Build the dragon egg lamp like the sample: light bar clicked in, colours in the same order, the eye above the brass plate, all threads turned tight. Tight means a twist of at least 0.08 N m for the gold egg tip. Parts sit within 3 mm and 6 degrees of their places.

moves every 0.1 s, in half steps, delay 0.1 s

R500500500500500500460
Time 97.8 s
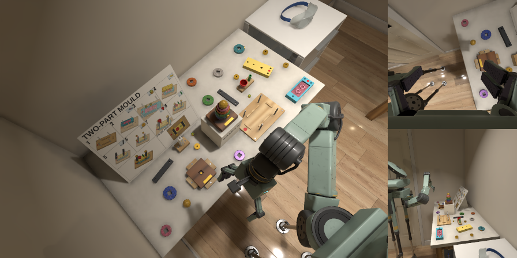C567 R517671265470590468450513586120e591672328

R494500508500504500460
R484502519501512503460
R471508535503522504460
R462516550504530504460
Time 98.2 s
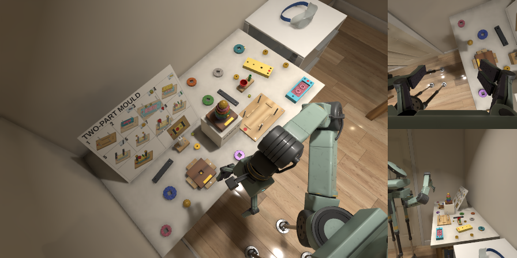C567 R514672267467590471455513588104e592671328

R454522560505536507460
R451524563505538507460
R451524563505538507464
R449524562505538507500
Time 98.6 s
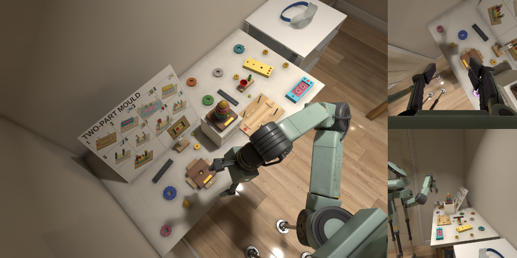C567 R505676280458589483478508597068e596671327

R451526563507538508500
R450526564507540508500
R450524564507540508500
R450524564505540507500
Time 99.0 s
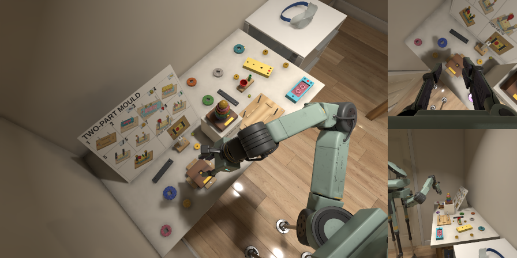C567 R494682293452587499506504600046e598668326

R451524563505538507500e486486497
R451524563507538508500e470506507
R451524563507538508500e462512510
R451526563505540507500e464500504
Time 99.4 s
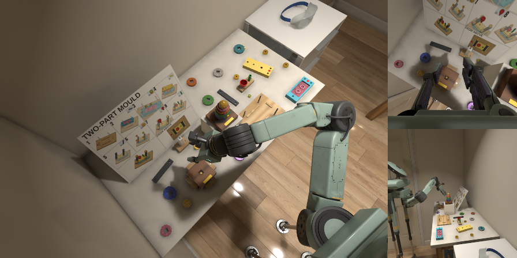C567 R484687306450585516532501595046e595666326

R450524564505540507500e458500504
R451524563507538508500e451514509
R451530563507538508500e450512506
R453532559505538507500e453498499
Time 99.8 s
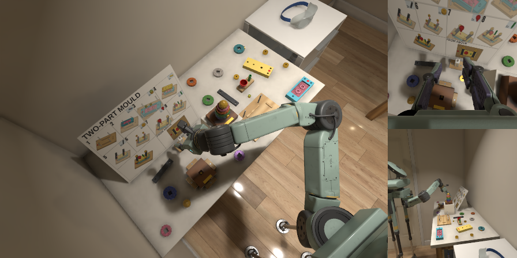C567 R474692319452582533557500583046e586667327

R462530548505532507500e463498497
R476530530504520504500
R488524514
R496510504502504501500
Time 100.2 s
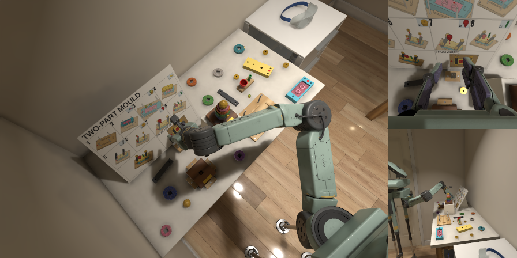C567 R467699328457579544571500570046e578668327

hold
R498500499500500500500
R500500500
hold
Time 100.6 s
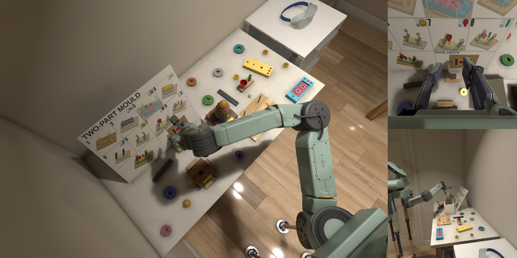C567 R467699328457579544572500570046e578668327

R500510500
R502528501
R504550502
R504564500
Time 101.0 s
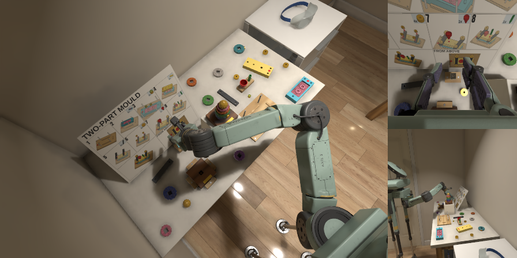C567 R467703328457579544572500570046e578669328

R503570499
R500568500
R500556500
R500544500
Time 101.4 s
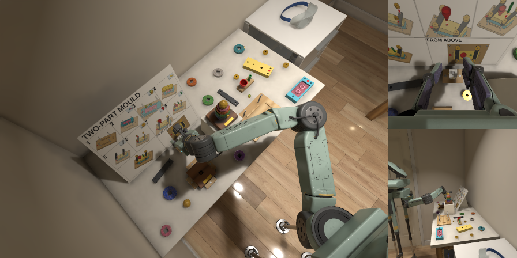C567 R467717328457579544572500570046e579675330

R500526500
R500512500
hold
R500500500500500500460
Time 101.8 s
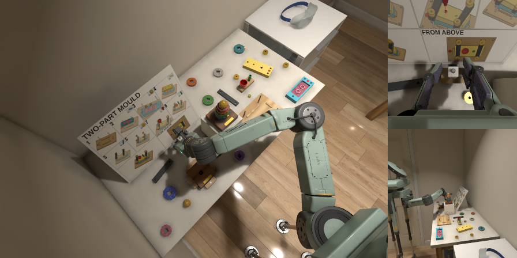C567 R467722328457579544572500570046e579678330

R500498500500500500460
R500498500500500500460
R500500500500500500460
hold
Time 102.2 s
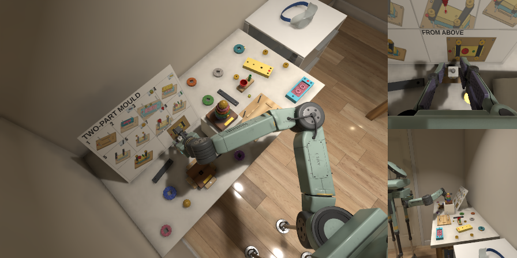C567 R467722328457579544572500570028e579678330

hold
hold
hold
hold
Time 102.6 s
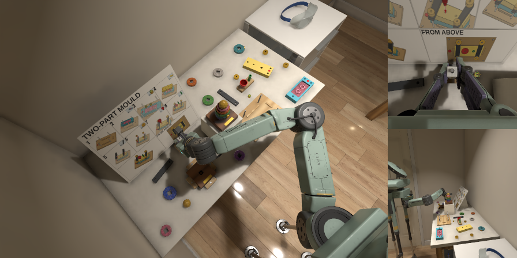C567 R467722328457579544572500570015e579678330

hold
hold
R500488500
R500470500
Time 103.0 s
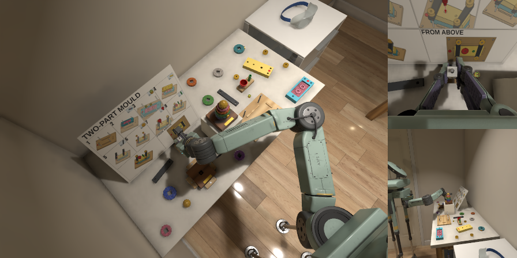C567 R467722328457579544571500570014e579678330

R500460500
R500464500
R500476500
R500488500
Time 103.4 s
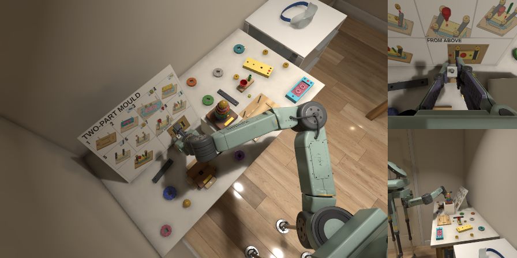C567 R467715328457579544571500570014e579675330

hold
R500500500
hold
R507498490
R517494475
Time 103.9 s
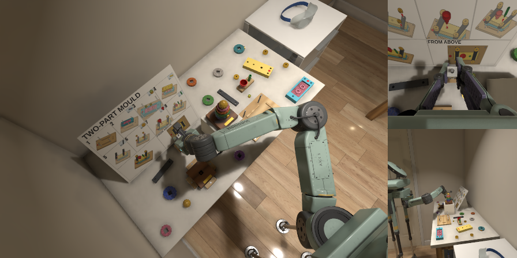C567 R467714328457579544572500570014e579675329

R534490454
R549490433
R558492420
R562494412498498499500
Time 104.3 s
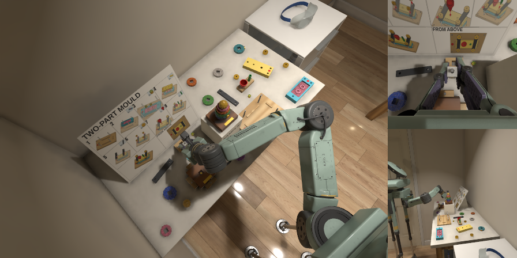C567 R475712317457578544571500570014e583672329

R564494413
R564494413
R558496420
R553500426
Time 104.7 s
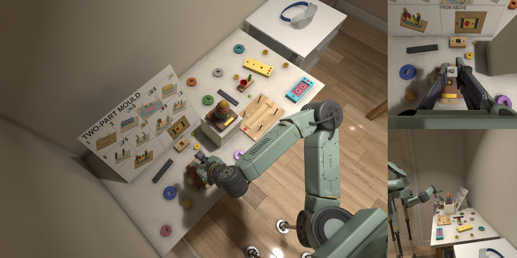C567 R488711299456578544571500571014e587668327

R542506443
R527514464
R512514481
hold
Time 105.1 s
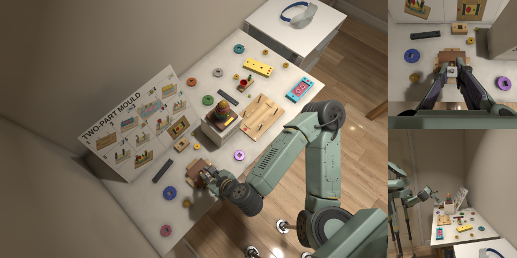C567 R496712289456579544571500571014e587665326

hold
R498500504
R486500515
R473502527
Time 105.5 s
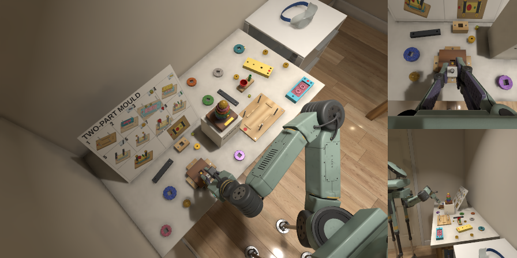C567 R496713289457579543571500571014e587665326

R465504534
R468506533
R480510521
R491512509
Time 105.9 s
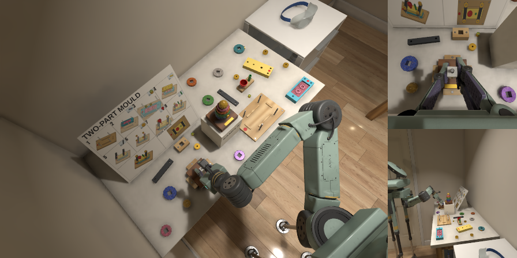C567 R489714296457579543571500570014e585667327

R497514501
R500514500
R501510498
hold
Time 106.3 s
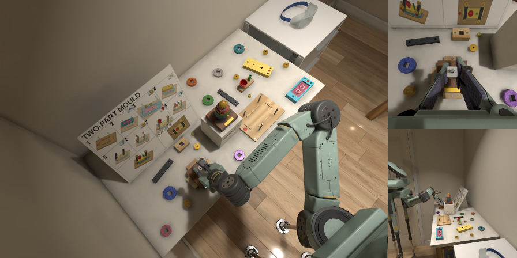C567 R489716296456579544571500571014e585668327

hold
hold
R500510500
R500520500
R499524502
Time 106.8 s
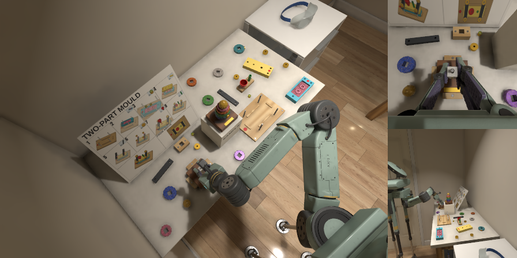C567 R489718296457579543571500571014e585668327

R499528502
R496536503
R496544504
hold
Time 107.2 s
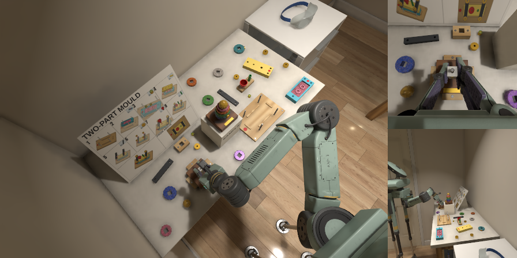C567 R489718296456578544571500570014e584669328

hold
R498532504
R499520502
R500508500
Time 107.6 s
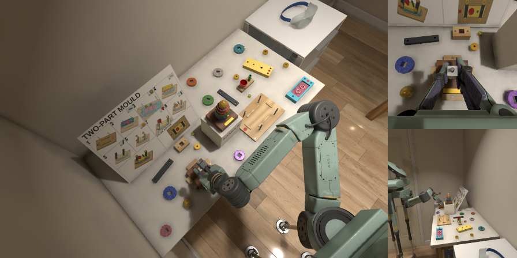C567 R489719296455577545571500571014e584669328

R500498500
R500490500
R501486498
R501488498
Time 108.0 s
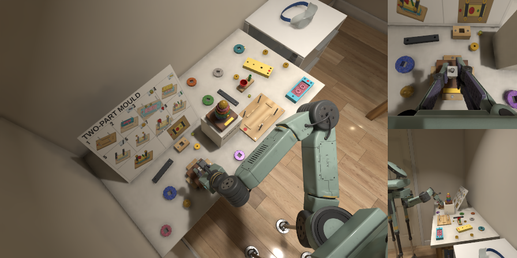C567 R488718296457579544571500571014e585669327

hold
hold
hold
R501504498
R501510498500500500528
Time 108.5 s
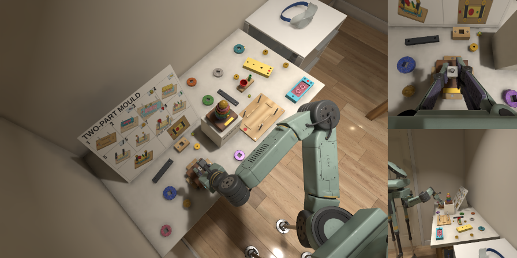C567 R489717296457579544571500571014e585668327

R501510498
hold
hold
hold
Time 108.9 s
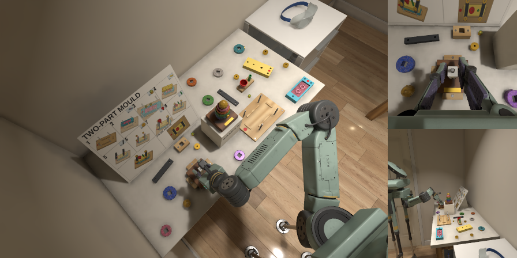C567 R489718296456579544571500571030e585668327

R500502500
hold
hold
hold
R500476500500500500523
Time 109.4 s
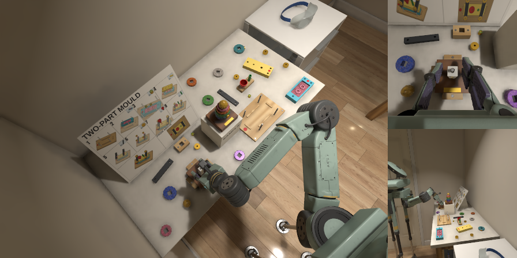C567 R489718296457579544571500571043e584669327

R502450501
R507424499500498500500e514484494
R516414495500492500500
R541434489500482500500
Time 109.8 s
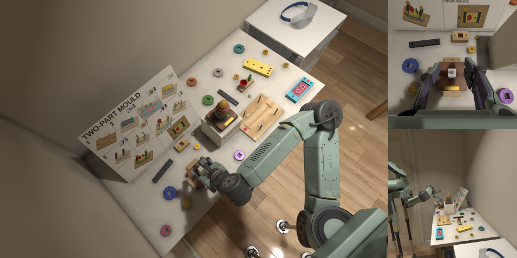C567 R489709296456579543570500571057e586666326

R564466485500472500500
R575496488498464499500
R571514497499462497500
R569522510499462497500
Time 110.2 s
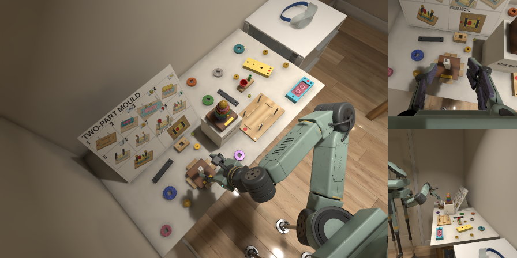C567 R501700293449579535556500583065e600672327

R561522521499464497500
R557522533499464497500
R554522540499464497500
R551520546499464497500
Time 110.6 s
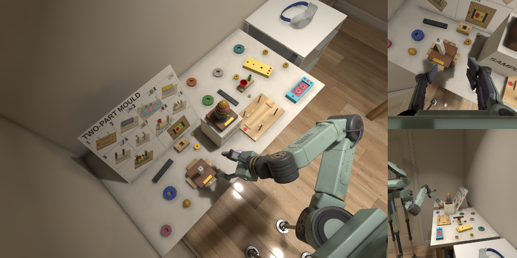C567 R514704297443580520532500595065e620694326

R552522548501462498500
R549528549501464498500
R547536548501466498500e524588465
R540546540499470497500
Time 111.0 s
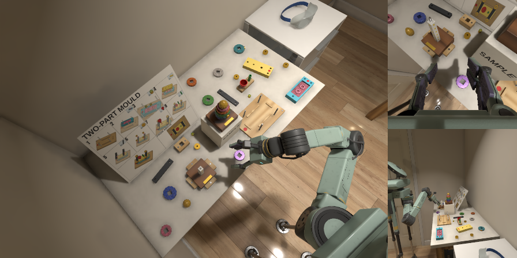C567 R525709307440580504506500600065e631716318

R530554529501476498500
R518554518501486498500
R507544508
R502524501
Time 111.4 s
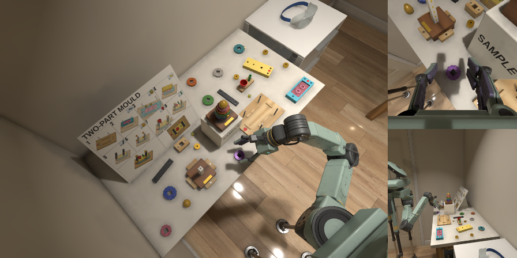C567 R531719314441580493489500599065e634731311

R501508498501500498500
R500500500
hold
hold
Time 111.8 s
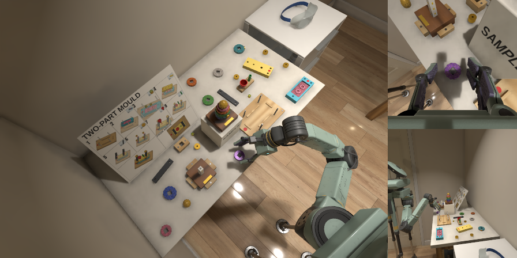C567 R531723314442581493488500599065e634733310

hold
R501516503
R501532503
R500538500
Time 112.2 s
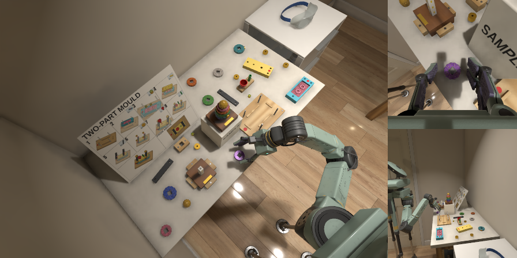C567 R532725314442581493488500599065e634734310

R498530499
R500518500
hold
hold
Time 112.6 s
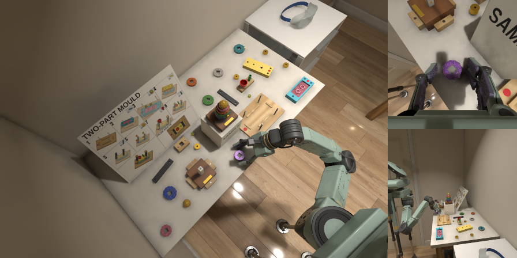C567 R531730314442581493488500599065e635739307

R500500500500500500460
R498500499500500500460
R500500500500500500460
R500500500500500500460
R500500500500500500460
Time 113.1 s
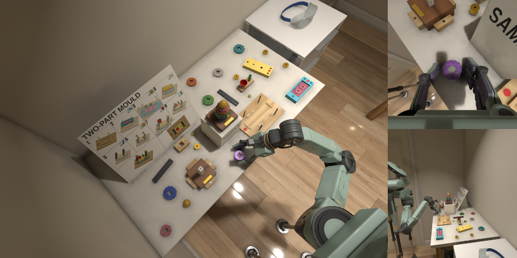C567 R531730314442581493488500599053e635739307

R499500497500500500460
R501500498500500500490
R500500500500500500490
R499498502500500500490
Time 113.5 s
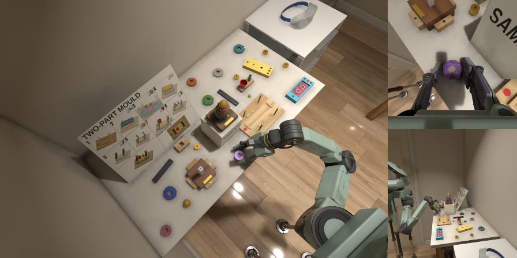C567 R531730314441581493488500599046e635739306

R499486502
R500472500
R500470500
R500476500
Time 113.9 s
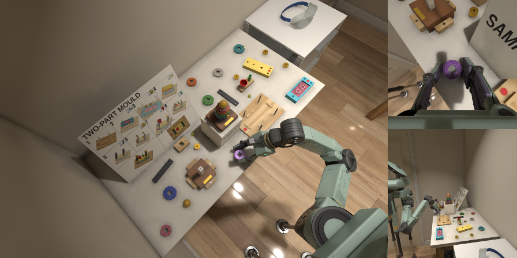C567 R531727314442581493488500599046e635737308

R500486500
hold
hold
hold
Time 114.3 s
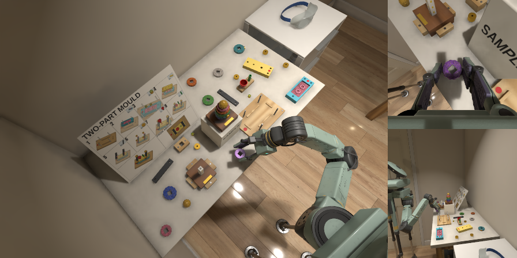C567 R531724314442581493488500599046e634734310

R489488495
R473476487500502500500
R451462478
R435452470500504500500
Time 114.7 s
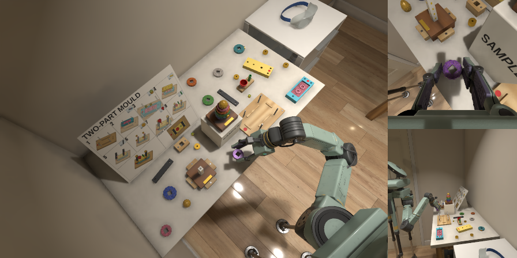C567 R528720312442581494489500599046e633731312

R424446464500506500500
R420444462499506502500
R422446463499504502500
R422446463499504502500
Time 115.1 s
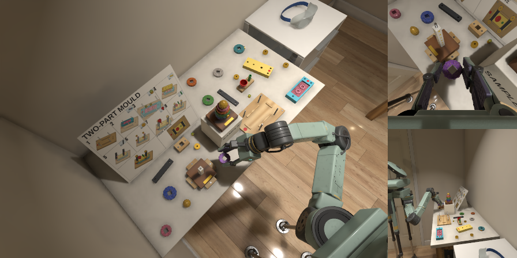C567 R512709305442581496493500600046e620715324

R422448463501504503500e417430532
R428452466501506503500
R435466470
R449484477499504502500
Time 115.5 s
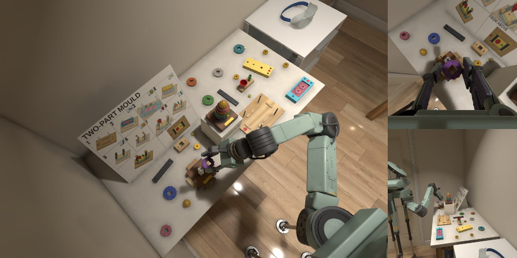C567 R496699298442581498496500600046e603699331

R470506485
R489520495
R498526499
R502524501
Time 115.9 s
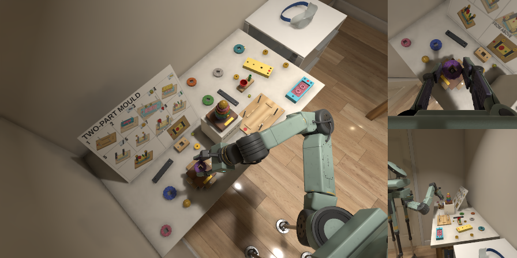C567 R491700295441581498498500600046e596695332

R502514501
hold
hold
R498502499
R498504499
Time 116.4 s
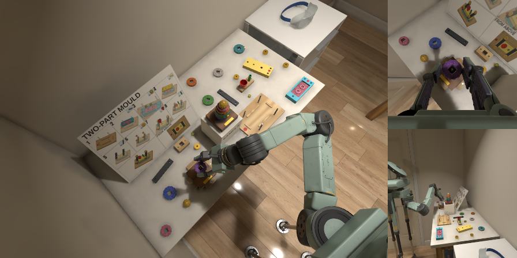C567 R491703295441581498498500600046e597698332

R498514499
R500528500
R500546500
R502560501
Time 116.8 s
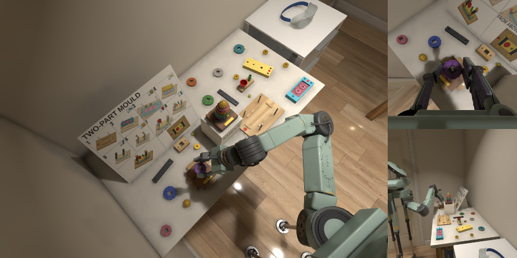C567 R491707295441581498498500600046e598699332

R500566500e509550496
R500562500e512544495
R500550500e507534495
R502534501501500498516
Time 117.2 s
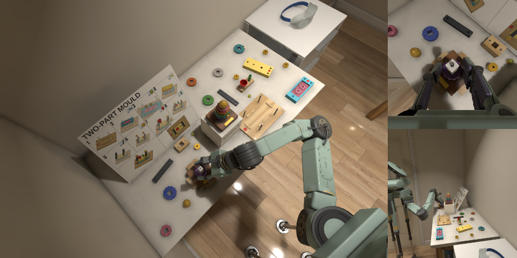C567 R491720295441581498498500600046e600709331

R501516498
hold
hold
R500500500
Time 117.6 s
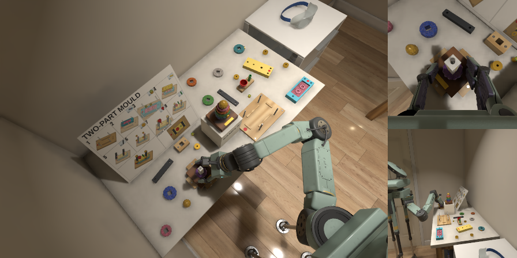C567 R491723295441581498498500600062e601711331

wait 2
R500478500500500500512
R500452500
R499426502
R494414504500502500500
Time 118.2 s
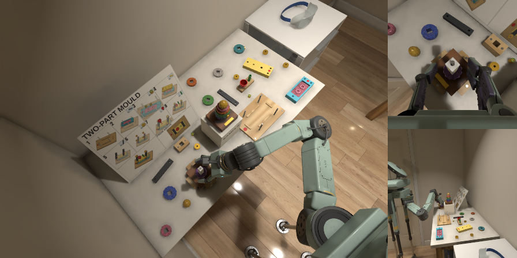C567 R491719295441581498498500600069e600708332

R472416506500508500500
R449436508500514500500
R426476505499522502500
R416518498501528503500
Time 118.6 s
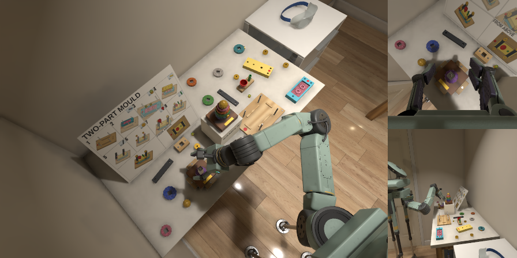C567 R485702296442581502503500600074e592694333

R421542474501532503500
R433548451501536503500e406472491
R444548434501534503500
R450548426501534503500
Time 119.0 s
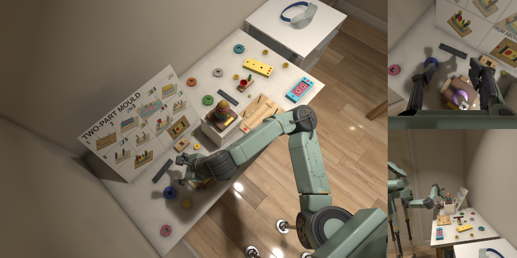C567 R469708291443581515525500597074e575687332

R457548429501530503500
R466544438502526501500
R478540460500516500500
R489532481499508502500
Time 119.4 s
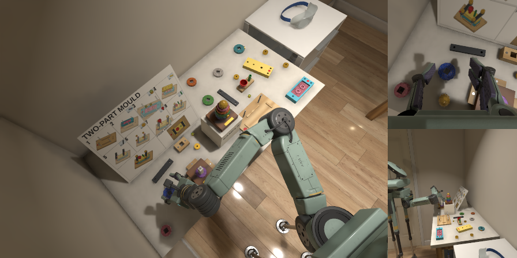C567 R460718277447580528546500589074e553682326

R496520494
R499506497500500500500
hold
hold
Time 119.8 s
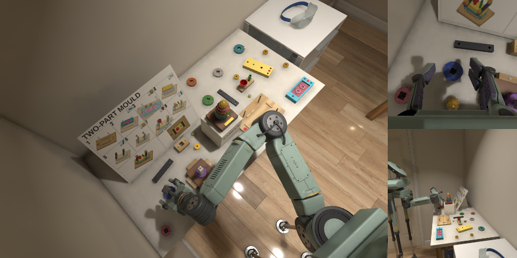C567 R458723274447580529549500587074e549682325

R502516501
R501532503
R502538501
R500532500
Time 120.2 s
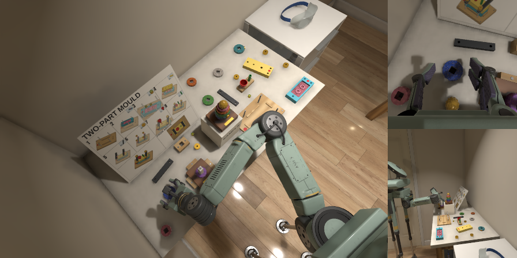C567 R459726275448580529549500587074e550684325

R501518498
R500506500
hold
R500500500500500500460
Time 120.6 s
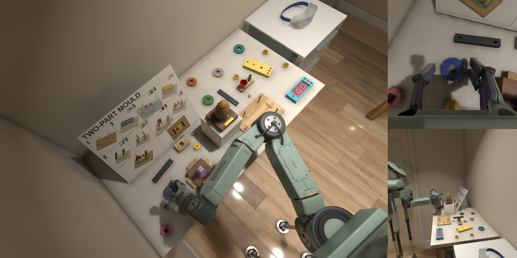C567 R459730275447580529549500587074e549686325

R500500500500500500460
R500500500500500500460
R500500500500500500460
R500500500500500500460
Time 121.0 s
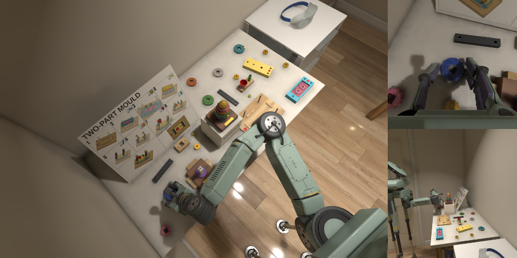C567 R459730275447580529549500587055e550686325

R500500500500500500490
R500500500500500500490
R500500500500500500490
R500498500
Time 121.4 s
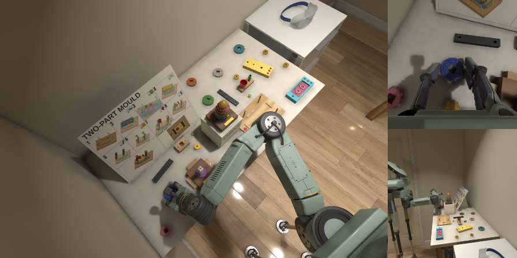C567 R459730275447580530549500587054e550686325

R500486500
R499472502
R499468502
R500474500
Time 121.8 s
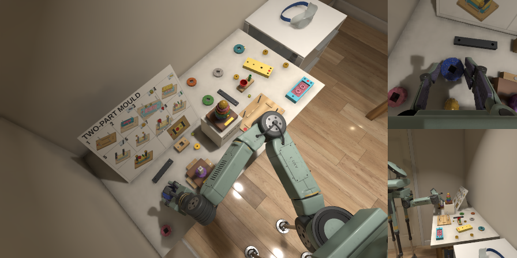C567 R459726275447580530549500587054e550684325

R499486497
hold
R500500500
hold
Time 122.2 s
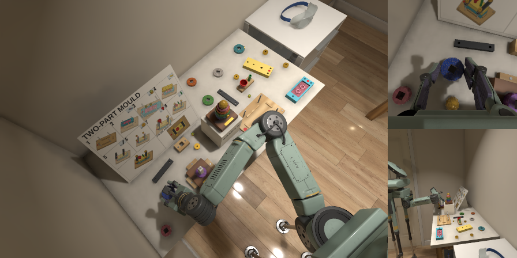C567 R459724275447580530549500587054e550683325

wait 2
R504478502
R512454508500498500500
R534436521500492500500
R555432534500488500500
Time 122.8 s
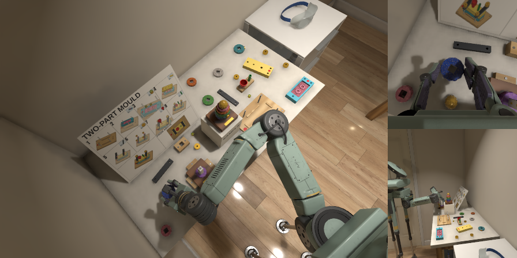C567 R460719275447580529548500588054e551681325

R572436545500484500500
R580442551500482500500
R583448553498482499500e608530521
R580450551498484499500
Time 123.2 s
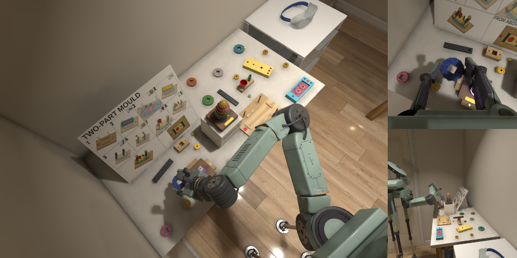C567 R473706284444579523538500592054e571680330

R573462546501484498500
R565476539501486498500
R539500524500490500500
R516522513
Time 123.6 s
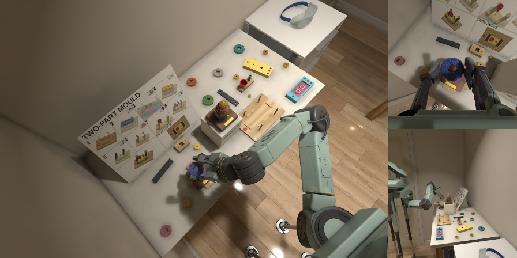C567 R489698293442580517528500596054e590687332

R501532503
R500526500
R500514500
hold
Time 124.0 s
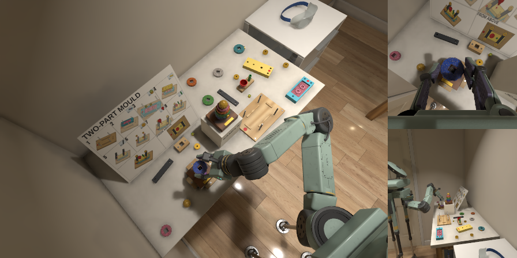C567 R491702295442580515526500597054e594692332

hold
hold
R500510500
R500522500
R501538498
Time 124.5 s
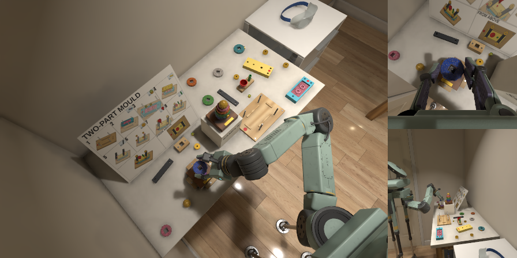C567 R491704295442580515526500597054e594693332

R500550500
R502558501
R502556501
R501544498
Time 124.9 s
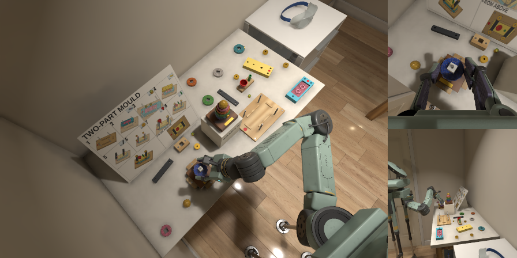C567 R491713295442580515526500597054e596699332

R500532500501500498516
R500516500e496514500
R500504500500500500500e496512500
Re500502500
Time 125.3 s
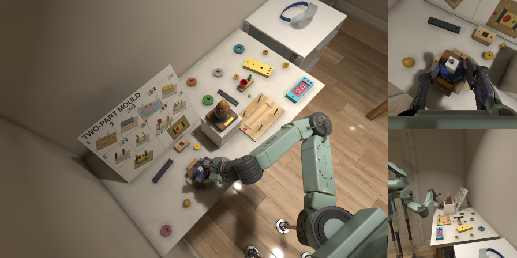C567 R491720295442580516526500597062e597703332

hold
hold
hold
R500478500
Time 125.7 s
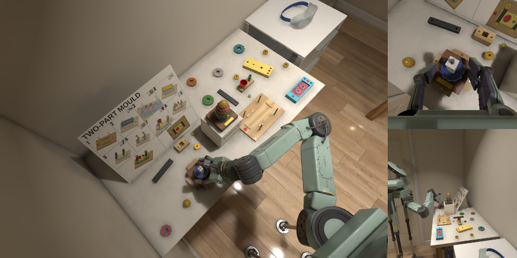C567 R491720295442580516526500597070e597703332

R500452500
R500426500
R500412500
R500402500
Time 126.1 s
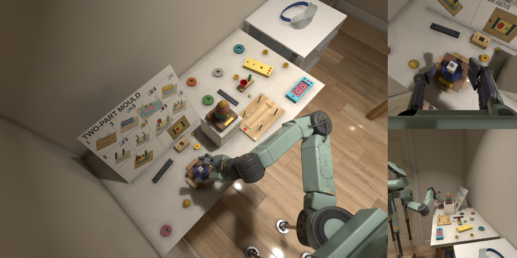C567 R491712295442580516526500597070e595698333

R500402500
R500400500e479442494
R498396499e475442492
R498398499e477440488
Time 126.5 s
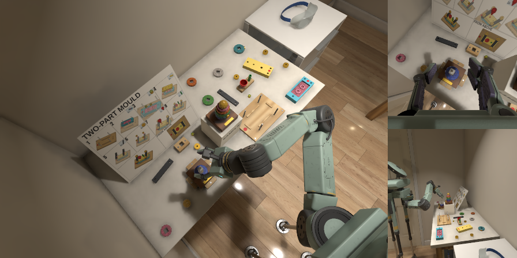C567 R491691295442580516526500597070e592685332

R500402500e480440486
R500406500e481442484
R500416500e483450485
R499438502
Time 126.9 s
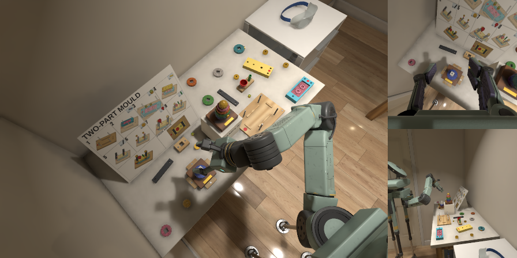C567 R491670295442580515526500597070e587672329

R499458502
R500480500
hold
hold
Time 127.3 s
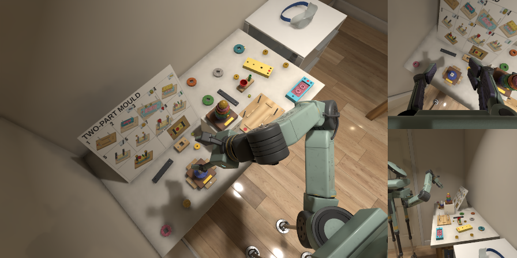C567 R491660295442580515526500597070e585666327

hold
B501498500
B505493500
R499500502 B512485500
B518476500
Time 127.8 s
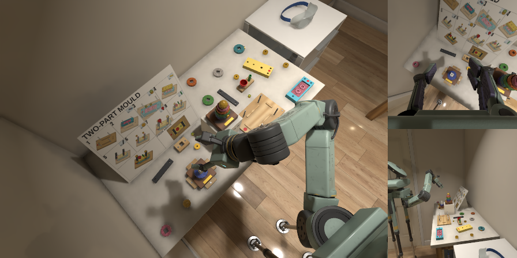C567 R491660295442580516526500597070e586666328

B523469500
B527464500
B529461501
B529460501
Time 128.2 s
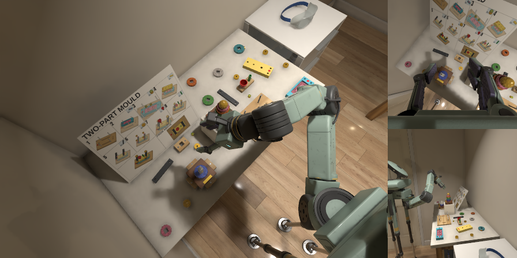C567 R496660310442580516526500597070e590666342

B529461500
B527464500
B523469500
B519475500
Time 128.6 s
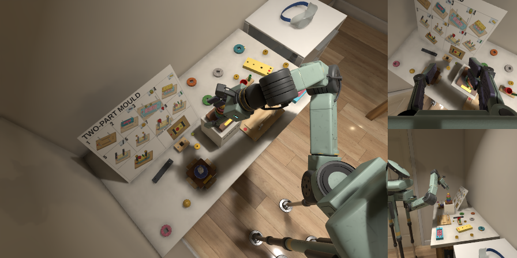C567 R501660330442580515526500597070e595666361

B514482500
B507490500
hold
hold
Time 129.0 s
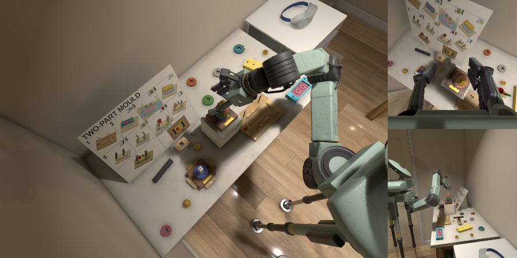C567 R504660340442580515526500597070e598666371

hold
hold
hold
hold
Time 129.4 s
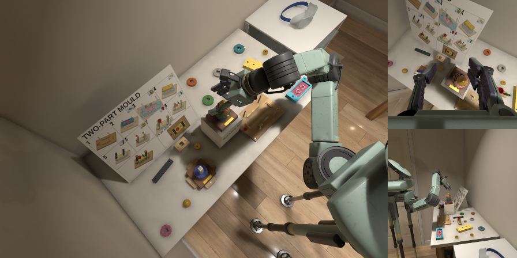C567 R504660339442580515526500597070e598666371

hold
R500506518500500500508
R500512540499502497500
R500524567497504496500
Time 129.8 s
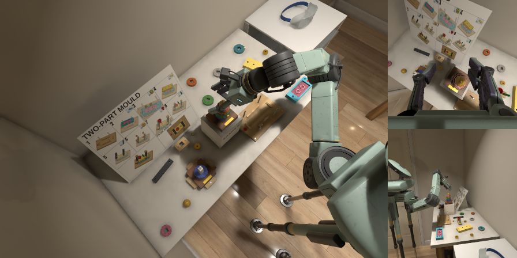C567 R504661341442580516526500597074e599667371

R500536585498506495500
R503544597498506495500
R505546601498506495500e543524504
R509546598498506495500e545516500
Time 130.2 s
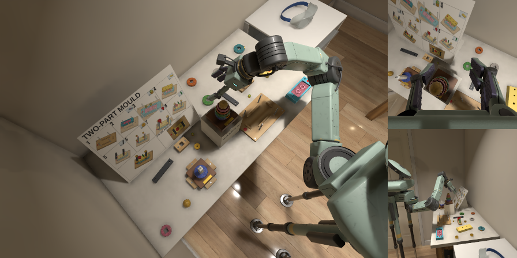C567 R504669360446582516529501596078e603674374

R512544597498506495500
R516546597498506495500
R519548597500506496500
R526546596500506496500
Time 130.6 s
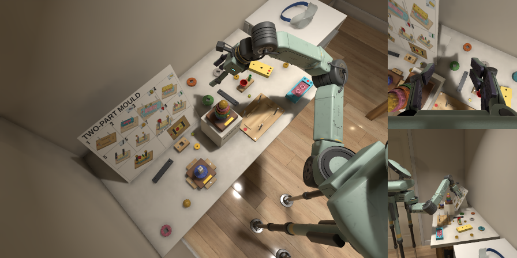C567 R507678380450585517533501594078e610679374

R529546595498506495500
R531548594498506495500
R533546590498506495500
R538548593498508495500
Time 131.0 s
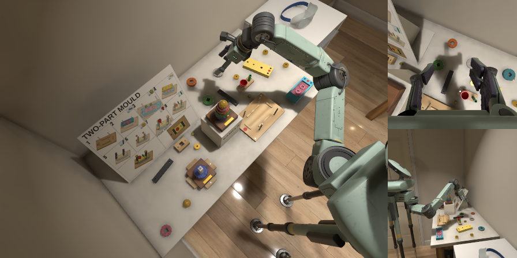C567 R513688400453587517537501593078e614685375

R539546591498506495500
R541546592501506494500
R540544589501506494500e501520503
R541544588498506495500
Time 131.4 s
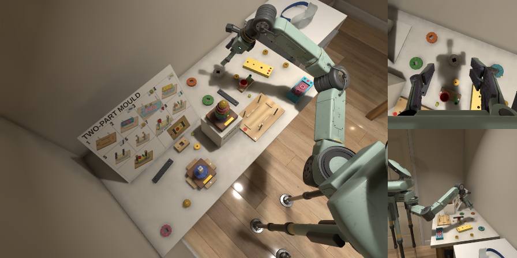C567 R521698420458589518541501591078e617690375

R541546588498506495500
R543548589498506495500
R542546586500506496500
R540544585501506494500
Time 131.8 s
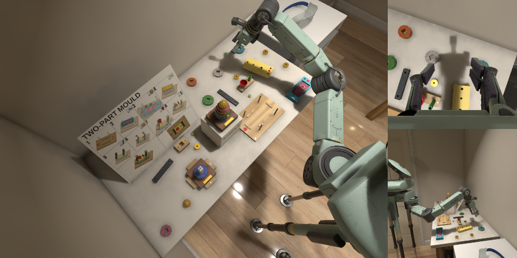C567 R530708438462591517544502590078e616693376

R538544584501506494500
R534542575500506496500
R529542564500506496500
R521538547
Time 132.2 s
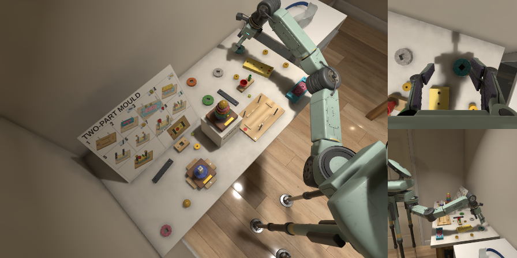C567 R538717455466592518548501588078e611693376

R511532528501502498500
R504518511
hold
hold
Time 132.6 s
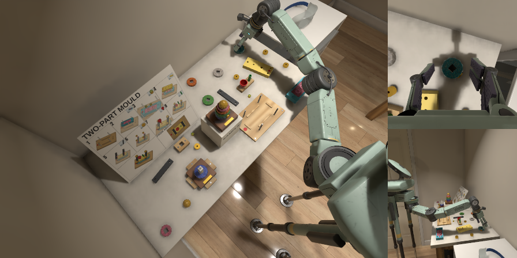C567 R541723460467593518549500587078e608694377

hold
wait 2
R500518500
R499534502
R499538502
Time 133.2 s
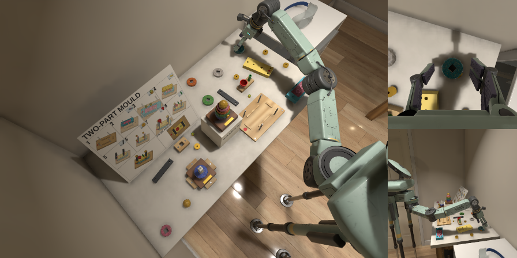C567 R540724460467593519549500587078e608695377

R500530500
R503518499
hold
R500500500
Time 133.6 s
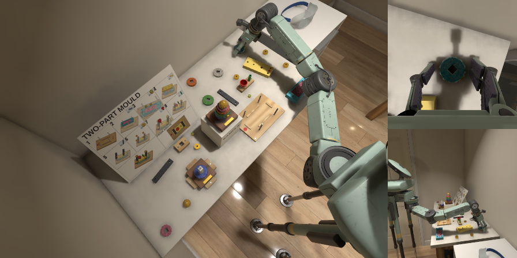C567 R540730460467593518549500587078e610699377

R498500499500500500460
R498500499500500500460
R500500500500500500460
R500500500500500500460
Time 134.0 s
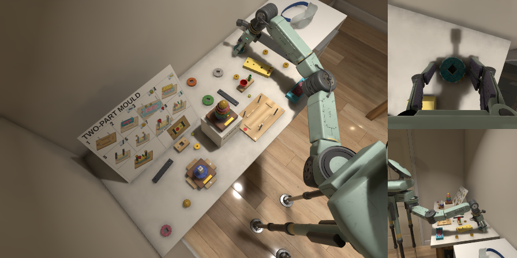C567 R540730460467593519549500587071e610699377

R500500500500500500460
R500500500500500500460
R500500500500500500490
R500500500500500500490
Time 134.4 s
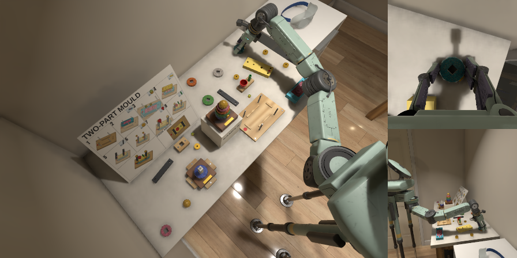C567 R540730460467593519549500587058e610699377

R500500500500500500490
hold
R500498500
R500484500
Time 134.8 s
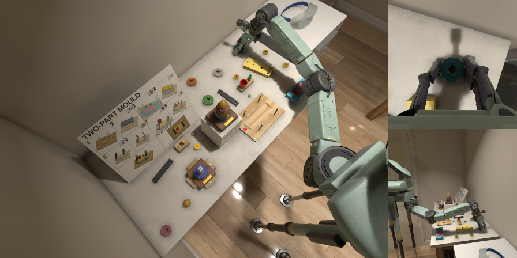C567 R540730460467593519549500587058e610699377

R500468500
R500456500
R500456500
R500464500
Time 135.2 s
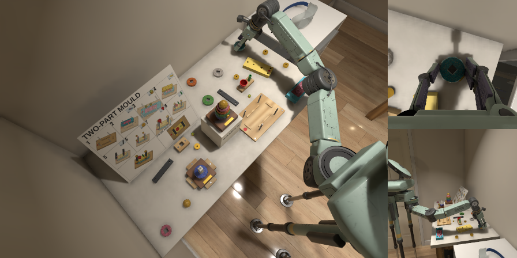C567 R541724460467593519549500587058e609696377

R500474500
R500486500
hold
hold
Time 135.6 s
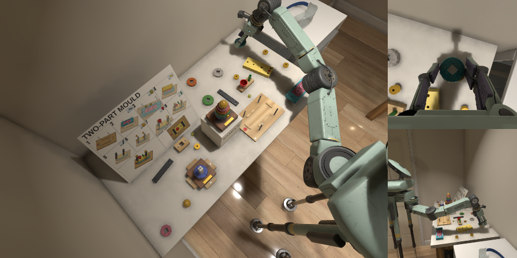C567 R540719460467593519549500587058e607692377

hold
B496502500
B485507500
B470513500
B458518500
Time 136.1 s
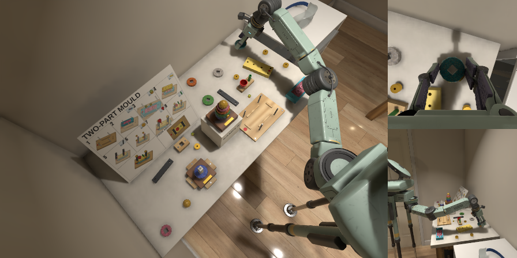C567 R541720456467593518549500587058e607692375

B452520500
B453520500
B461517500
B474511500
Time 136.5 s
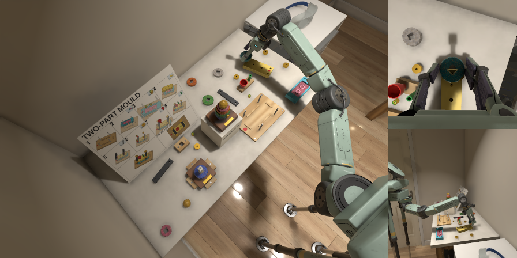C567 R546719435467593519549500587058e612692355

hold
hold
hold
hold
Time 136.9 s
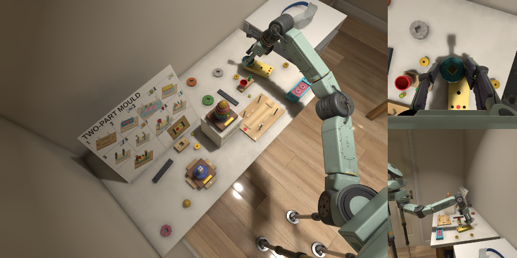C567 R548719431467593519549500587058e614692348

hold
hold
hold
hold
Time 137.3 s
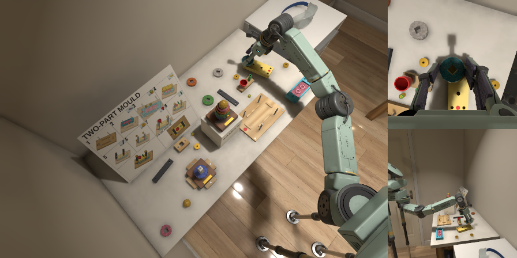C567 R547719431467593519549500587058e614692348

R500494500
R501470498
R500438496
R500412487500502500500
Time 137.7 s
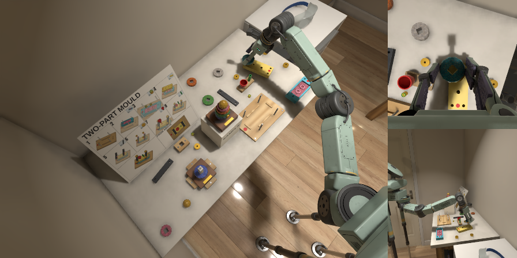C567 R548715431467593518549500587058e614691348

R500402473500506500500
R500402455500510500500
R501414436500512500500
R503440414500516500500
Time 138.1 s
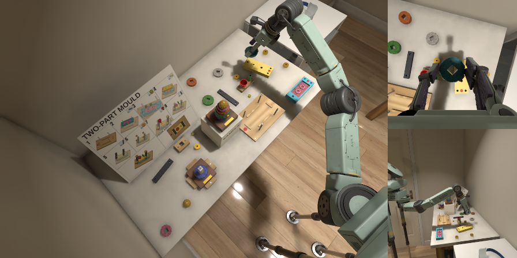C567 R548696424468593521553499585058e613680346

R503468401498518499500
R504488393497520501500
R504500390497520501500
R504506390497522501500e563494478
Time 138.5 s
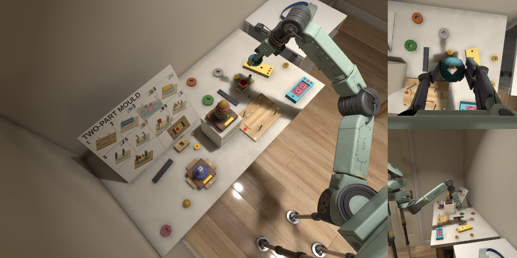C567 R548689403471592526564499576058e627679343

R503508387497522501500e555482476
R503508387496520500500
R503506387497520501500
R502506389498522499500
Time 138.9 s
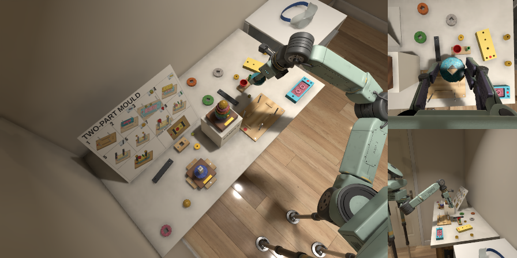C567 R549690380475592529576499566058e639677339

R501506391498522499500
R496506391496522500500
R492506391496522500500
R483506391498522499500
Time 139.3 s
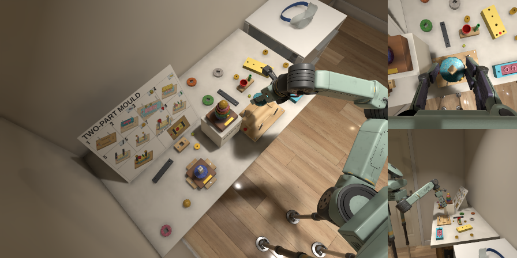C567 R549691357480592533585500552058e643672335

R475506389498522499500
R464506393497522501500
R456506400497524501500e431458508
R445506405499524502500e412458510
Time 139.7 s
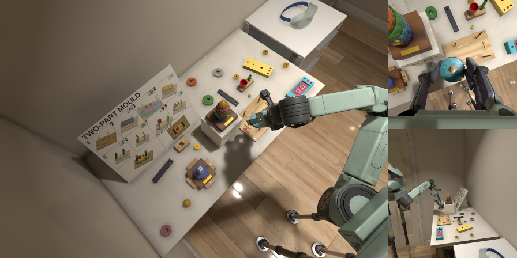C567 R543692335486592535593500538058e638662333

R435506407500522500500e402444500
R428504417498520499500e388452500
R420504424497522501500e368480510
R414506435499520502500e366492504
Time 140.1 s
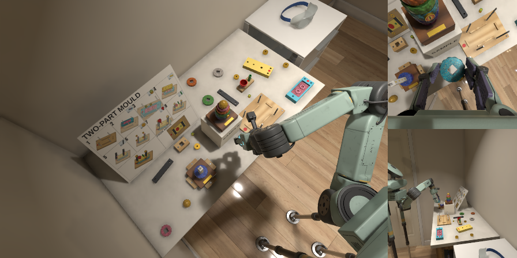C567 R530693317492593537598499522058e617652334

R408506438499520502500e361500496
R407504445500518500500e373496481
R406504451499516502500e383494470
R411504460501514503500e393510473
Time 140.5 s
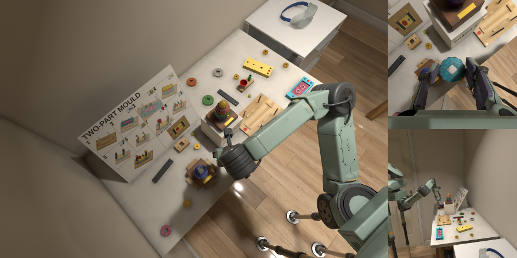C567 R511695304498593537600499508058e588651333

R418506463501514503500e398520476
R428514469499512502500
R441516475499508502500
R462520483501506503500
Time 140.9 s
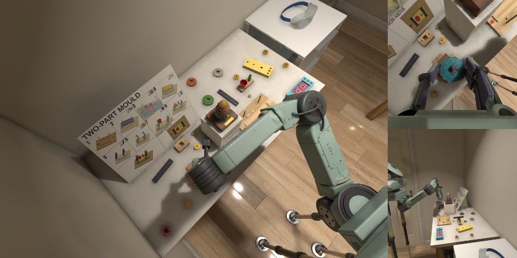C567 R494697297502593537600499498058e568653327

R481522493
R494516499
hold
hold
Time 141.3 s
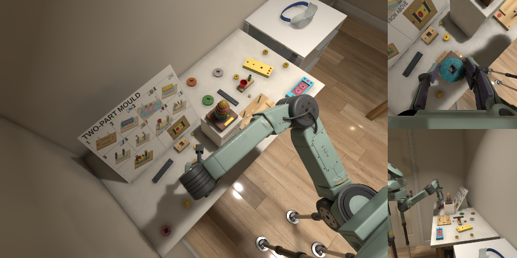C567 R490700295501593538600500496058e562654324

hold
R497506501
R495514502
R496518503
R499516502
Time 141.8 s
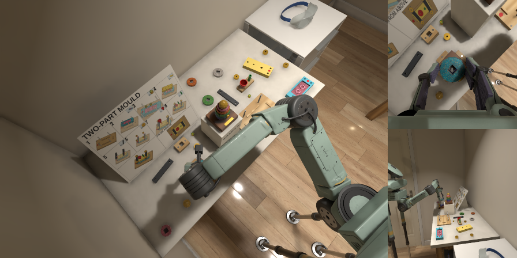C567 R490702295501593538600500496058e562655325

hold
R500502500
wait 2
R500512500
R501528498498502499500
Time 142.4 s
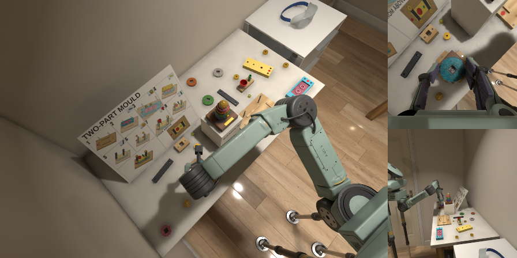C567 R490703295501593538600500496058e562656325

R500548500
R500558500500500500500
R500554500
R500538500500500500516
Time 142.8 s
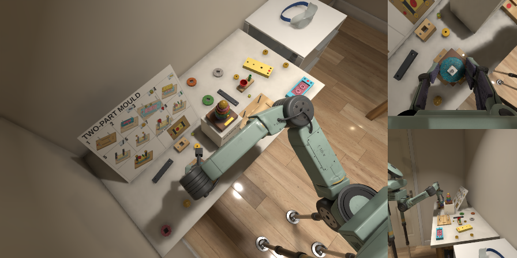C567 R490712295502593537600500495058e561659327

R501520498
hold
hold
hold
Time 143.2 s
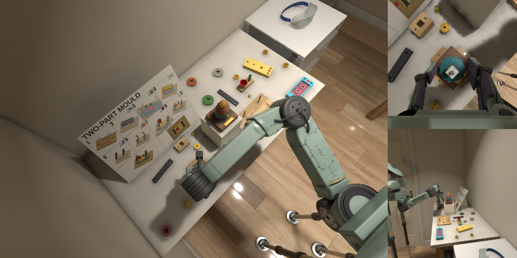C567 R490718295502593538600500495071e560661327

hold
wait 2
R499474502e501496498
R499444502500500500503
R498414508500496500500
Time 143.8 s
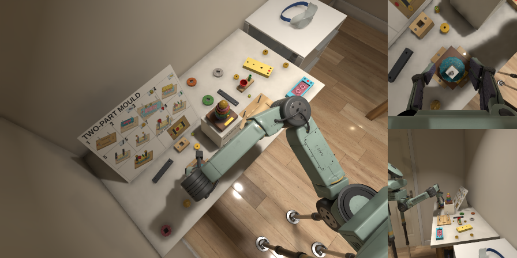C567 R490716295502593537600500495074e560661327

R493404519502490501500
R486410542503480504500
R480428562503470504500
R475452577505462503500
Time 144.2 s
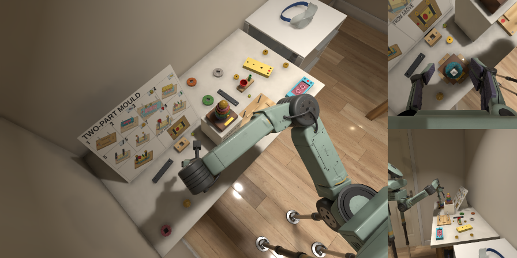C567 R488697299498593538600501503077e564654325

R471472580505460503500
R472488578504462504500
R475496577504462504500
R475498577506462505500e530532530
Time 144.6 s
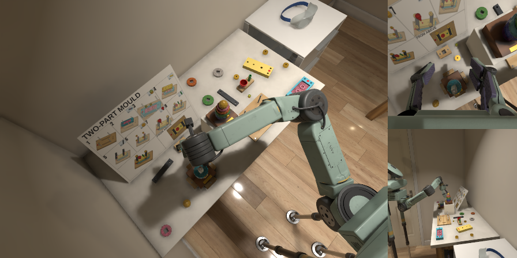C567 R483690316486591538595503530077e571655330

R473500576506462505500
R474500579504460504500
R477498578504460504500
R482498576504462504500
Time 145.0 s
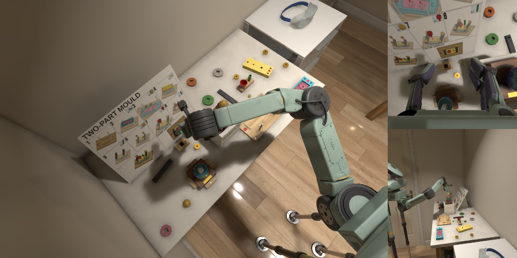C567 R477690332473590535583504555077e576662336

R486500573504462504500
R494500575504460504500
R501498574504460504500
R509498572504462504500
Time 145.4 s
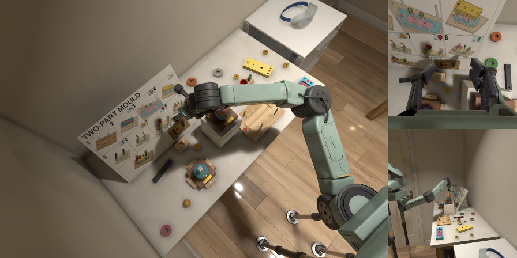C567 R474690348461588528564504577077e582668340

R518498572504462504500
R529498568504462506500
R541500570504460504500
R555502568504460504500
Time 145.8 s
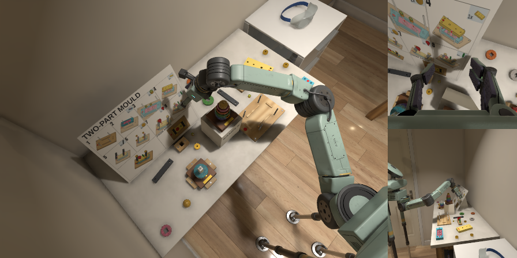C567 R478689362452586518541504591077e589675344

R564508564504462504500
R567528558504464504500
R563554552505468503500
R547578539504476502500
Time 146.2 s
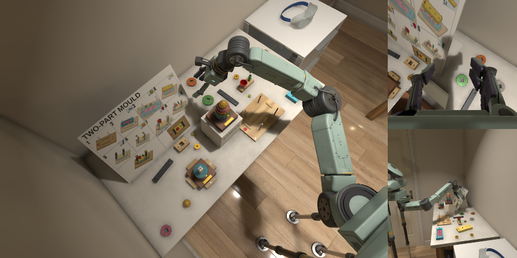C567 R490692376446584506514502599077e599683347

R531588527502484501500
R521596517500490500500e527566504
R513594511500494500500e521564504
R505582503
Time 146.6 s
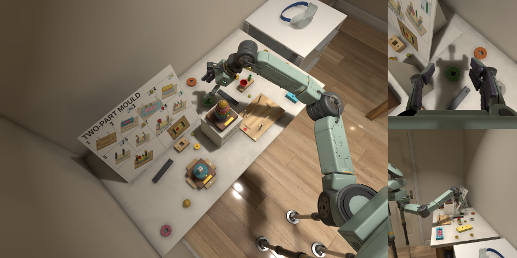C567 R498709382444583500500500600077e607696349

R504564502
R500534500
R500512500
hold
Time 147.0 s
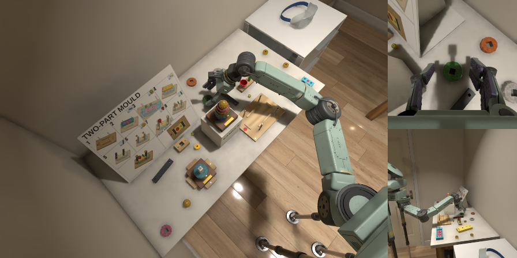C567 R499723383444583499499500600077e610704349

hold
hold
R502516501
R504532500
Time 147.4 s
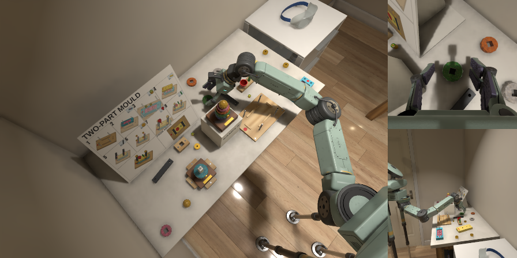C567 R499723383444583499499500600077e610704349

R504538500
R502532501
R500518500
hold
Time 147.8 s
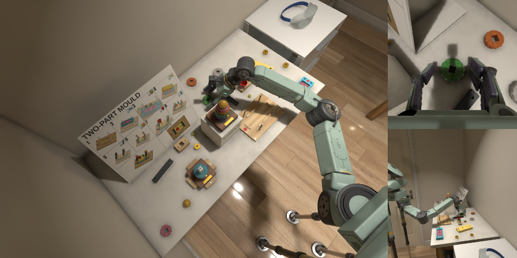C567 R499729383444583500499500600077e612708348

hold
R500500500500498500460
R500500500500498500460
R500500500500500500460
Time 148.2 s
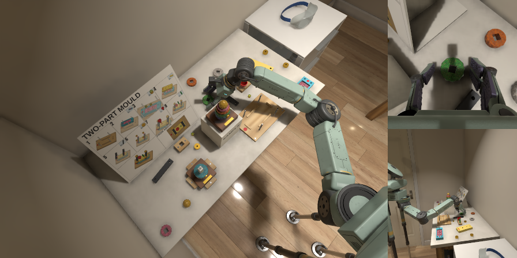C567 R499730383444583499499500600076e612708348

R500500500500500500460
R500500500500500500460
R500500500500500500460
R500500500500500500490
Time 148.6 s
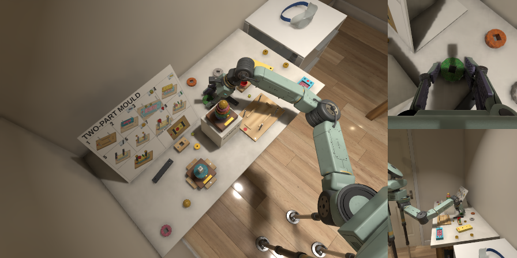C567 R499730383444583499498500600056e612708348

R500500500500500500490
R500498500500500500490
R500486500
R500472500
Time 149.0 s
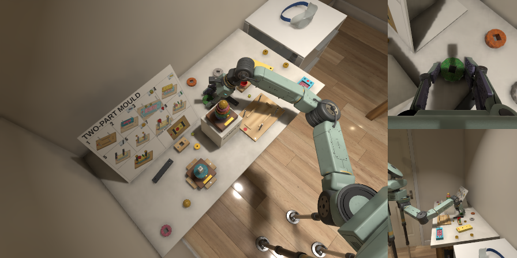C567 R499730383444583499498500600055e612708348

R500468500
R500474500
R500486500
hold
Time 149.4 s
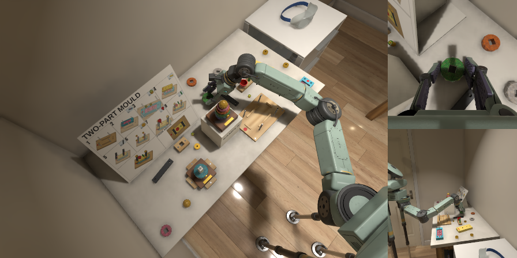C567 R499724383444583499498500600055e611705348

hold
hold
R500468500
R498432499
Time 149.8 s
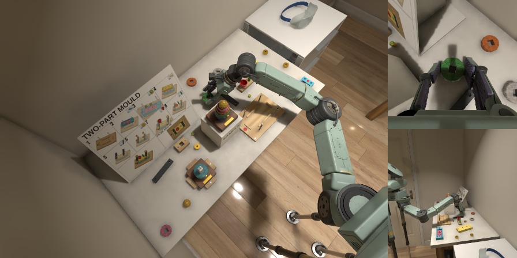C567 R499724383444583499498500600055e611705348

R496404496
R494398495500502500500
R489392490
R485394486500504500500
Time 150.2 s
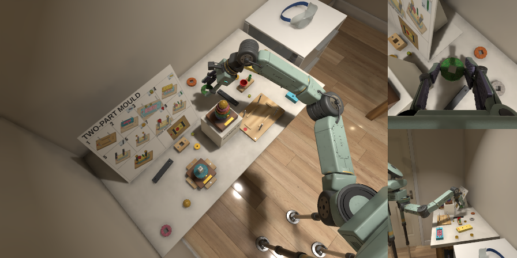C567 R498704382444583500499500600055e607694349

R473398478500504500500
R462408468500506500500
R446430455500510500500e448454487
R434454440502512501500
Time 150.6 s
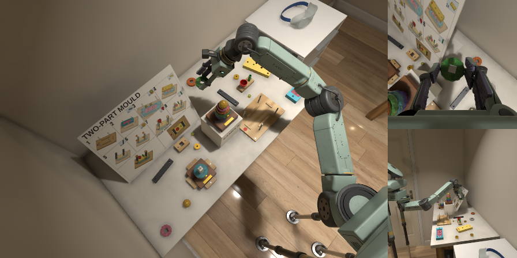C567 R492683377444583501503500600055e599680346

R428484428502514501500
R435502420500514500500
R447510409499516502500
R465510404500518500500
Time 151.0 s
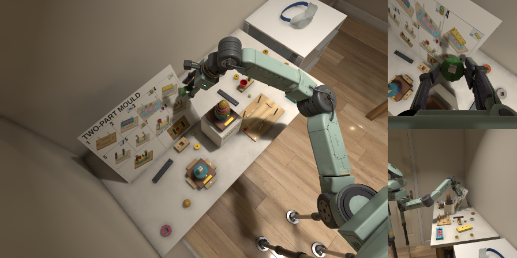C567 R478680361445583507513500599055e590675344

R484510398500518500500
R501512395500518500500
R516510396499518502500
R524510398497516501500
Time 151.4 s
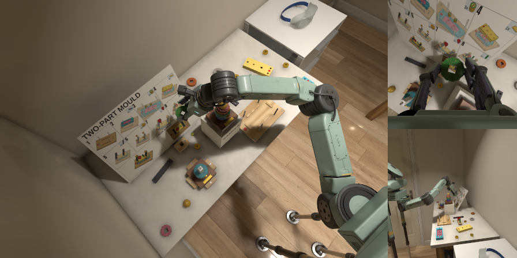C567 R476683340446583516527499596055e589671343

R531510397498516499500e504480493
R535510399499516497500
R533512403498516499500e486488493
R532514404498516499500e473500496
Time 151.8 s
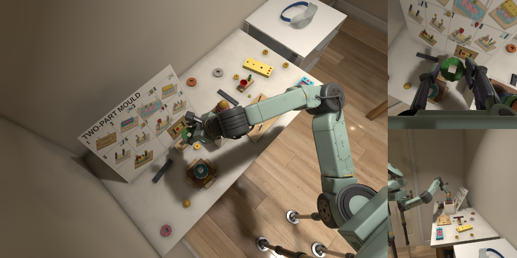C567 R482685318448583522538499592055e591666341

R530518414498514499500e472496493
R526522426498512499500e477486488
R522530437498510499500
R515536452498508499500
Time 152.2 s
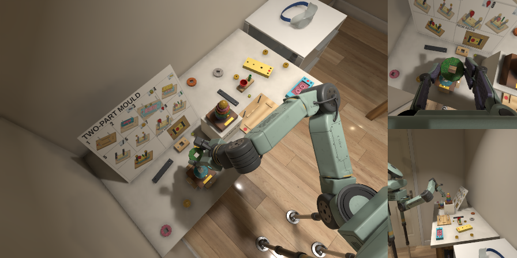C567 R488689301450582527547500588055e587664340

R511540470499506497500
R505540480
R503536490
R502534496
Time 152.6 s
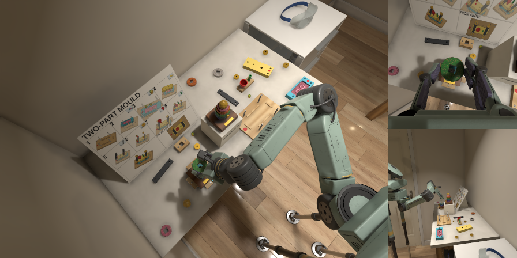C567 R490697295452583528550500586055e584664339

R500530500
R500524500
R500514500
hold
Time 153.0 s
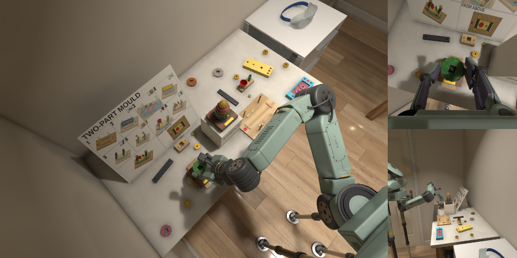C567 R490703295452583528550500586055e584666340

hold
hold
R500508500
R500520500
R500536500
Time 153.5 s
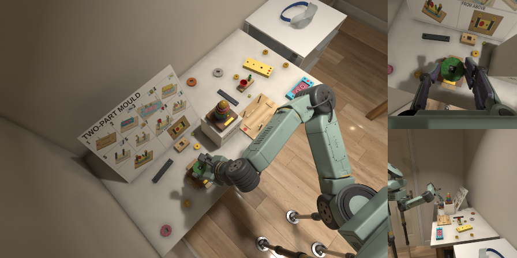C567 R490704295452583528550500586055e584666340

R500546500
R502542501
R500528500499500502516
R500514500
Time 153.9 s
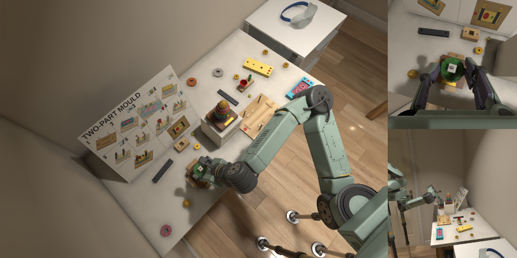C567 R490713295452583528550500586055e584669341

R500504500500500500500
hold
R500500500
hold
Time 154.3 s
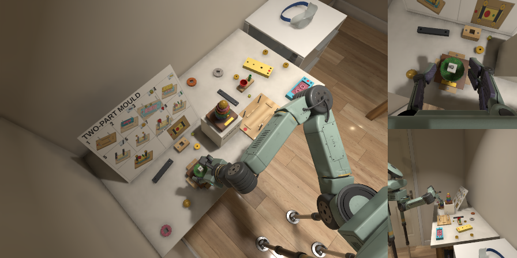C567 R490714295452583528550500586071e584670341

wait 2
R500472500
R500442500
R499414502e501472489
R499396506e500468487
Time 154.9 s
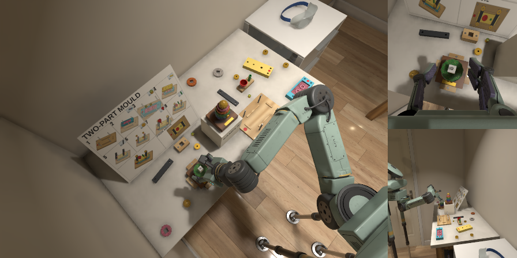C567 R490708295452583528550500586071e584668341

R498388513500502500500
R498390521500502500497
R495396538500502500500
R493402555500504500500
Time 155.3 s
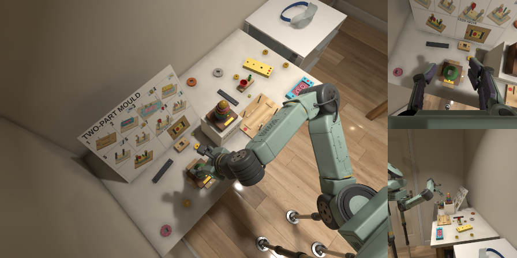C567 R490686297452583528551500586070e585660337

R491426576499506497500
R490450596499508497500
R490478609498508499500
R489496615498510499500e513520513
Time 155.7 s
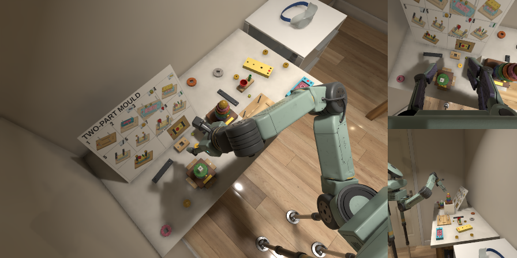C567 R488670312454584529554500584068e587656336

R488504617499510497500e506524514
R487508614501510498500
R488506613501508498500
R488508613501508498500
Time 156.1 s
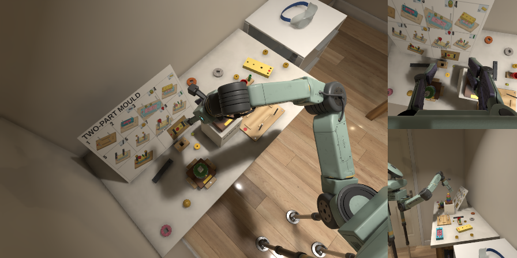C567 R486670336458585530559501580068e589660338

R487506614498510499500
R487508612498510499500
R487506614501508498500
R488506613501508498500
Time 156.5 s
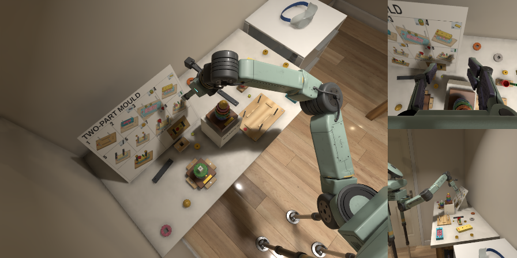C567 R484671360461587531564501577068e586662339

R487506614500510500500
R487508614500510500500
R486518609501508498500
R487534603501508498500
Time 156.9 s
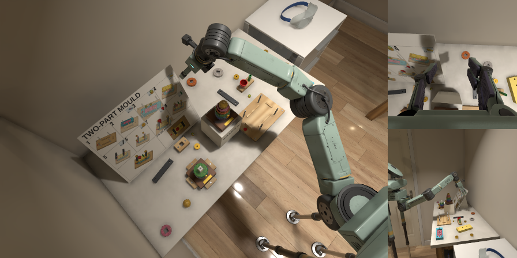C567 R481673384464588532569501573068e578663337

R488556586501508498500
R490576569
R492590552503504499500
R493596537502504501500
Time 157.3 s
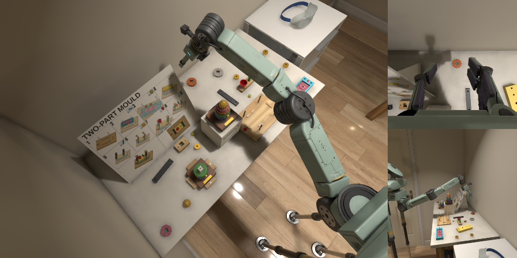C567 R479683402467589533572501570068e566667334

R496598525
R498596517
R498596513
R496594507500502500500
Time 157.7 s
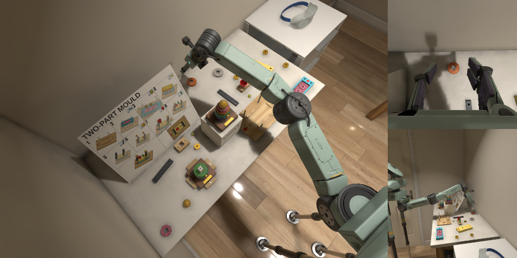C567 R479704408468588534573500568068e570678339

R498584504e517550515
R502566501
R500536500
hold
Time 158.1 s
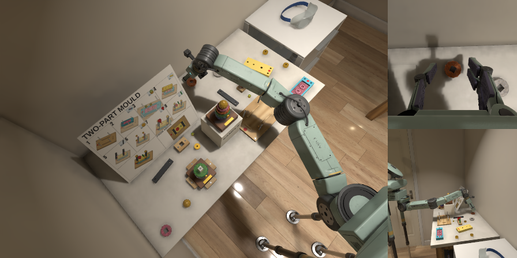C567 R478721409468588535574500568068e573687343

hold
hold
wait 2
R502516501
R504534502
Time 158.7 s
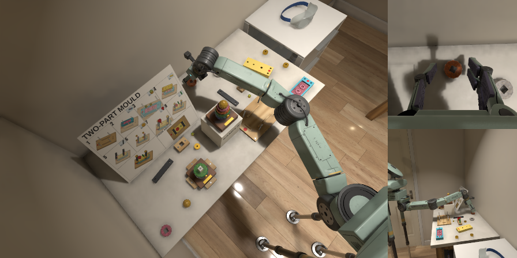C567 R478723409468588535574500568068e574688343

R504540502
R502532501
R500518500
hold
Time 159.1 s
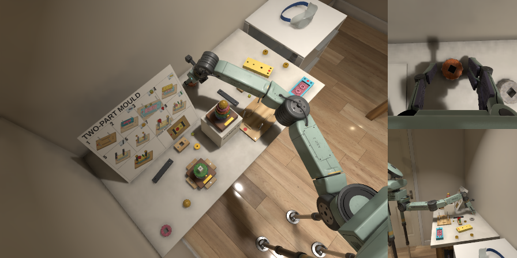C567 R479729410468588535574500568068e575692344

hold
R500500500500500500460
R500500500500500500460
R500500500500500500460
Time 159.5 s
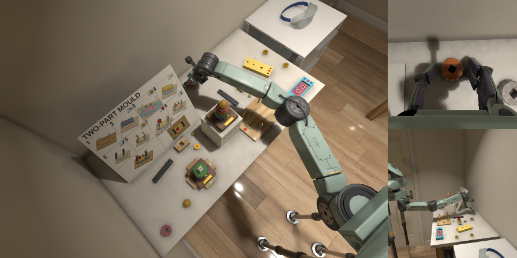C567 R479730410468588535574500568067e575692344

R500500500500500500460
R500500500500500500460
R500500500500500500490
R500500500500500500490
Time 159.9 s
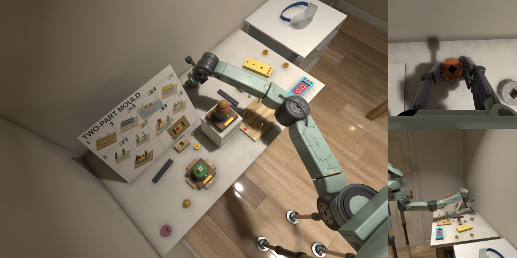C567 R479730410468588535574500568050e575692344

R500500500500500500490
R500498500
R500484500
R500472500
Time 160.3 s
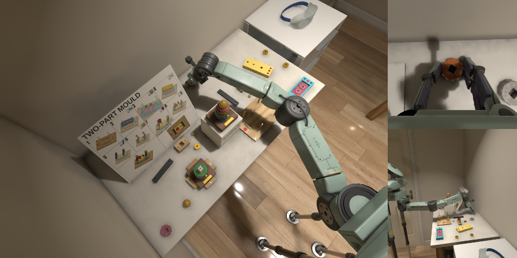C567 R479730410468588535574500568049e575692344

R500468500
R500474500
R500486500
hold
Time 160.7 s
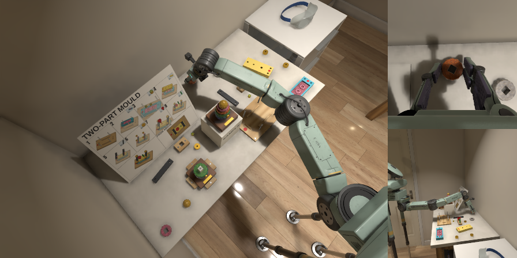C567 R479724410468588535574500568049e574689343

hold
R500464500
R501428498
R500400491500498500500
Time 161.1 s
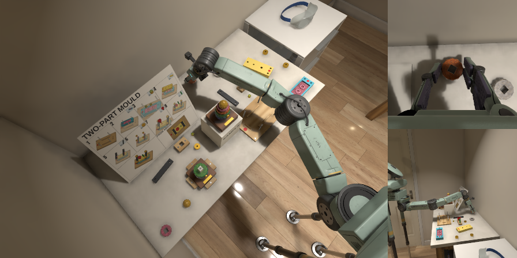C567 R479722410468588535574500568049e574688343

R501394489
R500392482500498500500
R503392472500496500500
R504396457501494498500
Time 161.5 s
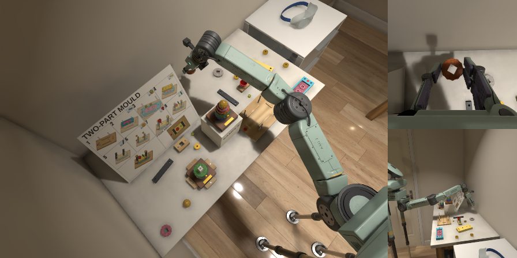C567 R479700407468588534573500568049e570676339

R506406443501492498500
R507428423500490500500
R510450409500488500500
R511476398498486499500e555498516
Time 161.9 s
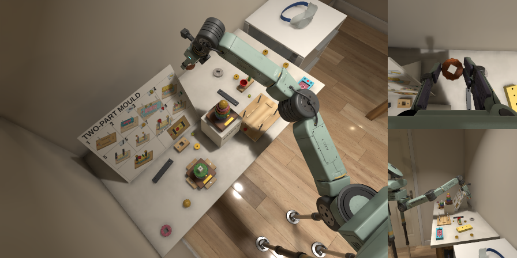C567 R480681395466588533569500572049e572666336

R511492389498486499500e549506518
R511502389498486499500
R512502387498484499500
R511502385496484498500
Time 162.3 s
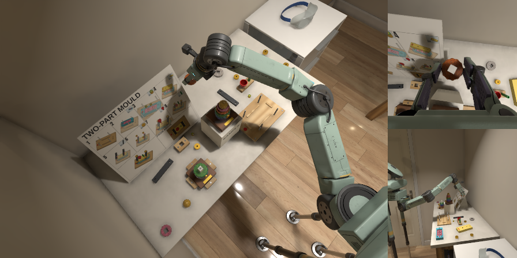C567 R482677373463588530562499579049e583666340

R510502386496484498500
R512502387497484501500
R513502386497484501500
R512502387498486499500
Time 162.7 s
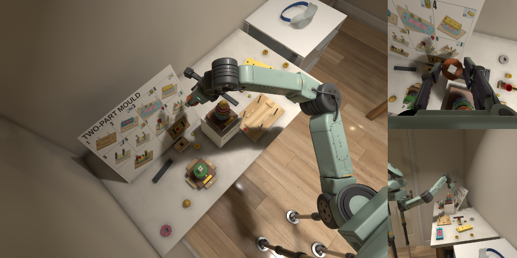C567 R485677350460588526553499585049e589666341

R510502386498486499500
R510502386498484499500e488498496
R510502386498484499500
R511508389498486499500
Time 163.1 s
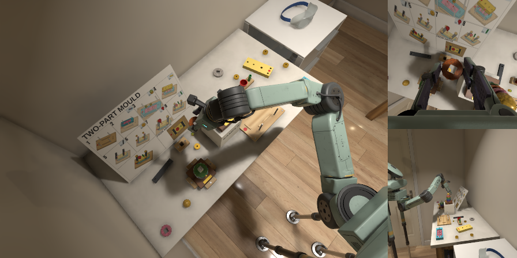C567 R487677326457588521543499590049e589664340

R510516391498486499500
R508534403498486499500
R507554419498488499500
R505576440498492499500
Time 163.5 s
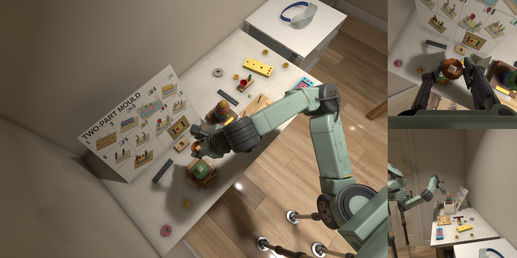C567 R489681304456588517534499594049e586663339

R504584462e493538514
R503576481497496501500
R501556494
R500540500
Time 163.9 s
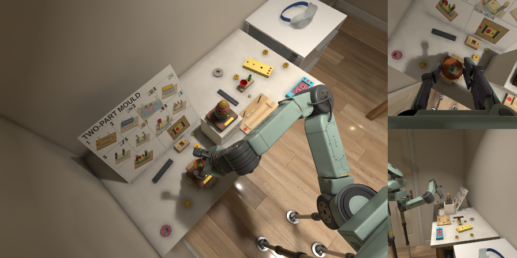C567 R490697295455588514530500595049e584670341

R500530500
R500518500
hold
R500498500
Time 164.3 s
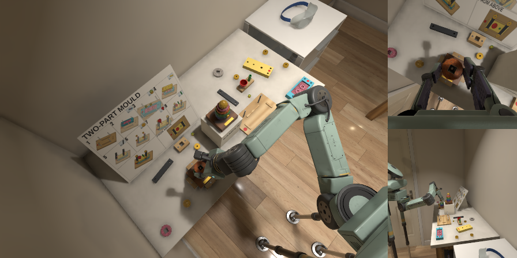C567 R490703295455588514530500595049e585673343

hold
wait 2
R500500500
R498504499
R498518499500502500500
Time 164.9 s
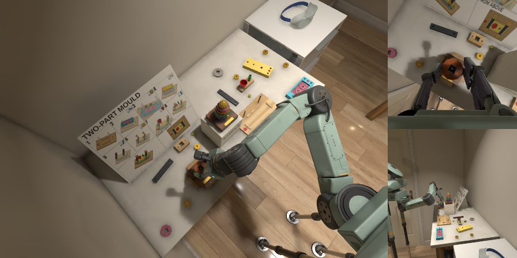C567 R490703295455588514530500595049e585673342

R500530500
R500534500
R499530502500500500517
R500520500
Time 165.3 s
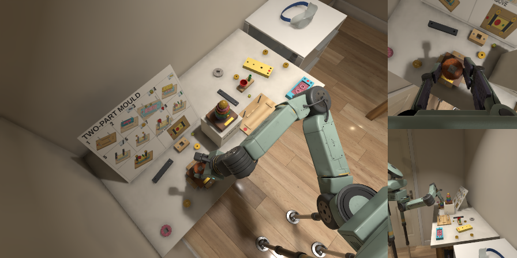C567 R490708295455588514531500595049e585675343

hold
hold
hold
hold
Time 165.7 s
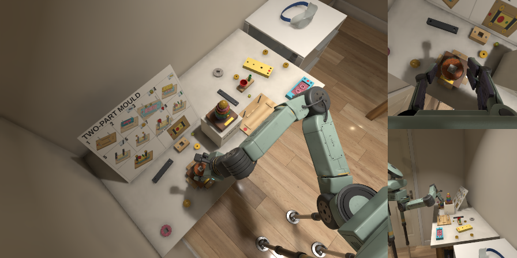C567 R490711295455588514531500595066e585676343

hold
hold
R500476500
R499452497500500500496
R492430485502498501500
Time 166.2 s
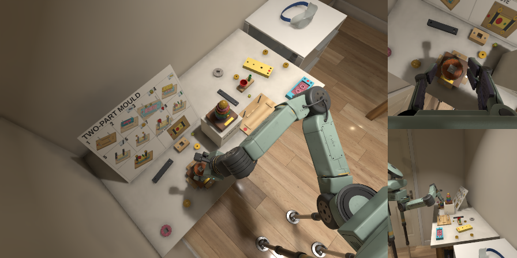C567 R490707295455588514531500595066e585675343

R480428468501498503500
R464456442502496505500
R452494422503496508500e430480470
R448524416503496508500
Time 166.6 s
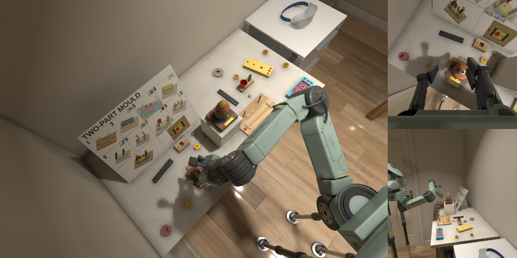C567 R485696286453587514529500596062e579667339

R450536417503494508500
R451542415502494510500e427508468
R449544414502494510500e415536469
R450544417500496509500e414540462
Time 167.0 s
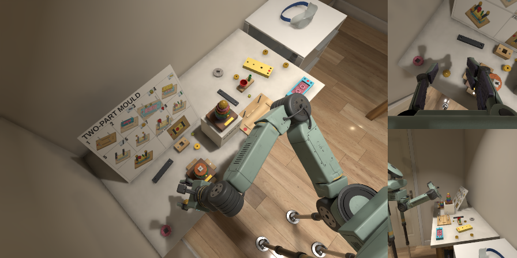C567 R474704269447584514525500597062e563666332

R450544417501496507500e422524454
R452542418503494508500e433512451
R455540424502494510500
R458542432500496509500
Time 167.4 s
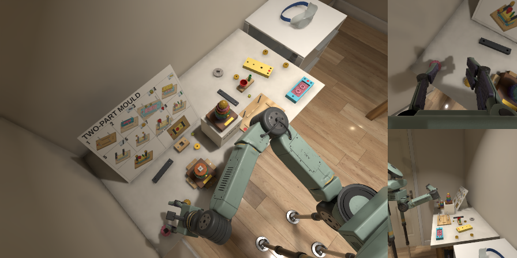C567 R464713251442581513522499598062e547672322

R462540441501496507500
R474538458
R487532478
R495518493499500502500
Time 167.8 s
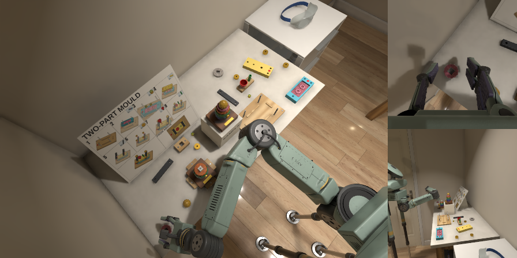C567 R457721241439578513520499598062e537675313

R499506497
hold
hold
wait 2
R502516501
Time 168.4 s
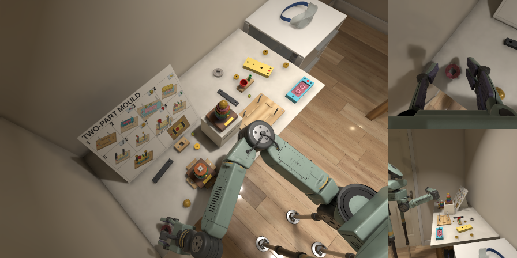C567 R457722240438578512520500598062e536676313

R501532503
R501538503
R500532500
R500518500
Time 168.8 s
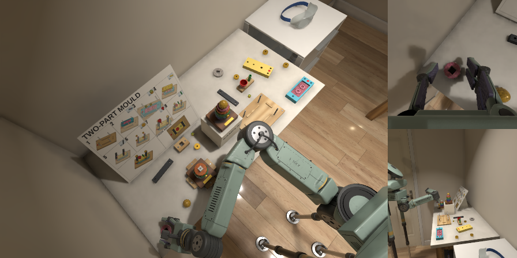C567 R457728240439578512520500598062e536678313

hold
hold
R501500498500498500460
R501500498500500500460
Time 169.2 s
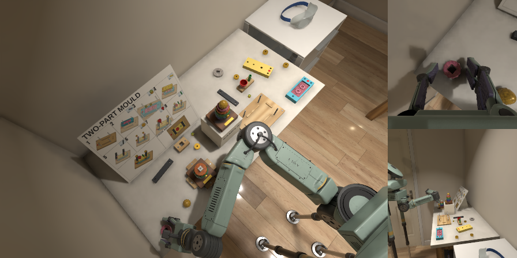C567 R457730240438578512520500598062e535679314

R500500500500500500460
R500500500500500500460
R500500500500500500460
R500500500500500500460
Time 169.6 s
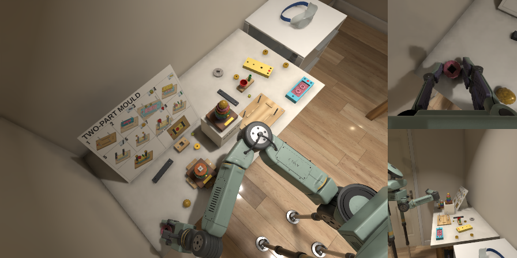C567 R457730240438578512520500598042e535679314

R500502500500500500490
R500502500500500500490
R500502500500500500490
hold
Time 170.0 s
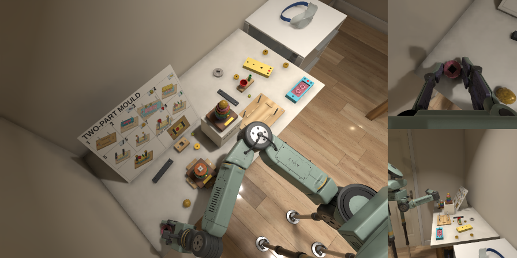C567 R457730240438578513520500598042e535679314

R500498500
R498486499
R498472499
R500468500
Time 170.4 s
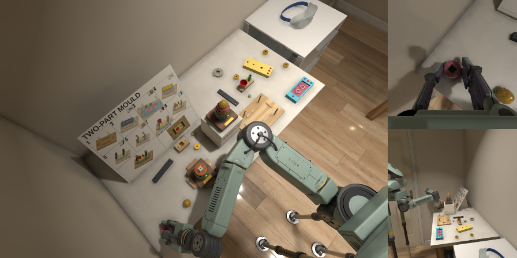C567 R457728240438578512520500598041e536679313

R499474502
R499486502
hold
hold
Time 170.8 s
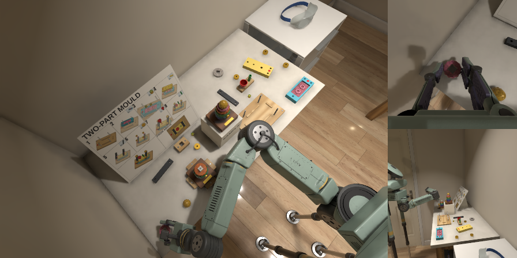C567 R457724240438578512520500598041e536676313

R511490514
R521478533500498500500
R534464557500496500500
R546458574500496500500
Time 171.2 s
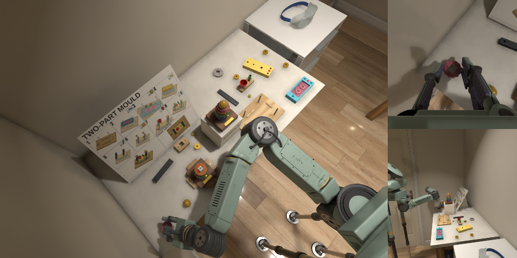C567 R460721245438578512519500598041e539676316

R552456584500496500500
R555456588500496500500
R555456588499496497500
R553456587499496497500
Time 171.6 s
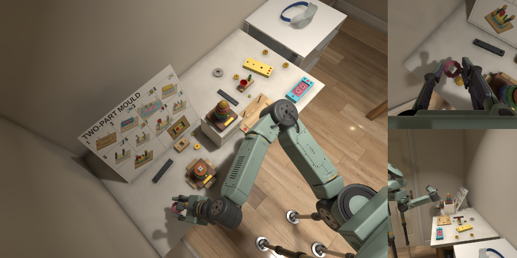C567 R471711262437577510516500599041e556674330

R554454589500494500500
R555456588
R551460581501496498500
R548464578501496498500
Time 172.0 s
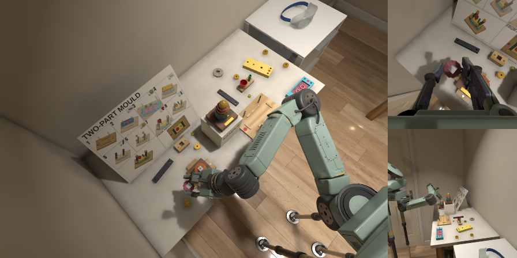C567 R482702280437577507512500599041e577675341

R541474570e569528523
R536486558500498500500
R521506535
R510522516501498498500
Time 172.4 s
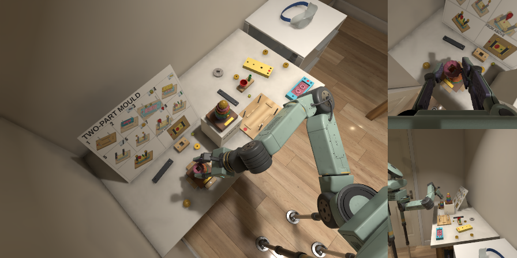C567 R491697294437577506510500600041e592680346

R502530505
R502526501
R500516500
hold
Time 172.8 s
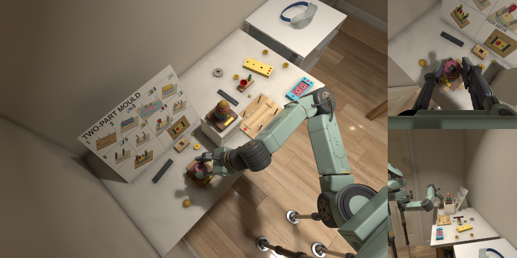C567 R491703295438578506509500600041e595684347

hold
hold
R500508500
R500516500
R500520500
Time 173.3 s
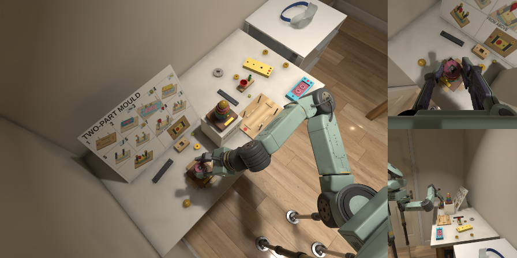C567 R491704295438578506509500600041e595684347

R500518500500500500516
R500512500
hold
hold
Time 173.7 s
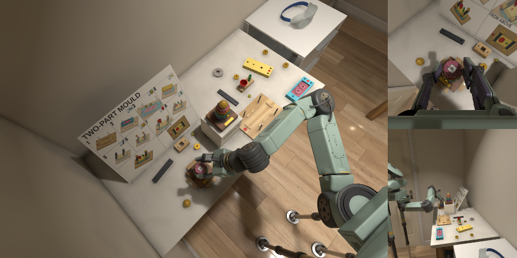C567 R491707295438578506509500600051e595686347

hold
hold
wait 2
R500476500
R499450497500498500493
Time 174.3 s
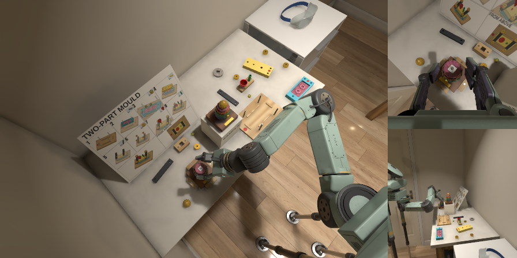C567 R491707295438578506509500600058e595686347

R492436485502492492500
R485440472504486482500
R479466462505478476500
R477500457506476474500
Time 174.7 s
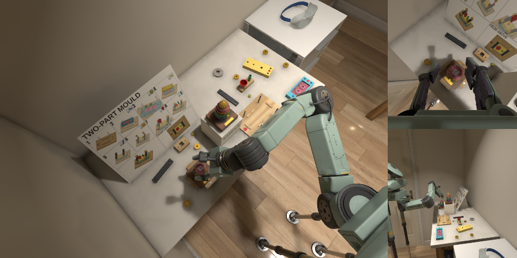C567 R489695291444583503502497600056e589678345

R476522454505474471500
R476530454505474471500
R478530455507474472500
R478530455507474472500
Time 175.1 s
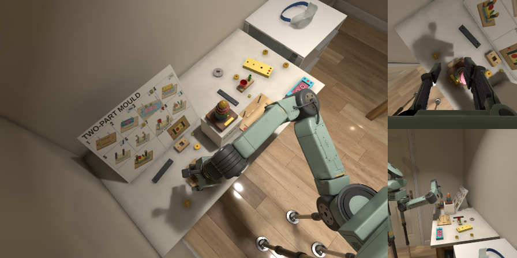C567 R484699282462592498482495598051e574672339

R476530454507474472500
R477532457505476471500
R476536454505476471500e420506451
R478542455507476472500e424514451
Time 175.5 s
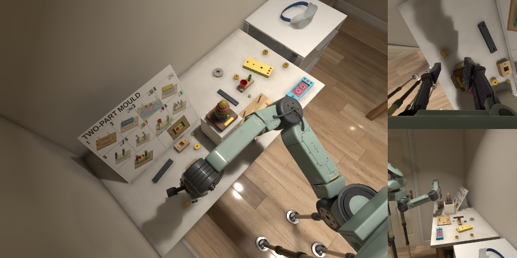C567 R479705273483598497464496593051e559670331

R481554462507478477500
R484562470504482482500
R491560482501488489500
R496548494
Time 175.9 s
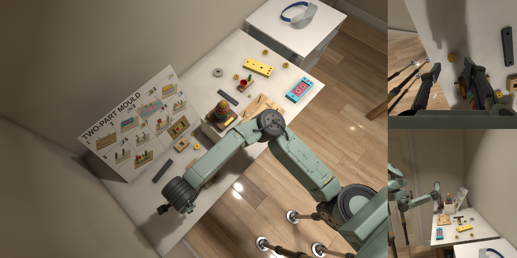C567 R475717265499600500450500587051e545674322

R500526500
R498508499500500500500
hold
R500500500
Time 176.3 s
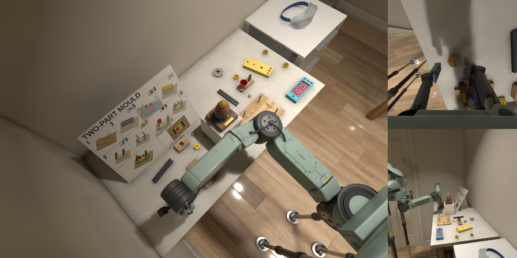C567 R475722265500600500449500586051e543677322

hold
hold
R501510503
R500524504
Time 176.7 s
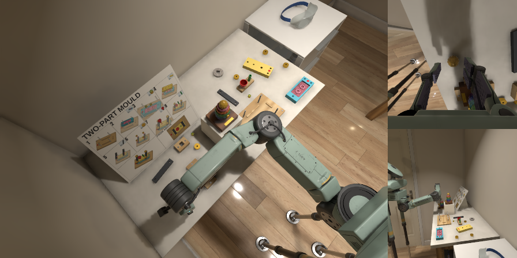C567 R475722265500600500449500586051e543677322

R500536504
R501540503
R501532503
R501522503
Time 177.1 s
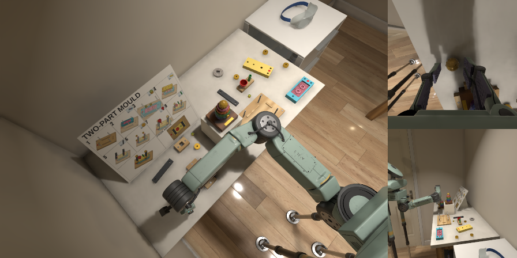C567 R475729265500600500449500586051e544681323

R500512500
hold
hold
R500498500500500500460
R500500500500500500460
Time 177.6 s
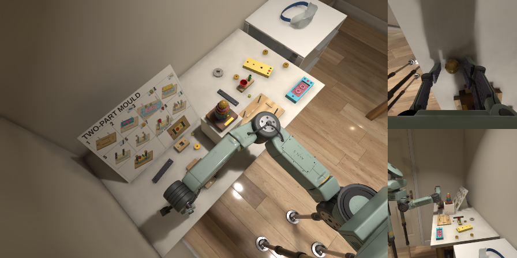C567 R475731265500600500449500586051e544682323

R500500500500500500460
R500500500500500500460
R500500500500500500463
hold
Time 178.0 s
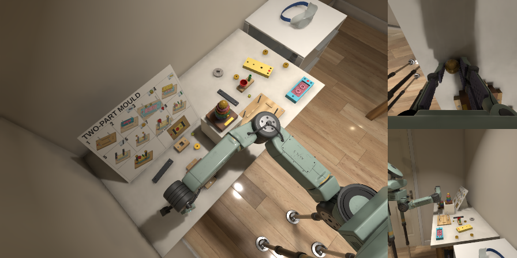C567 R475731265500600500449500586032e544682323

hold
hold
R500496500
R500484500
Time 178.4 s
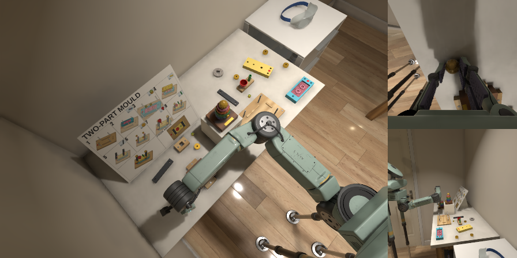C567 R475731265500600500449500586031e544682323

R500472500
R500470500
R500476500
R500486500
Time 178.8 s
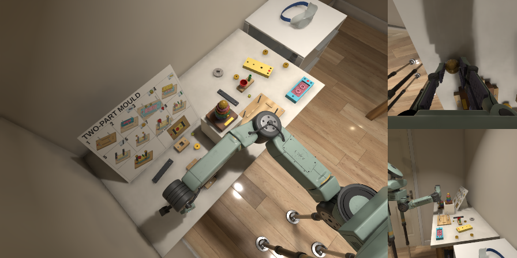C567 R475727265500600500449500586031e544680323

hold
hold
hold
R503478504500496500500
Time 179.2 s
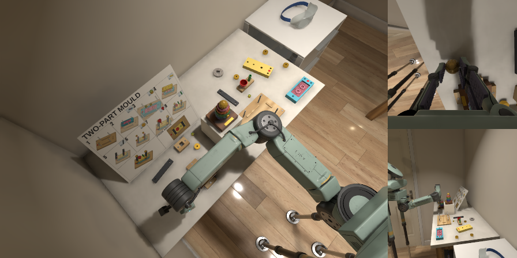C567 R475725266500600500449500586031e544679323

R504456509500488500500
R507448517500478500500
R511454523500468500500
R513464527500462500500
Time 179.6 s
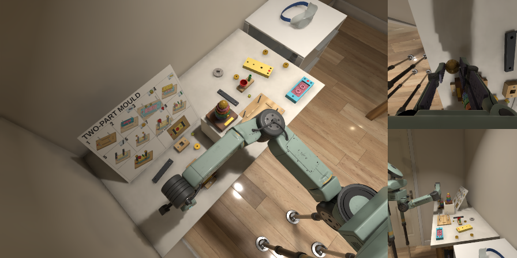C567 R476717268500600500439500580031e545676323

R513470527500460500500e524472510
R513476527501462498500e524474510
R513480527502462501500e520486510
R513482529500462500500
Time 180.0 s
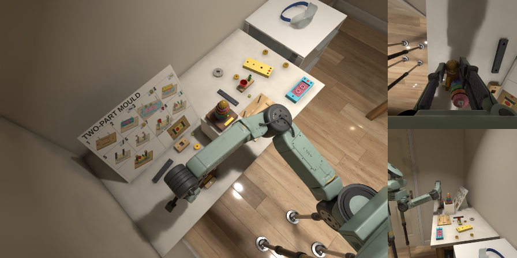C567 R479711273500600500420500560031e550672325

R513482529500460500500
R513480527500460500500
R513482527501462498500e520488510
R513480529501462498500e525476508
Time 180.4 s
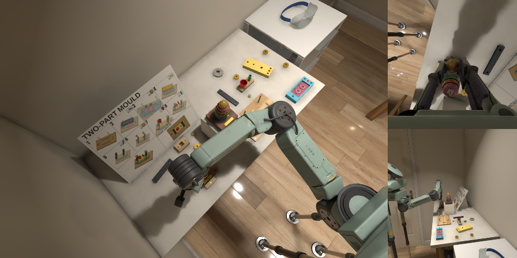C567 R482707279500600500406500534031e553672328

R513480529500462500500e525480508
R513482527500460500500
R513482527500460500500
R513480527500462500500
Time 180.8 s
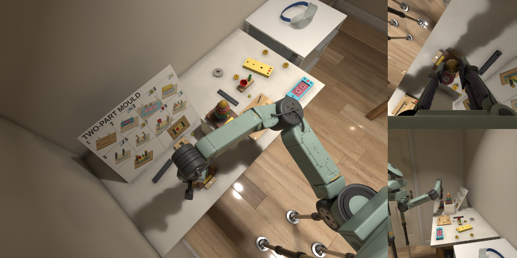C567 R485703285500600500400500507031e558669330

R513482527500462500500e521490508
R513482527500460500500e526478506
R513484527500462500500e523484507
R513490527500464500500
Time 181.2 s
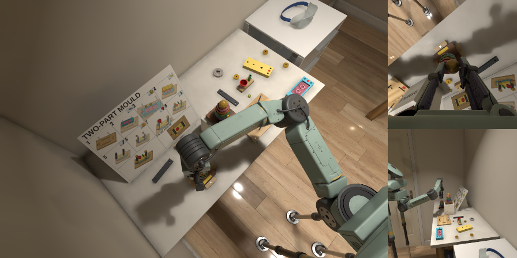C567 R488699291500600500402500479031e562667331

R511498523500466500500
R507508517501476498500
R505516507501488498500
R502514501
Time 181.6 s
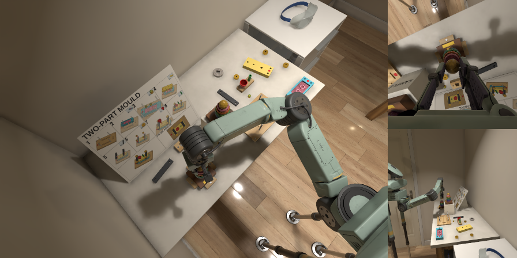C567 R490699295501600500409500459031e565668334

R500506500
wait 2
R499508502
R499518502
R500522500
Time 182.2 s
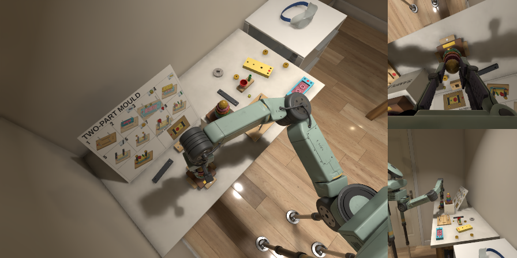C567 R490701295501600500409501458031e565669334

R500518500
R500510500
R500504500
hold
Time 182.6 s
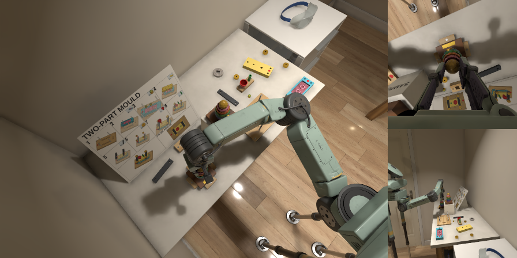C567 R490704295500600500409500459031e565671335

hold
R500504500500542500500
R500504500500584500500
R500504500500606500500
R500504500500608500500
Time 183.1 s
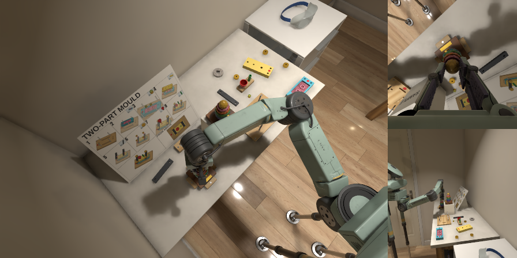C567 R490704295500600500400500495031e567669335

R500504500500608500500
R500504500500608500500
R500504500500610500500e509482496
R500504500500608500500e503496499
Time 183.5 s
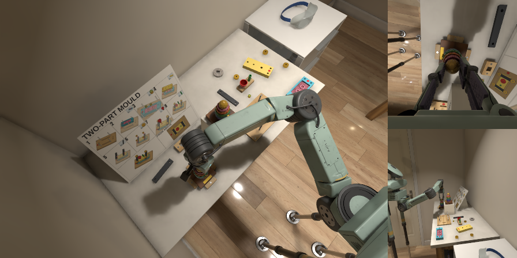C567 R490704295500600500425500566031e570662333

R497504501500608500500e499496497
R497504501500608500500e500500500
R499504502500610500500e500498500
R499504502500606500500e499506502
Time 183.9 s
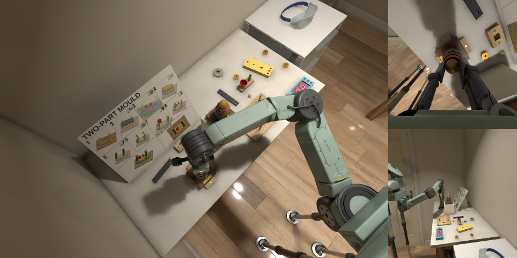C567 R490704295500600500492500600031e570661333

R499504502500608500500
R499504502501608498500e496504500
R499504502501608498500
R500504500500608500500e499502502
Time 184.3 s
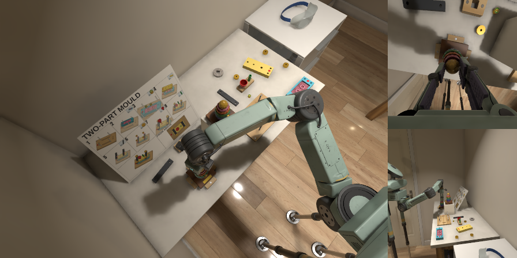C567 R490704295500600500564500577031e570661333

R500504500500608500500e500502500
R500502500500608500500e496508503
R500502500501606498500e497504501
R500502500500606500500e501494498
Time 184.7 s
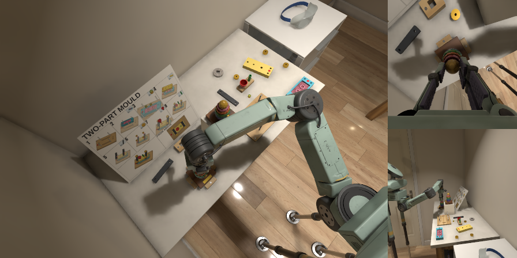C567 R490704295500600500599500511031e570661333

R500502500500608500500e500500500
R500502500500602500500
R500502500498562499500
R500502500498524499500
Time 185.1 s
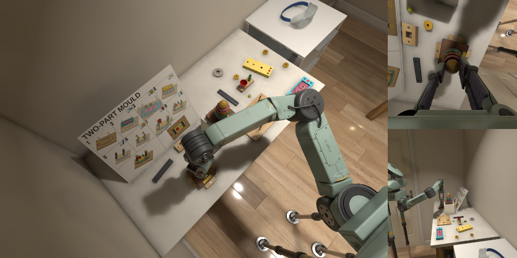C567 R490705295500600500582500442031e570660332

hold
hold
R501502498500456500511
R501502498500412500500
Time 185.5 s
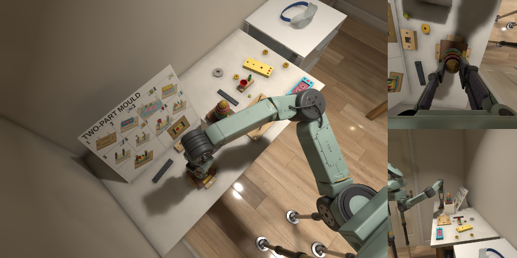C567 R490705295500600500580500441031e571659332

R500502500500392500500e484544514
R500500500500392500500
R500500500500390500500
R500500500501390498500
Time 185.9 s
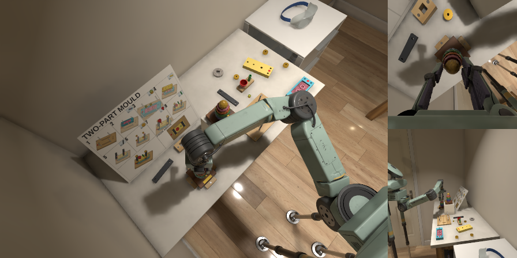C567 R490705295500600500599500513042e568666334

R500500500500392500500e496506500
R500502500500390500500
R500500500500392500500e497506501
R500500500500394500500e498498499
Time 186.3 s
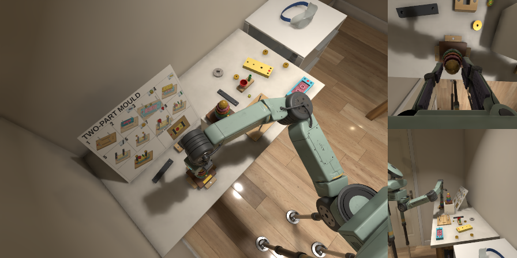C567 R490705295500600500560500580042e567670335

R500500500500392500500
R500500500500390500500e503494499
R500500500500390500500e503494499
R500498500500390500500e502500501
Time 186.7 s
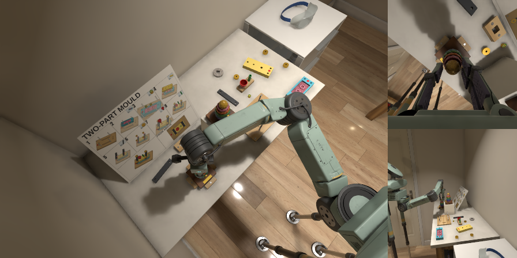C567 R490705295500600500488500599042e566670335

R500500500500390500500e502500501
R500502500500392500500
R500500500500392500500e504494500
R500500500500390500500
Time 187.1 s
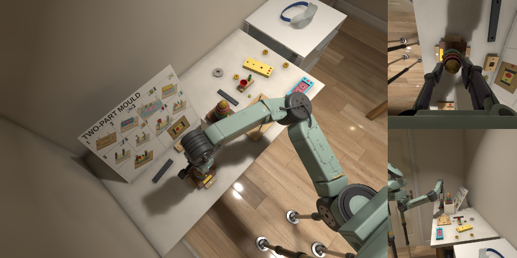C567 R490705295500600500420500561042e566670335

R500498500500392500500e500502500
R500502500500390500500e503496499
R500500500500392500500
R500500500500390500500e500500500
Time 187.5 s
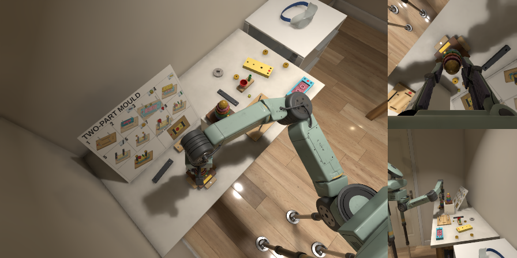C567 R490705295500600500401500487042e566670335

R500502500500392500500e500500500
R500500500500390500500e500500500
R500498500500392500500e503494499
R500500500500392500500
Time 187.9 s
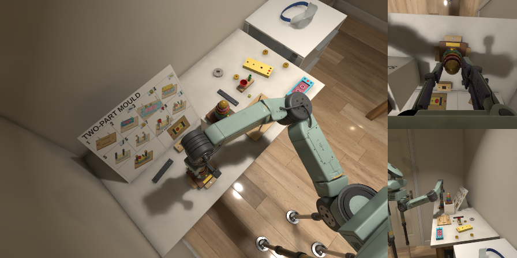C567 R490705295500600500439500421042e566670335

R500500500500392500500
R500502500500406500483e500500500
R500500500500480500500e514468494
R500498500500558500500
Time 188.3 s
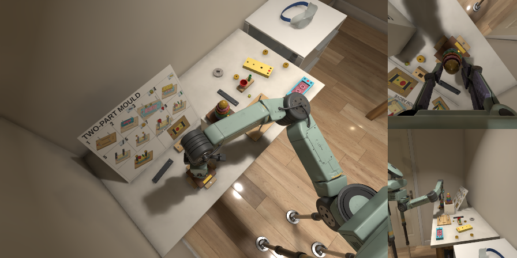C567 R490705295500600500503500400041e566671335

R500500500500602500500
R500500500500610500500
R500500500500610500500
R500500500500610500492e506484496
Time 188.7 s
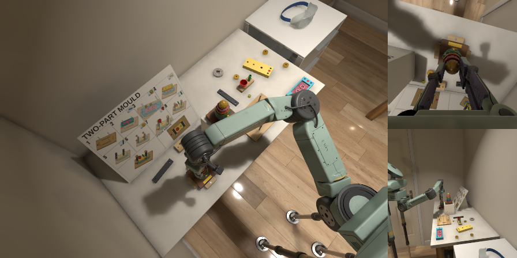C567 R490705295500600500438500422031e569664333

R500500500500610500500
R500500500500608500500e497504501
R500500500500612500500
R500500500500610500500e502502501
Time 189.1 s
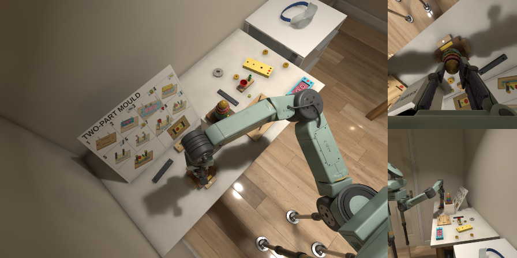C567 R490705295500600500401500489031e570661333

R500500500500610500500e500500500
R500500500500610500500e496508503
R500500500500612500500e500500500
R498500499500612500500e499504502
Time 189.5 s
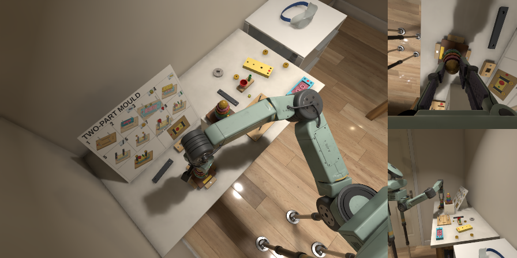C567 R490705295500600500422500563031e570661333

R500500500500612500500e500500500
R500500500500610500500e503496499
R500500500500612500500e500500500
R500500500500610500500e501496498
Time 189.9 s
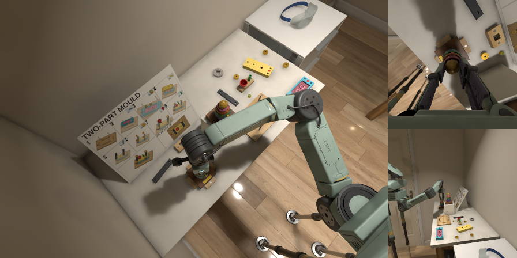C567 R490705295500600500491500600031e570661333

R500500500500610500500e497504501
R500500500500610500500e500500500
R498500499500608500500e497504501
R500500500500612500500
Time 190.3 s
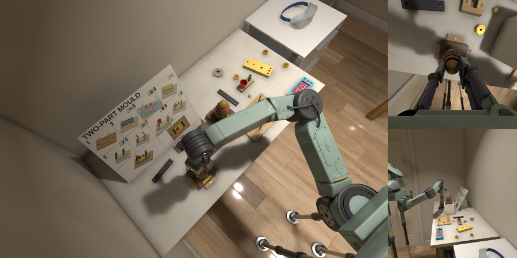C567 R490705295500600500565500576031e570661333

R500500500500612500500e500500500
R500500500500610500500e500500500
R500500500500610500500e496508503
R500500500500612500500e501496498
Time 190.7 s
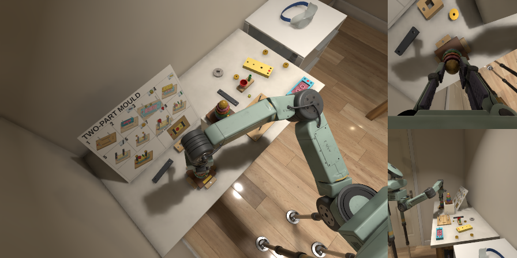C567 R490705295500600500600500508031e570661333

R500500500500612500500
R500498500500604500500
R500498500500566500500
R500498500500526500500
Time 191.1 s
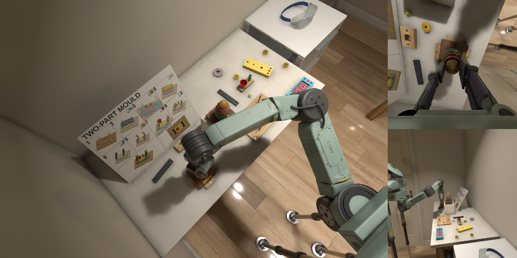C567 R490705295500600500578500438031e572657331

hold
hold
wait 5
R500496500500456500511e493522510
R500496500500412500500
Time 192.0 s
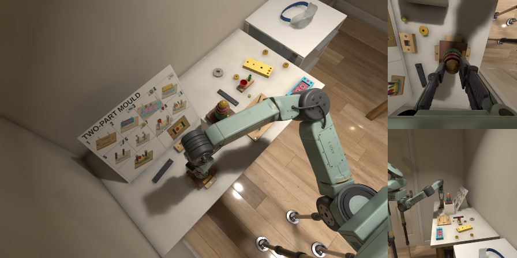C567 R490705295500600500575500434031e572656330

R500500500500392500500
R500502500500390500500
R500500500500392500500
R500500500500390500500
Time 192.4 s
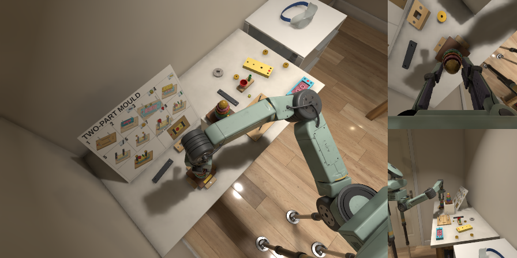C567 R490705295500600500600500497042e569663333

R498500499500388500500e480540508
R500502500500392500500e486530506
R500502500500390500500e497504501
R500500500500390500500
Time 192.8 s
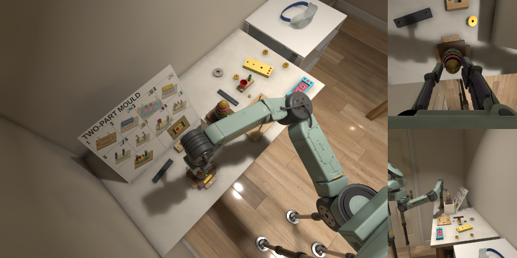C567 R490705295500600500572500569042e566670335

R500498500500390500500e500500500
R500500500500390500500e500500500
R500500500500392500500e500500500
R501500498500388500500e503496499
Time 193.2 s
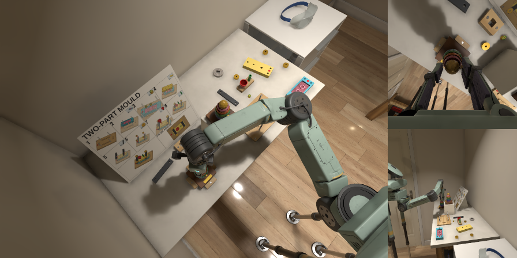C567 R490705295500600500503500600042e566670335

R500500500500390500500
R500500500500390500500e502500501
R500500500500390500500e502500501
R500500500500392500500e502500501
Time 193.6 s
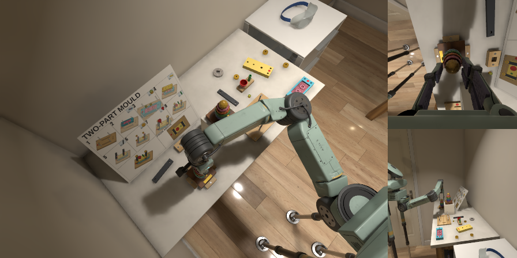C567 R490705295500600500430500571042e566670335

R500500500500390500500e503496499
R500500500500388500500
R500500500500390500500e504490497
R500500500500390500500
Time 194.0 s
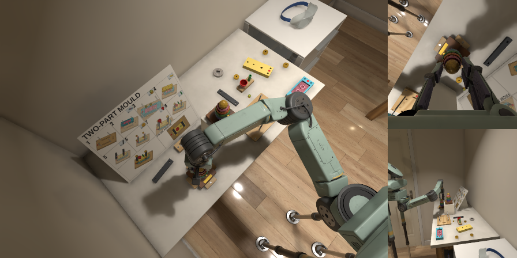C567 R490705295500600500400500501042e566670335

R499498502500390500500e499504502
R500500500500388500500e500500500
R500500500500390500500
R500500500500390500500e503494499
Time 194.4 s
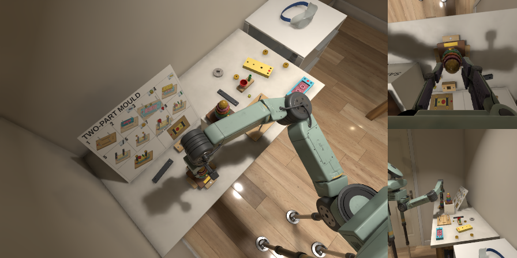C567 R490705295500600500429500430042e566670335

R498502499500390500500e501494498
R500500500500404500483
R500500500500478500500
R499500502500558500500
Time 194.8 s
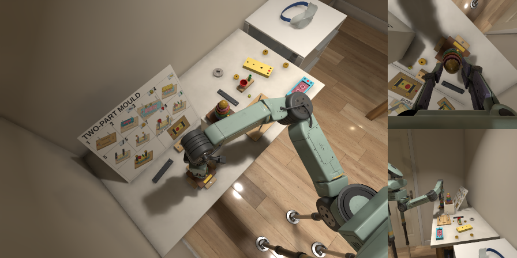C567 R490705295500600500496500400042e566670335

R500500500500602500500
R501500498500608500500
R501500498500610500500
R500498500500610500492
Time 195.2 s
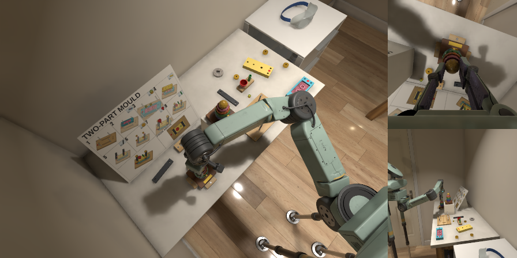C567 R490705295500600500444500417031e568666334

R500498500500612500500e510478494
R500498500500612500500e506488496
R500498500500608500500e500500500
R500498500500608500500e500500500
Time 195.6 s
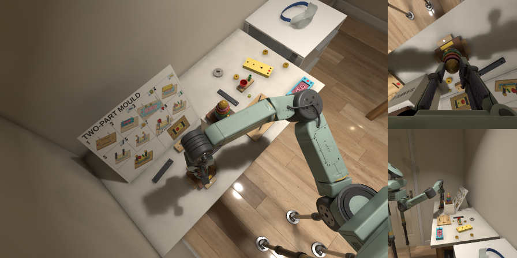C567 R490705295500600500401500483031e570661333

R500498500500610500500e499504502
R500498500500610500500e500500500
R500498500500610500500e499504502
R500498500500612500500e500500500
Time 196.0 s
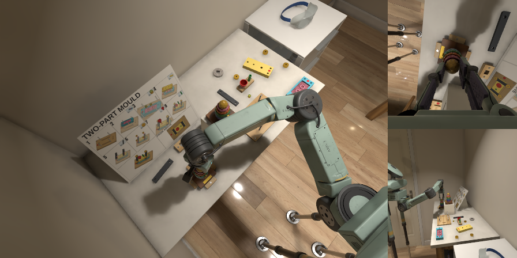C567 R490705295500600500418500558031e570661333

R500498500500608500500e504492497
R500498500502612501500e501496498
R500498500502610501500e500498500
R498500499500610500500e499504502
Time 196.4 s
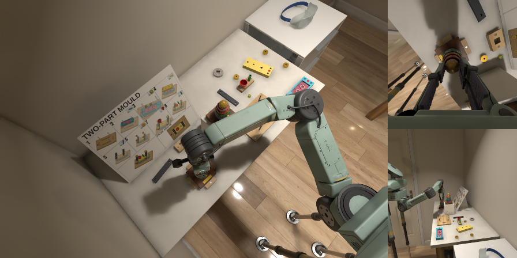C567 R490705295500600500484500599031e570661333

R500498500500608500500e500500500
R500498500500610500500e499504502
R500498500500612500500
R500498500500610500500e500500500
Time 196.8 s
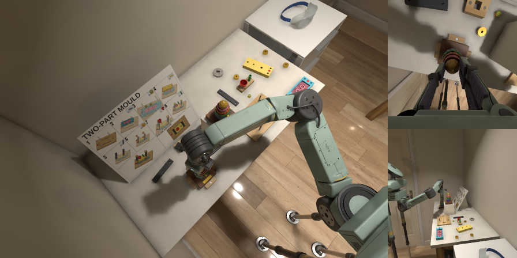C567 R490705295500600500560500580031e570661333

R500498500502610501500e503498499
R500500500500608500500e499506502
R500498500500610500500e501496498
R500498500500608500500e500500500
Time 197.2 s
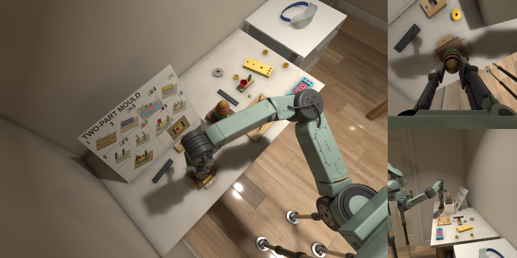C567 R490705295500600500599500514031e570661333

R500498500500610500500e501496498
R500498500500602500500
R500498500500566500500
R500498500500526500500
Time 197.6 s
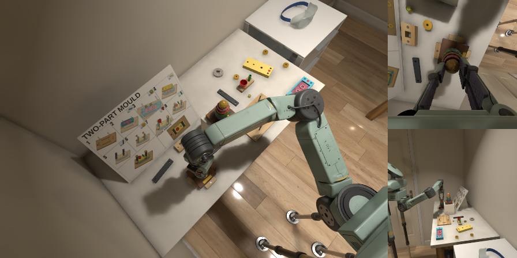C567 R490705295500600500581500441031e571659332

hold
hold
R500498500500456500511
R500498500500412500500e487534513
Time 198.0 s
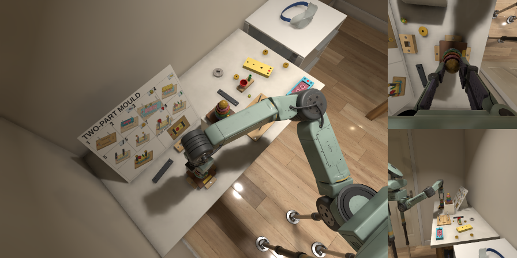C567 R490705295500600500573500432031e571658332

R500498500500392500500
R500502500500390500500
R500502500500390500500
R500500500500390500500e485538508
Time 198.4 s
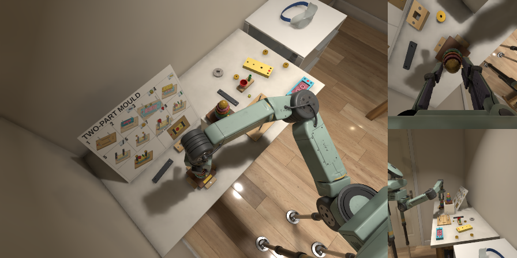C567 R490705295500600500600500495042e568665334

R500500500500390500500
R500500500500390500500e496506500
R500500500502390501500
R502500501502390501500e505488498
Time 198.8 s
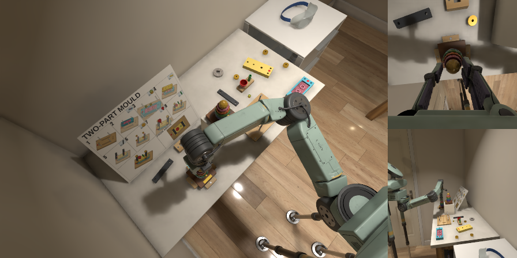C567 R489705295500600499573500568042e566671335

R500502500500390500500
R500500500500388500500e505490498
R500500500500388500500e503496499
R500498500500390500500
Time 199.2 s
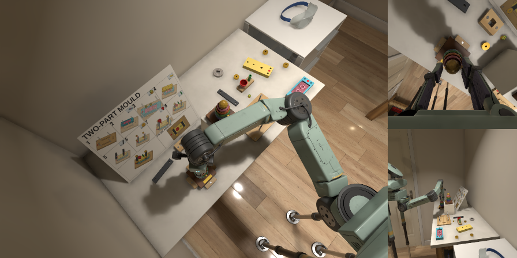C567 R490705295500600500502500600042e567670335

R500500500500390500500e498500499
R500502500500390500500
R500498500500392500500e503494499
R500500500500390500500e501494498
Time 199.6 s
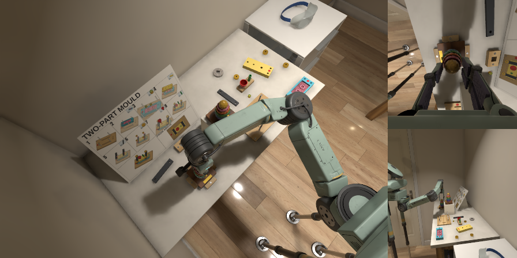C567 R490705295500600500430500572042e566670335

R500500500500390500500
R500500500500388500500e500500500
R500500500500390500500
R500498500500390500500e503494499
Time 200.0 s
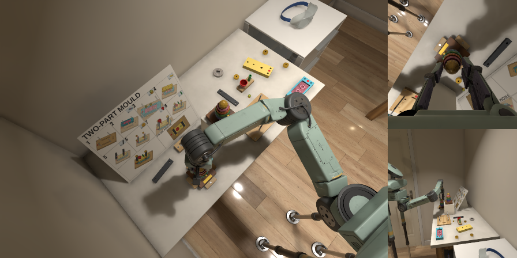C567 R490705295500600500400500500042e566670335

R500502500500390500500e501494498
R499500502500390500500e500498500
R500500500500390500500e503496499
R500500500500390500500
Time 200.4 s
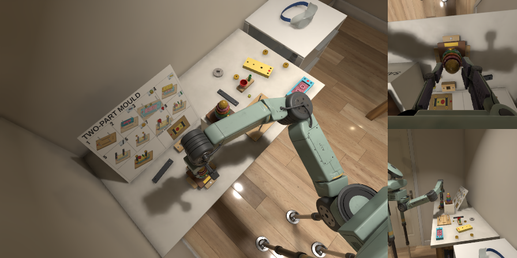C567 R490705295500600500430500429042e567670335

R500500500500390500500
R498500499500402500483e500498500
R500500500500476500500
R502498501502560501500e517460493
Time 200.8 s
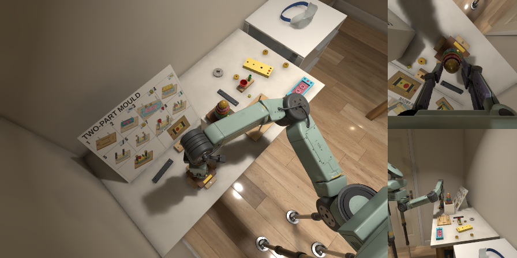C567 R489705295500600500499500400042e566671335

R500500500500602500500
R500500500500610500500
R500500500500610500500
R500500500500608500492e507486495
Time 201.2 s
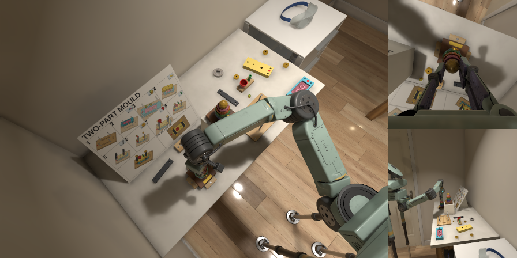C567 R490705295500600500445500417031e569663333

R500500500500612500500e504492497
R500500500500610500500e499504502
R501500498500612500500
R498500499500608500500e500500500
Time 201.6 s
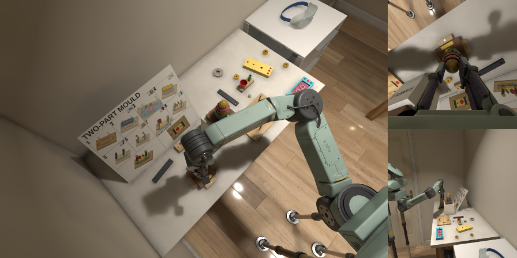C567 R490705295500600500402500481031e570661333

R498500499500610500500e500502500
R500500500500610500500e499506502
R500500500500610500500e502500501
R500500500500610500500e499504502
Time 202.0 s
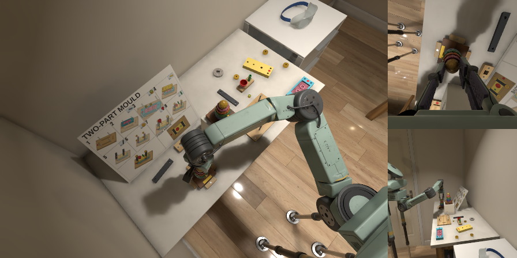C567 R490705295500600500418500557031e570661333

R498500499500612500500e500500500
R498500499500612500500e499504502
R498500499500608500500e500500500
R500500500500612500500e503496499
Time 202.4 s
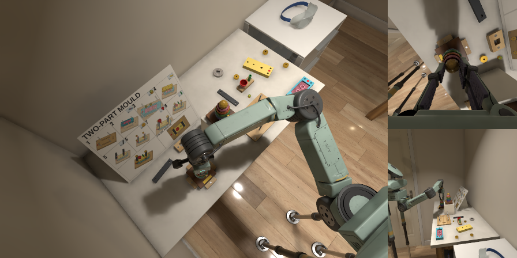C567 R490705295500600500482500598031e570661333

R500500500500610500500e502500501
R500500500500610500500e500498500
R500500500500610500500e497504501
R500500500500608500500e500500500
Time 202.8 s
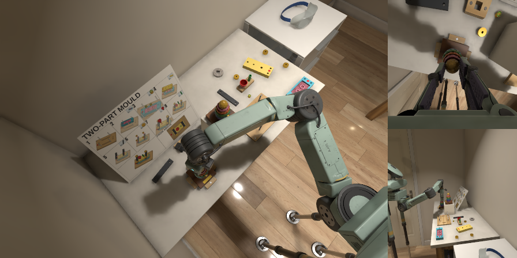C567 R490705295500600500558500581031e570661333

R499500502500610500500e497504501
R499500502500612500500
R500500500500612500500e500500500
R500500500500612500500e501498498
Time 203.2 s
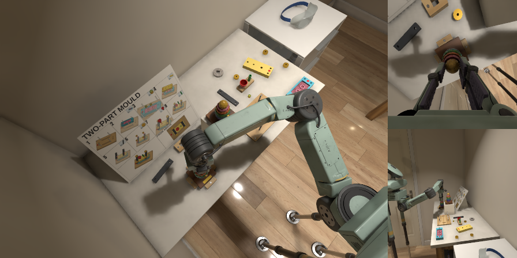C567 R490705295500600500599500517032e570661333

R500500500500612500500
R500500500500606500500
R500500500500570500500
R500500500500530500500
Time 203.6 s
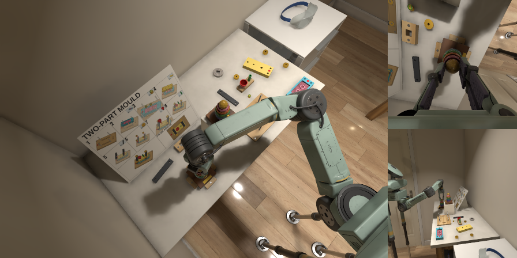C567 R490705295500600500582500443032e572657331

hold
hold
R498498499500502500517
hold
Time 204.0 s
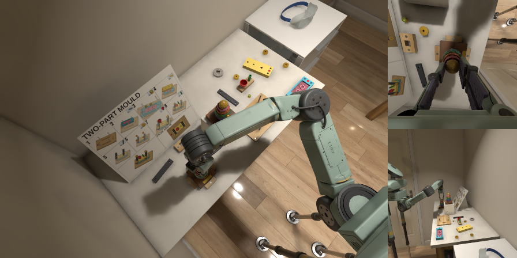C567 R490705295500600500575500434031e572656330

hold
hold
R502502501
hold
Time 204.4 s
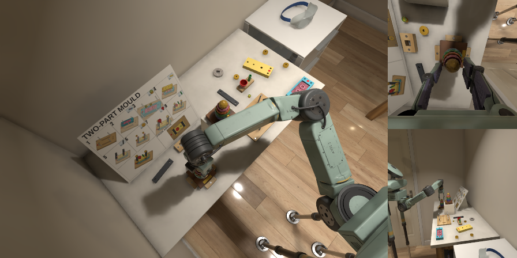C567 R490704295500600500575500433048e572655330

R500496500500500500540
R500478500500500500540
R503458499500500500540e499494497
R521440493500500500536e502506505
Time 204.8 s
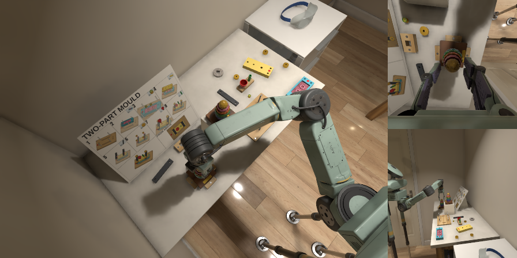C567 R490703295500600500574500433054e572655330

R542432487e517498506
R560440483e536484504
R570448477
R559466480
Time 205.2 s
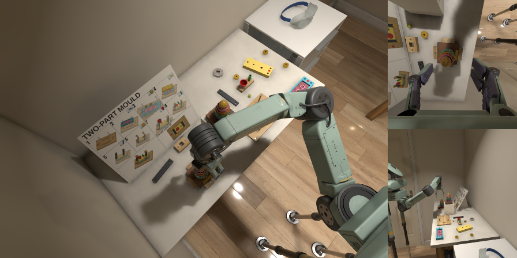C567 R497690293500600500574500433088e576654331

R538478487
R519490494
hold
hold
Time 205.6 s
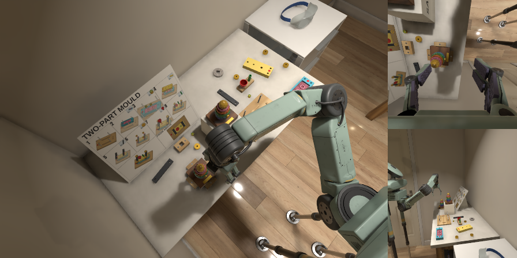C567 R506685290500600500574501433090e582651331

hold
hold
hold
R500502500
hold
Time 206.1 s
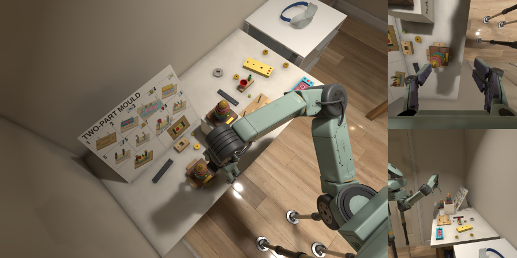C567 R506685290500600500574500433090e582651331

hold
hold
hold
hold
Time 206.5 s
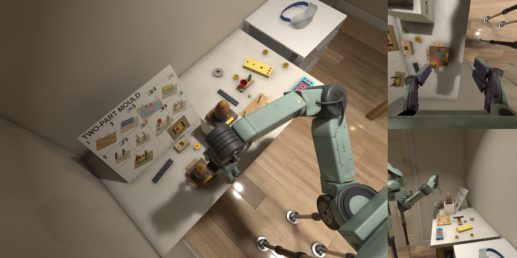C567 R506685290500600500574500433090e582651331

hold
hold
hold
hold
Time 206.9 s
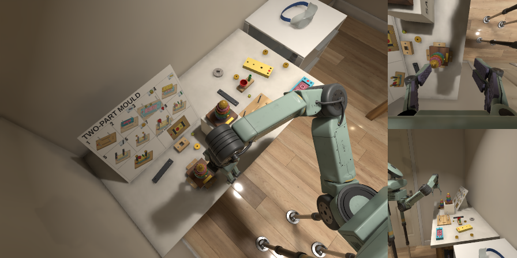C567 R506685290500600500574500433090e582651331

done
